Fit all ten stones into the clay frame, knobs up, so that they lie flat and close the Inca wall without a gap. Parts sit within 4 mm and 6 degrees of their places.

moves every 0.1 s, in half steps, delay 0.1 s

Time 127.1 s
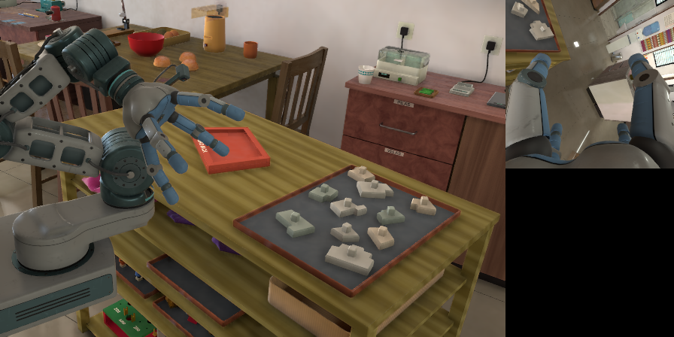C527 R487594445577550460470474408161t500407658i593500658m500593658r407500658e386599471

hold
R500494500
R500480500e500480500
R500464500e500464500
R500454500e500454500
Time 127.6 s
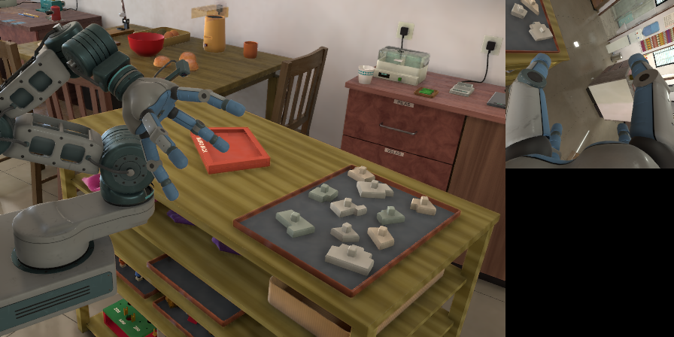C527 R487590445577550460470474408161t500407658i593500658m500593658r407500658e386597472

R500452500e502454501
R500456500e502458501
R500468500e498468499
Re497482496
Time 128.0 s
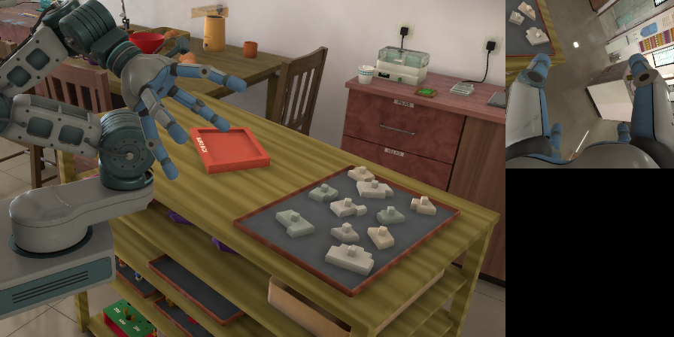C527 R487581445577550460470474408161t500407658i593500658m500593658r407500658e386587472

hold
hold
hold
hold
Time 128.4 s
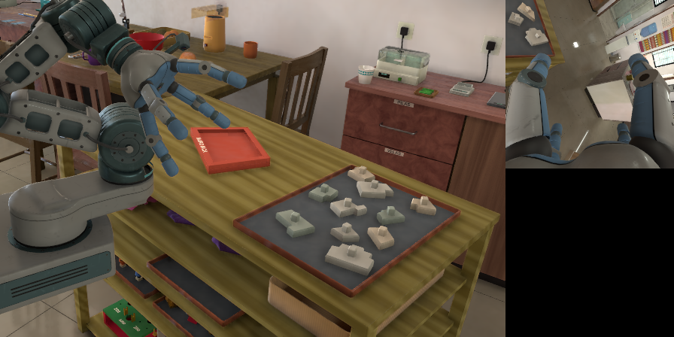C527 R487580445577550460470474408161t500407658i593500658m500593658r407500658e386585471

B500500499
B500500489
B500500471
R501500498 B500500454
B500500448
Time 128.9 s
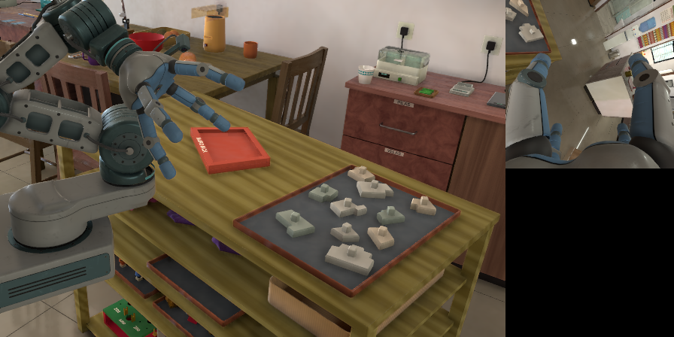C527 R486580440575550456464474410161t500407658i593500658m500593658r407500658e386585472

B500500454
B500500469
B501500486
B504500487
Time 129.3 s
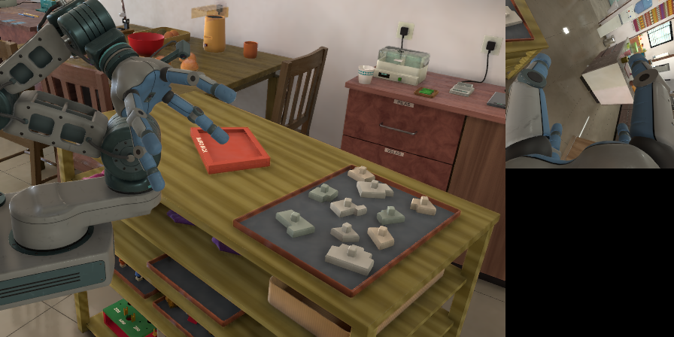C527 R484580429569550447454474415161t500407658i593500658m500593658r407500658e389585473

B508500473
B512500455
B514499449
B512499454
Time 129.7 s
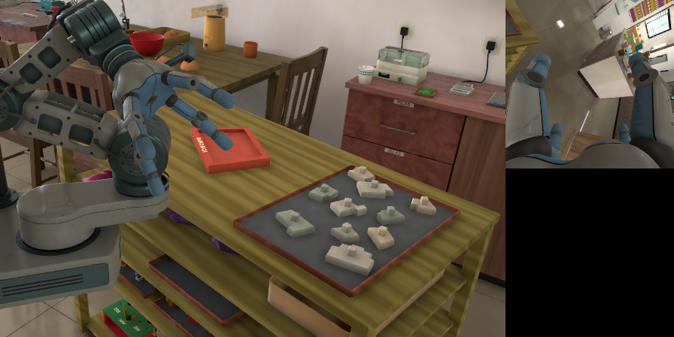C527 R484580423563550441446474420161t500407658i593500658m500593658r407500658e393585475

B508500471
B504500492
B503500511
B505500527
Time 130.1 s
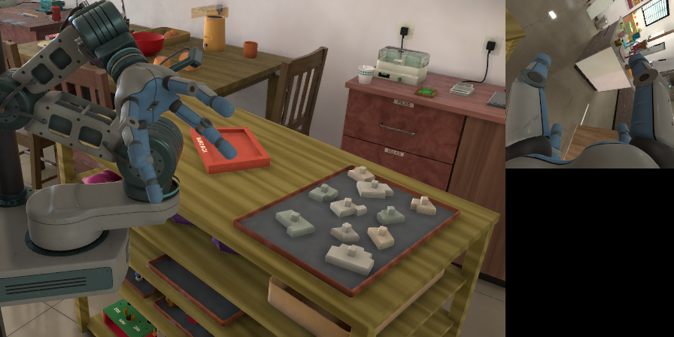C527 R484580418559550436440474424161t500407658i593500658m500593658r407500658e398585477

R502500502 B509500541
B513501552
B515501561
B517501567
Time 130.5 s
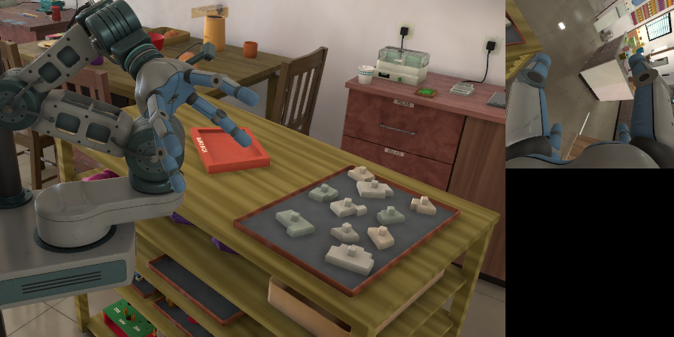C527 R494580430567550445451474417161t500407658i593500658m500593658r407500658e400585478

B518501570
B517501570
B516501567
B515501560
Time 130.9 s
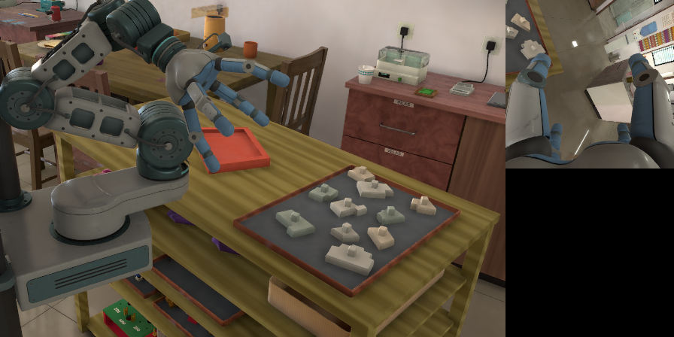C527 R505580453577550460470474408161t500407658i593500658m500593658r407500658e404585479

B513501550
B510500538
B506500524
B503500510
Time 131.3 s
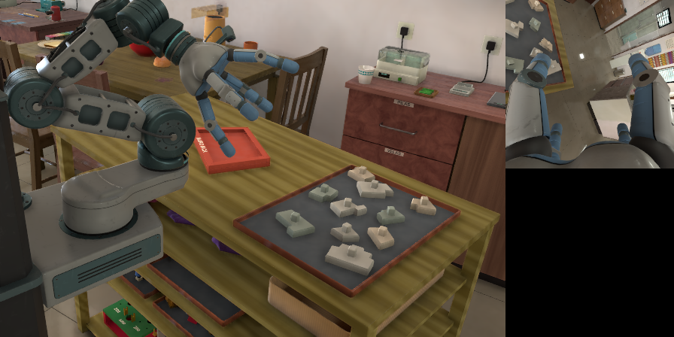C527 R510580469582550472483474405161t500407658i593500658m500593658r407500658e406585480

R500500497 B506500502
B513500499
R503500502 B515500499
B509500499
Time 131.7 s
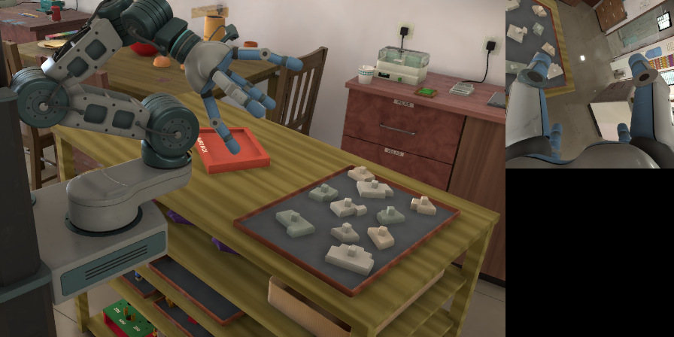C527 R512580471583550473484474405161t500407658i593500658m500593658r407500658e408585482

hold
hold
hold
hold
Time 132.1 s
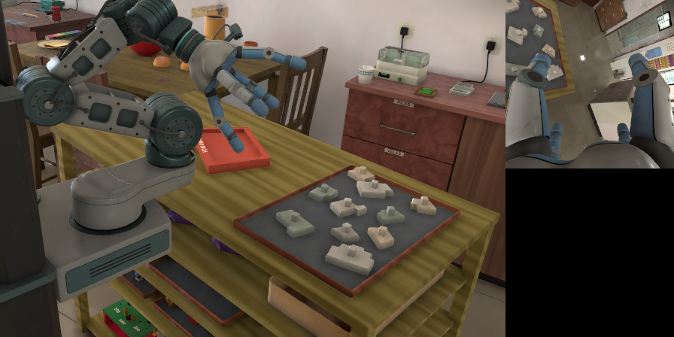C527 R514580473582550473484474405161t500407658i593500658m500593658r407500658e410585484

hold
R504508505t500506500i494500500m500494500r506500500
R512518514498498503500t500512500i488500500m500488500r512500500
R519532525494496511500t500511500i489500500m500489500r511500500
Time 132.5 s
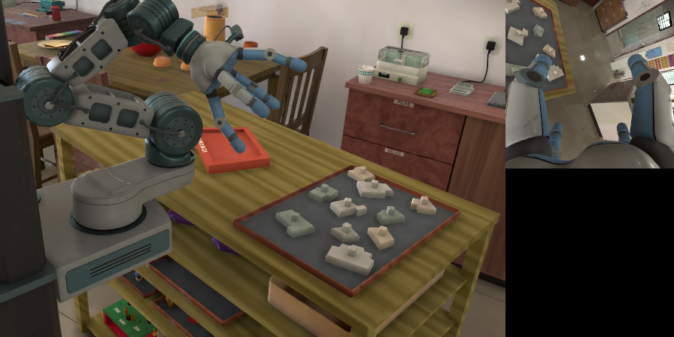C527 R514580474582550473484474405161t500408658i592500658m500592658r408500658e410585484

R525542530492494517500t500511499i489500499m500489499r511500499
R527542531489490524500t500511500i489500500m500489500r511500500
R523538528488488529500t500511500i489500500m500489500r511500500
R520536526487486530500t500512500i489500500m500488500r511500500
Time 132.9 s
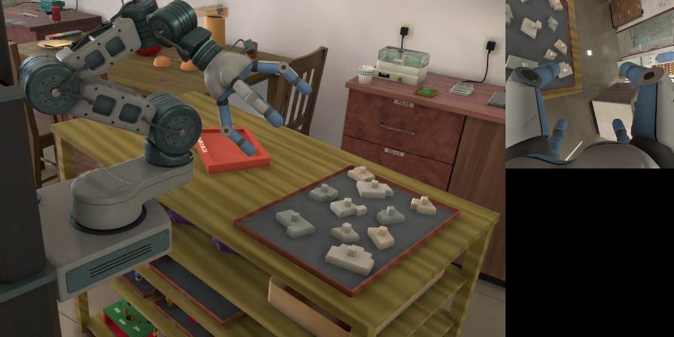C527 R520590480576559473494465406130t500426658i575500658m500575658r425500658e413579483

R520534523487484530500t500511500i489500500m500489500r511500500
R520534523488484531500t500512500i489500500m500489500r511500500
R520534523489484530500t500512500i489500500m500489500r511500500
R520534523491482528500t500512500i489500500m500489500r511500500
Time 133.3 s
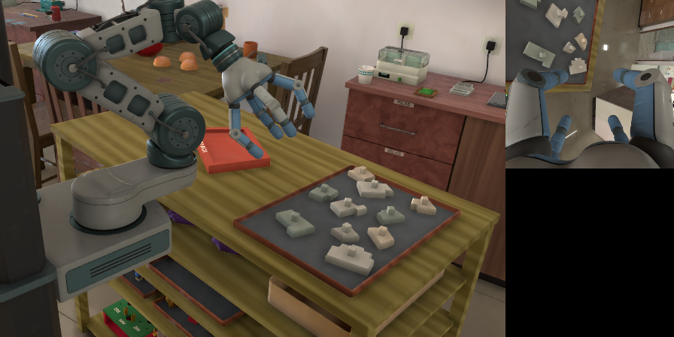C527 R524598485563573474513457411102t500441658i562500658m500562658r438500658e421568484

R518534522492482529500t500512500i488500500m500488500r512500500
R520536520492482529500t500512500i488500500m500488500r512500500
R520536520493480528500t500512500i488500500m500488500r512500500
R518534519493480528500t500513500i487500500m500487500r513500500
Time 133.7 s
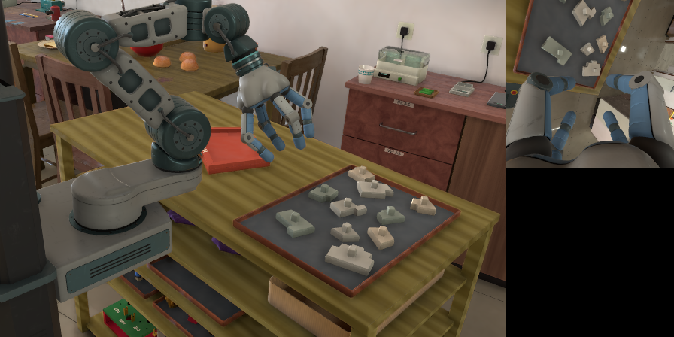C527 R528606490549584476534456417072t500457658i548500658m500548658r452500658e431558485

R516536518495480529500t500513500i487500500m500487500r513500500
R517538521495480529500t500513500i487500500m500487500r513500500
R518538519496478528500t500508500i487500500m500487500r513500500
R516540518499478527500t500506500i488500500m500488500r512500500
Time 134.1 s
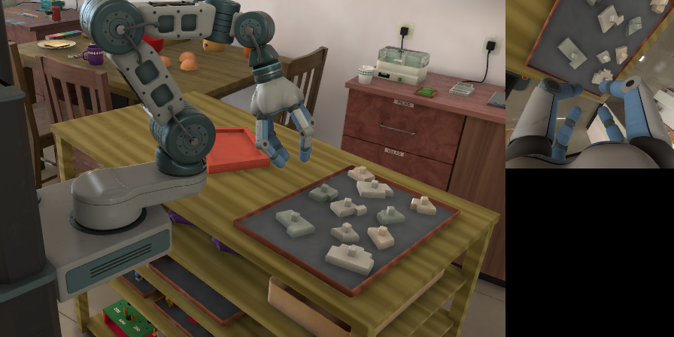C527 R531614495533592479555463425041t500473658i533500658m500533658r467500658e443550487

R515540517499478527500t500505498i494500497m500494497r506500497
R515540517501478528500t500513495i484500493m500484493r516500493
R515542517502478527500t500503499i495500498m500495498r505500498
R516552515503478525500t500505498i489500496m500489496r511500496
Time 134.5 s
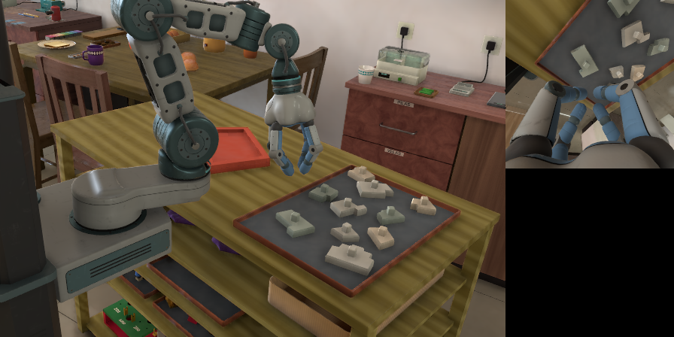C527 R534623499516597482573476436016t500483655i519500654m500518654r481500654e456544490

R516560515503480522500t500494503i505500504m500505504r495500504
R513562513502486517500
R507558508501492508500
R502542504i503500501
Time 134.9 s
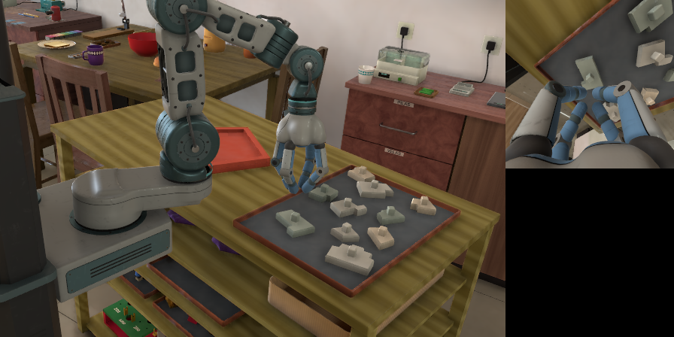C527 R536636502503599484583489446023t500479657i521500657m500520657r480500657e471541494

R500524503
Rm500501500
R500502500
hold
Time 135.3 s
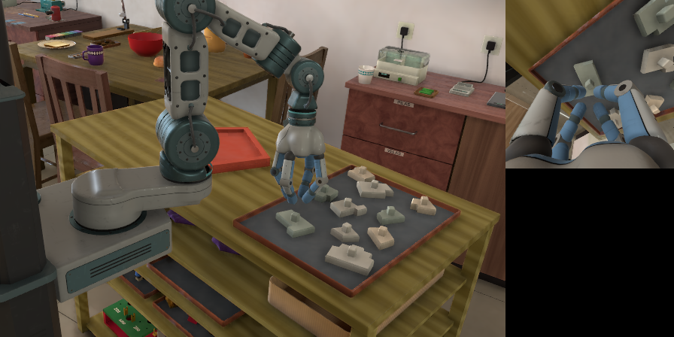C527 R537641502503599484584489447025t500478658i522500657m500522658r478500658e474541496

hold
R501506498
R500514497
R500522497502502501500
R500528497
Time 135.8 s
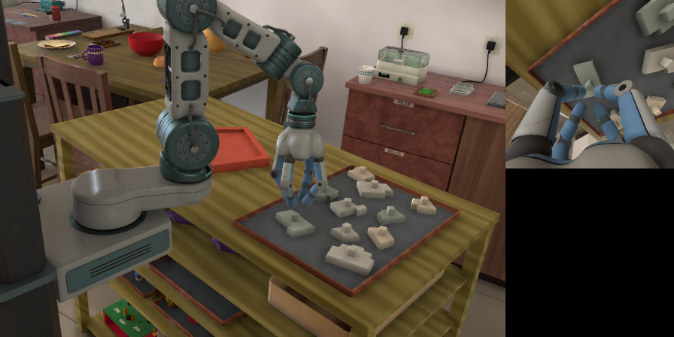C527 R537643502503599484584489446025t500478658i522500657m500522658r478500658e475541496

R500532497
R500534497
R500530500
R500524500t500505500i495500500m500495500r505500500
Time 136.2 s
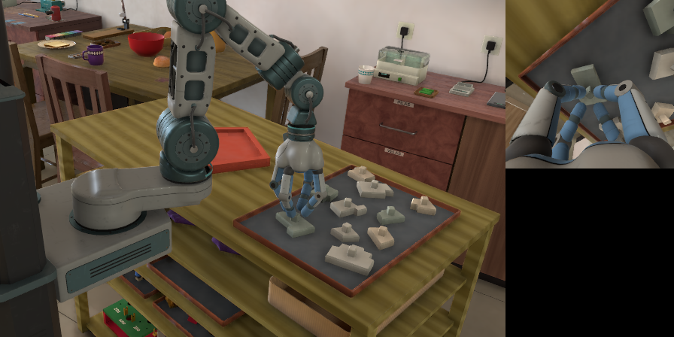C527 R537650501502599485583490446025t500478658i522500657m500522658r478500658e479541497

R500516500
R500510500t500506500i495500500m500495500r506500500
Rt500506500i495500500m500495500r506500500
Rt500500499i501500500m500495500r506500500
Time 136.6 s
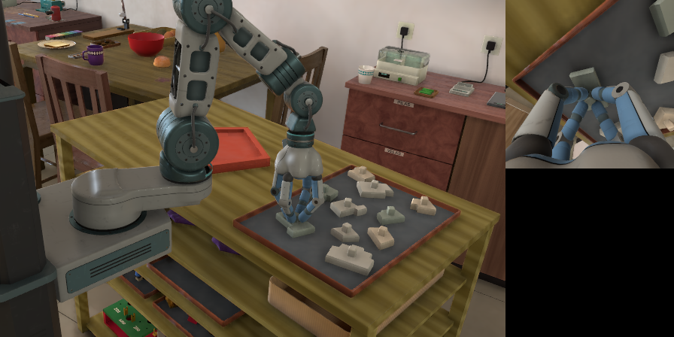C527 R537653501503599485583490446015t500484658i518500658m500517658r483500658e482541498

Rt500502499i499500499m500498499r502500499
Rt500506497i492500496m500492495r508500495
Rt500511495i485500493m500486492r514500492
Rt500513493i481500490m500482489r518500489
R501498498m500482490
R500486500t500512494
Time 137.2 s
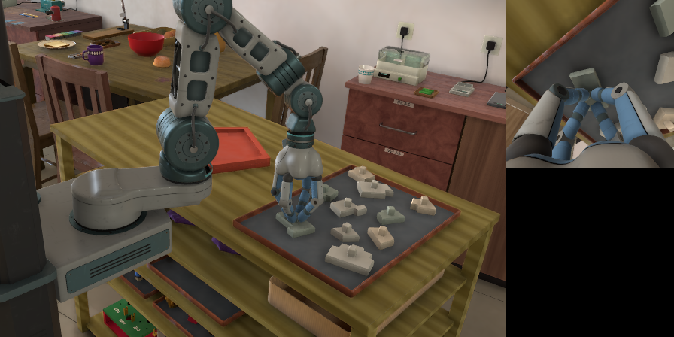C527 R537653501503599485583490446011t500485657i516500657m500515657r486500657e482542498

R500468503r517500490
R501440511501498498500
R502420524501492498500
R499426557501474498500e464500495
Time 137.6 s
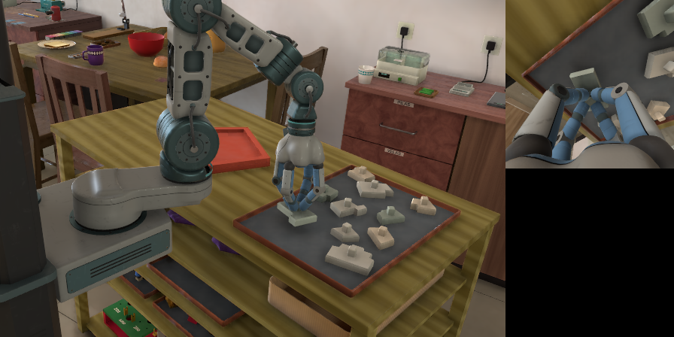C527 R537644503504599486584489447011t500485657i516500657m500515657r486500657e477541497

R496446586501456498500e480500502
R496470590501444498500e491500505
R492488582503438500500
R489496573503436500500
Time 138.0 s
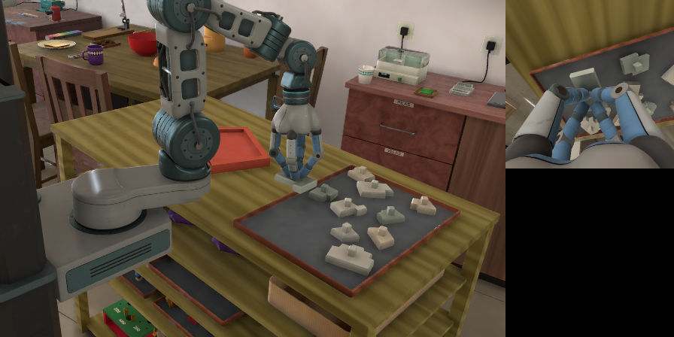C527 R536634520509599489597488478011t500485657i516500657m500515657r486500657e471541496

R486498570502436497500
R483500570504436495500
R479500570502436497500
R477498568501436498500
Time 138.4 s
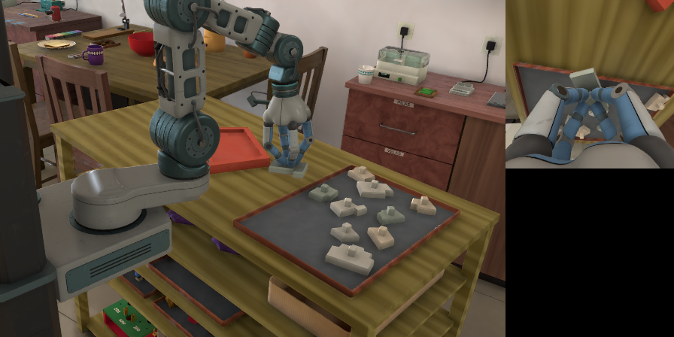C527 R533634535515599496596486525011t500485657i516500657m500515657r486500657e471541497

R476498570501436498500
R474498569500436497500
R470498568500436497500
R467498568500436497500
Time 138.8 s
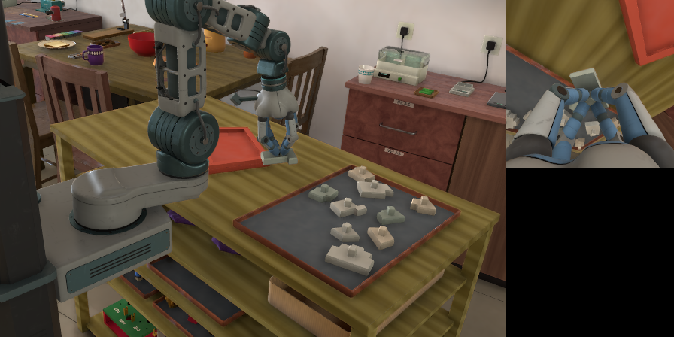C527 R528634550517599504573485567011t500485657i516500657m500515657r486500657e471541499

R466500567500436497500
R461500566498436499500
R458498566498436499500
R457498565498436499500
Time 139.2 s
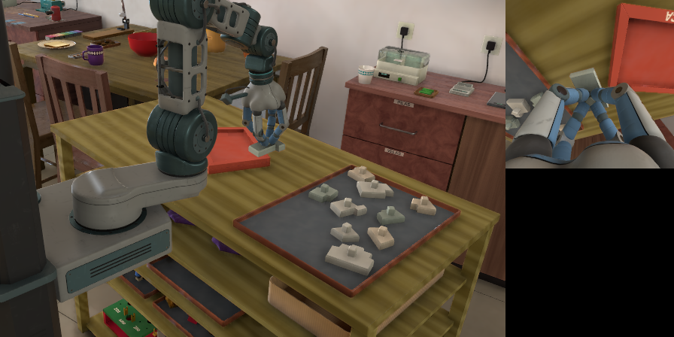C527 R519634565515598510533485593011t500485657i516500657m500515657r486500657e473541503

R454498563497436500500
R452498562497436500500
R449498562497436500500
R442498561497436500500
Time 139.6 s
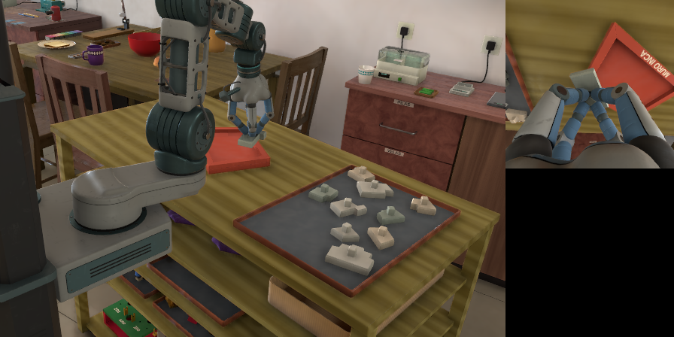C527 R509634579509599514485488598011t500485657i516500657m500515657r486500657e474541509

R438498563497438500500
R424500568497444500500
R417502570497454500500
R421502563497472500500
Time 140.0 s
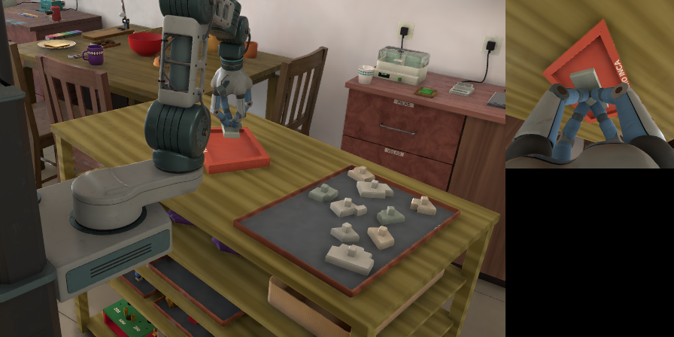C527 R497634591503599514448490585011t500485657i516500657m500515657r486500657e474542519

R435504548500488500500
R455506528500496500500i482499490m501483490r517499490
R475508513i482499490m501483490r517499490
R491504505i482499490m501483490r517499490
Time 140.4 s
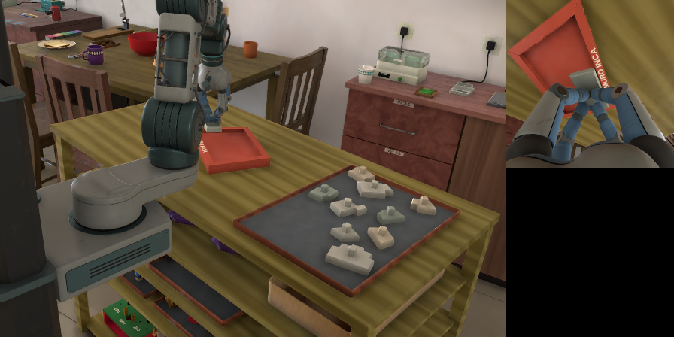C527 R482635602502599512437491577011t500485657i516500657m500515657r486500657e470543528

Ri482499491m501483491r517499491
Ri482499491m501483491r517499491
Ri482499490m501483490r517499490
Ri482499490m502483490r517499490
Ri482499490m502483490r517499490
R499500502i482499490m502483490r517499490
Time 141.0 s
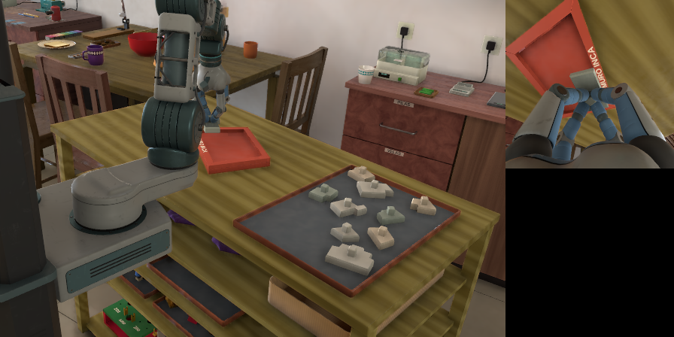C527 R481636603502599513437491577011t500485657i516500657m500515657r486500657e469544529

R498502509i482499490m502483490r517499490
R497508520i482499490m502483490r517499490
R497512533i482499490m502483490r517499490
R495516542499500502500i482499490m502483490r517499490
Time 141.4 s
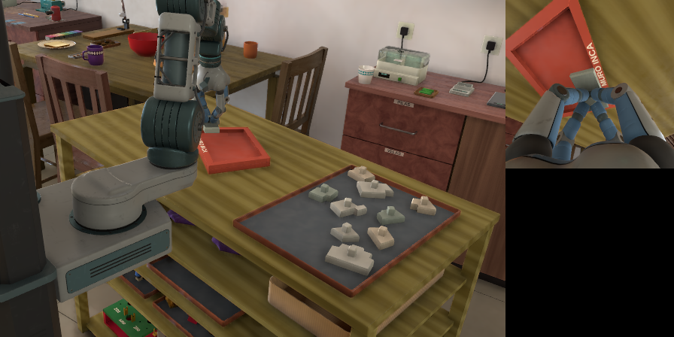C527 R481637606502599512437491577011t500485657i516500657m500515657r486500657e469544531

R495522549i482499490m502483490r517499490
R496524545i482499490m502483491r517499490
R495520532500500500500i482499490m502483491r517499490
R498518516i482498490m502483491r517498490
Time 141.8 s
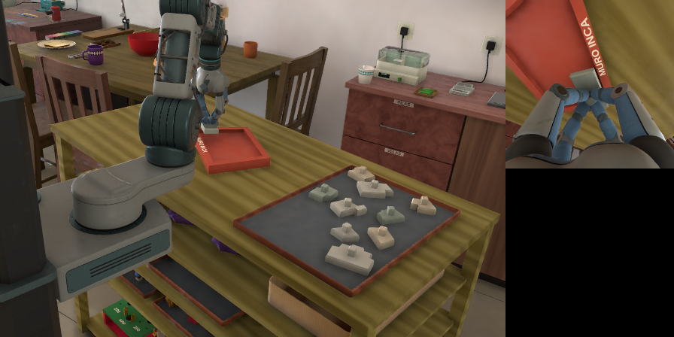C527 R480642615501599511437492577011t500485657i516500657m500515657r486500657e469548542

R499518504i482498490m502483490r517498490
R500518500i482498490m502483490r517498490
R498518499i482498490m502483491r517498491
R498518499i482498490m502483491r517498491
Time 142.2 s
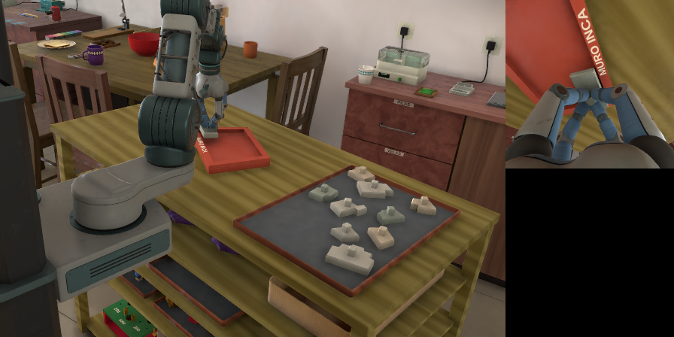C527 R479646617501599511437492577011t500485657i516500657m500515657r486500657e469549545

R497518500i482498490m502483491r517498491
R496516502i482498490m502483490r517498490
R496514502i482498490m502483490r517498490
R497508500i482498490m502483490r517498490
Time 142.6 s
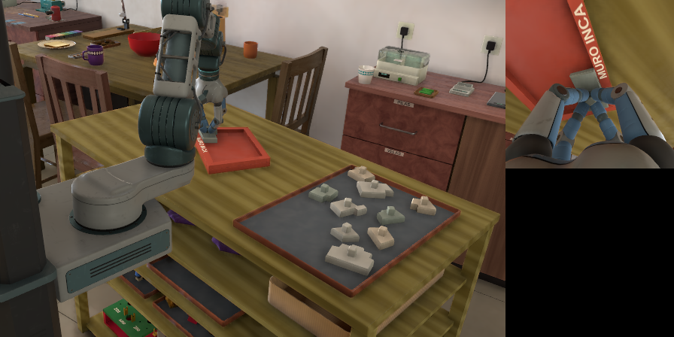C527 R479650617501599511437492577011t500485657i516500657m500515657r486500657e469550547

R500502500i482498490m502483491r517498491
Ri482498490m502483491r517498491
Ri482498490m502483491r517498491
Ri482498490m502483491r517498491
R500502500t500506498i491499496m501491496r509499496
R500500500t500499500i501500500m500500499r500500499
R500498500t500498500i502500500m500502500r498500500
R500498500t500496500i504500500m500504500r496500500
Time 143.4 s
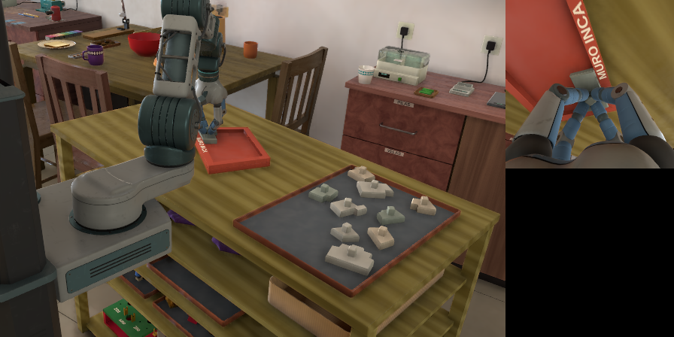C527 R479651617501599511437492577014t500484658i517500657m500517657r485500657e469551547

R500490500
R500476500t500497500r496500500
R510458497
R527438491500502500500m500501500
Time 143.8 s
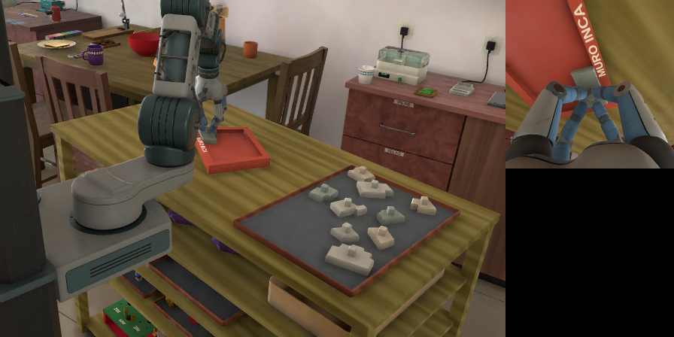C527 R479647617501599512437492577021t500480657i521500657m500520657r481500657e469550546

R559436480504506498500t500498500i501500500m500502500r498500500
R591454467508510496500r498500500
R611474455511516496500i501500500
R615490447514522495500i501500500m500501500
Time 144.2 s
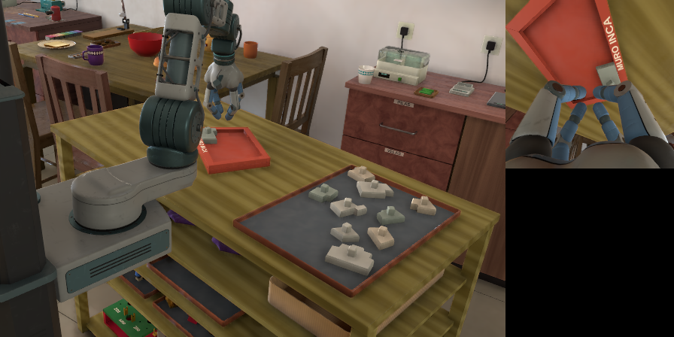C527 R494636612503599516441489580025t500478657i521500657m500521657r478500657e473547538

R613498443516528492500
R610500436517530491500
R607500431515532491500
R603500426515534491500
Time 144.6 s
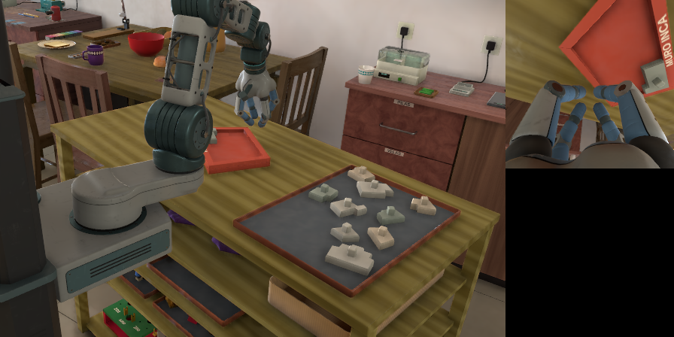C527 R518635600513596526458482589026t500478657i522500657m500522657r478500657e479544525

R599500422512534491500
R594500419508532493500
R592500415505532496500
R587502411502532497500
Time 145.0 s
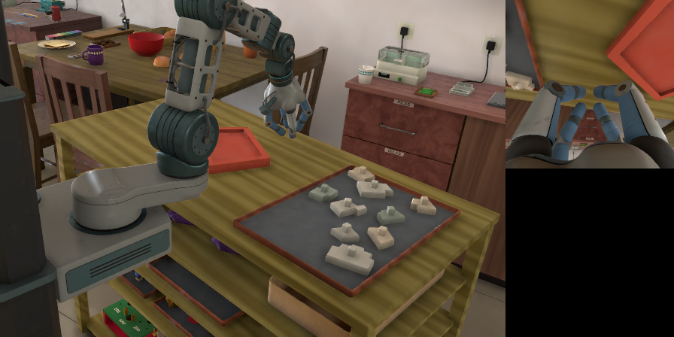C527 R540635583524593528480476595026t500478657i522500657m500522657r478500657e483543514

R582502404501532498500
R578500403500532500500
R573498400499532502500
R571500396498532503500e525502464
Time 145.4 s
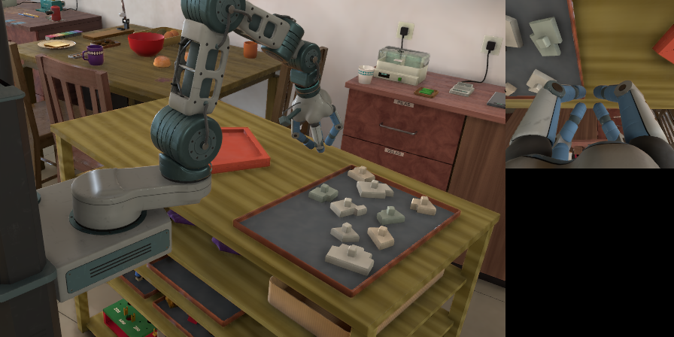C527 R558635562531592523503475597026t500478657i522500657m500522657r478500658e487543507

R565500391498532506500
R562500388498532509500
R555500388497532510500
R549500386496530512500
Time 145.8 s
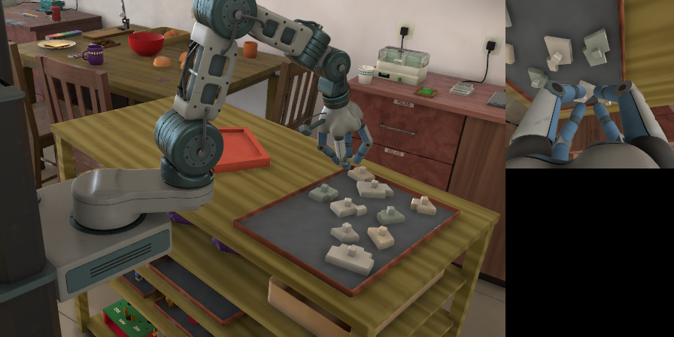C527 R571635538530594514527477594026t500478657i522500657m500522657r478500657e493544499

R543500384497528510500
R538500380498526509500
R532504381498522509500
R525512383499516507500
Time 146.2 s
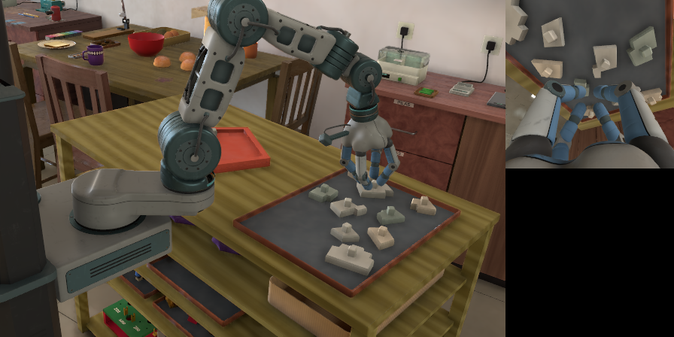C527 R580635512525597507547482586026t500478657i522500657m500522657r478500658e499545492

R519522398499508504500
R510534422499504502500
R507538452
R504532478
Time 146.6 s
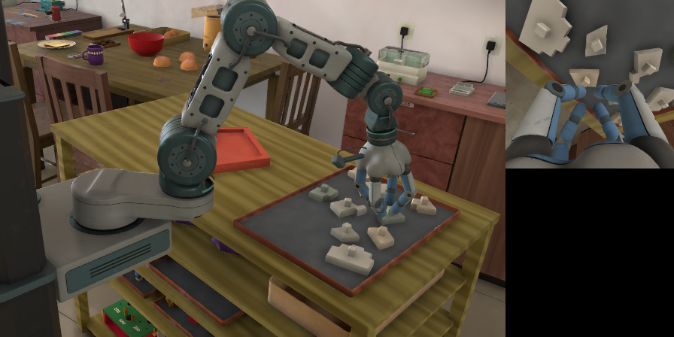C527 R584641492522597505553484583026t500478657i522500657m500522657r478500658e504547483

R499520494500500500500
R498508499
R500502500
hold
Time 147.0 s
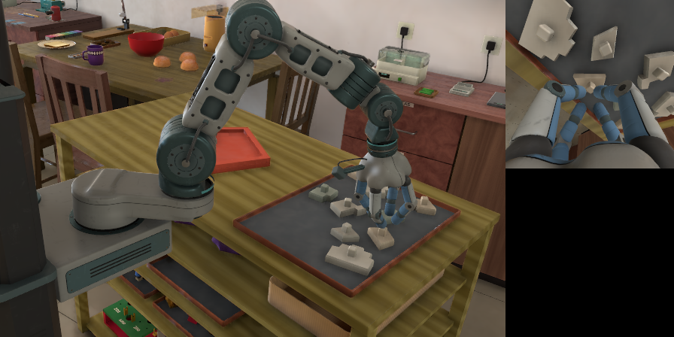C527 R584645490522597505553484583026t500478657i522500657m500522657r478500658e506548482

hold
R500506503
R502516504
R502524504500498500500
R502526504
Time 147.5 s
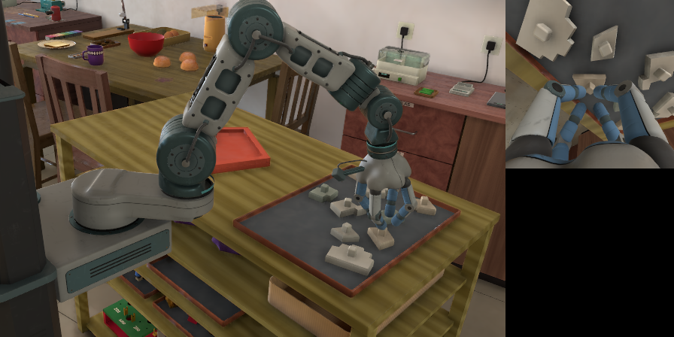C527 R584647491522597505553484583026t500478657i522500657m500522657r478500658e507548482

R502524501
R500522500t500505500i495500500m500495500r505500500
R500516500
R500508500t500505500i495500500m500495500r505500500
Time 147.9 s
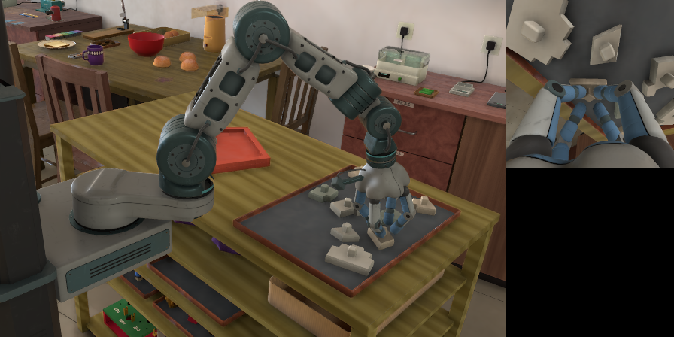C527 R585652491522597505552484584024t500479657i521500657m500521657r479500658e510549483

Rt500499500i498500500m500495500r505500500
Ri501500500m500495500r505500500
Ri501500500m500495500r505500500
Rt500503499i496500498m500497498r504500498
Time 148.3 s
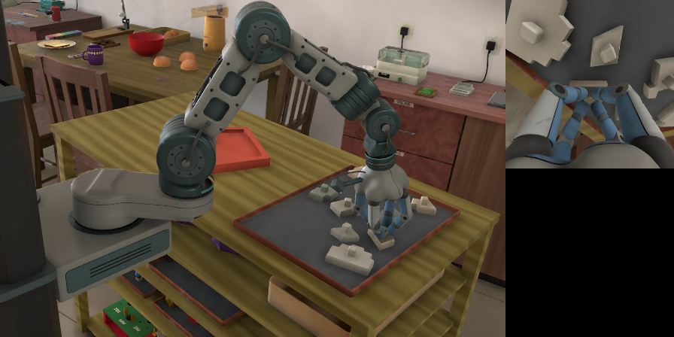C527 R584653491522597505552484584015t500482657i518500657m500516658r484500658e510550483

Rt500508497i488500495m500491494r510500494
Rt500512494i482500491m500484490r516500490
R500500500i482500491m500483491r517500490
R500488500t500511495m500484491
R500472503
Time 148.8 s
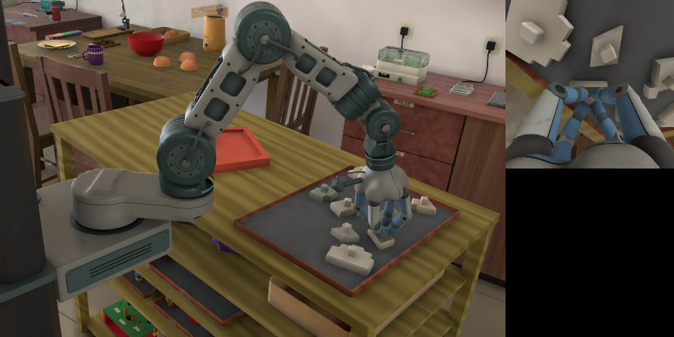C527 R584653491522597505552484584012t500483656i516500657m500514657r486500657e510550483

R497444513
R492424529
R484430566500498497500
R474452599501498496500
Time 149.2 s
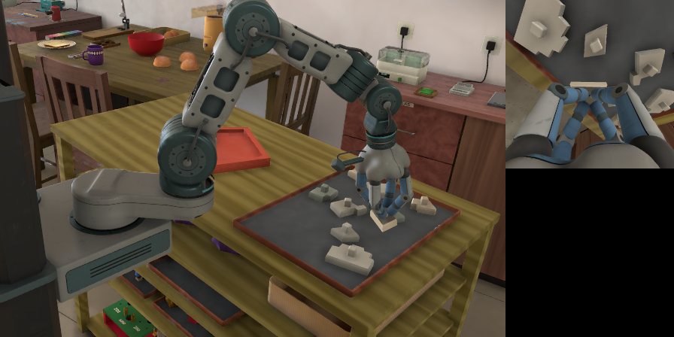C527 R584640496523597505552483584011t500484656i516500657m500514657r486500657e505547484

R464476614501500496500
R459490615501500493500
R451496614503498492500
R446498615506496492500
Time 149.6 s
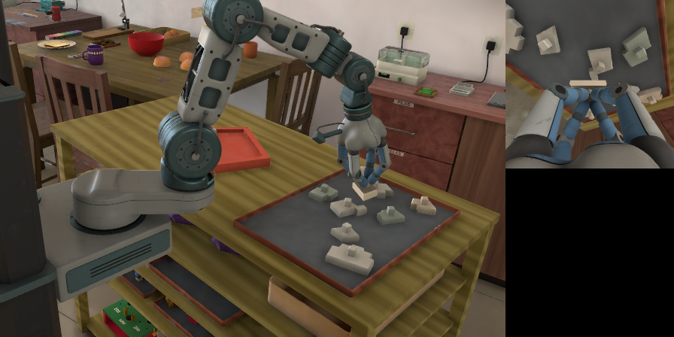C527 R576636520527596506551480584010t500484656i516500657m500513656r486500657e496544494

R442500610506496492500
R438500606506496495500
R432500604507498498500
R427498600506498499500
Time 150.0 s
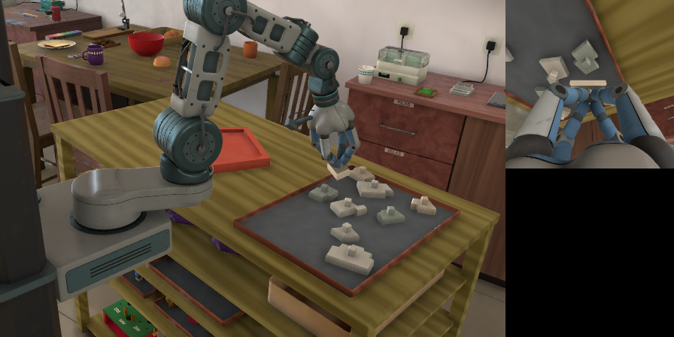C527 R563635544532594512547474584010t500484656i516500657m500513656r486500657e488543502

R422498597503496502500e473498528
R417500593504496505500
R414500588502496507500
R409498584501496506500
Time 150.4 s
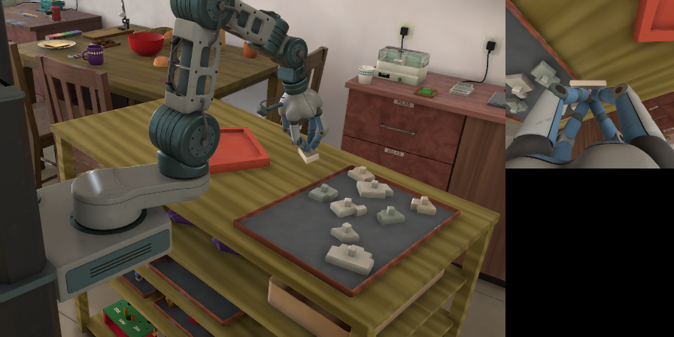C527 R546636564529594515546472584010t500484656i516500657m500513656r486500657e481542508

R404498580499498507500
R401498575495498509500
R399500571494496508500
R396500566494498508500
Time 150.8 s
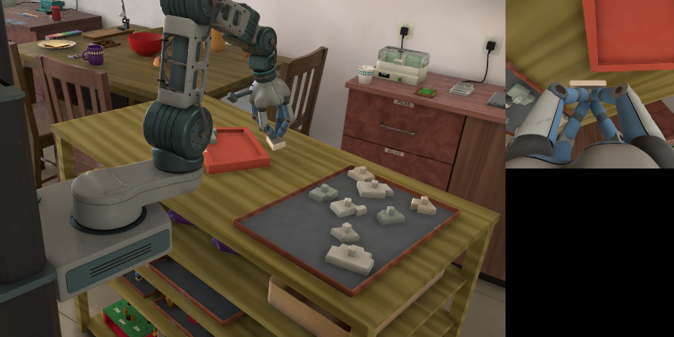C527 R524635581524596513546477586010t500484656i516500657m500513656r486500657e475542516

R390498559494498508500
R388500552492498507500
R387506547492498504500
R394514539i483499491m501485492r516499490
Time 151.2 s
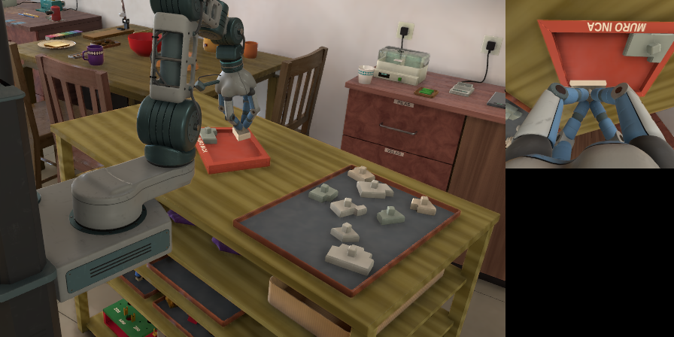C527 R501636594519598508546484587010t500484656i516500657m500513656r486500657e468542525

R415526528497500500500i483499491m501485492r516499490
R441536514499500502500i483499490m501485491r516499490
R469536507i483499491m501485492r516499491
R490526503i483499491m501485492r516499491
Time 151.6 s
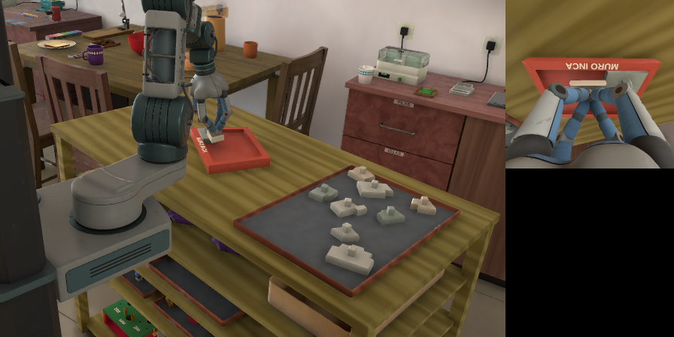C527 R485641599519598506546486588010t500484656i516500657m500513656r487500656e461543532

Ri483499491m501486492r516499491
R501502498i483499491m501485492r516499491
Ri483499491m501485492r516499491
Ri483499491m501485492r516499491
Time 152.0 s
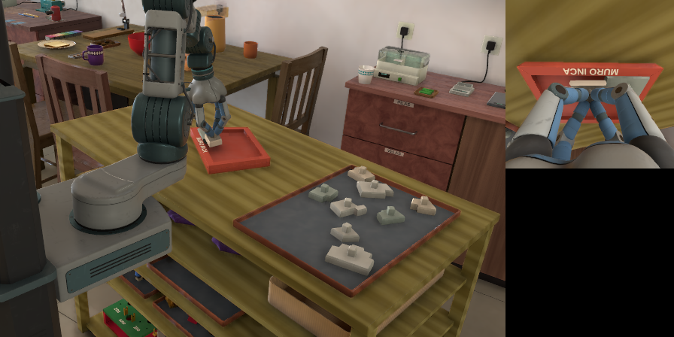C527 R483645599519598506545486588010t500484656i516500657m500513656r487500656e461543534

Ri483498491m502485492r516498491
Ri483498491m502485492r516498491
R500502500i483498491m502485492r516498491
R502506501503502500500i483498490m502485492r516498491
R503510500i483498490m502485492r516498491
R501514498i483498491m502485492r516498491
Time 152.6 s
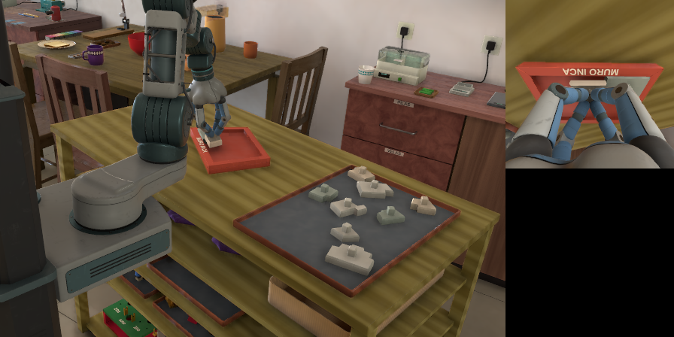C527 R484645599519598507546485588010t500484656i516500657m500513656r487500656e461543534

R498516499i483498491m502485492r516498491
R496518499i483498491m502485492r516498491
R494514501i483498491m502485492r516498491
R496510502i483498490m502485492r516498491
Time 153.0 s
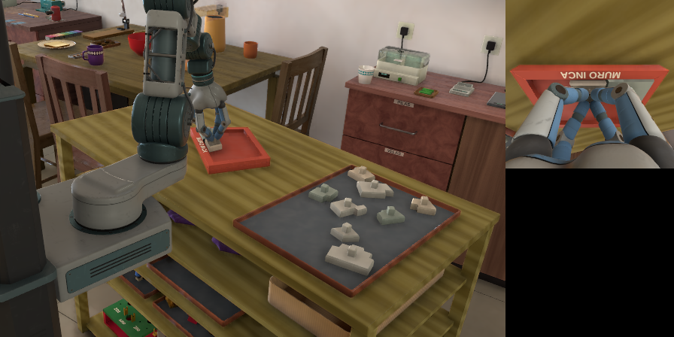C527 R483649599519598507546485587010t500484656i516500657m500513656r487500657e461544536

R497508500i483498491m502485492r516498491
Ri483498491m502485492r516498491
Ri483498491m502485492r516498491
Ri483498491m502485492r516498491
Ri483498491m502485492r516498491
R500500500i483498491m502485492r516498491
R500488500i483498491m502485492r516498491
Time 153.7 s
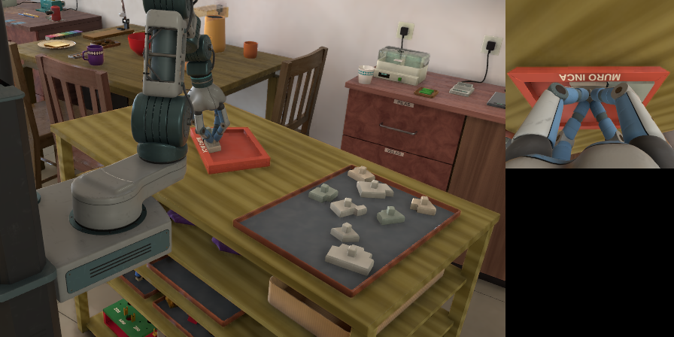C527 R483649599519598508546484587010t500484656i516500656m500513656r487500656e461544536

R502476501i483498491m502486492r516498491
R501466498i483498490m502486492r515498491
R501474498i482498490m502486492r515498491
R500488500i488500494m500487493r513500493
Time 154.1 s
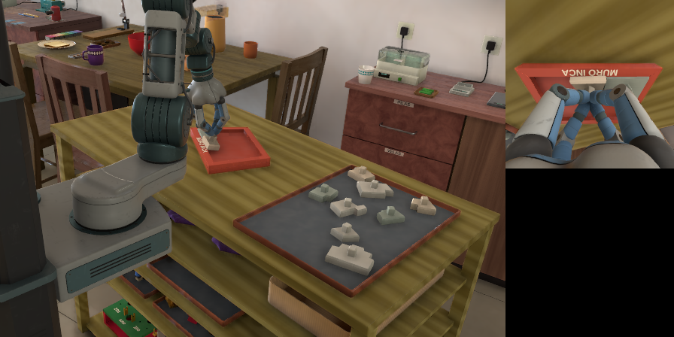C527 R483644599519598508546484587003t500489654i511500654m500510655r490500655e461543534

hold
Rt500499503i501500503m500500503r499500503
Rr500500503
Rt500501502i499500502m500498502r502500502
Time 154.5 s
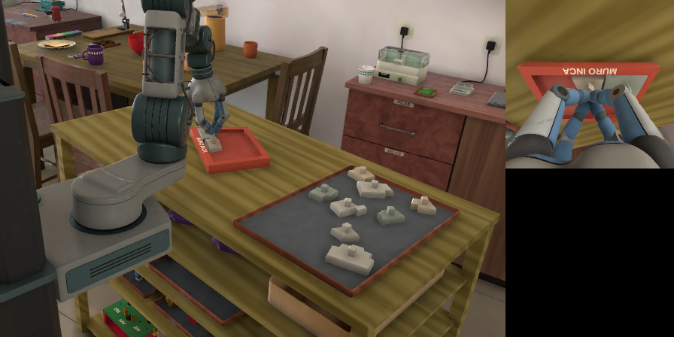C527 R483644599519598508546484587005t500487657i512500657m500511657r489500657e461543533

Rt500505500i496500500m500494500r505500500
R503496500t500491500i509500500m500510499r490500499
R506482499i510500499m500511498
R519470492502500501500
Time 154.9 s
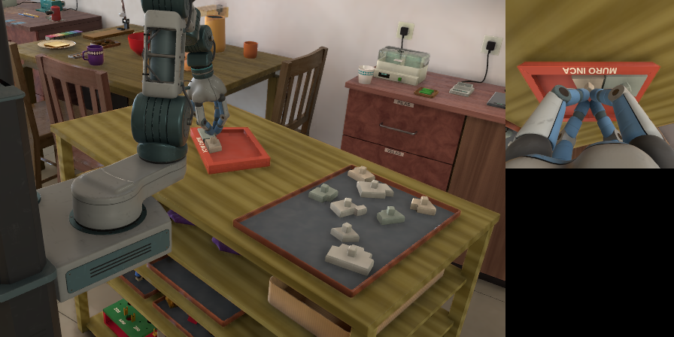C527 R484643599519598508546484587013t500483658i516500658m500515658r485500658e461543533

R548462481503500500500
R577466469506502499500m500502500r498500500
R600478456507504501500
R611490445510504500500
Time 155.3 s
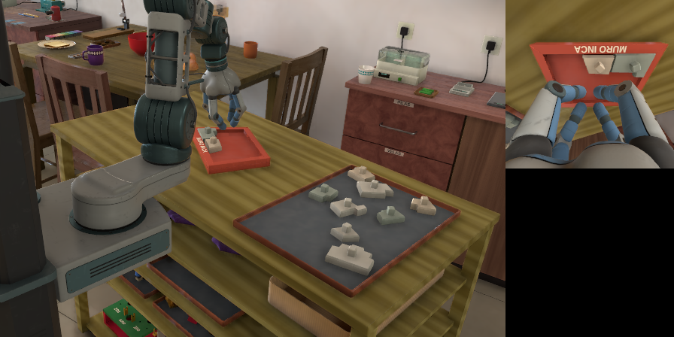C527 R496636594519598511547482586025t500478658i522500657m500522657r478500657e464542526

R613496436511506496500
R610500431511506496500
R605500427507506498500
R601500422503506500500
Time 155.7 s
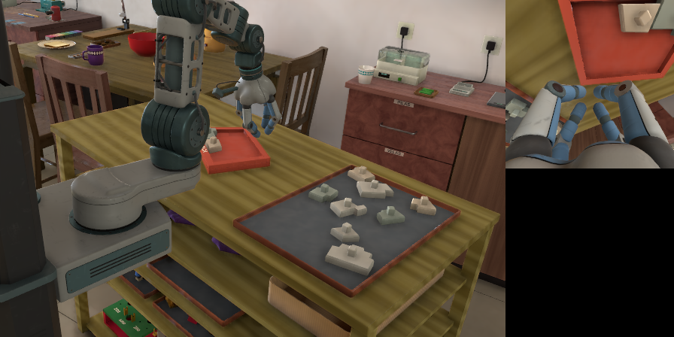C527 R520635581521596517550474583025t500478658i522500657m500522657r478500658e471541515

R598500417499506504500
R592500412495506509500
R588500406493506515500
R585502404494506518500
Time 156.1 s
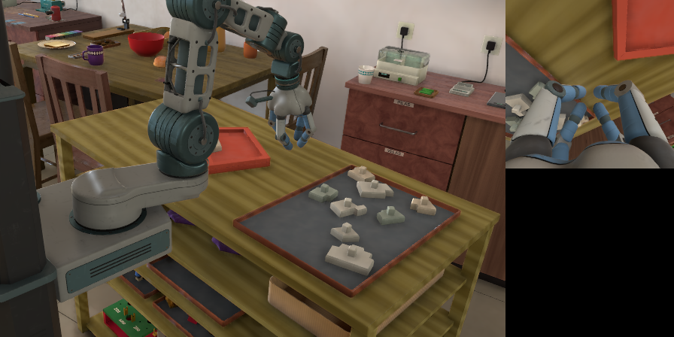C527 R540635562517597515555478581025t500478658i522500657m500522657r478500658e480542508

R578510401494504518500
R566520409495502516500
R545532429497502510500
R528540454
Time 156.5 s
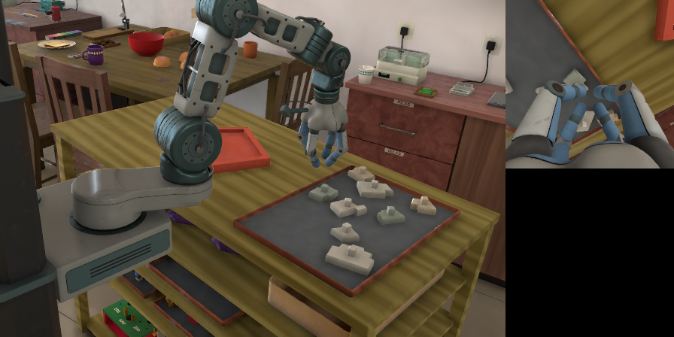C527 R556638542505599510559489580025t500478658i522500657m500522657r478500658e493544504

R513534477499500502500
R505522491
R501510498
hold
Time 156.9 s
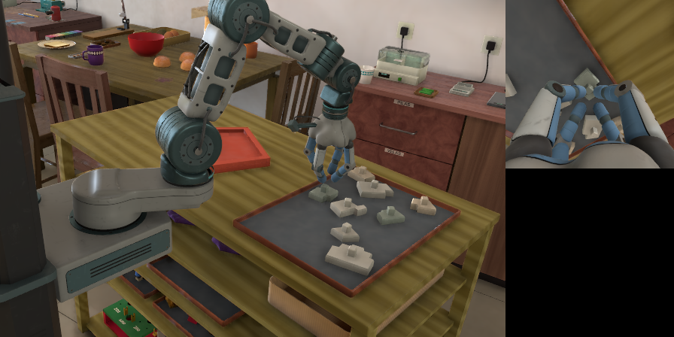C527 R558645537503599510559490580025t500478658i522500657m500522657r478500658e499546503

hold
R499500502
hold
R499506502
R500514503
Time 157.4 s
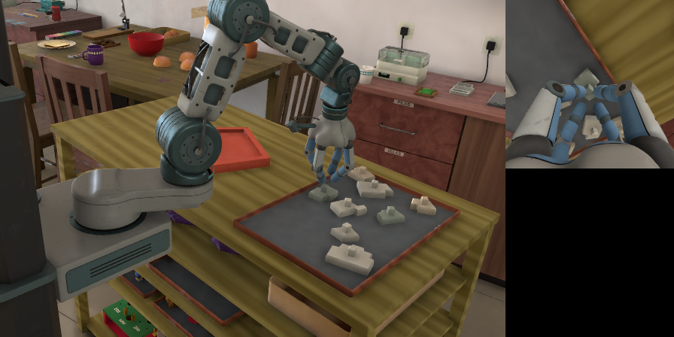C527 R558645537503599510559490580025t500478658i522500657m500522657r478500658e499546503

R500522503
R499528502
R499528502500500497500
R500522500t500505500i497500500m500497500r504500500
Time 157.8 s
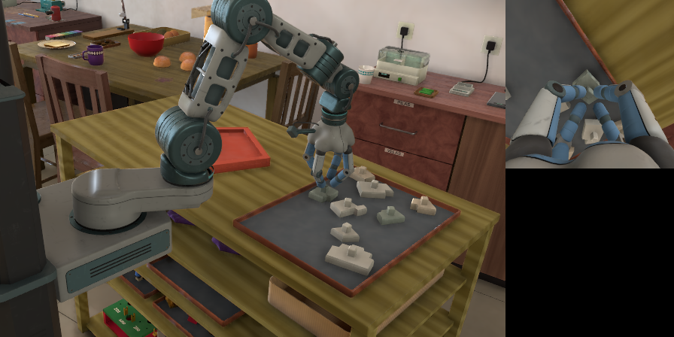C527 R558649538503599510559490580025t500478658i522500657m500522657r478500658e501547504

R500516500500500500500t500506500i495500500m500496500r505500500
R500510500t500506500m500495500r505500500
Rt500501499i495500500m500495500r505500500
R500500500i495500500m500495500r505500500
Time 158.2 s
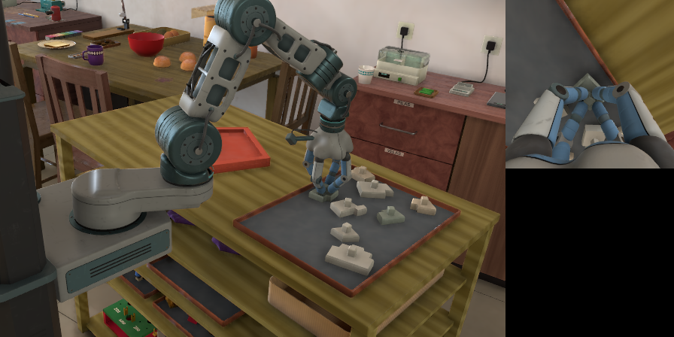C527 R558653538504599510559490580017t500483658i518500657m500519657r482500658e502547505

Ri495500500m500501500r501500500
Rt500504499i496500498m500495498r506500497
Rt500508497i490500494m500489494r512500494
Rt500509496i488500492m500486493r514500492
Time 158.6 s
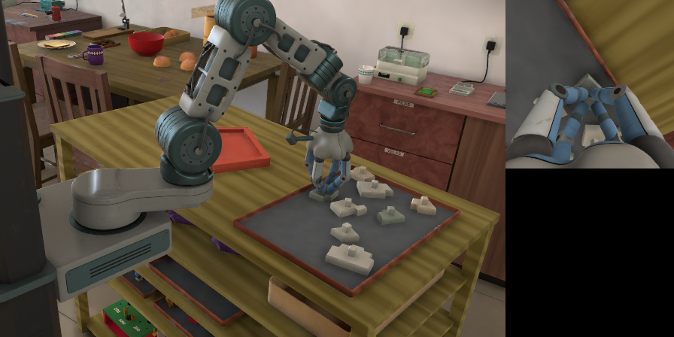C527 R558653538504599510559490580014t500484657i516500658m500517658r484500658e502547505

Ri488500493
R500490500m500488494
R500474500
R497448508
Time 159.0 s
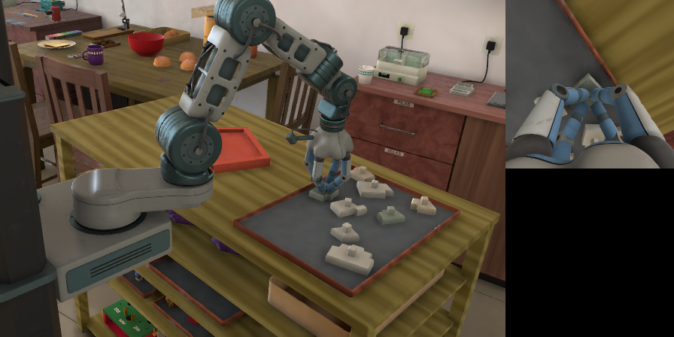C527 R558652538504599510559490580012t500485657i515500657m500516657r485500657e502547505

R494426518501498498500
R483426548502494494500t500508496i487500493m500486493r515500492e462488496
R470442581504486488500t500510495i485500492m500484491r516500491
R458466602509478482500t500511494i483500491m500483490r518500490
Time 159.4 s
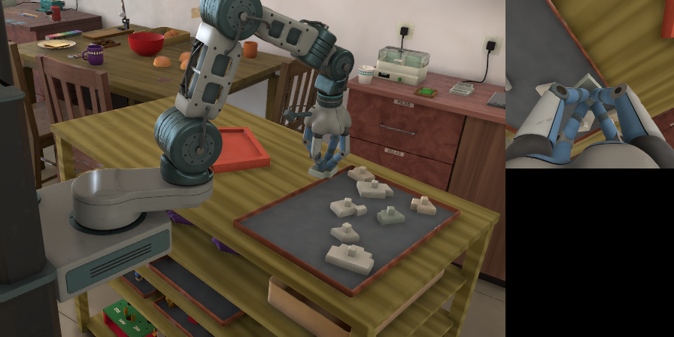C527 R556637545507599511556487582012t500485657i515500657m500516657r485500657e495545503

R449486607513470477500
R443496605513466477500i484500491
R440498603512464479500
R434500601511464483500
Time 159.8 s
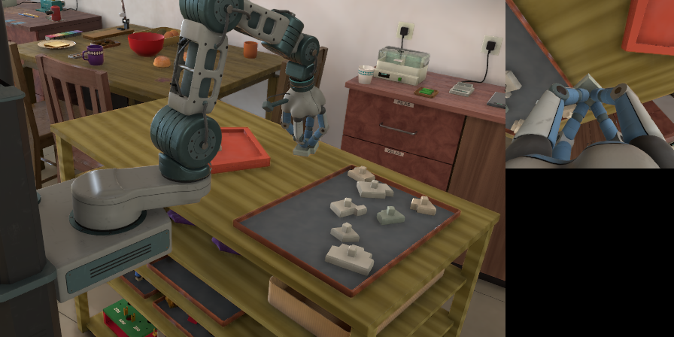C527 R545634568519596522533473590011t500486656i515500657m500515657r485500657e486543507

R429500597507464491500
R426498595502464494500
R423500592498464499500
R418500588492466504500
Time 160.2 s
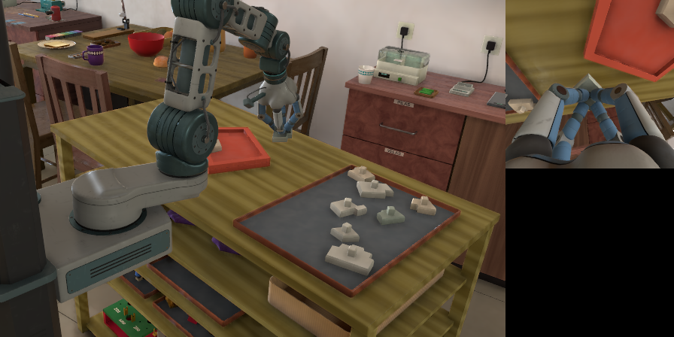C527 R529634590518593531506468595011t500486656i515500657m500515657r485500657e481543514

R416498584485466509500
R410498582479464511500
R409500578475464513500
R408508573475472513500
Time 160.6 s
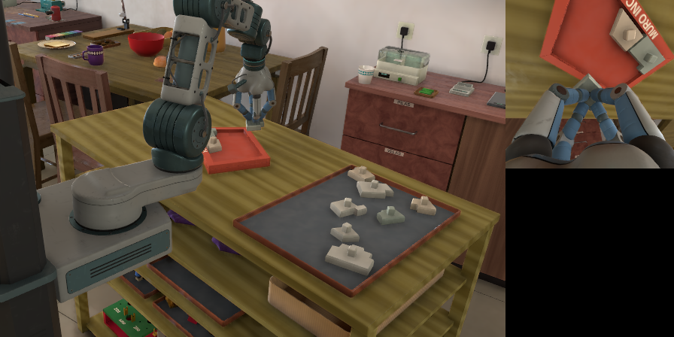C527 R510634607505598521482480596011t500486656i515500657m500515657r485500657e480546529

R410516564477478510500
R426530549485486506500
R447542532493494502500
R473540515
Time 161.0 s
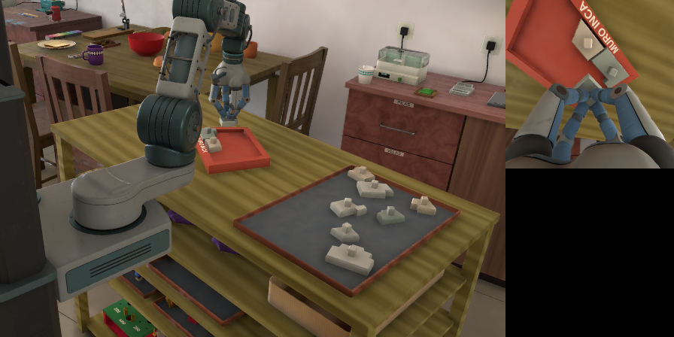C527 R492640620497600507469493595011t500486656i515500657m500515657r485500657e476552548

R491528505
R498514499
R501504498
hold
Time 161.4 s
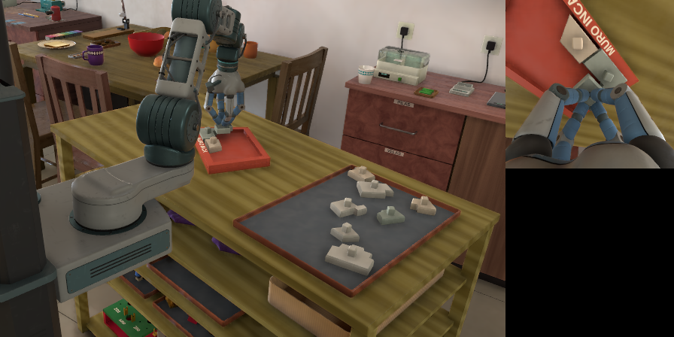C527 R490645621496600506469493595011t500486656i515500657m500515657r485500657e475554551

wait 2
R501502498
R501508498499500502500i485501492m501483491r518501490
R501512498
R500514500
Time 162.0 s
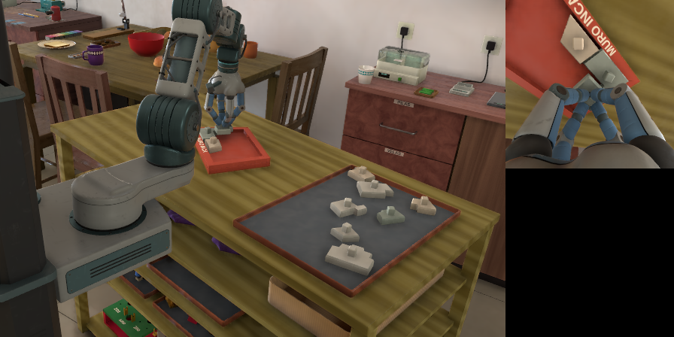C527 R490646620496600506469493595011t500486656i515500657m500515657r485500657e476554552

R497516500
R496516502
R496512502
R498508503
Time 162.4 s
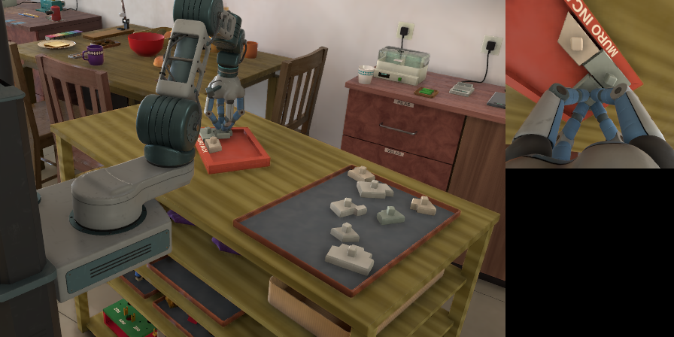C527 R490649621496600506469493595011t500486656i515500657m500515657r485500657e476556553

R499504502
hold
R500500500
hold
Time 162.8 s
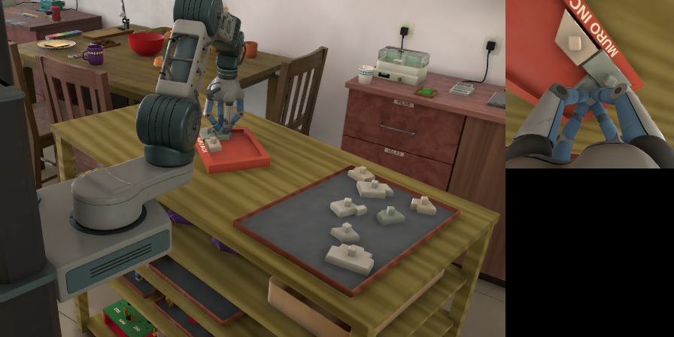C527 R490651621496600506469493595011t500486656i515500657m500515657r485500657e476556554

Rt500509496i489501494m501487493r514501493
Rt500503499i496500498m500496498r505500498
R500498500t500499500i501500500m500501500r499500500
R500496500t500497500i503500500m500503500r497500500
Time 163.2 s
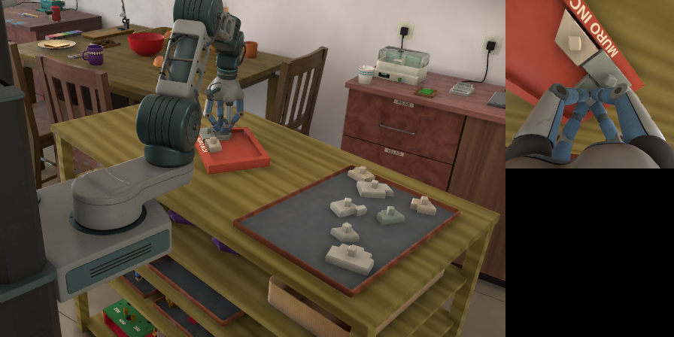C527 R490651621496600506469493595012t500485657i516500657m500516657r485500657e476556554

R500494500t500497500i503500500m500503500r496500500
R500484500
R500474497501498498500i502500500r497500500
R495466484505490496500t500498500i502500500m500502500
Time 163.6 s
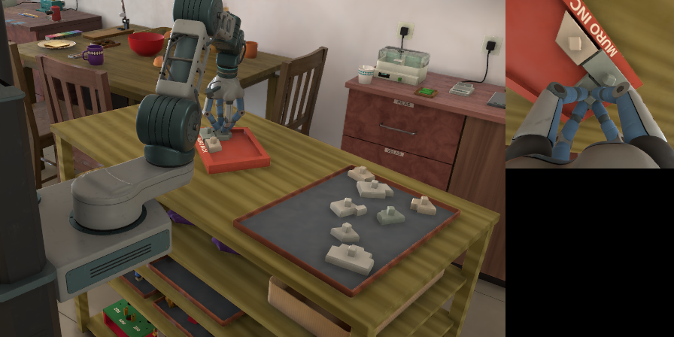C527 R490649621496600506469493595019t500482657i519500657m500519657r481500658e476555553

R492464468509480495500t500497500i503500500m500503500r498500500
R493472464512466491500
R493484464513454487500t500498500
R491494465509448489500
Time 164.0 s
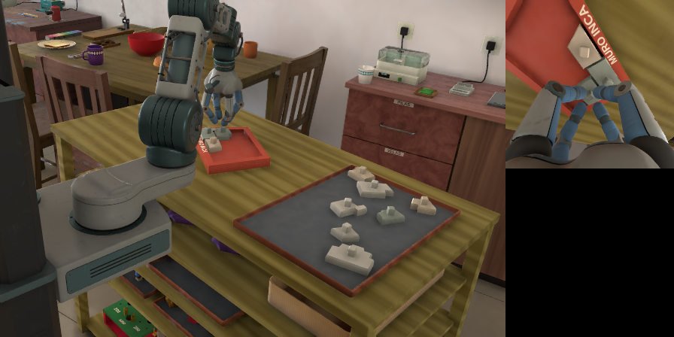C527 R489643617498599511459489591023t500479657i521500657m500521657r479500658e474550543

R491496463502446491500
R491500465495448494500
R490500467492450494500
R490502461492462497500
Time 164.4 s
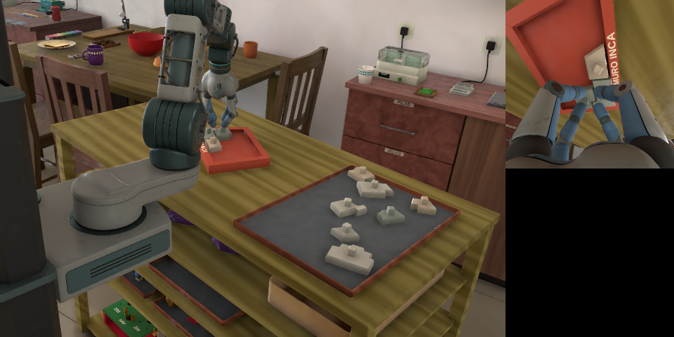C527 R487641608500599515424491564026t500478657i522500657m500522657r478500658e473546535

R490502457494474498500
R491502465496486499500
R493502477
hold
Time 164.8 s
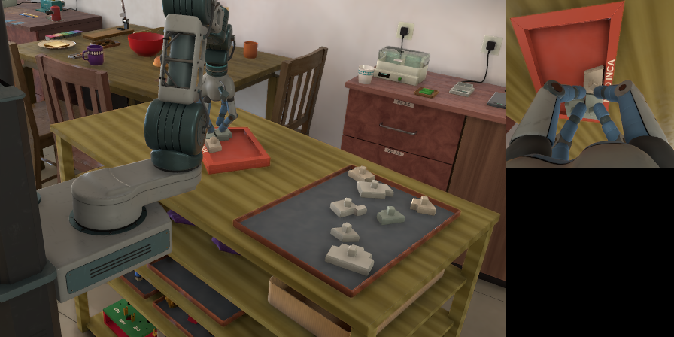C527 R485642600500599511412495547026t500478657i522500657m500522657r478500658e473545530

R500500497
hold
hold
R500510497500502500500
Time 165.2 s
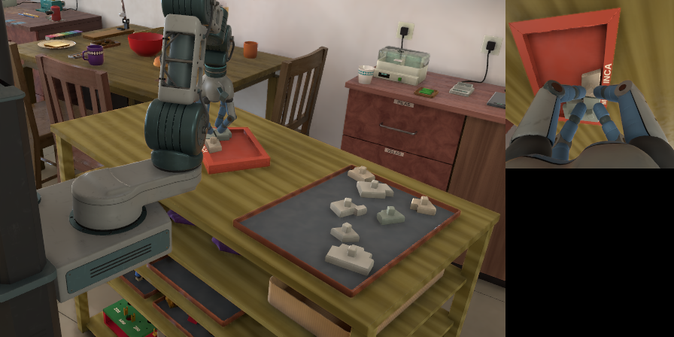C527 R484642599500599510412495547026t500478657i522500657m500522657r478500658e473545529

R500518497
R500526497500502500500
R500528497500502500500
R500528497500502500500
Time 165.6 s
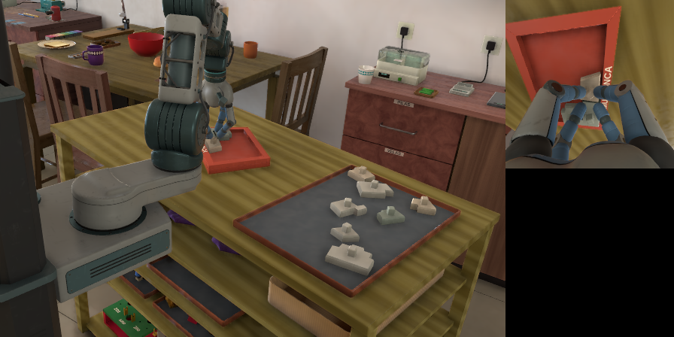C527 R484646598500599510412495548026t500478657i522500657m500522657r478500658e473545530

R501524498t500504500i496500500m500496500r506500499
R500516500
R500508500t500504500i496500500m500496500r505500500
R500504500t500504500i496500500m500496500r499500500
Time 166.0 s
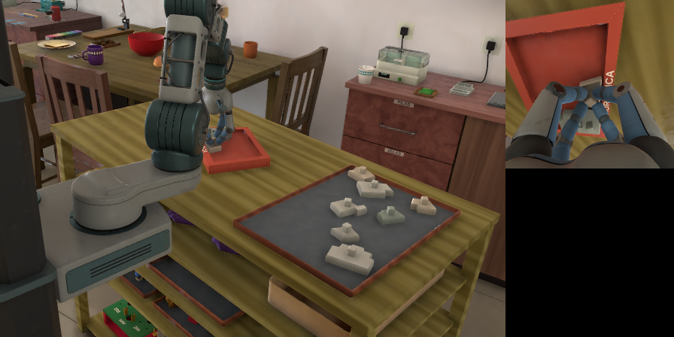C527 R484651598500599510413495548020t500481657i520500657m500520657r482500657e474546532

Rt500504500i496500500m500495500
Rt500504500i496500500m500501500
Rt500499500i499500500m500499499r501500500
Rt500504498i494500497m500491496r508500497
Rt500508495i488500493m500484492r515500493
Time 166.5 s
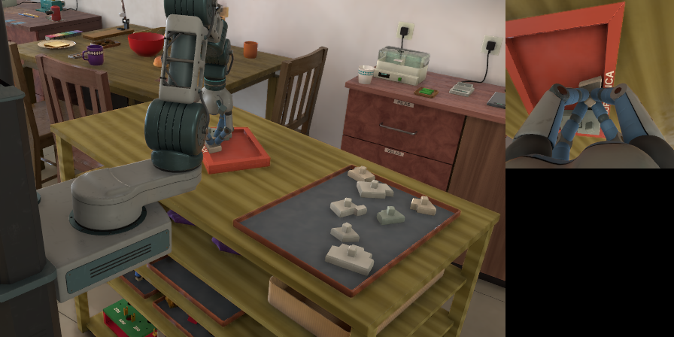C527 R484651598500599510413495548015t500484657i516500657m500518658r482500657e474546532

R500500500t500511494i484500491m500481490r518500491
R497500500r516500491
R494500501500498500500t500508496i487500493m500485492r513500493
R493500502500496500500t500506497i490500495m500488494r510500495
R493500502
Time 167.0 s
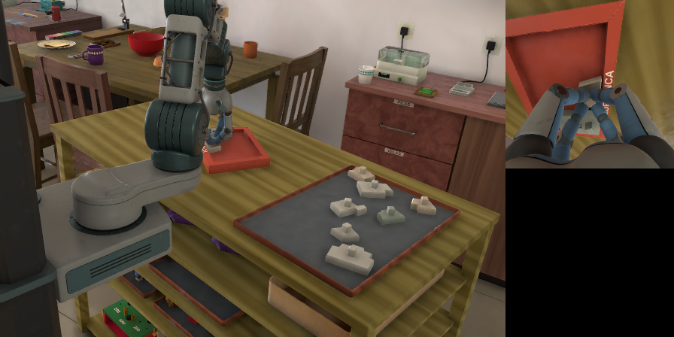C527 R483651598500599510412495548011t500486656i514500656m500516657r484500657e473546533

hold
hold
hold
R500498500t500503498i495500497m500494497r505500497
Rt500499500i499500500m500499500r501500500
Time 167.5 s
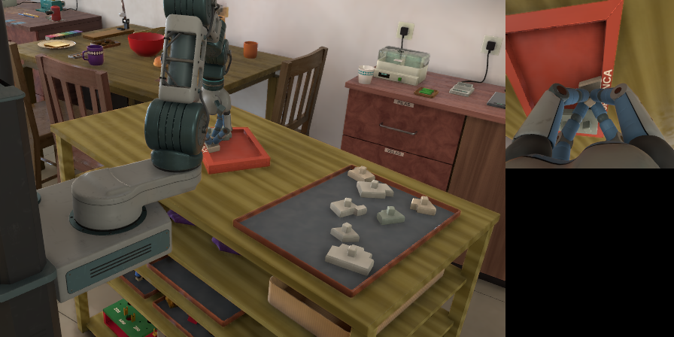C527 R483651599500599510412495547012t500486656i514500656m500516657r484500657e473546533

R500496500t500498500i502500500m500502500r498500500
R500494500t500497500i503500500m500503500r497500500
R500484500
R503470500t500498500i502500500
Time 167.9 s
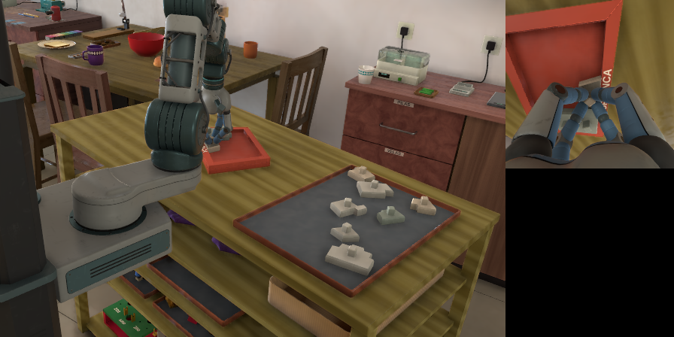C527 R483650599500599510412495547017t500483656i517500657m500518657r481500657e473546532

R516448499500502500500t500498500i503500500m500502500r499500500
R536434500503506500500t500497501i504500501m500502500r498500501
R569442496507516498500t500497501m500502500
R600460492511528496500
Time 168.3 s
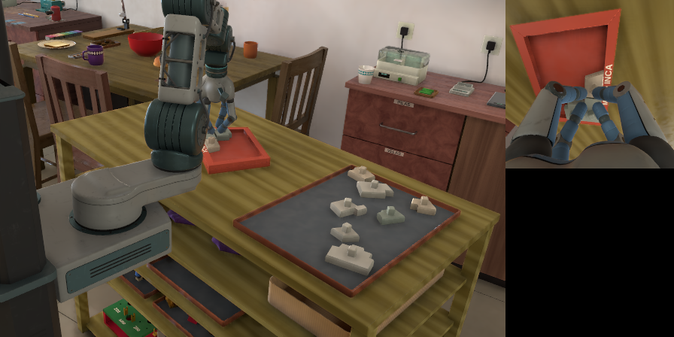C527 R486640599500599511413495549022t500480657i520500657m500521657r480500657e473544527

R614480487518542494500r499500500
R614496480522550492500r499500500
R612500473523554490500
R613500469523554490500
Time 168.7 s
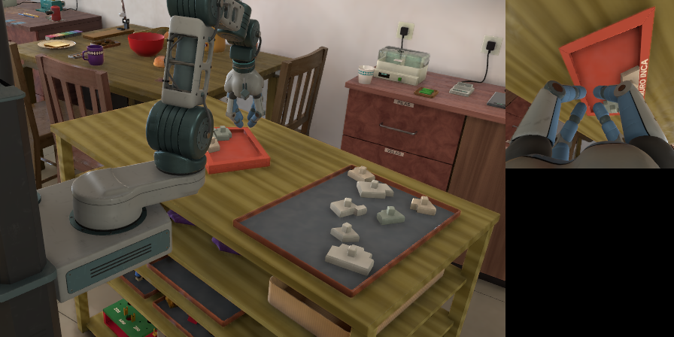C527 R509635596509597522429491570025t500478657i522500658m500522657r478500658e478543521

R611500465519554492500
R610502459516554495500
R608502455514552498500
R606500448511550499500
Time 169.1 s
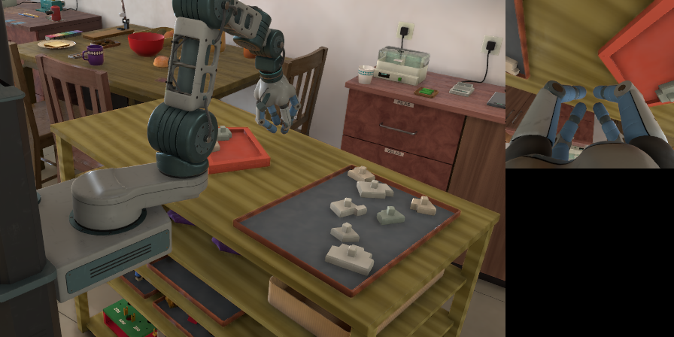C527 R534635589524593529462482591025t500478657i522500658m500522657r478500658e482543516

R604498444508550503500
R602498440503550510500
R600500436499548514500
R599500432496548518500
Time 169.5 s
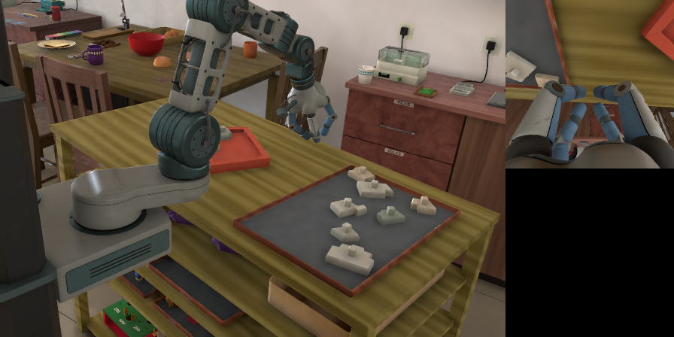C527 R554635579531592525494476597025t500478657i522500658m500522657r478500658e490545515

R594500429494546521500
R592502425493540522500
R587510424492532519500
R579518425493522515500
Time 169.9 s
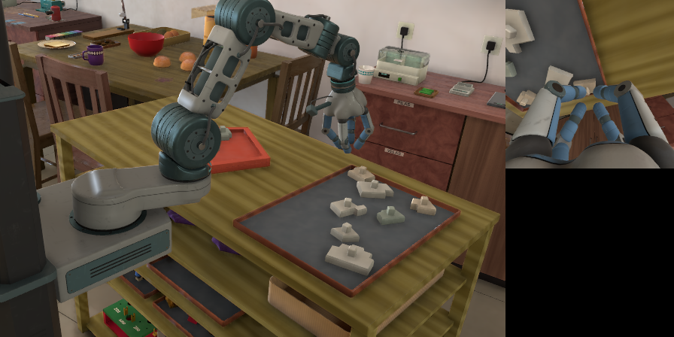C527 R577635561522597510534483592025t500478657i522500658m500522657r478500658e504552517

R561530438495512509500
R541538454498506503500
R521534476500502500500
R509524492
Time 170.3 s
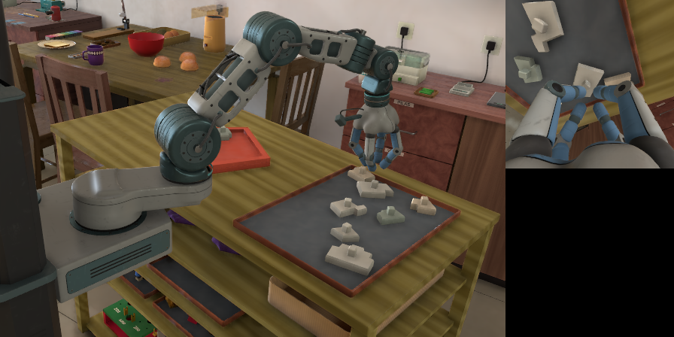C527 R591641547514599504546490588025t500478657i522500658m500522657r478500658e517560515

R501512498
hold
hold
hold
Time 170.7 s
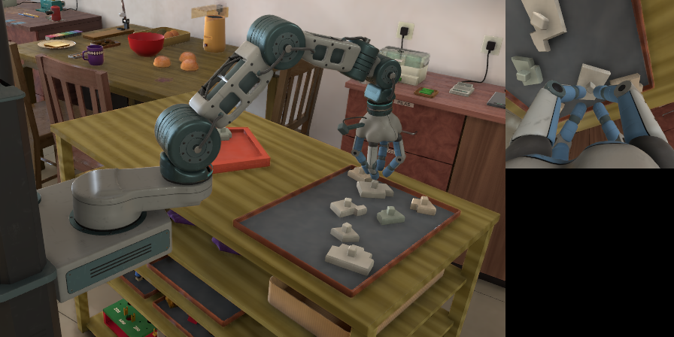C527 R592644546515599505546489588025t500478657i522500658m500522657r478500658e518561515

R500508503
R499518504
R500524503
R500528503
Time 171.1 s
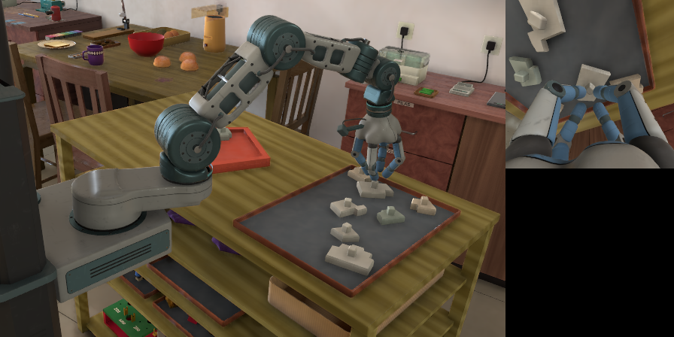C527 R592646547515599505546489588025t500478657i522500658m500522657r478500658e519561515

R500528500
R499522502t500505500i495500500m500495500r505500500
R500514500
R500508500t500505500i495500500m500495500r505500500
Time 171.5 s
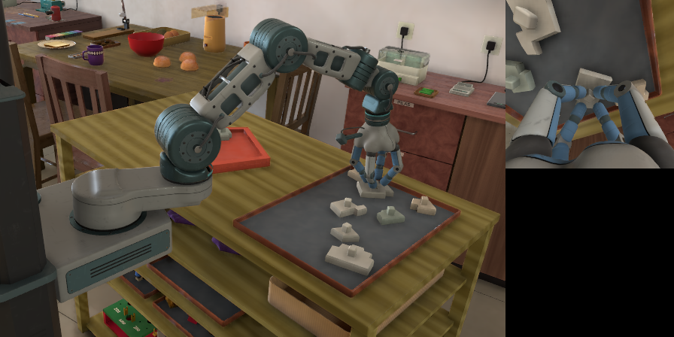C527 R592652547515599505546489588023t500479657i521500658m500521657r479500658e520563516

Rt500499500i495500500m500495500r506500500
Rt500499500i495500500m500495500r506500500
Rt500503499i496500498m500497498r504500498
R500502500t500509497i489500494m500490495r510500494
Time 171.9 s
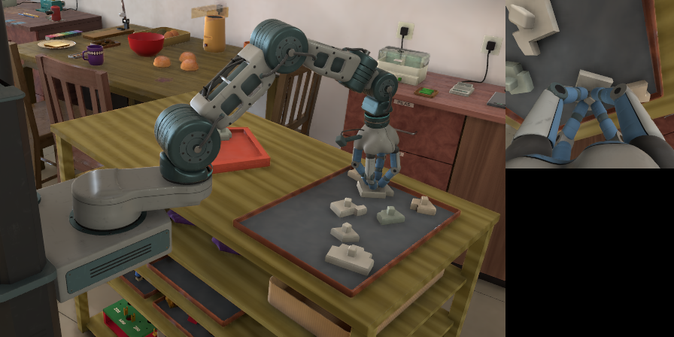C527 R592653547515599505546489588016t500482658i516500658m500516658r484500658e520563516

Rt500512494i483500489m500484490r517500489
Rt500511494i482500489m500483490r518500489
R500498500
R500486500
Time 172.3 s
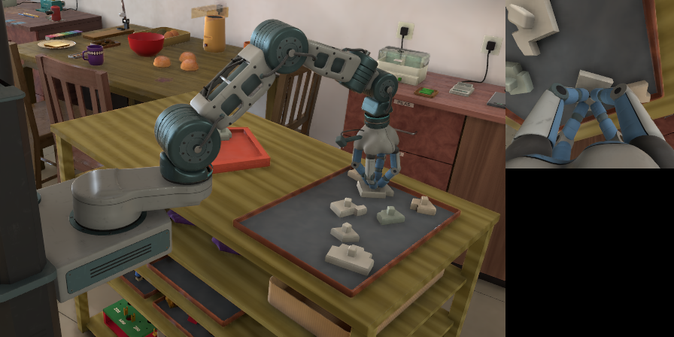C527 R592653547515599505546489588011t500485657i515500657m500515657r485500657e520563516

R499468502i483500491
R491440508501498498500
R478420518501496496500
R448426541501484493500
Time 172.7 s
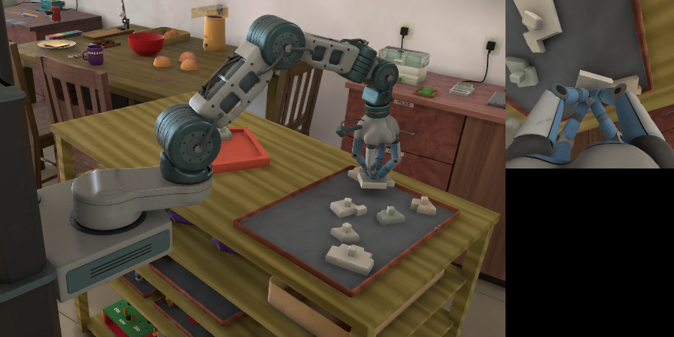C527 R591644548516599505545488588011t500485657i515500657m500515657r485500657e518561516

R420446560504470488500e429448493
R407470567505456484500e423450485
R405486560505448481500e424458481
R404496557503442480500e429466480
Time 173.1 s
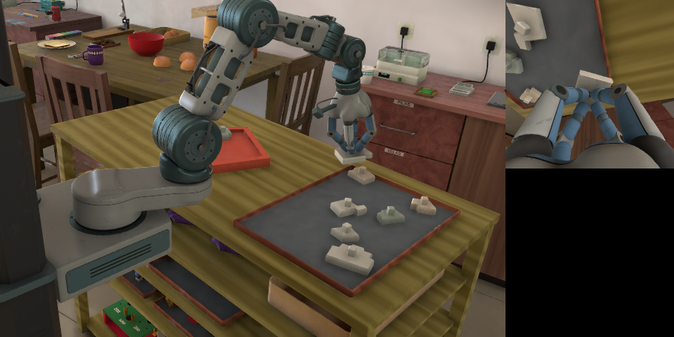C527 R574634561524596513520482596011t500485657i515500657m500515657r485500657e504550514

R403498553500440480500e436472478
R403498546499438484500i483501491r517501491
R403500543497438488500
R404500539492438494500
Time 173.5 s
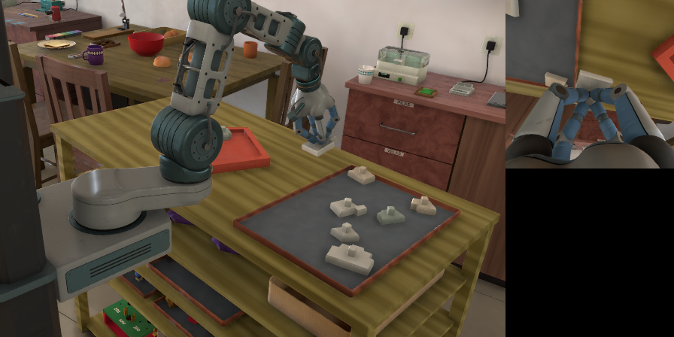C527 R553634572528593525473482595011t500485657i515500657m500515657r485500657e490544510

R402498535487438500500
R403498531485440503500i483501491r517501491
R406498526485440503500i483501491r517501491
R409498523482438506500i483501491r517501491
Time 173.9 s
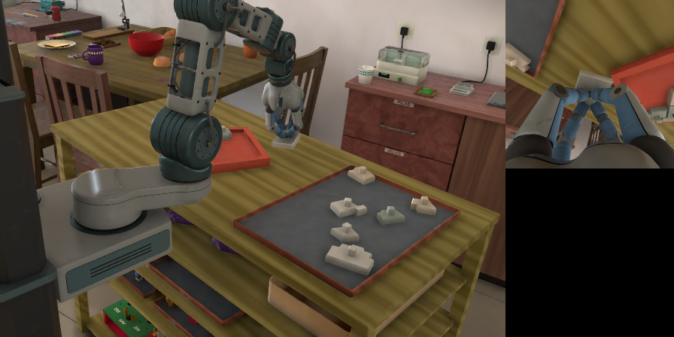C527 R532634579517595527433491574011t500485657i515500657m500515657r485500657e483543508

R411498517481440508500t500511495i483501491r517501491
R411500514483440509500t500511494i483501490r516501491
R410500511484440511500i483501490r516501491
R402506505485444509500i483502490r516502491
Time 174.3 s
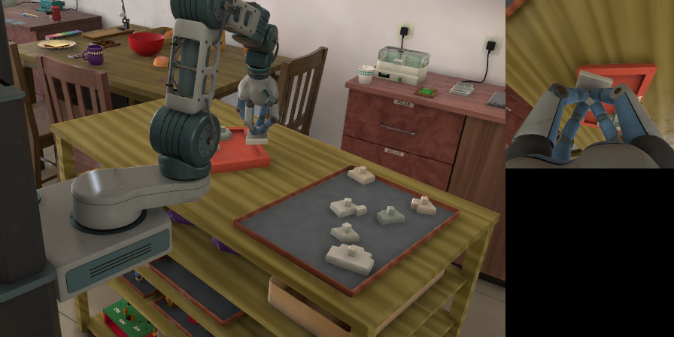C527 R512634583501598519408494538011t500485657i515500657m500515657r485500657e481543510

R400518501488452509500i483502491r517502491
R418534497494470505500i483502491r516502491
R445546495498486503500i483502491r516502491
R474540498i483502491r516502491
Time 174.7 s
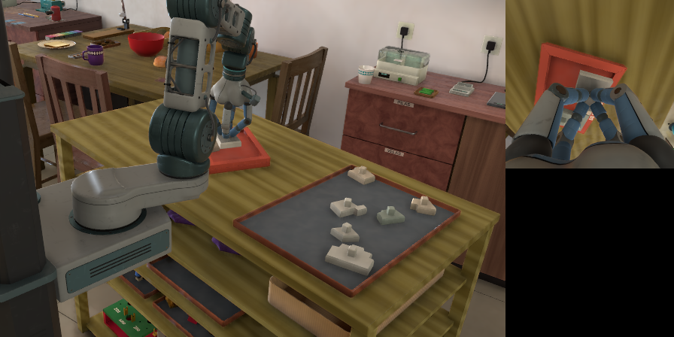C527 R493640583493599510401492510011t500485656i515500657m500515657r485500657e479543514

R493526499i483502490r516502491
R500512500i483502490r516502491
Ri483502490r516502491
Ri483502491r516502491
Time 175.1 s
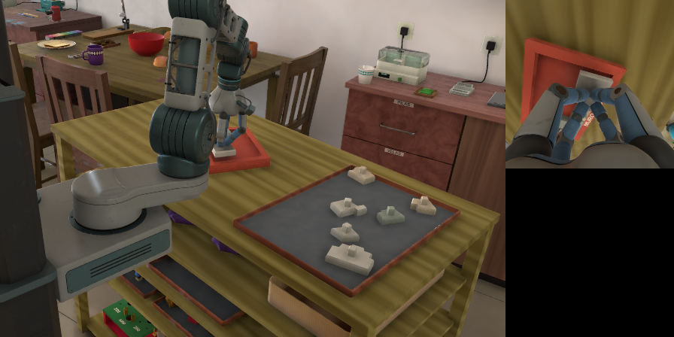C527 R491645582492599510401491509011t500485656i515500657m500515657r485500657e479543516

Ri483502491r516502491
R501500498i483502491r516502491
R500502497i483502491r516502491
R499506494502500501500i483502490r516502491
R501512496i483502490r516502491
R501514498i483502491r516503491
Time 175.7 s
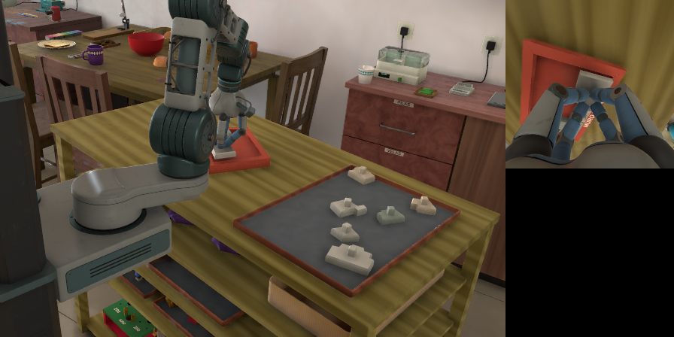C527 R491646582491599511401490509011t500485656i515500657m500515657r485500657e479543516

R498514499i483503491r516503491
R497514498i483503491r516503491
R497512498t500512494i483503490r516503491
R497510498i483503490r516503491
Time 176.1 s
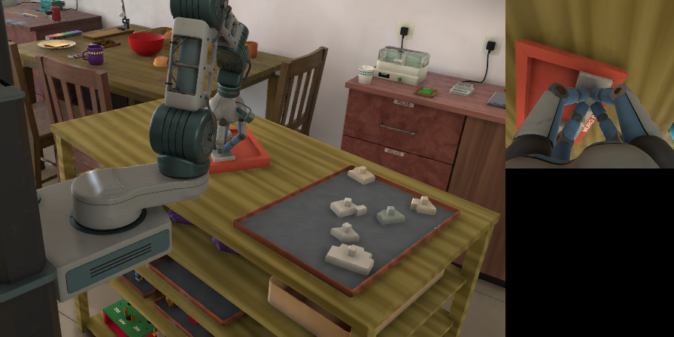C527 R490649581491599511401490509011t500485656i515500657m500515657r485500657e479543518

Ri483503491r516503492
Ri483503491r516503491
Ri484503491r516503491
R501500498i483503491r516503491
Rt500509495i487502493m500487493r512502493
Rt500503499i496501498m500496498r504501498
R501498498t500499500i501500500m500501500r499500500
Rt500497500i503500500m500503500r497500500
R500494500t500497500i503500500m500503500r497500500
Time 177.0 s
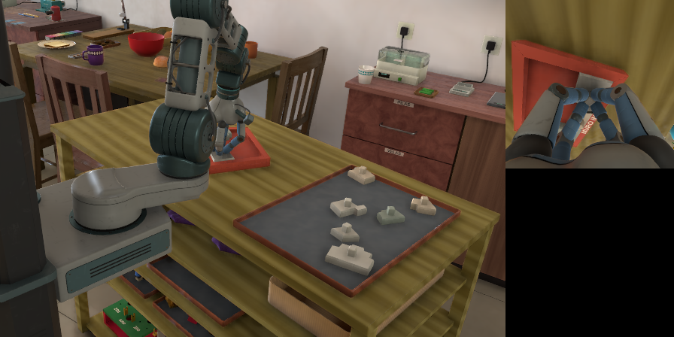C527 R490651581491599511401490509014t500484657i516500657m500516657r483500657e479544518

R500484500
R503468500t500499500i503500500r498500500
R519446492t500499500m500502500
R539432482502502501500t500497500i503500500m500503500r498500500
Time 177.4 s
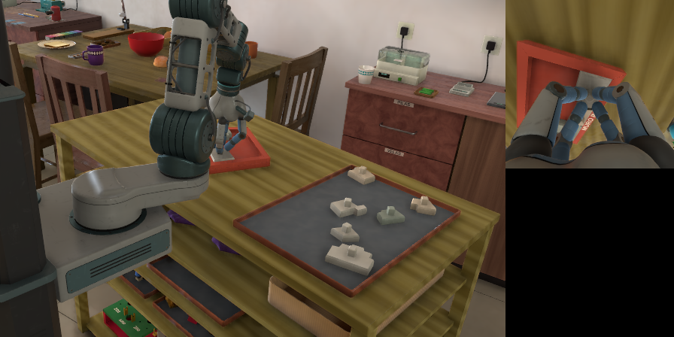C527 R490647581491599511401490509019t500481657i519500657m500519657r480500657e479543516

R571442467504510498500r498500500
R597462451506518495500t500498501
R606484438508524493500
R607496431509528489500
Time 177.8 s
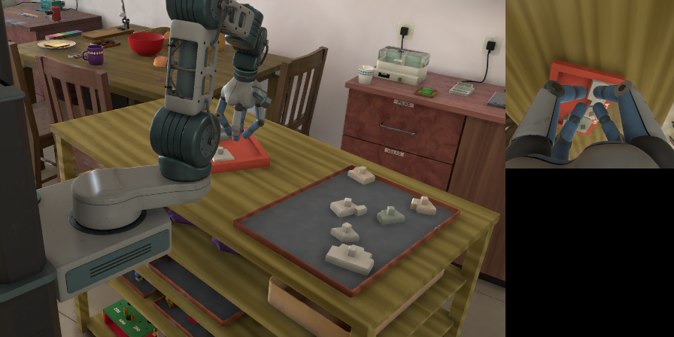C527 R504635574494599515402492516025t500478657i522500657m500522657r478500658e480542505

R602500425509530489500
R597498418507530488500
R592500412503530490500
R589500409502530491500
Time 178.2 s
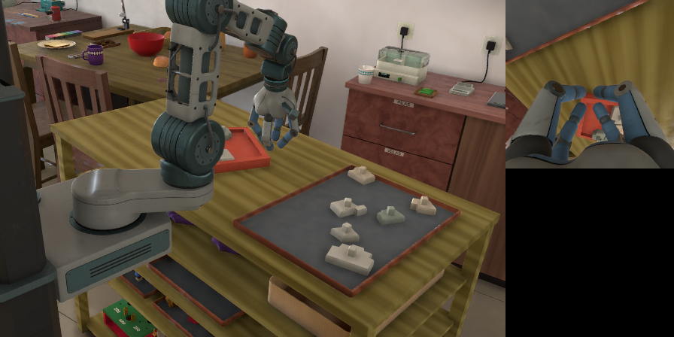C527 R527635559505598521407497536025t500478658i522500657m500522657r478500658e481541495

R582500404499530494500
R577500398497530498500
R571500396495528504500
R565500394494528508500
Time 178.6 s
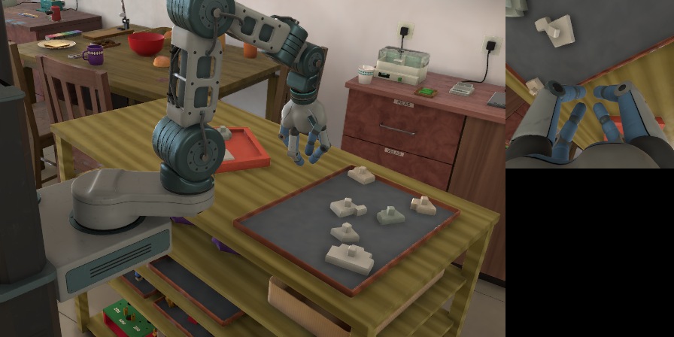C527 R545635538513597519417501556025t500478658i522500657m500522657r478500658e483541488

R559500389493528512500
R554500385493524515500
R547508384495520516500
R538516390496514515500
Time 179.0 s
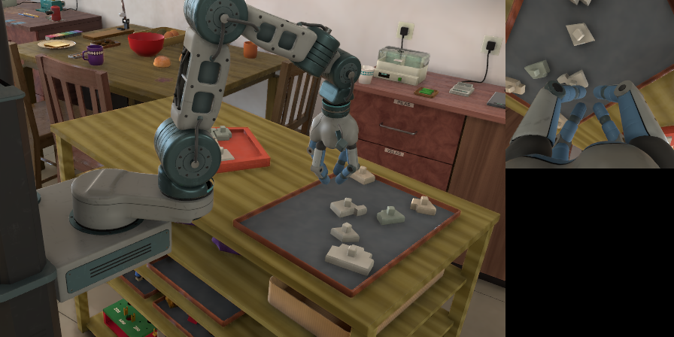C527 R558635514508599512430497571025t500478658i522500657m500522657r478500658e491543483

R526530411498508509500
R516538437499504504500
R509536466
R504526488
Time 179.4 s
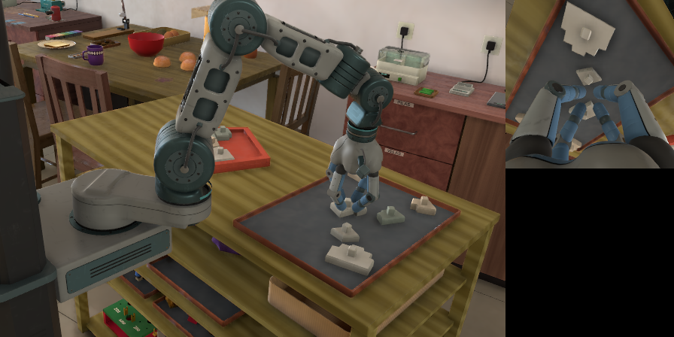C527 R564640494501599511436492576025t500478658i522500657m500522657r478500658e499545477

R500514497
hold
hold
hold
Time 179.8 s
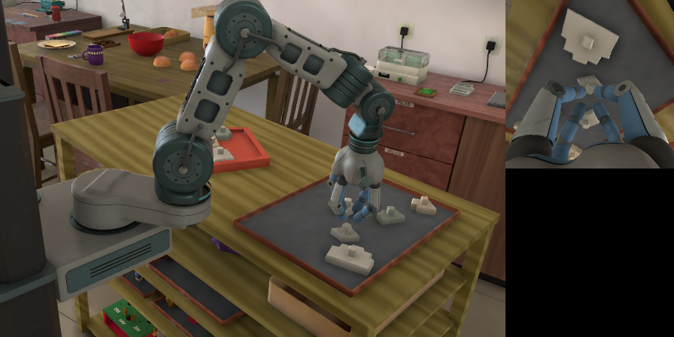C527 R565644492501599511436492576025t500478658i522500657m500522657r478500658e501546476

R499508502
R498516503
R499524504
R500528503
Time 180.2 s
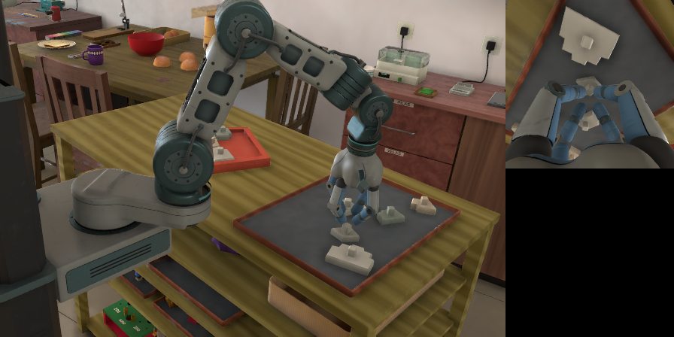C527 R565646493501599511436492576025t500478658i522500657m500522657r478500658e502546476

R500528500
R498522499t500506500i495500500m500496500r505500500
R498516499
R500508500t500506500i495500500m500496500r505500500
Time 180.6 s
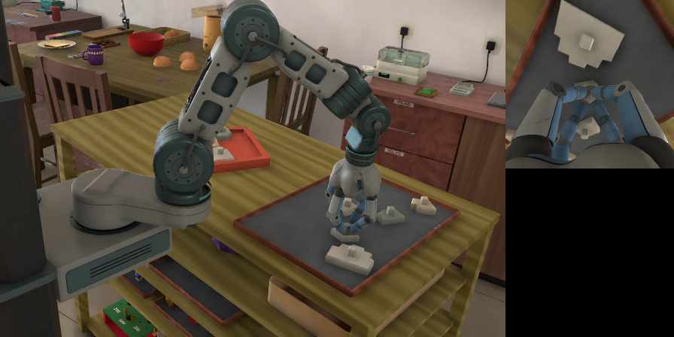C527 R564652493501599511436492576020t500481658i520500657m500520657r480500658e504547477

Rt500506500i495500500m500496500r505500500
R500500500t500506500i495500500m500496500r505500500
Rt500502499i499500499m500499499r502500499
R500502500t500506496i492500496m500492496r508500496
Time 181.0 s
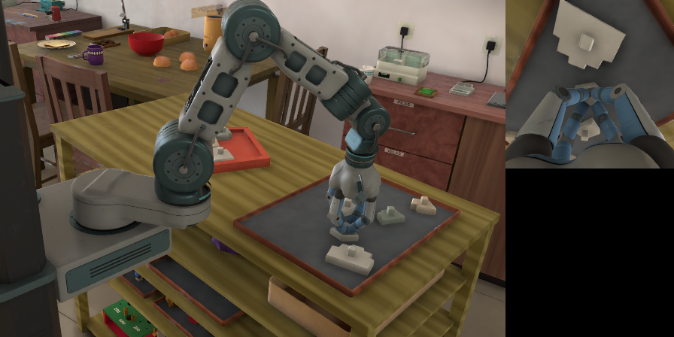C527 R564652493501599510436493576014t500486659i516500658m500518658r484500658e505548477

Rt500510494i485500492m500485492r515500492
Rt500513493i482500490m500481490r518500490
R500498500m500482490r518500490
R500486500
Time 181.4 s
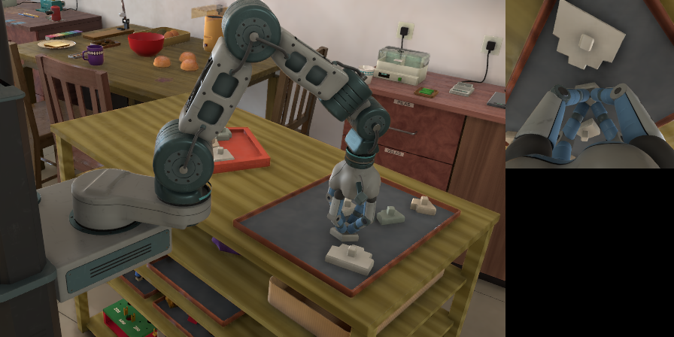C527 R564653493501599510436492576011t500486658i515500657m500516657r485500657e505548477

R500470503
R499444512
R498426526500504497500
R490432561499514494500
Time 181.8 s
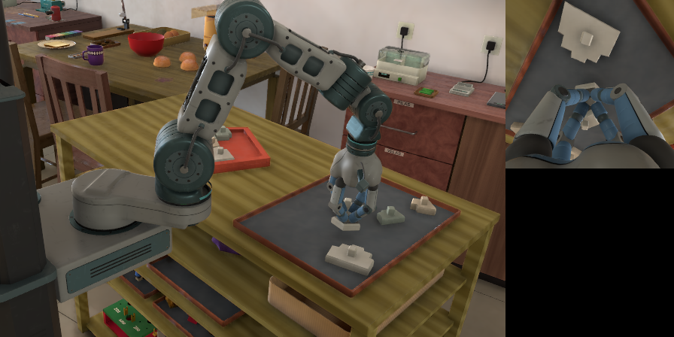C527 R564644494501599510436493576011t500486658i515500657m500516657r485500657e502546477

R485450595500524490500
R479474615504538485500
R472490617509550485500
R464498614513554487500
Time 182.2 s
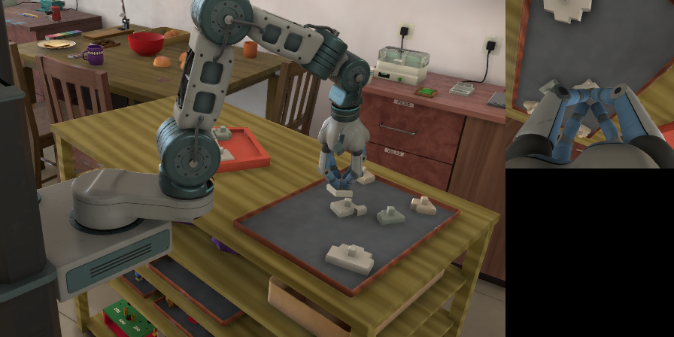C527 R562635511511599510450496587011t500486658i515500657m500516657r485500657e492543484

R460500613515556491500e463496534
R454500614517558498500
R449498610518556504500
R445500607517556508500
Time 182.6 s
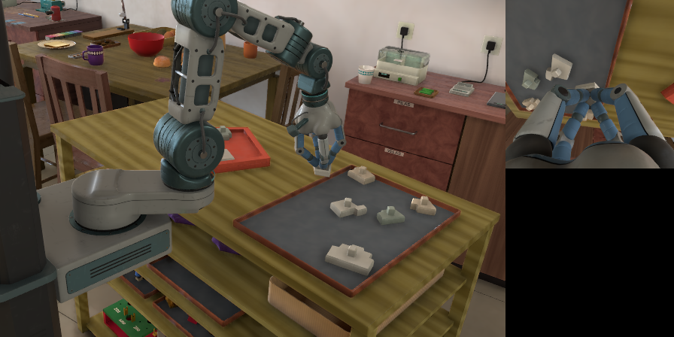C527 R552635539522596514494487599011t500486658i515500657m500516657r485500657e484542493

R439500604513556513500
R434498601508556516500
R430498600502556520500
R425500596498556522500
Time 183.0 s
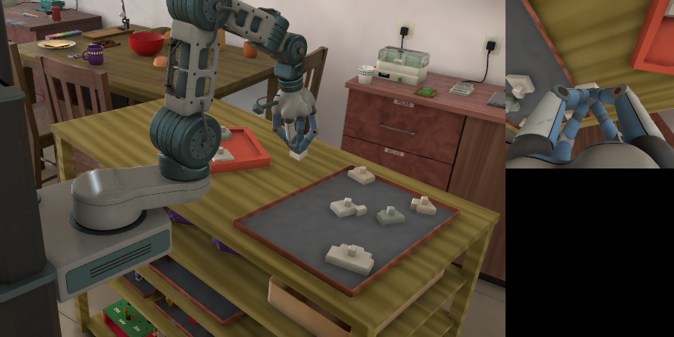C527 R541635559520597513531481593011t500486658i515500657m500516657r485500657e480542505

R421502591495554519500
R419508584492546514500
R421518575490534510500
R436532556494520505500
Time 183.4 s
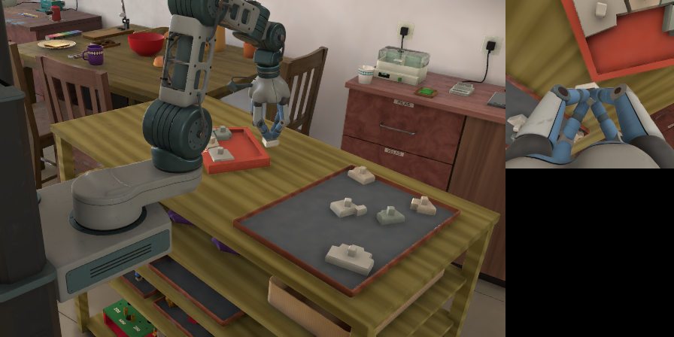C527 R521636581509600502568492572011t500486658i515500657m500516657r485500657e478543521

R456542537498508503500
R478536516
R492526504502500501500
R498512499
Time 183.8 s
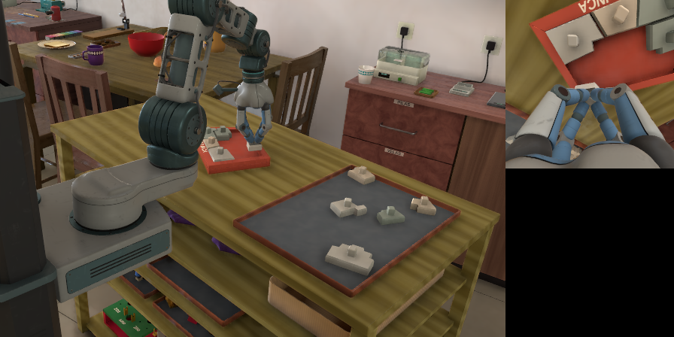C527 R513644587507600499573495568011t500486658i515500657m500516657r485500657e477545532

R501504498
hold
hold
R501502498500500497500
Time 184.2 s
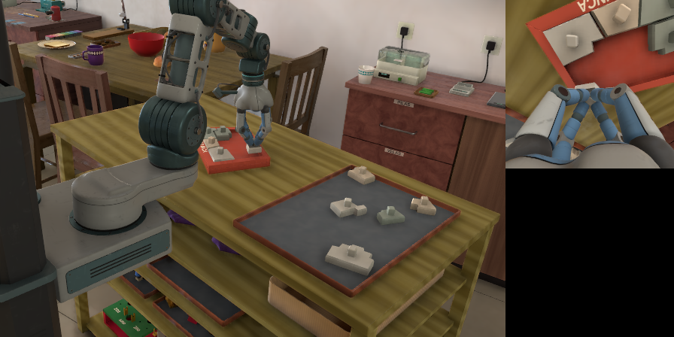C527 R513645587507600500573495568011t500486658i515500657m500516657r485500657e477546532

R501506498498502496500
R500512497
R501516498
R503516500
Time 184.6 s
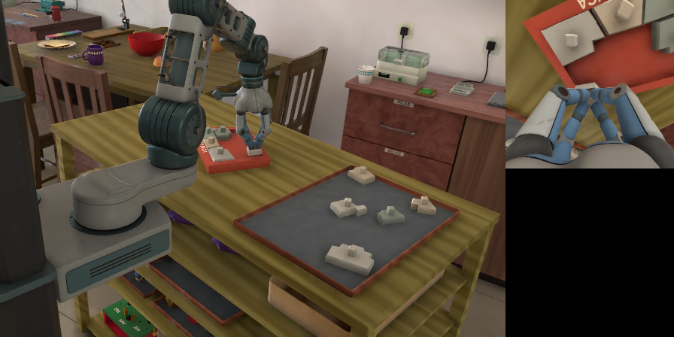C527 R513647587509600499574494567011t500486658i515500657m500516657r485500657e477546533

R504514498
R504512498
R504510498
hold
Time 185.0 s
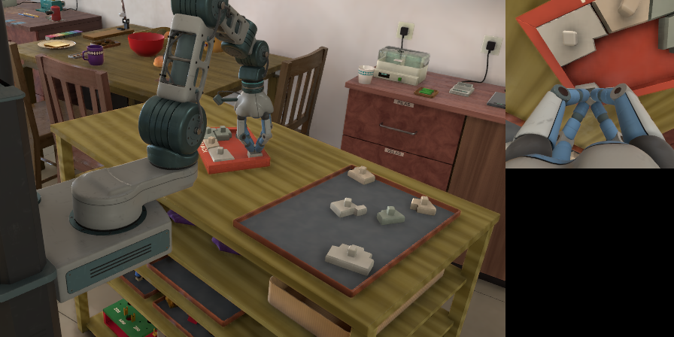C527 R514650587509600499574494567011t500486658i515500657m500516657r485500657e478546534

hold
Rt500509496i487501493m500487494r513501493
R501498498t500503499i495500498m500496498r505500498
R501496498t500499500i501500500m500501500r499500500
R500494500t500497500i503500500m500503500r497500500
R500484500t500495499i505500499m500505499r495500499
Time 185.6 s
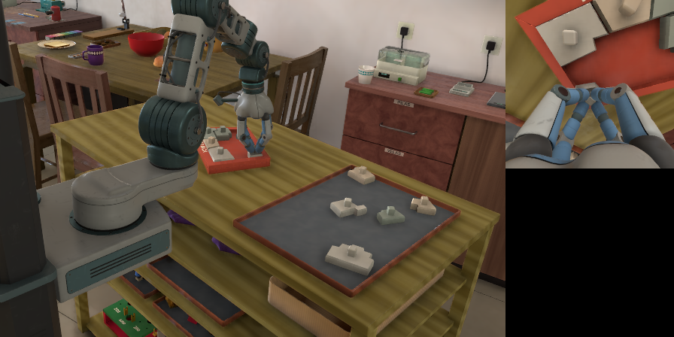C527 R514650587509600499574494567014t500485658i516500658m500518657r484500658e478547534

R503470500t500493499i505500499m500506499r495500499
R516450499t500496500i503500500m500502500r497500500
R534434496502502497500t500497500r498500500
R566442490511510493500
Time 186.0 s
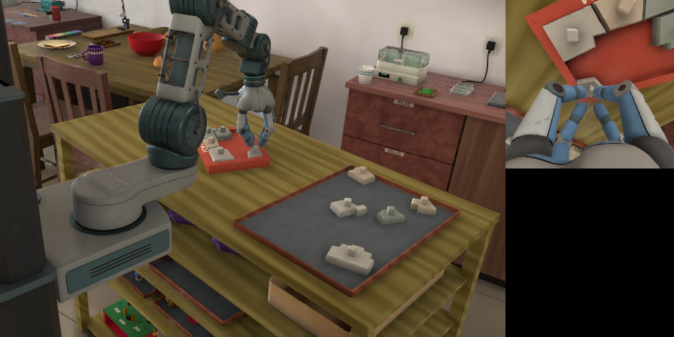C527 R515644587509600499574494567025t500479657i521500657m500523657r479500657e478546532

R595460483519518489500
R612482476527524485500
R612494471532528479500
R610500464533530477500
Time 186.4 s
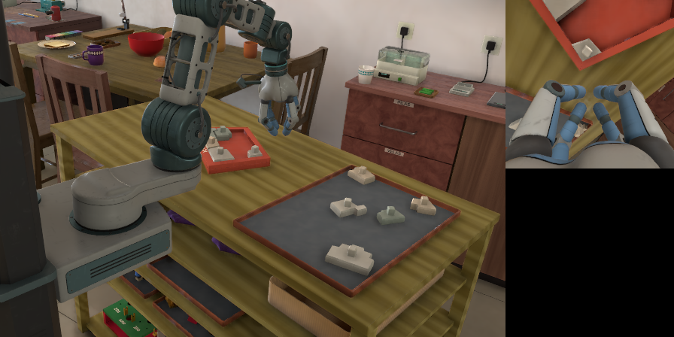C527 R534635584517598510580480557026t500478657i522500657m500522657r478500657e481544524

R609500458532530479500
R608500455525530484500
R607500451520530488500
R605502447517530491500
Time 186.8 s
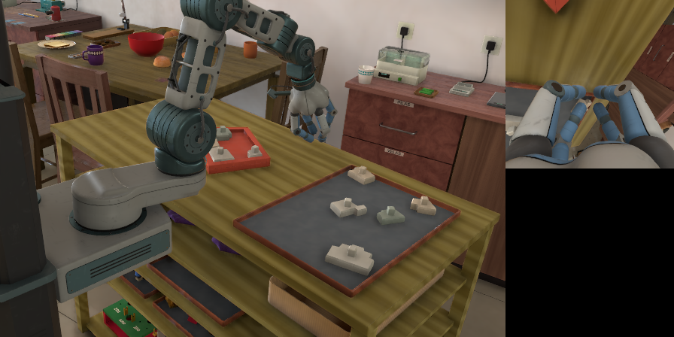C527 R558634575534591524586459531026t500478657i522500657m500522657r478500657e486544517

R601502442514530495500
R600500436508530503500
R599498435503528512500
R596500433501528521500
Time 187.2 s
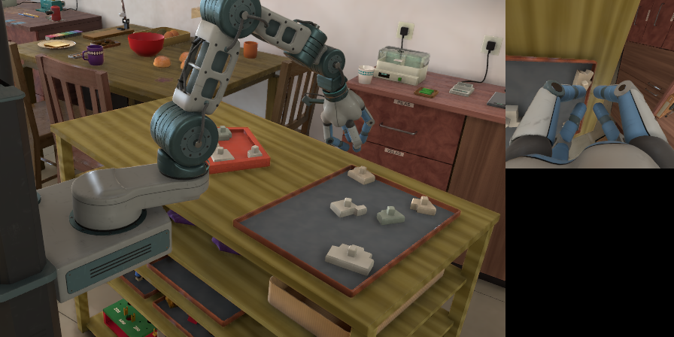C527 R581634563542587524589455508026t500478657i522500657m500522657r478500657e497547514

R595500427498526526500
R590500423498524526500
R589500422499524524500
R580506423500518520500
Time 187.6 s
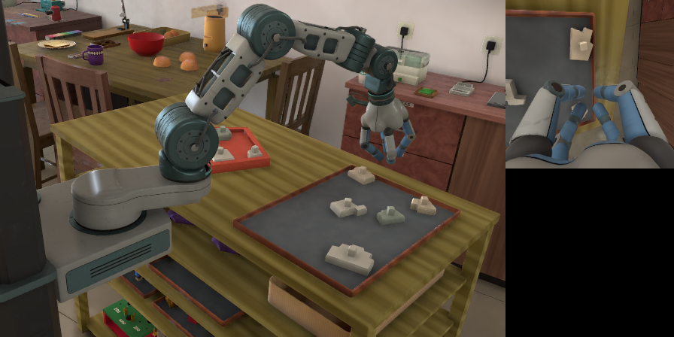C527 R600634547529594516595472490026t500478657i522500657m500522657r478500657e515557512

R571512429499512514500
R555524439499506507500
R539534450500502503500
R525534468
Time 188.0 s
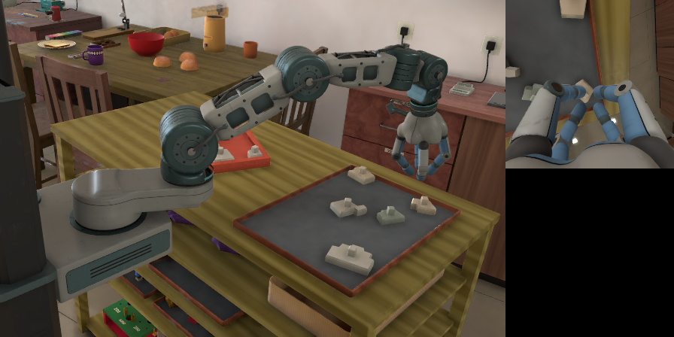C527 R615638532519597512597484480026t500478657i522500657m500522657r478500657e533576505

R514526488
R507514501
hold
hold
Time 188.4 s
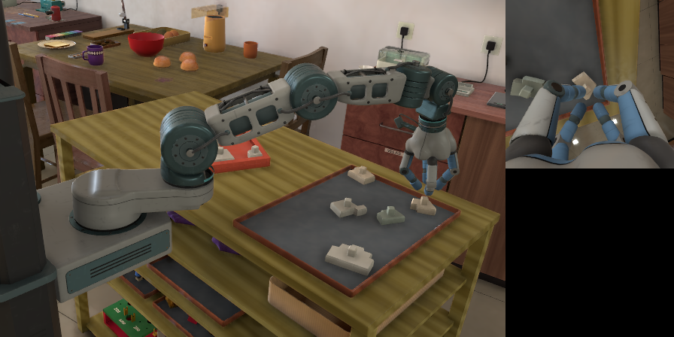C527 R618644528519597512597484480026t500478657i522500657m500522657r478500657e537582502

hold
R500508503
R500518503
R502526501
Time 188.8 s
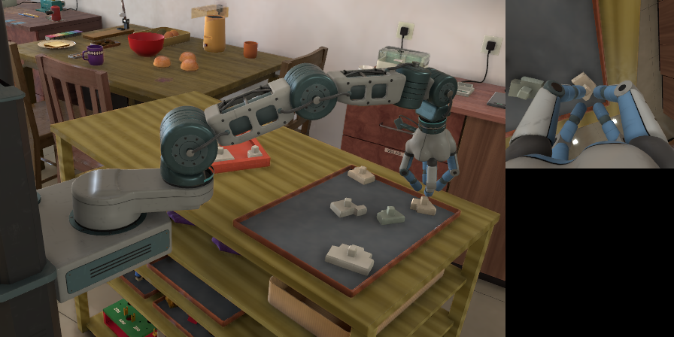C527 R619645528519597513597484480026t500478657i522500657m500522657r478500657e537582502

R500528500
R500528500
R499524502t500504500i495500500m500496500r504500500
R499516502
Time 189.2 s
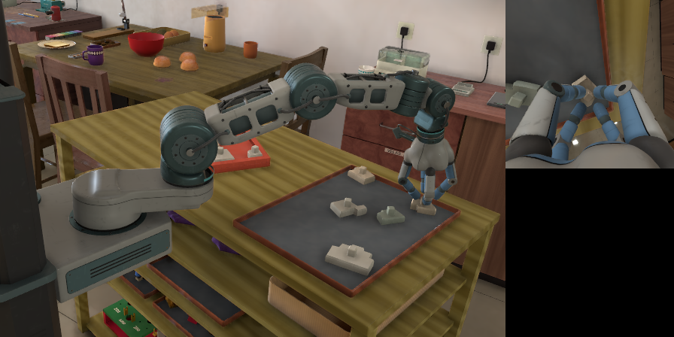C527 R619651528519597513597484480025t500478657i522500657m500522657r478500657e537582503

R500508500t500505500i495500500m500496500r504500500
R500504500t500505500i495500500m500496500r504500500
Rt500505500i495500500m500496500r504500500
Rt500499500i500500499m500496500r499500500
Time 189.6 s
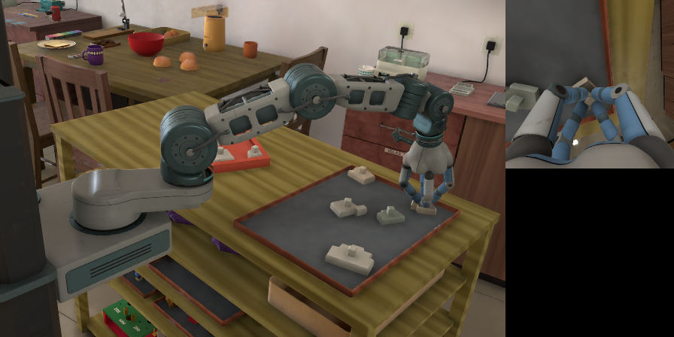C527 R619653528519597513597484480015t500483658i516500658m500517657r483500657e537582503

Rt500504498i493500496m500494497r506500497
Rt500508495i486500492m500488493r513500493
Rt500512493i481500490m500483490r518500490
R500498500r517500491
R500484500t500511495i483500491m500484491
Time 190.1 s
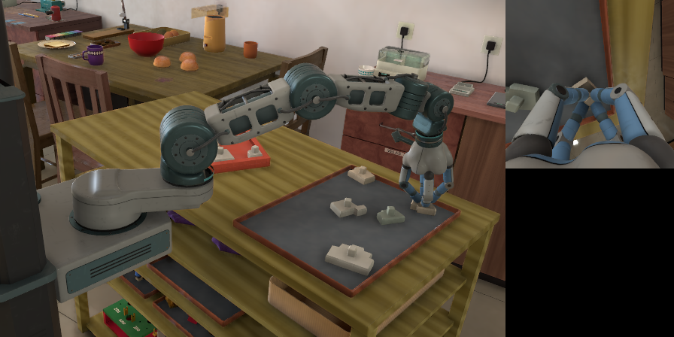C527 R619653528519597512597484480012t500485656i515500657m500515657r484500657e537582503

R499468502
R489442511
R473426528500502500500
R453434560501506498500
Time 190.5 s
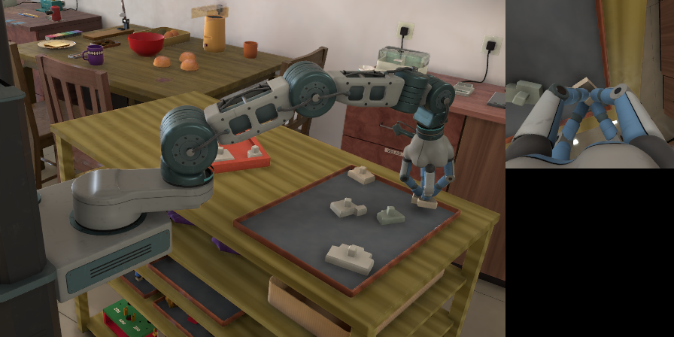C527 R618646528519597512597484480012t500485657i515500657m500515657r484500657e536580503

R440454587504512495500
R424476601505518494500
R417490597506524492500e420430547
R410498592508530493500
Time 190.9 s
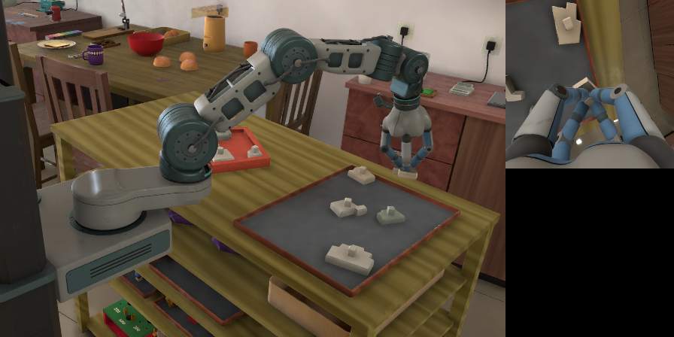C527 R606636545523596513594482471012t500485657i515500657m500515657r484500657e523564513

R407500587511532496500
R401500588512532497500
R398500582510532500500
R395500576509532505500
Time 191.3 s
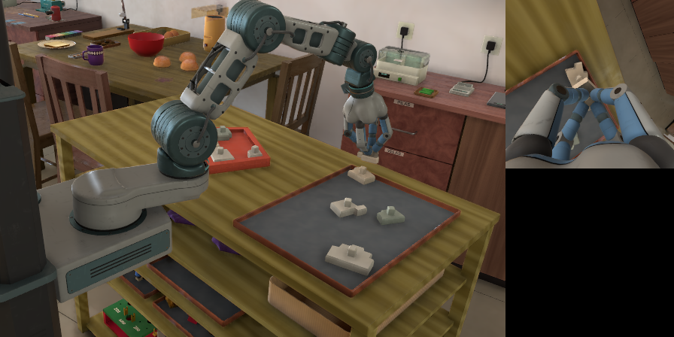C527 R586636565530594515584481449012t500485657i515500657m500515657r484500657e506553521

R395500573509532507500
R390500569505532509500
R387500564504534511500
R385500560500536513500
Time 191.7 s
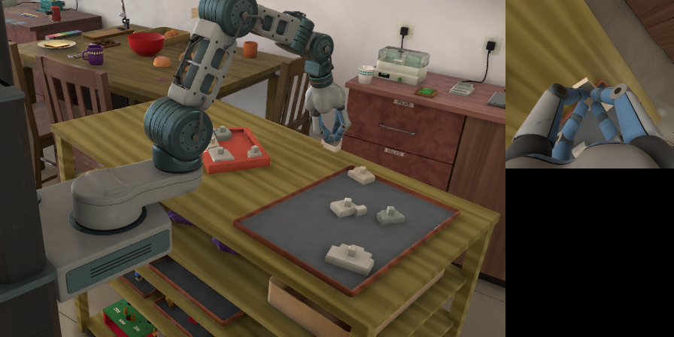C527 R563636581530594513570488430012t500485657i515500657m500515657r484500657e492549529

R384498551495536513500
R382498547489538514500
R378500542487538513500
R380506536488532509500
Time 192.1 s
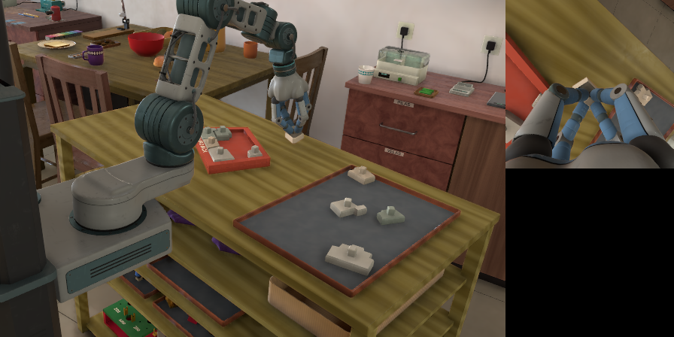C527 R537636592523597503549491413012t500485657i515500657m500515657r484500657e480548538

R387512528488524506500
R407526519492514504500
R436538511496506502500
R469536504
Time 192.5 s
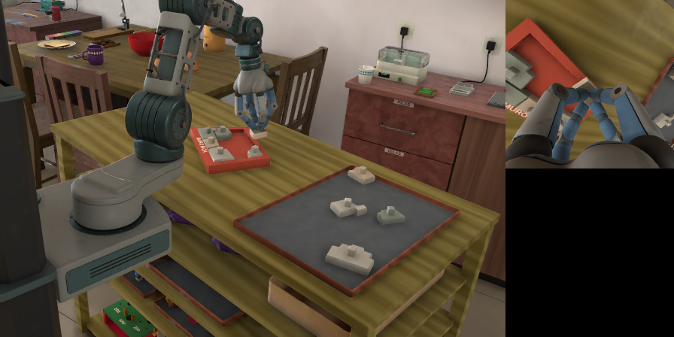C527 R513639598519598492533486407012t500485657i515500657m500515657r484500657e469548546

R489528501
R498514499
R501504498
hold
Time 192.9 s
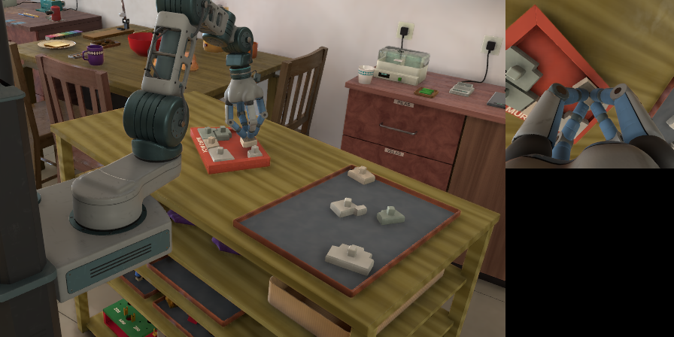C527 R509645599518598491532485406012t500485657i515500657m500515657r484500657e468549548

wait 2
R500498500
R498500499
R497504498500498500500
R497510498
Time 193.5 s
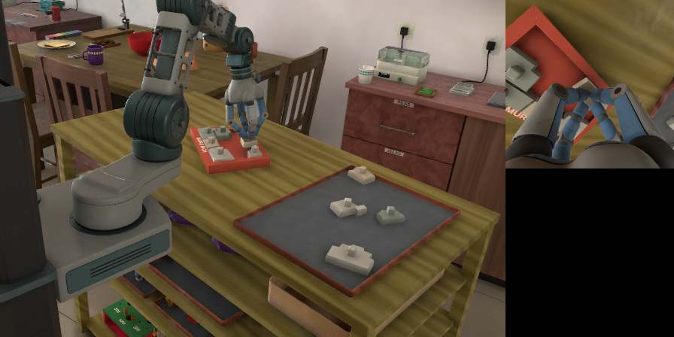C527 R509645598518598491532486406012t500485657i515500657m500515657r484500657e468549548

R500514497
R503516500
R504516501
R503514500
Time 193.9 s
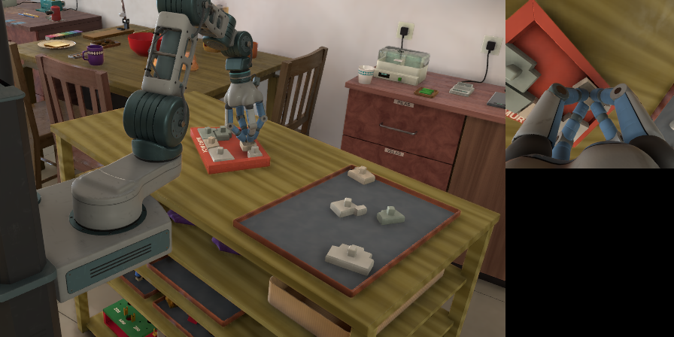C527 R509648598518598491533486407012t500485657i515500657m500515657r484500657e468549548

R504510498
R503506500i484499491r516499491
Ri484499491r516499491
R500500500i484499491r516499491
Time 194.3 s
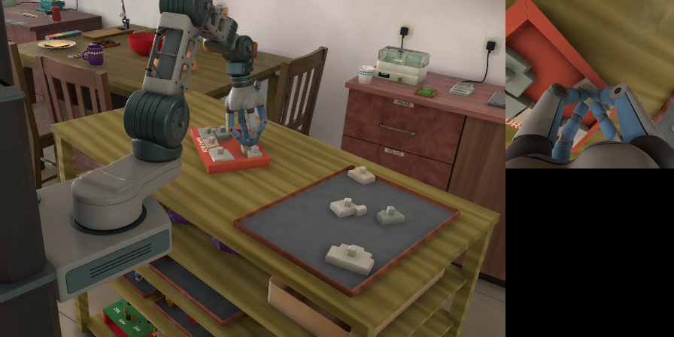C527 R510651598518598491533486407012t500485657i515500657m500515657r484500656e469550550

Ri484499491r516499491
Ri484499491r516499491
Rt500505497i492499496m500492496r508499496
R500498500t500501500i500500501m500499500r501500500
R500496500t500498500i502500500m500502500r498500500
Rt500496500i503500500m500504500r496500500
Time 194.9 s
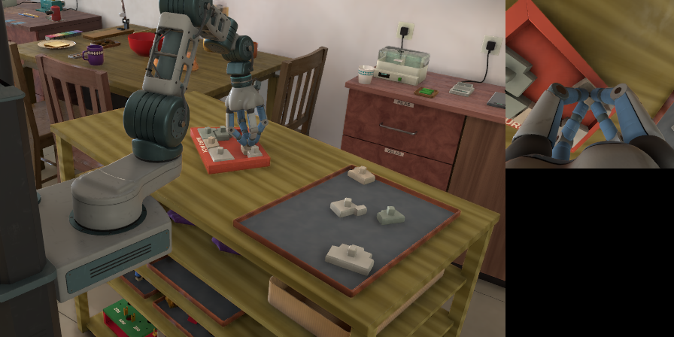C527 R510650598518598491533486407014t500484657i516500658m500516657r483500657e469550549

R500490500
R500478500
R508460499502498501500t500499500i503500500
R524440498504498498500t500499500m500501500
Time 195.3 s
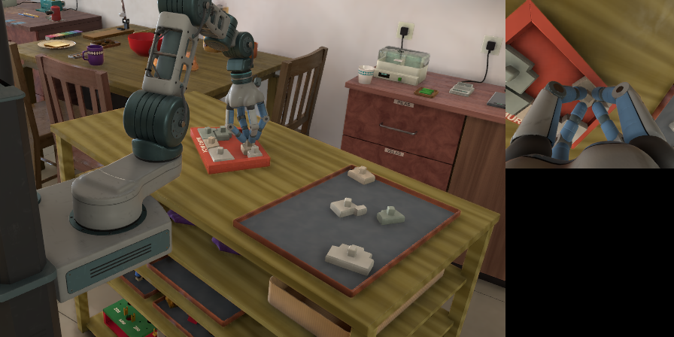C527 R510647598518598492533486407021t500480657i518500657m500520657r480500657e469549548

R552436492511492493500t500498500i503500500m500502500r498500500
R581450484521482486500
R604470474526474477500e526480424
R613488469526470470500i501500500
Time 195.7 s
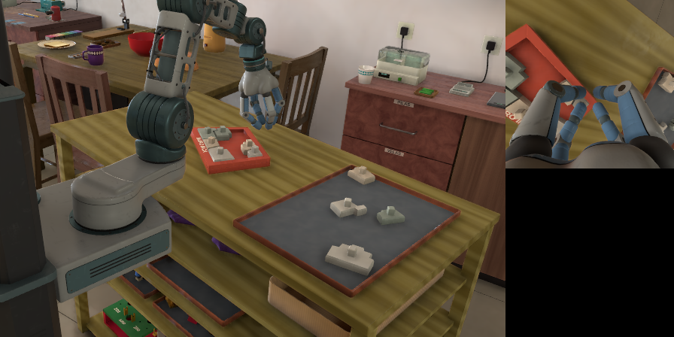C527 R524635596526597505541493409024t500478657i521500657m500521657r478500657e470546540

R613498466521470470500
R609500464508472476500
R610500459495474484500m500501500
R610500454485476493500
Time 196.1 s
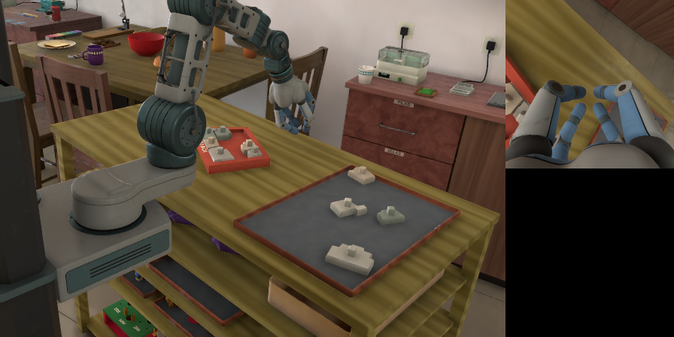C527 R545634590540589521557494418025t500478657i522500657m500521657r478500657e477544528

R608500450478476506500
R607500447471476518500
R604506444472480526500
R600514443475484529500
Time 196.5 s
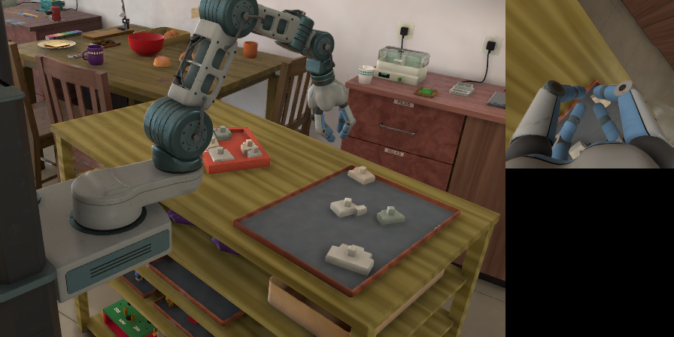C527 R571634578530595511573484433026t500478657i522500657m500522657r478500657e494549528

R583522448483488522500
R560534458492492514500
R535534474
R517528488500500500500
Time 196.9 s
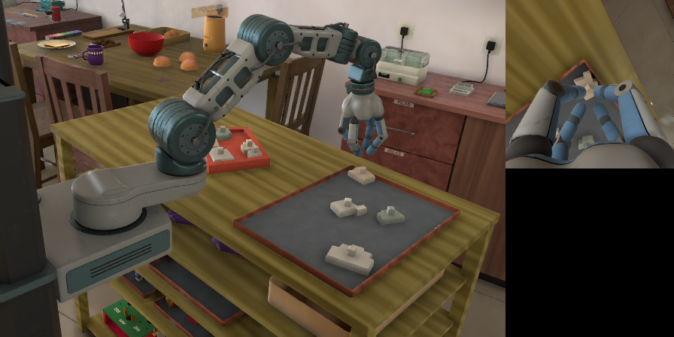C527 R586641567515599502580489441026t500478657i522500657m500522657r478500657e514563531

R504518498
hold
hold
hold
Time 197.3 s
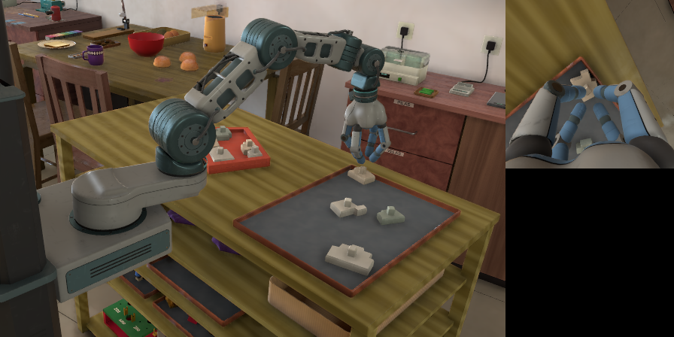C527 R588644566515599502580489441026t500478657i522500657m500522657r478500657e516565530

hold
R502508501
R502518501
R500526500
R499528502
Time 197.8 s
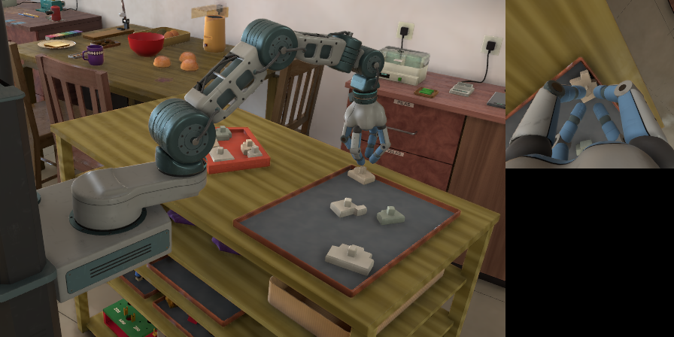C527 R588646567516599502580489441026t500478657i522500657m500522657r478500657e516566530

R499528502
R500524500t500504500i495500500m500496500r504500500
R500516500
R500508500t500504500i495500500m500496500
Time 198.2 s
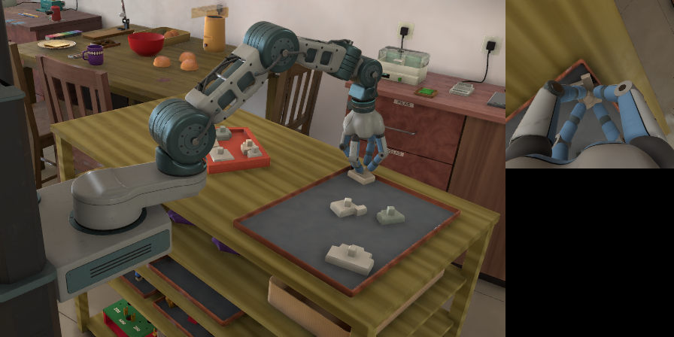C527 R588652567515599502580489441024t500479657i521500657m500522657r479500657e517567531

Rt500504500i495500500m500496500r504500500
Rt500504500i495500500m500496500
Rt500504500i495500500m500496500r501500500
Rt500502499i496500498m500496498r503500498
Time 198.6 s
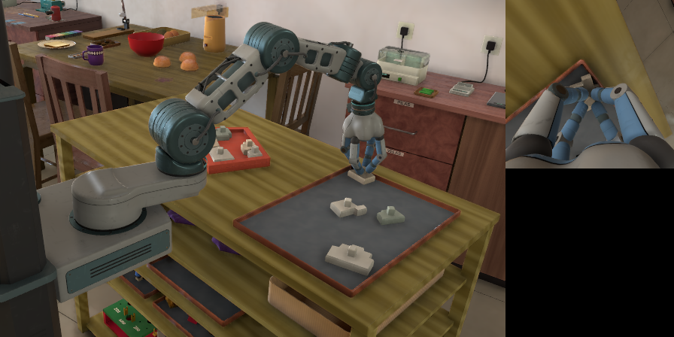C527 R588653567516599503580489441015t500484657i516500658m500517657r482500657e517568531

Rt500506496i489500493m500490494r511500494
Rt500509494i484500490m500485491r516500491
R500498500t500507496i488500493m500488494r512500494
R500486500
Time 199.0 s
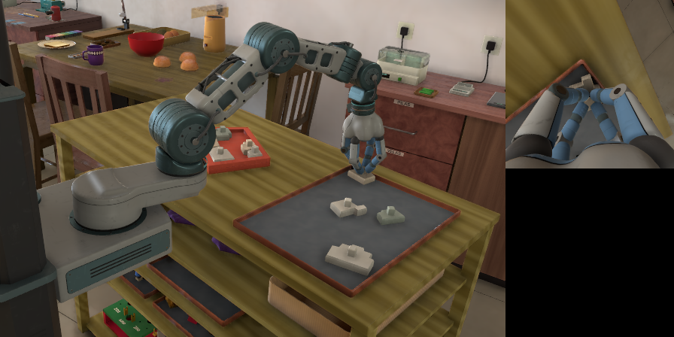C527 R588653567516599503580489441012t500485656i514500657m500516657r484500656e517568531

R499468502
R489442507i487500493m500488494r512500494
R473424515501502498500
R438430530506504489500t500508496i485500492m500486493r514500493
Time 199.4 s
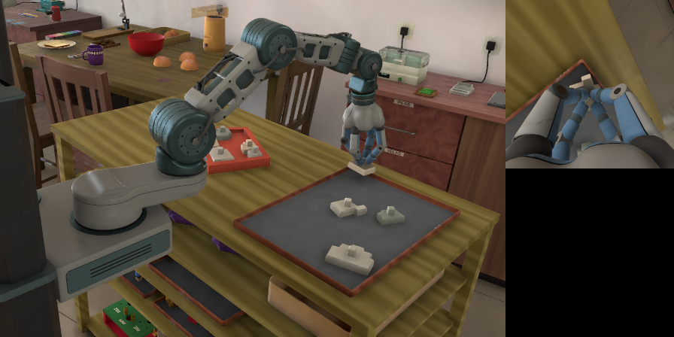C527 R586644568516599503580489441012t500485656i514500657m500516657r484500656e516565531

R407450544511504483500t500510495i484500491m500484491r516500492
R386472548516506479500i483500491
R383490543520508480500
R379498538520508488500
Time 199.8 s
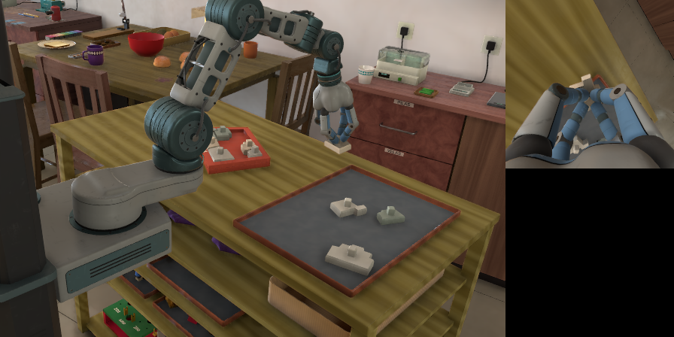C527 R566635577529595512575485436012t500485656i514500657m500516656r484500656e497551529

R376500535516508495500
R377502531510508503500e432480480
R378500524501510511500
R380498518488512521500
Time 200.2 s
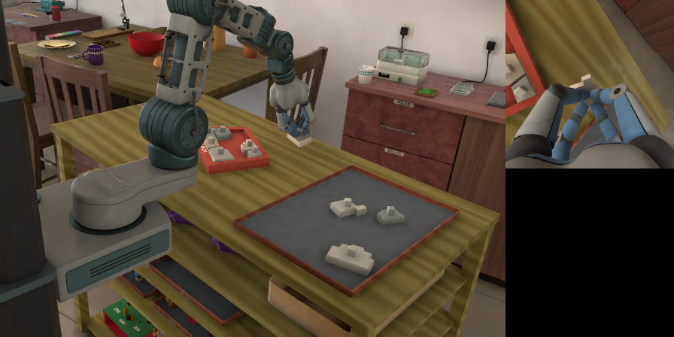C527 R540635585533592520571490430012t500485656i514500657m500516656r484500656e478543523

R376500515479512527500
R380508508475510526500
R388516501477510523500
R413530498483506515500
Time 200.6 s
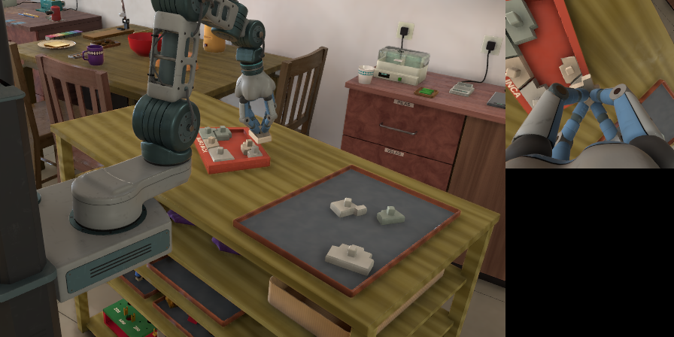C527 R514636587518598505566492426012t500485656i514500657m500516656r484500656e469543527

R442542496
R471538495
R490526497499500502500
R498514499
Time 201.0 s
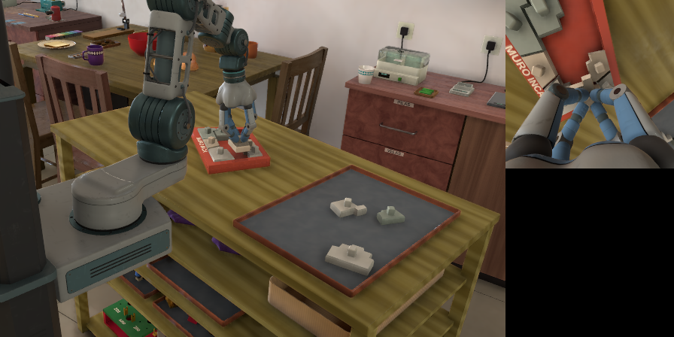C527 R503644586514599499565490425012t500485656i514500657m500516656r484500656e466543531

hold
hold
R500498500
hold
R500502500497500500500
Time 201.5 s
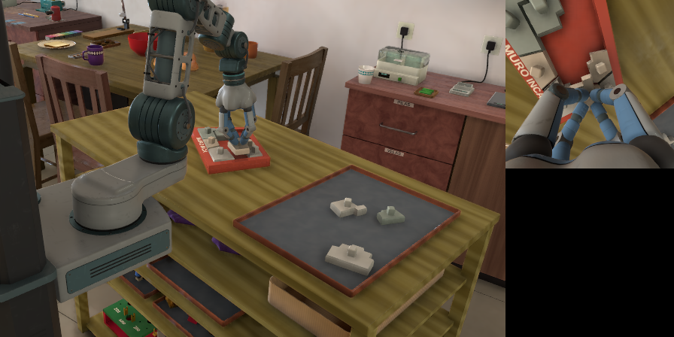C527 R503645586513599499565490425012t500485656i514500657m500516656r484500656e466543532

R500506500
R500512500498502499500
R500514500
R498516499500500500500
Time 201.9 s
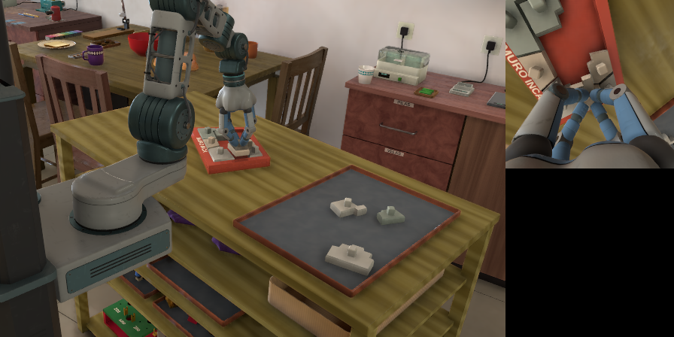C527 R503646586513599497565489425012t500485656i514500657m500516656r484500656e467544533

R500516497
R501512498
R501508498
hold
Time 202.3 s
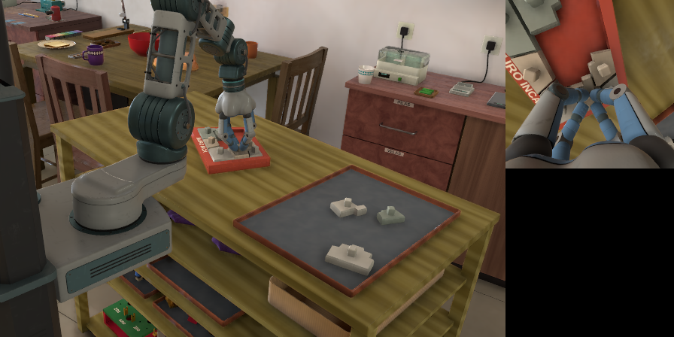C527 R503650586513599497565489425012t500485656i514500657m500516656r484500656e467544535

hold
R500500500
hold
Rt500507497i487500493m499488494r512500494
Rt500502499i496500498m500496498r504500498
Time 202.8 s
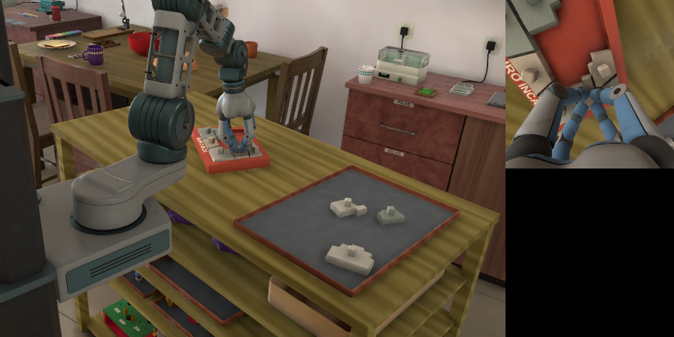C527 R503651586513599497565489425012t500485656i514500657m500516657r484500656e468544535

R500496500t500499500i501500500m500501500r499500500
Rt500497500i503500500m500503500r497500500
R500494500r497500500
R500482500
R504468498t500499500i503500500m500501500r499500500
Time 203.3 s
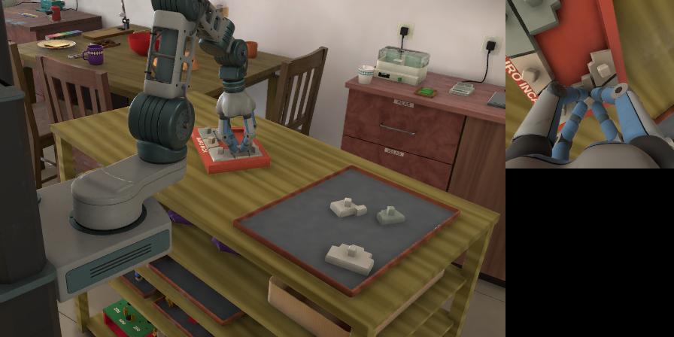C527 R503650586513599497565489425017t500482657i517500657m500518657r481500657e467544535

R518448494t500498500i504500500m500502500
R540434488502504497500t500497500i504500500m500503500r498500500
R573442478508510493500t500497501m500503501r498500501
R601462468515516491500
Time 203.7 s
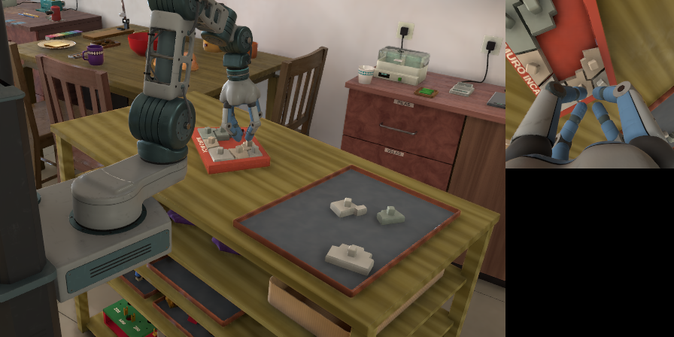C527 R507639585514599498564489424021t500480657i520500657m500520657r480500657e466543530

R617484457518522486500
R616496449522526482500
R611500442520526480500
R609500438516526482500
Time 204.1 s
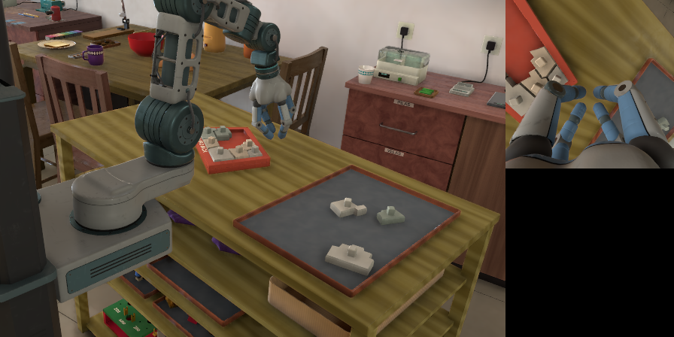C527 R531634576524597508551494414025t500478658i522500657m500522658r478500658e471542522

R606502433511528486500e535500474
R602502428507528488500
R600500421503528492500
R597498418500528500500
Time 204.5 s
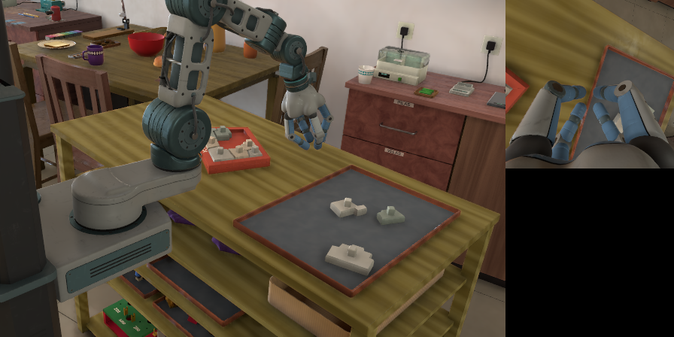C527 R551634564535593511534498406025t500478658i522500657m500522658r478500658e479542516

R592500415497526508500
R589500409493526515500
R584500406492526519500
R581502403493526522500
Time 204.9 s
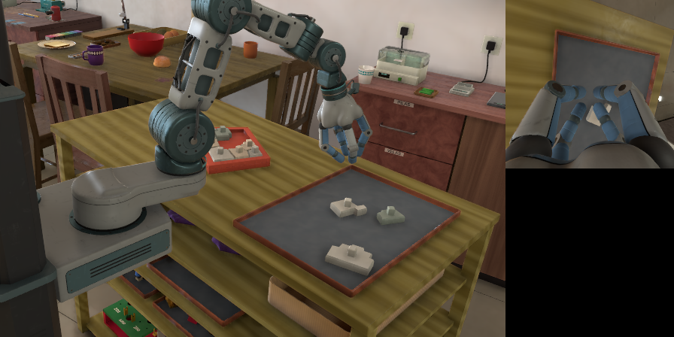C527 R574634543532595501512497401025t500478658i522500657m500522658r478500658e493545515

R575508401493520522500
R565516404495514519500
R549528421497508510500
R533538445499504504500
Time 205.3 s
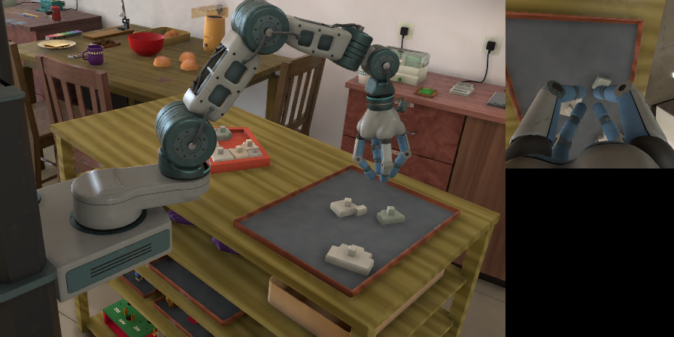C527 R590636522516599493498493400025t500478658i522500657m500522658r478500658e512554510

R518536471
R509526489
R501512498
hold
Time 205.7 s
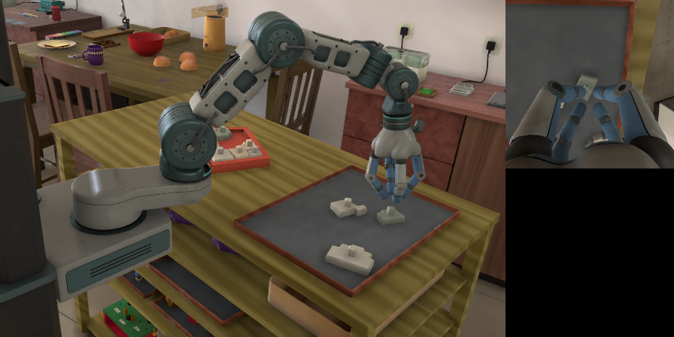C527 R594644514513599492496492400025t500478658i522500657m500522658r478500658e518558507

hold
R500500500
R500502500
R500508500
R499516502
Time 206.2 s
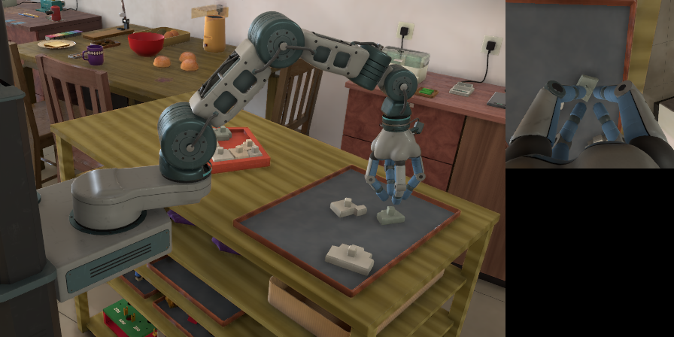C527 R594644514514599492496492400025t500478658i522500657m500522658r478500658e518558507

R499526502
R499530502
R500528500
R498522499t500505500i496500500m500495500r506500500
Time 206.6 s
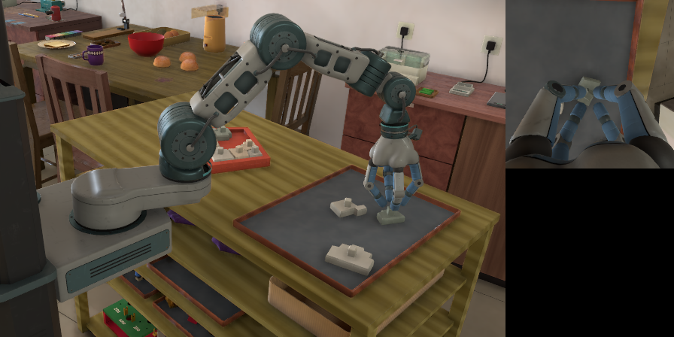C527 R594649514513599492496492400025t500478658i522500657m500522658r478500658e519559508

R498514499
R500508500t500505500i496500501m500494500r506500500
R502504501t500505500i496500501m500494500r506500500
Rt500503500i495500500m500494500r506500500
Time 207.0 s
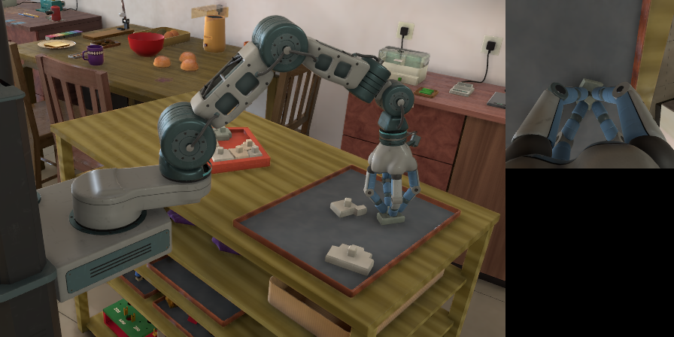C527 R594652514513599492496492400016t500483658i518500657m500518658r483500658e520560508

Rt500502499i496500498m500496498r504500498
R500502500499500502500t500507496i489500494m500489494r511500494
Rt500511493i483500490m500483489r517500489
Rt500512493i482500489m500481489r519500489
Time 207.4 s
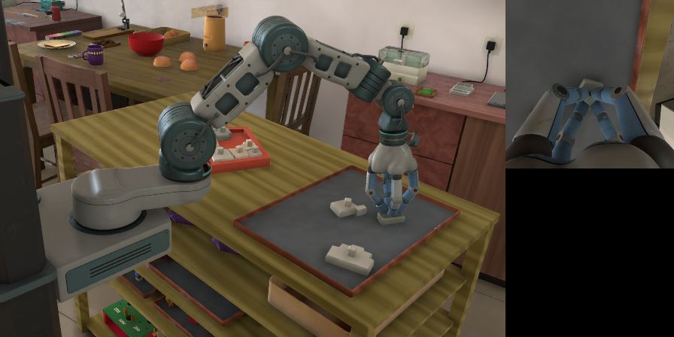C527 R594653514513599492496492400013t500484658i517500658m500516658r485500658e520560508

R498498499i482500490
R500486500m500482490r518500490
R499470502t500509495i485500492m500485491r515500491
R496446512t500507497i488500494m500488493r512500493
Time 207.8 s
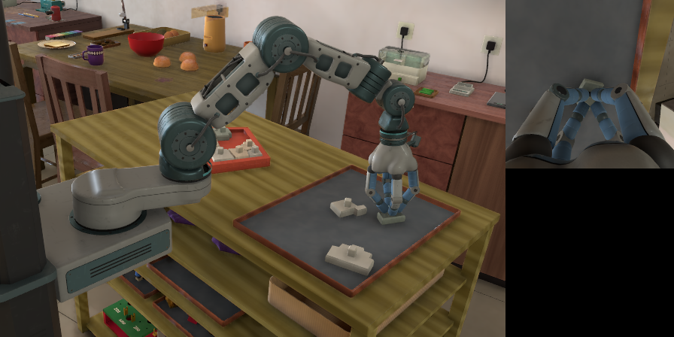C527 R594652514513599491496492400011t500485657i516500657m500515657r486500657e520560508

R492426527500496497500m500487493r513500493
R479432560502490494500t500509496i485500492m500485492r515500492
R467450588503484490500t500511495i484500491m500483491r517500491
R454474604503474487500t500511494i483500490m500482490r518500490
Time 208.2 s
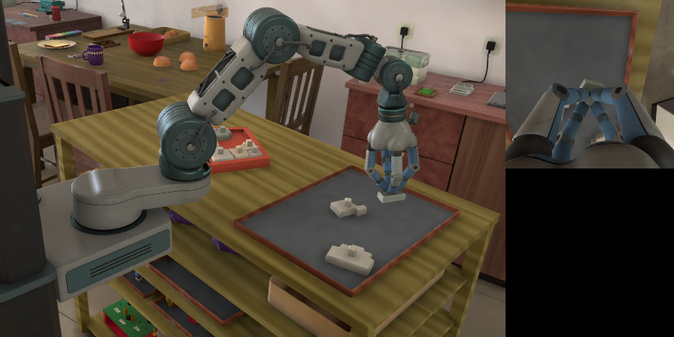C527 R592639520515599493500493400012t500485657i516500657m500515657r485500657e514555510

R449488607504466482500
R446496605503458480500e436470516
R440500603503454480500
R435500599504454482500
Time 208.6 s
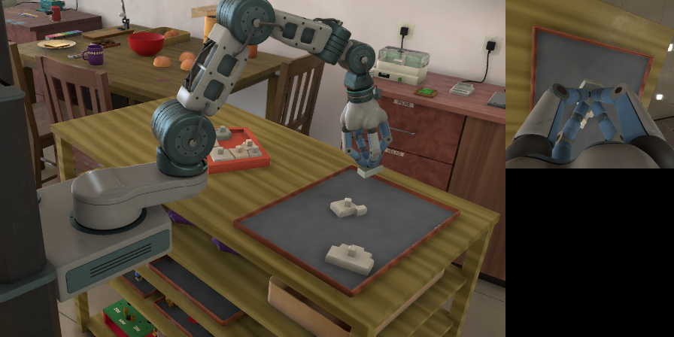C527 R582635543529596500523493403011t500485657i516500657m500515657r486500657e501549516

R432500600504454485500
R429500597502452491500
R426500592499452494500
R421500588497454498500
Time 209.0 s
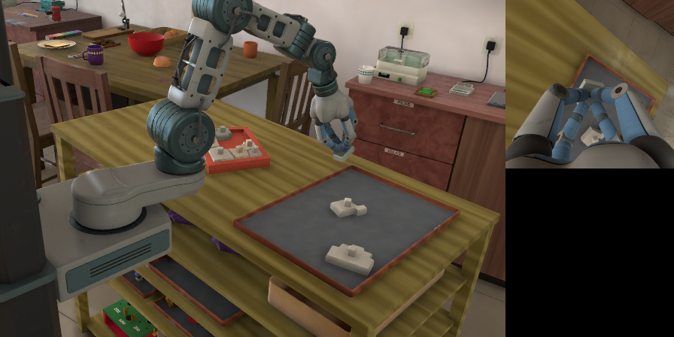C527 R570635563537592512550491414011t500485657i516500657m500515657r486500657e490545519

R418498586496454499500
R415498583493452502500
R413500579488452506500
R410500577483454509500
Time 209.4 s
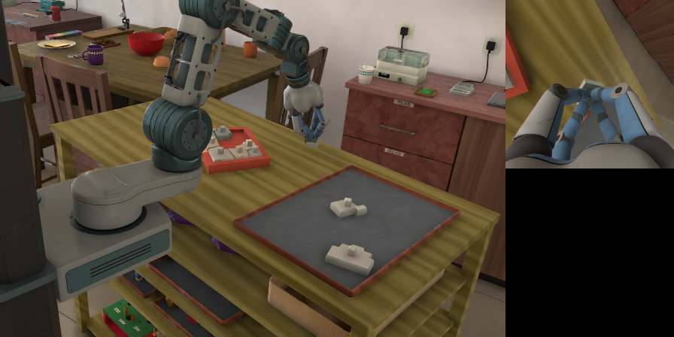C527 R550635584531592523580488441011t500485657i516500657m500515657r486500657e483544523

R407498574481454511500
R403498569482454514500
R401500565480456512500
R400508559483466509500
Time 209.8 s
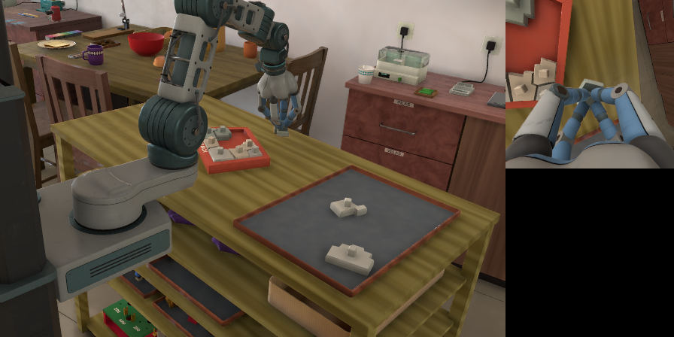C527 R532635598519596519594488469011t500485657i516500657m500515657r486500657e480546532

R404518552487476507500
R426530536492486507500
R452540523
R476536512
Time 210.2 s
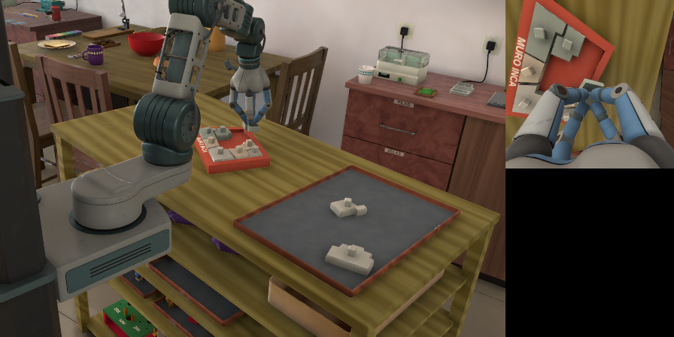C527 R509639611508599510600493494011t500485657i516500657m500515657r486500657e476549543

R490526503500500500500
R498512499
hold
hold
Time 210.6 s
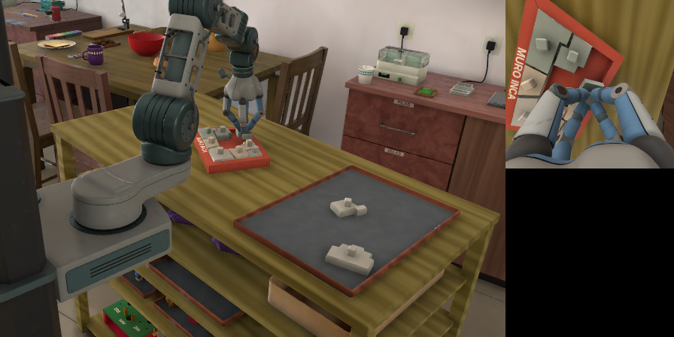C527 R506645612508599510600493494011t500485657i516500657m500515657r486500657e475550546

hold
hold
R501504498502500501500
R501508498
R502512497
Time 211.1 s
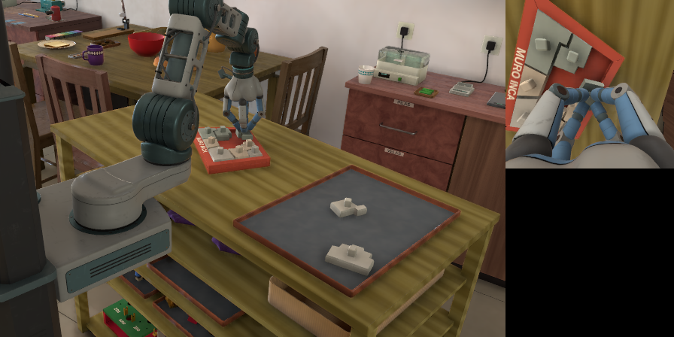C527 R506646612507599511600494494011t500485657i516500657m500515657r486500657e475550545

R501514498
R501516498
R504516498
R504512498
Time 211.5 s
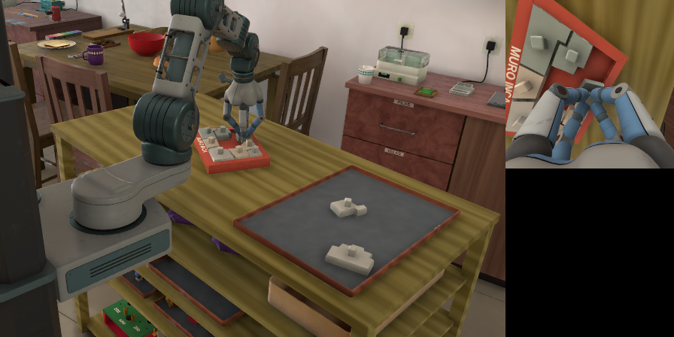C527 R506649612507599511600494494011t500485657i516500657m500515657r486500657e476550546

R504508498
hold
hold
Rt500508497i487500494m500486493r514500493
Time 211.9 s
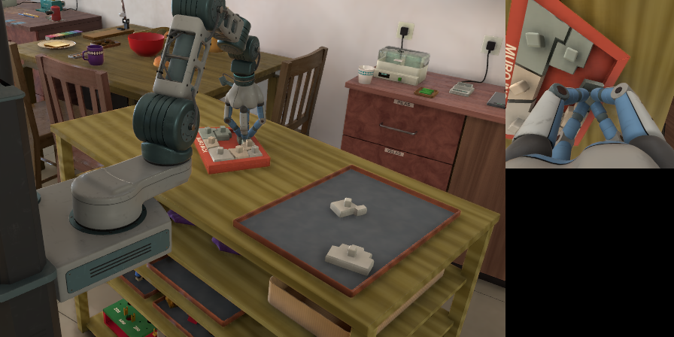C527 R507651612507599511600494494011t500485657i516500657m500515657r486500657e477551547

R500498500t500503499i496500498m500495498r505500498
Rt500499500i501500500m500501500r499500500
R500494500t500497500i503500500m500503500r497500500
R500484500t500496499i503500499m500504499r496500499
R504468498
R517446488501498498500t500498500i501500500m500502500r497500500
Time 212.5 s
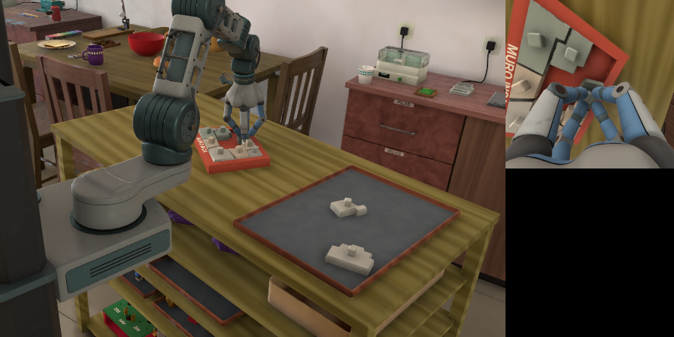C527 R507649611507599511600494494018t500482657i519500657m500518657r483500657e476551546

R537434473501498498500t500498501i502500501m500503501r496500501
R562442450505494496500t500498501
R583462430506488492500r498500500
R591482416506482489500t500499500i501500500m500501500e529486427
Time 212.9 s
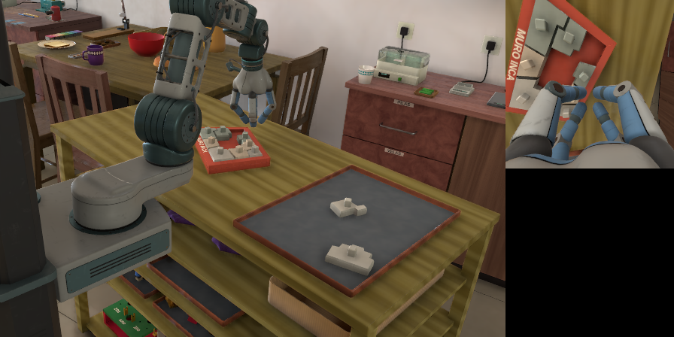C527 R514637606509599513600492497024t500479657i521500657m500521657r479500658e477547538

R590494410505476487500i501500500
R585500404505474484500
R579500402503472480500
R573500400499472479500
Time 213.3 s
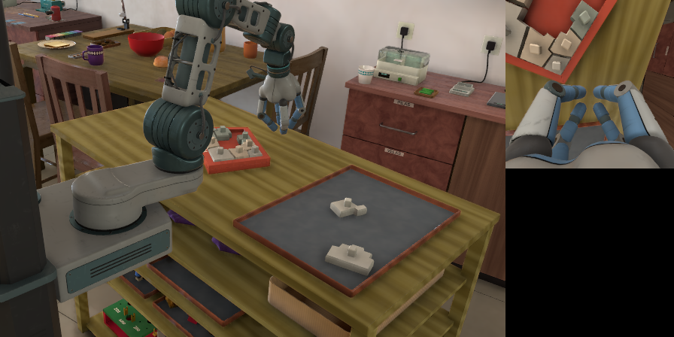C527 R534635587516597520598482512025t500478657i522500657m500522658r478500657e482544522

R570500394496472479500
R565500391491472483500
R559500389487472485500
R555500388484470488500
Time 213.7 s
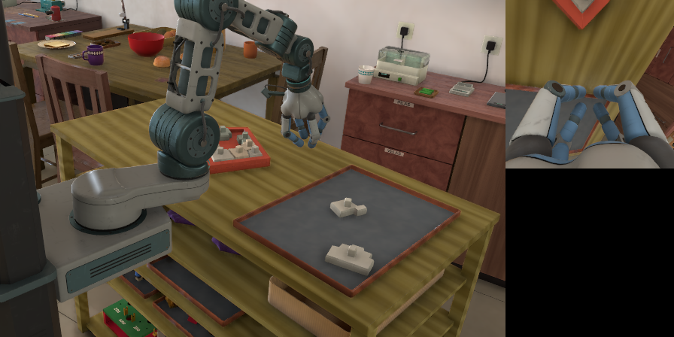C527 R549634564525594522589468533025t500478657i522500657m500522658r478500657e484542507

R550500384482470491500
R544500382479472494500
R538500380480472497500
R531498379482470501500
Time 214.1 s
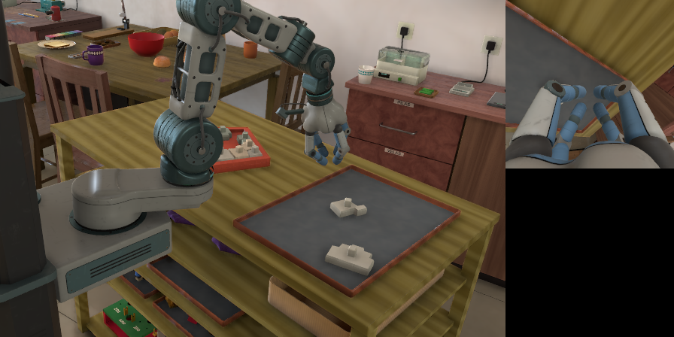C527 R560635539528595516577468555025t500478657i522500657m500522658r478500657e485542497

R526498376482468506500
R520500376483468509500
R513500376483468512500
R506500375487470513500
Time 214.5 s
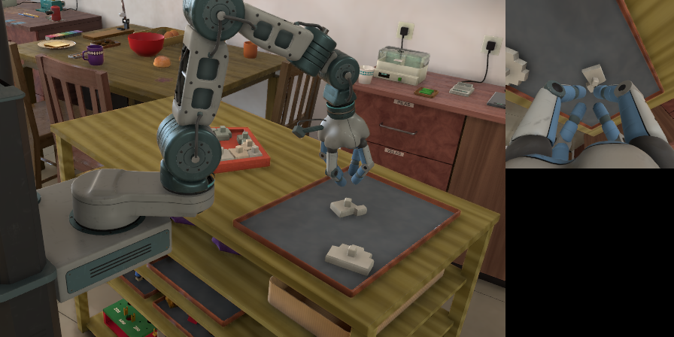C527 R566634512522597509562479575025t500478657i522500657m500522658r478500657e488542487

R500502376492472514500
R495506377494478511500
R489516385497484508500
R486530411499492504500
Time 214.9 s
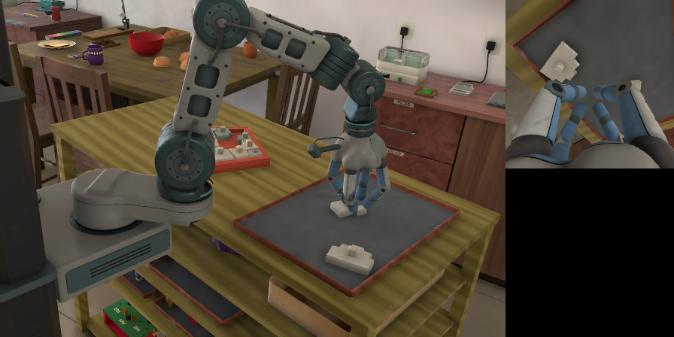C527 R566635485511599506547489588025t500478657i522500657m500522658r478500657e492543477

R488540437499496504500
R495536468
R497526488
R498512499
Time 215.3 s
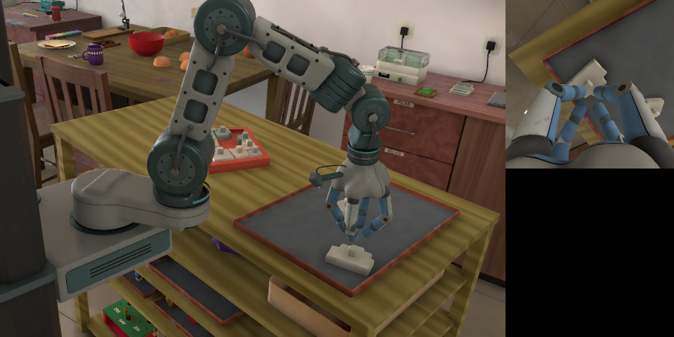C527 R564642471508599506543491590025t500478657i522500657m500522658r478500657e495544470

hold
hold
hold
R500510500
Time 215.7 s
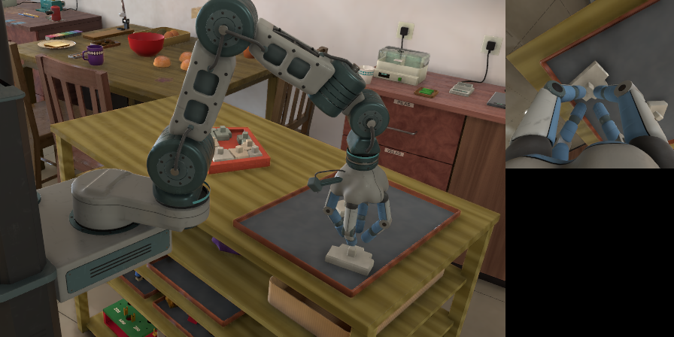C527 R564644470508599506543491590025t500478657i522500657m500522658r478500657e495544470

R500518500
R500526500
R499528502500502497500
R500526503
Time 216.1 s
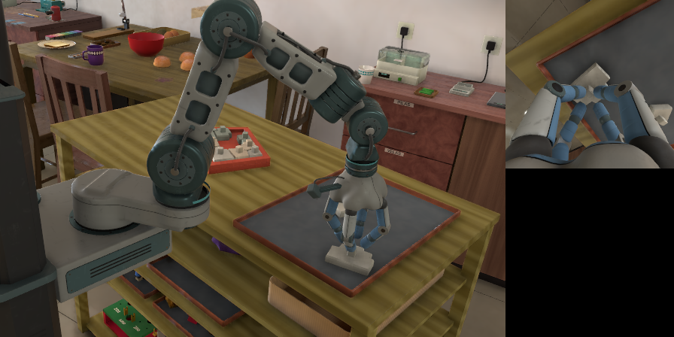C527 R564648470508599506543491590025t500478657i522500657m500522658r478500657e497545470

R499522502500500500500t500505500i495500500m500495500r505500500
R500516500
R501510498t500505500i495500500m500495500r505500500
Ri495500500m500495500r505500500
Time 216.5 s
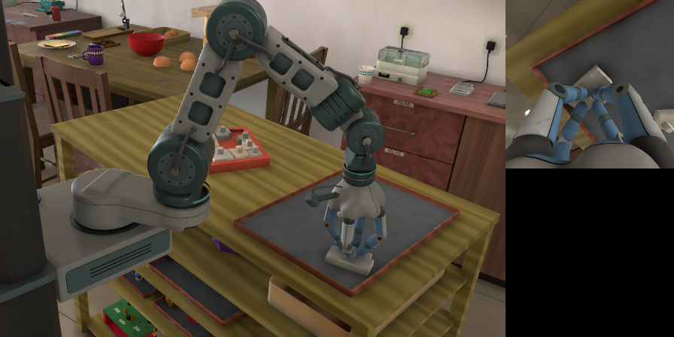C527 R564652470509599506544491590017t500482657i518500658m500518658r482500657e499545470

Rt500499500i495500500m500495500r505500500
Rt500502499i497500498m500497498r503500498
Rt500507496i490500494m500490494r509500494
Rt500512494i484500490m500484490r516500490
Rt500511494i482500490m500482490r518500490
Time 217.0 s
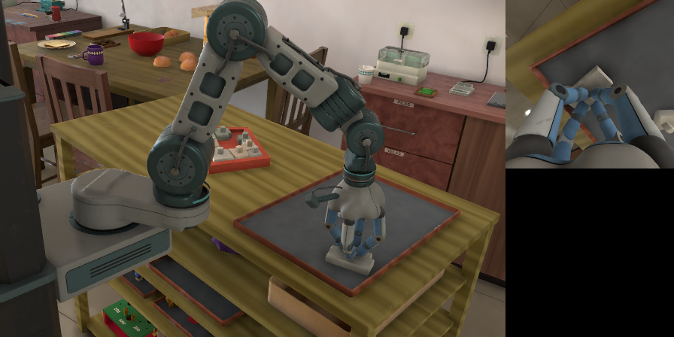C527 R564653470509599506544491590013t500484657i516500657m500516657r484500657e500546470

R500496500r517500491
R500484500i483500491m500483491
R500466503t500510495
R501440511
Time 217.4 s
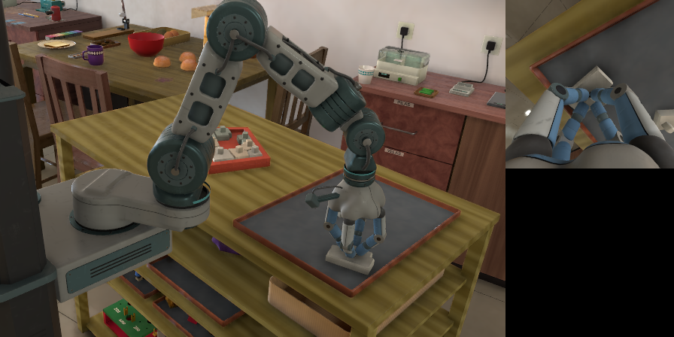C527 R564652470509599506544491590011t500485656i515500657m500515657r485500657e499545470

R502418527e461488508
R505422562500504497500
R503442596499510494500
R501468622501514493500
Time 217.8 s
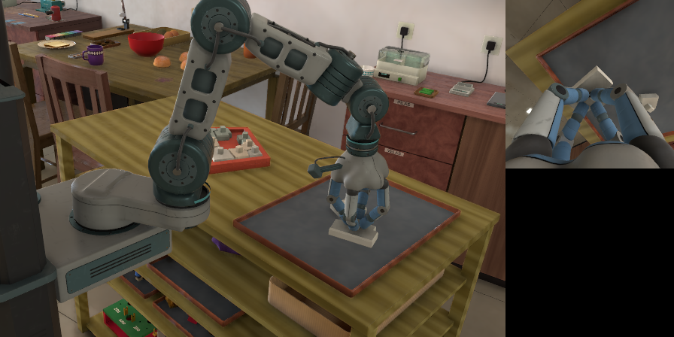C527 R564637477510599506545491589011t500485656i515500657m500515657r485500657e492543472

R496488629505516491500
R488498625506520489500
R483498626509522489500
R474498627511524489500
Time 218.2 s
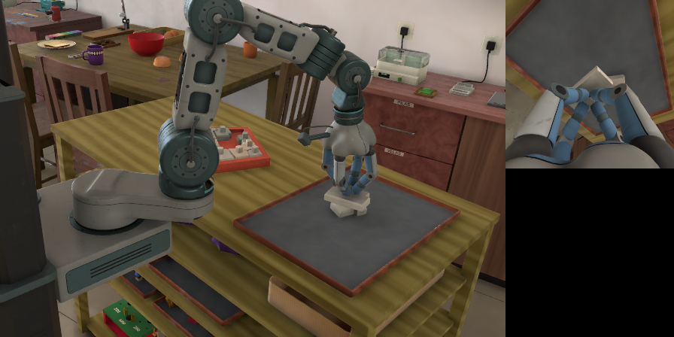C527 R564633504517598506555486583011t500485656i515500657m500515657r485500657e488542484

R467498627512524491500
R461498622512522494500
R456498621514520498500
R449498617514520501500
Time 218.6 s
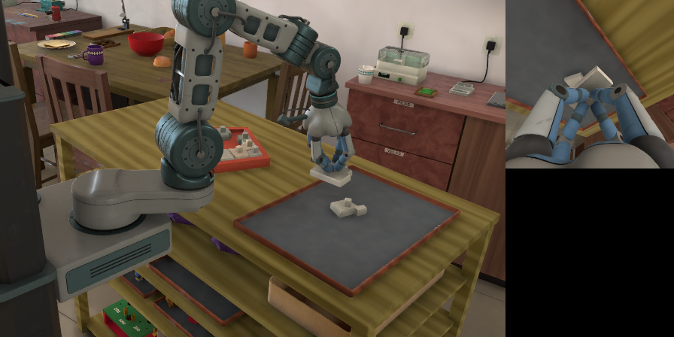C527 R557633531525596510567476570011t500485656i515500657m500515657r485500657e483542494

R444498614512522504500
R437498610509522507500
R431498608508522509500
R426498605506522512500
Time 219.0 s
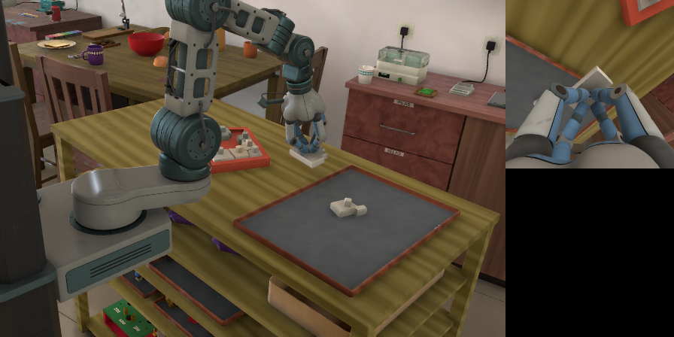C527 R547633553525596514576472558011t500485656i515500657m500515657r485500657e479542504

R421498601502522514500
R417500597495522516500i483501491r516501492
R412500594492522517500i483501491r516501492
R406500589490522513500i483501491r516501492
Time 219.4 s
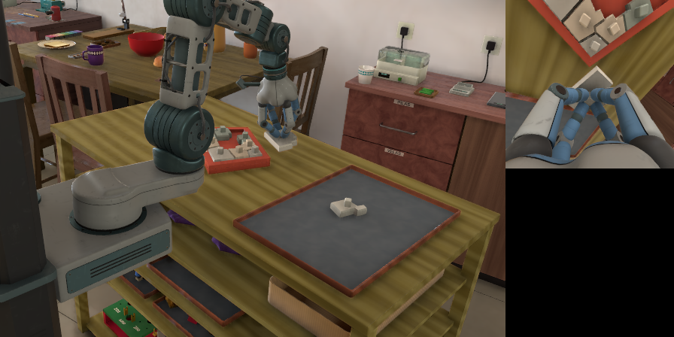C527 R528633578517598511589480542011t500485656i515500657m500515657r485500657e477542517

R403500582490520510500i483501491r516501491
R401510575489514507500i483501491r516501491
R407522564491510505500i483501491r516501491
R426538546495506504500i483501491r516501491
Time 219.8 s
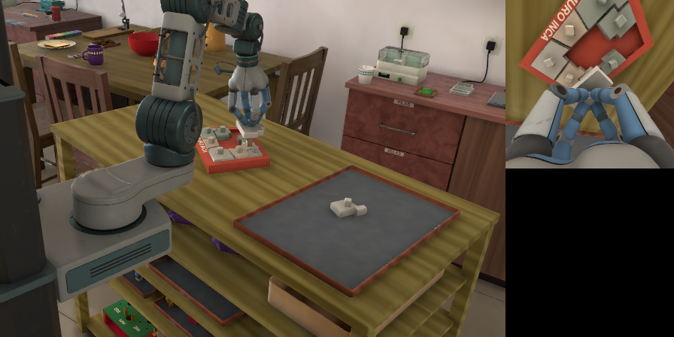C527 R507634596510600501595490530011t500485656i515500657m500515657r485500657e472545534

R452548529498502503500t500511495i483501491r516501491e496514538
R479542511i483502491r516502491
R496528502i483502491r516502492
R500512497i483502490r516502491
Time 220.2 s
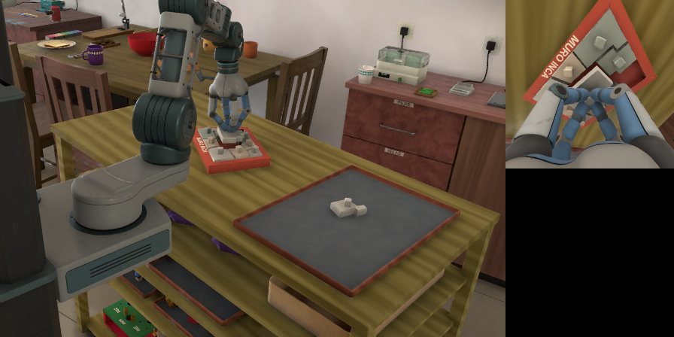C527 R496644603508600497596493528011t500485657i515500657m500515657r485500657e470548543

Ri483502490r516502491
Ri483502490r516502491
R500498500i483502490r516502491
Ri483502490r516502491
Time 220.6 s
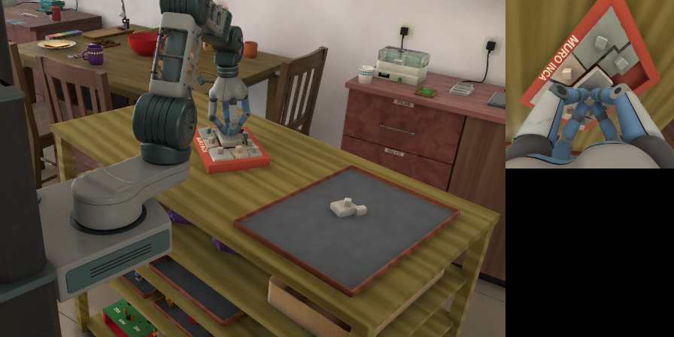C527 R496645603507600498596493528011t500485657i515500657m500515657r485500657e470548543

R498502499500502497500i483502490r516502491
R498506499i483502490r516502491
R498510499500500497500i483502491r516502491
R500512500i484502491r516502491
R500514500i484502491r516502491
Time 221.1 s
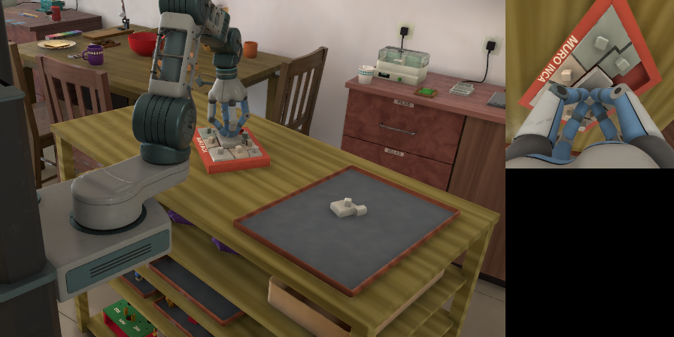C527 R495647603509600497596492527011t500485657i515500657m500515657r485500657e469548544

R498514499i483502491r516502491
R500512500i483502491r516502491
R500508500t500511494i483502491r516502491
Ri483502490r516502491
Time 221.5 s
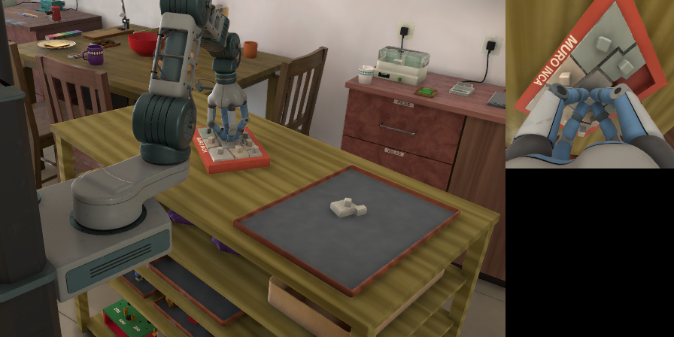C527 R495650603509600497596492527011t500485657i515500657m500515657r485500657e470549545

Ri483502490r516502491
Ri483502490r516502491
Ri484503490r516503491
Rt500508496i487502493m500487493r512502494
Rt500503499i496501498m500496498r504501498
R500498500t500499500i501500500m500501500r499500500
Rt500497500i503500500m500503500r497500500
R500494500t500497500i503500500m500503500r497500500
R501484498
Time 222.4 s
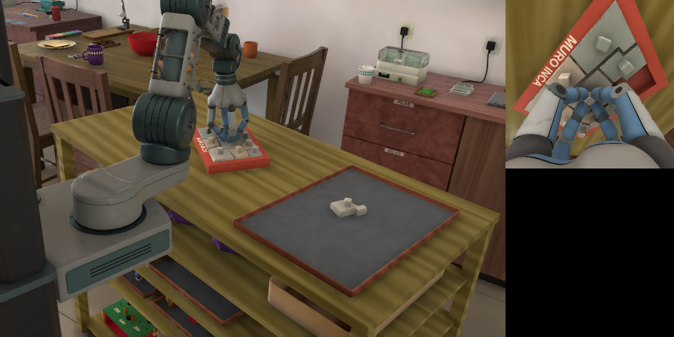C527 R495651603509600497596492527016t500483657i517500657m500517657r483500657e470549546

R502470497i502500500m500502500r498500500
R516448492t500498500i502500500m500502500r498500500
R535434484503496500500t500497500i503500500m500503500r497500500
R564440466510488497500
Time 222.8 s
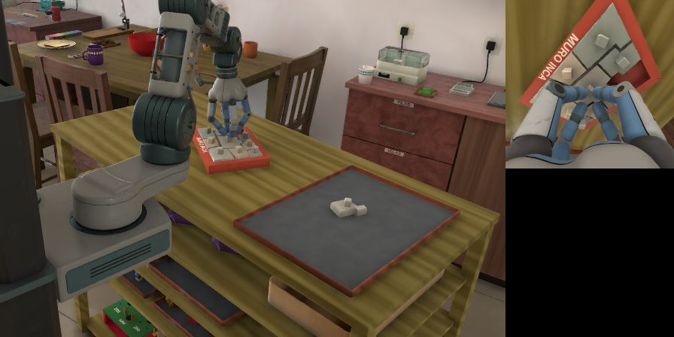C527 R497644602510600498596491527020t500481657i520500657m500520657r480500657e469547542

R588458449513478493500
R599480438517470488500
R600494434518464484500
R598498427513462480500
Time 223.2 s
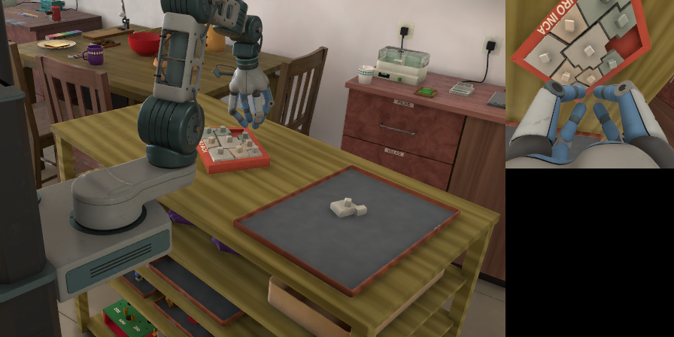C527 R514635593514599509590484540025t500478657i522500657m500522657r478500657e474544527

R593500423509464479500
R588500419502464481500
R586500415494464485500
R583500410489464489500
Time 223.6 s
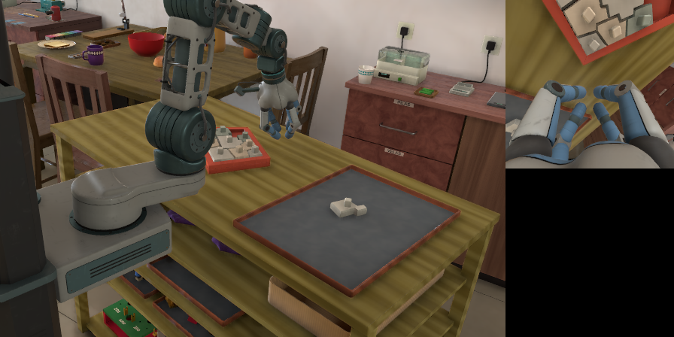C527 R534634577524595521572468561025t500478657i522500657m500522657r478500657e478542512

R580500407487464495500
R574498405482464504500
R571498403480464512500
R568500400482464519500
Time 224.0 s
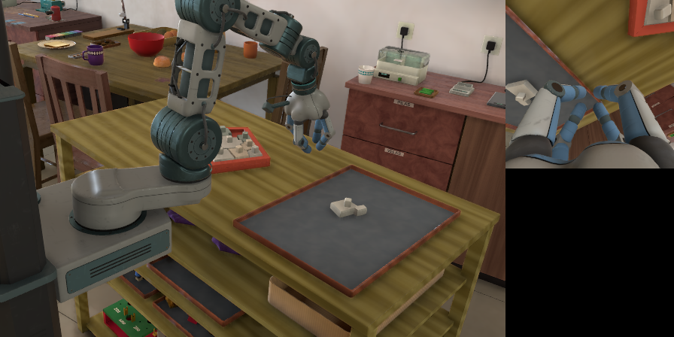C527 R551634557522596518552473581025t500478657i522500657m500522657r478500657e486543504

R564502395486464525500
R557508395490470523500
R548518400494478521500
R534530420497488513500
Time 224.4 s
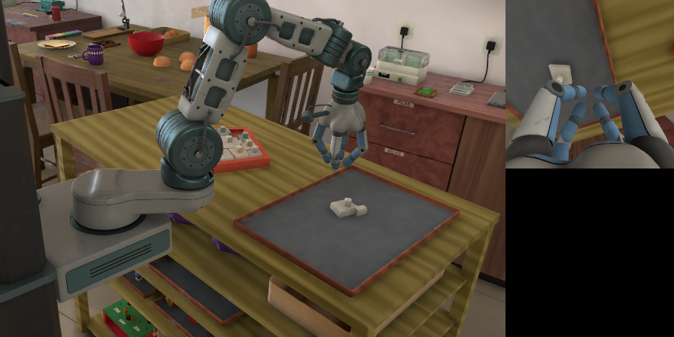C527 R565635534502599510532489594025t500478657i522500657m500522657r478500657e501547499

R523540444498496506500
R511536470
R501524488500500500500
R500512497
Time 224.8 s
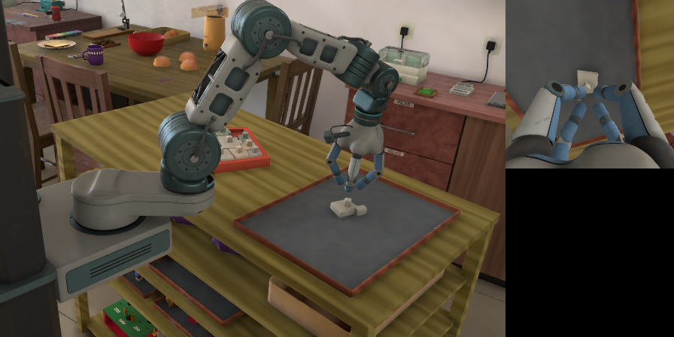C527 R570641522495599509527493596025t500478657i522500657m500522657r478500657e510550494

hold
hold
hold
R502508501
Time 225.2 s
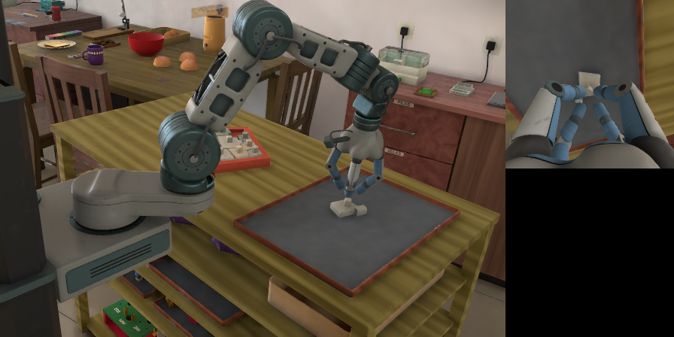C527 R570644521495599509527492596025t500478657i522500657m500522657r478500657e510551494

R502518501
R500526503
R500530503
R502528501
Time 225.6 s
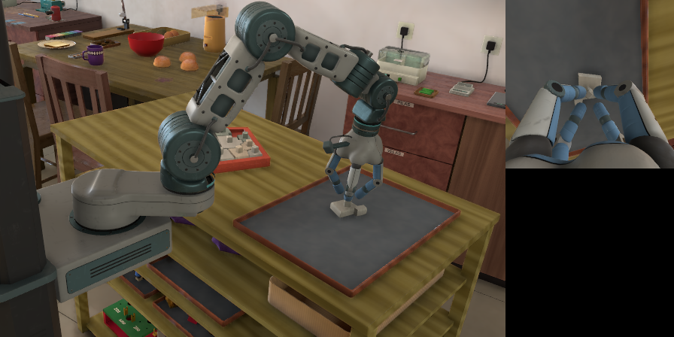C527 R570648521495599509527493596025t500478657i522500657m500522657r478500657e512551494

R500522500t500504500i496500500m500495500r504500500
R500516500
R500510500t500504500i496500500m500495500r504500500
Rt500504500i496500500m500495500r504500500
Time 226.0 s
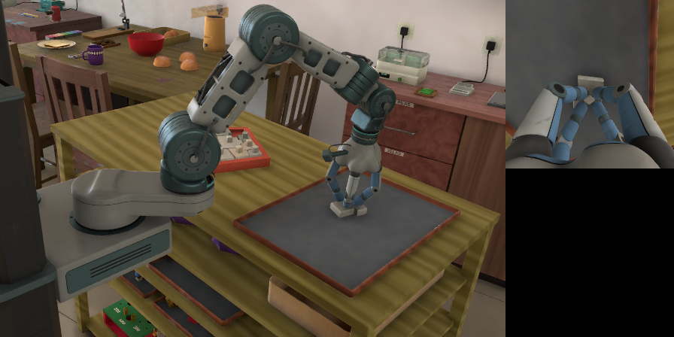C527 R570652521495599509527493596019t500481657i519500657m500519657r480500657e514553495

Rt500499500i496500500m500495500r504500500
Ri495500500m500498500r504500500
Rt500501500i499500500m500498499r501500500
Rt500506498i492500496m500491496r507500496
Rt500511496i486500492m500485492r514500492
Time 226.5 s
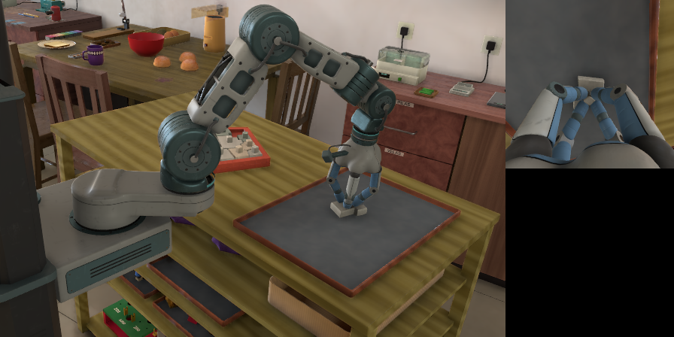C527 R570653521495599509527492596016t500482657i517500658m500516658r484500658e514553495

Rt500512494i482500489m500481489r518500490
hold
R500496500
R500484500i483500491r516500491
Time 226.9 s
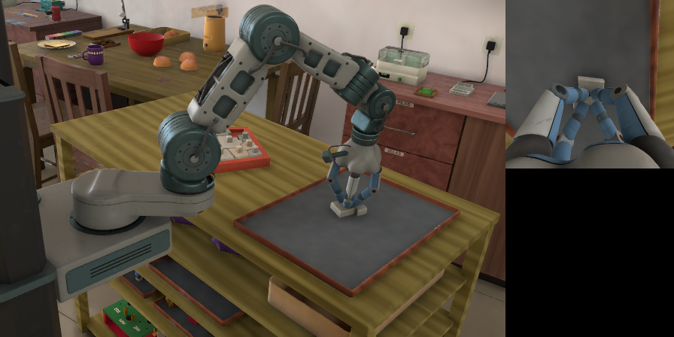C527 R570653521495599509527493596011t500484657i515500657m500514657r485500657e514553495

R499468502
R497442510
R496422525500502497500
R487426559502514491500
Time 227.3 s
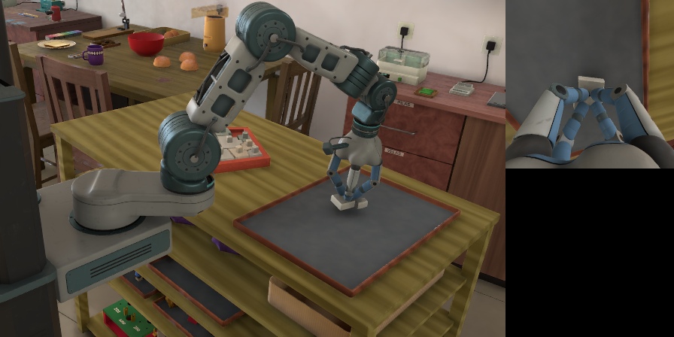C527 R570646522495599509527492596011t500484657i515500657m500514657r485500657e511551495

R476444593504526485500e452478529
R467468614508540483500
R461488614513550480500
R457498614519556482500
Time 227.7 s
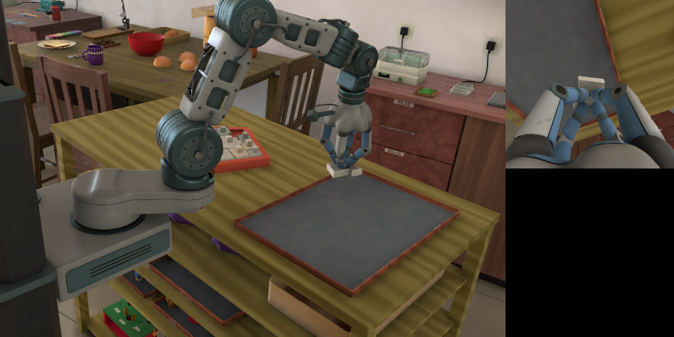C527 R566634540507599512543486589011t500484657i515500657m500514657r485500657e501546500

R451500611523558487500
R446500608525558494500
R441500608524556501500
R436498608524556508500
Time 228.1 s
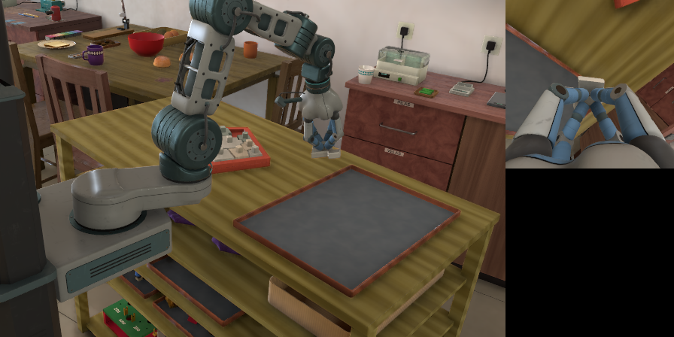C527 R556634564523595521574469560011t500484657i515500657m500514657r485500657e489544509

R432498607522558514500
R427500603517556521500
R423500599510556523500
R419498594503556525500
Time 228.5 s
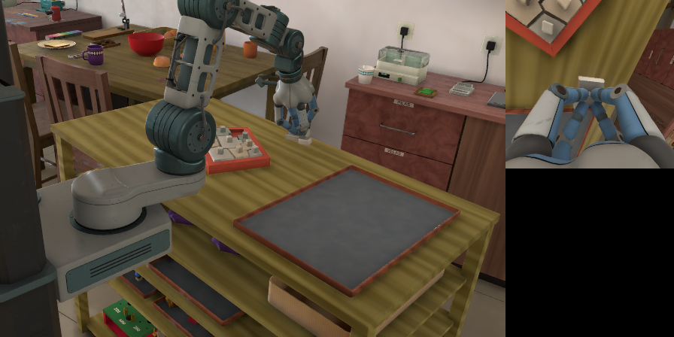C527 R541634587523594525594471520011t500484657i515500657m500514657r485500657e483544521

R415498593496556528500
R410500590490556525500
R408502585487554520500
R404508577486542515500
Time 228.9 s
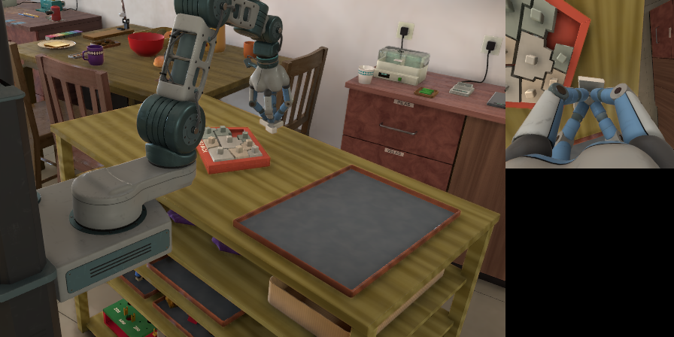C527 R523634607513598514597490479011t500484657i515500657m500514657r485500657e479548539

R409520568488530509500i484501491r516501491
R429536551492518504500
R453546532496508502500
R477540513
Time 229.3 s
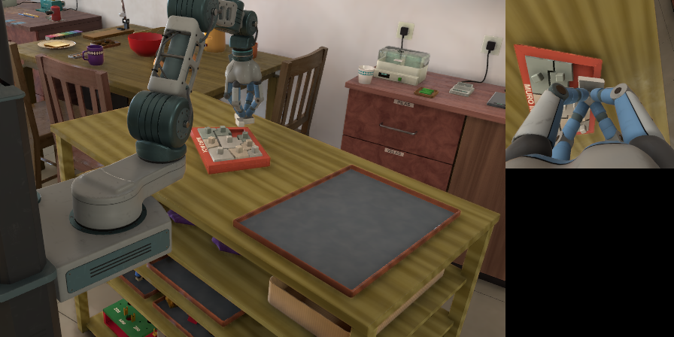C527 R504638622508600503590494457011t500484657i515500657m500514657r485500657e472554556

R495528503
R500514500
hold
hold
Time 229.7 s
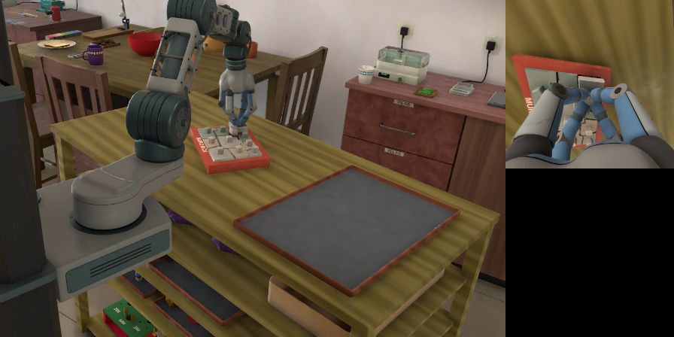C527 R501645623508600502590494456011t500484657i515500657m500514657r485500657e472557559

hold
hold
R500502497499502502500
R500506497496502502500t500511494i484501491r516501491
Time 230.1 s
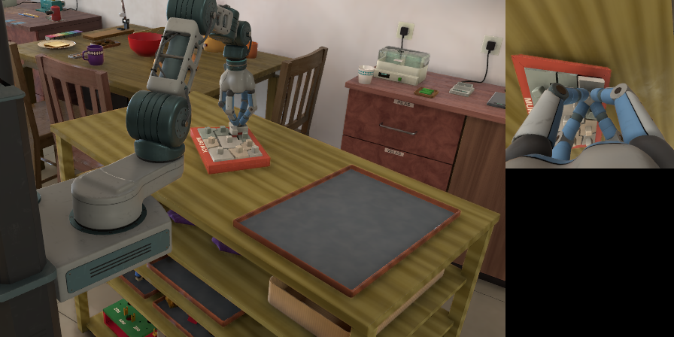C527 R501645623508600502590494456011t500484657i515500657m500514657r485500657e472556558

R500512500i484501491r516501491
R500516500i484501491r516501491
R498516499i484501491r516501491
R500514500i484501491r516501491
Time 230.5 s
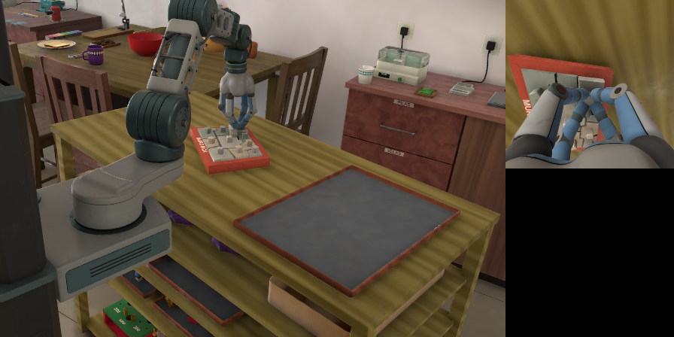C527 R501648623507600500589494455011t500484656i515500657m500514657r485500657e472558560

R500512500i484501491r516501491
R500508500i484501491r516501491
R500504500i484502491r516502491
Ri485502491r516502491
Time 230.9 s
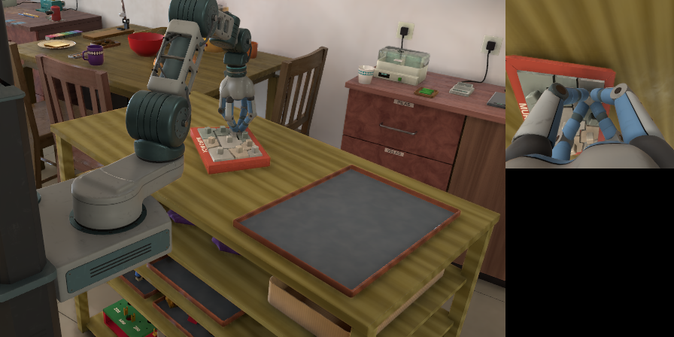C527 R501650623507600500589494455011t500484656i515500657m500514657r485500657e473558561

Ri485502492r516502491
Ri485502492r516502491
Rt500508496i488501494m500486492r512501494
Rt500503499i496500498m500495498r504500498
R500498500t500499500i501500500m500501500r499500500
R500496500t500497500i503500500m500503500r497500500
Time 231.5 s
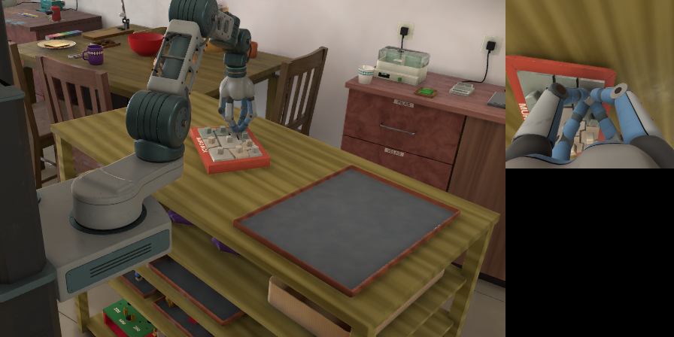C527 R501651623507600500589494455012t500484657i515500657m500515657r485500657e473558561

R500494500t500497500i503500500m500503500r497500500
R500484500
R501470498i502500500m500503500r498500500
R506444495500502500500t500499500i502500500m500503500r498500500
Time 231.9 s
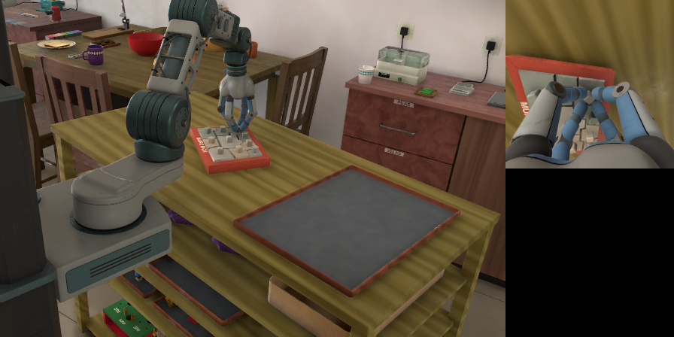C527 R501649623507600500589494455019t500481657i519500657m500518658r481500657e472558560

R511422489503504500500t500494500i506500500m500507500r494500500
R526412470507508498500t500482500i518500500m500518500r482500500
R543414448511512496500t500472500i528500500m500528500r472500500
R558436426514514495500t500478500e515460410
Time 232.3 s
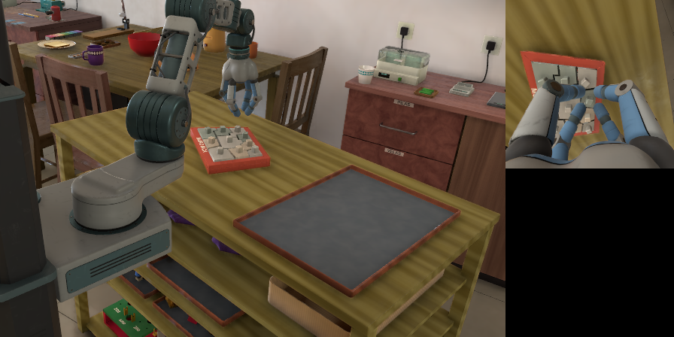C527 R504634620508600503588494453035t500473657i526500657m500526658r474500657e472553554

R565464411515516494500t500488500
R566484402513516493500
R562494398515516491500
R557500395513518490500i501500500r499500500
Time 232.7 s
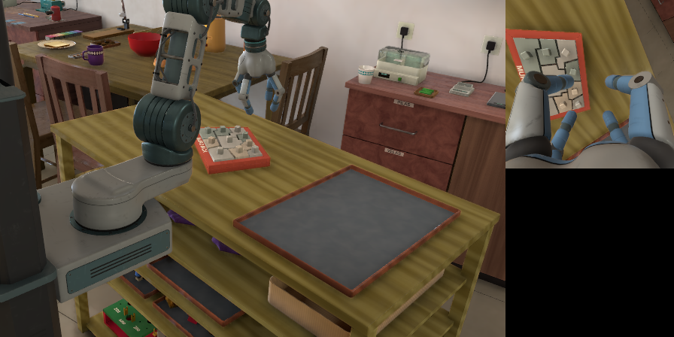C527 R517624602513598513582496442079t500451657i548500657m500549658r452500657e473545533

R552502391513518490500
R546500392511516489500
R538500396509514489500
R529500408505510494500
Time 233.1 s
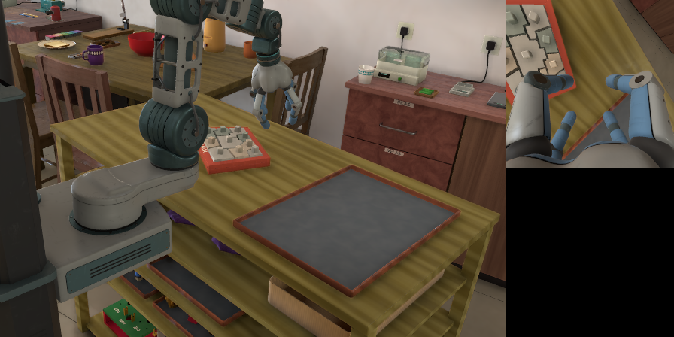C527 R529624580523595521573497432080t500451657i549500657m500549658r451500657e470541513

R521500428
R515500451500502500500
R508500471
R503500487
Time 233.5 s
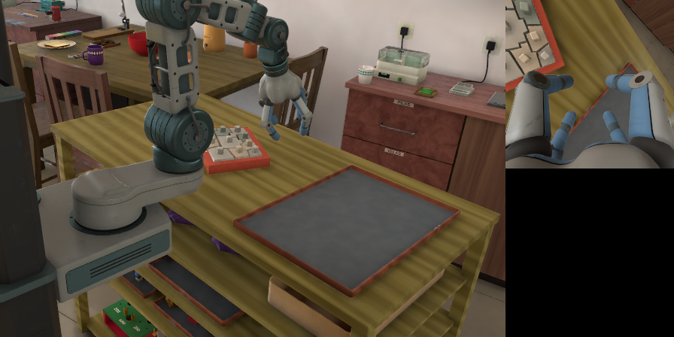C527 R534624564527594522570497429080t500451657i549500657m500549658r451500657e466542502

hold
hold
hold
hold
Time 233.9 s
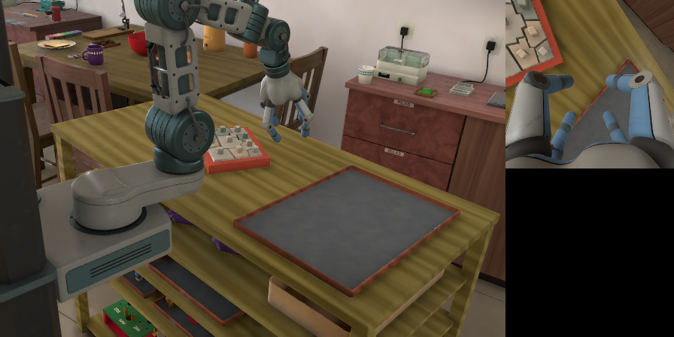C527 R535624562527594522570496429080t500451657i549500657m500549658r451500657e466542501

hold
hold
hold
hold
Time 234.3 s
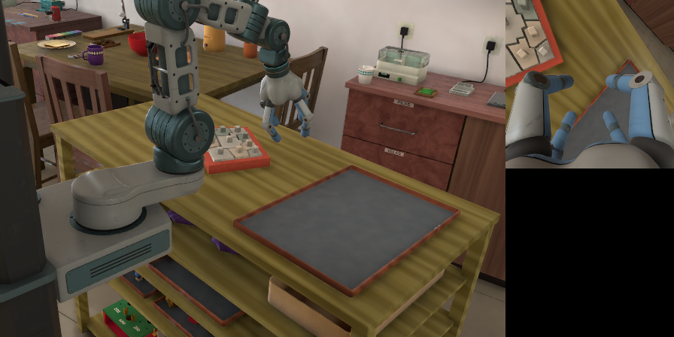C527 R534624562527594522570496429080t500451657i549500657m500549658r451500657e466542501

hold
hold
hold
hold
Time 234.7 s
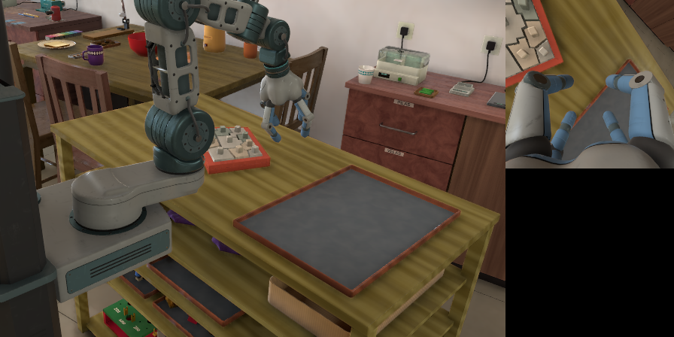C527 R534624562527594522570496429080t500451657i549500657m500549658r451500657e466542501

done
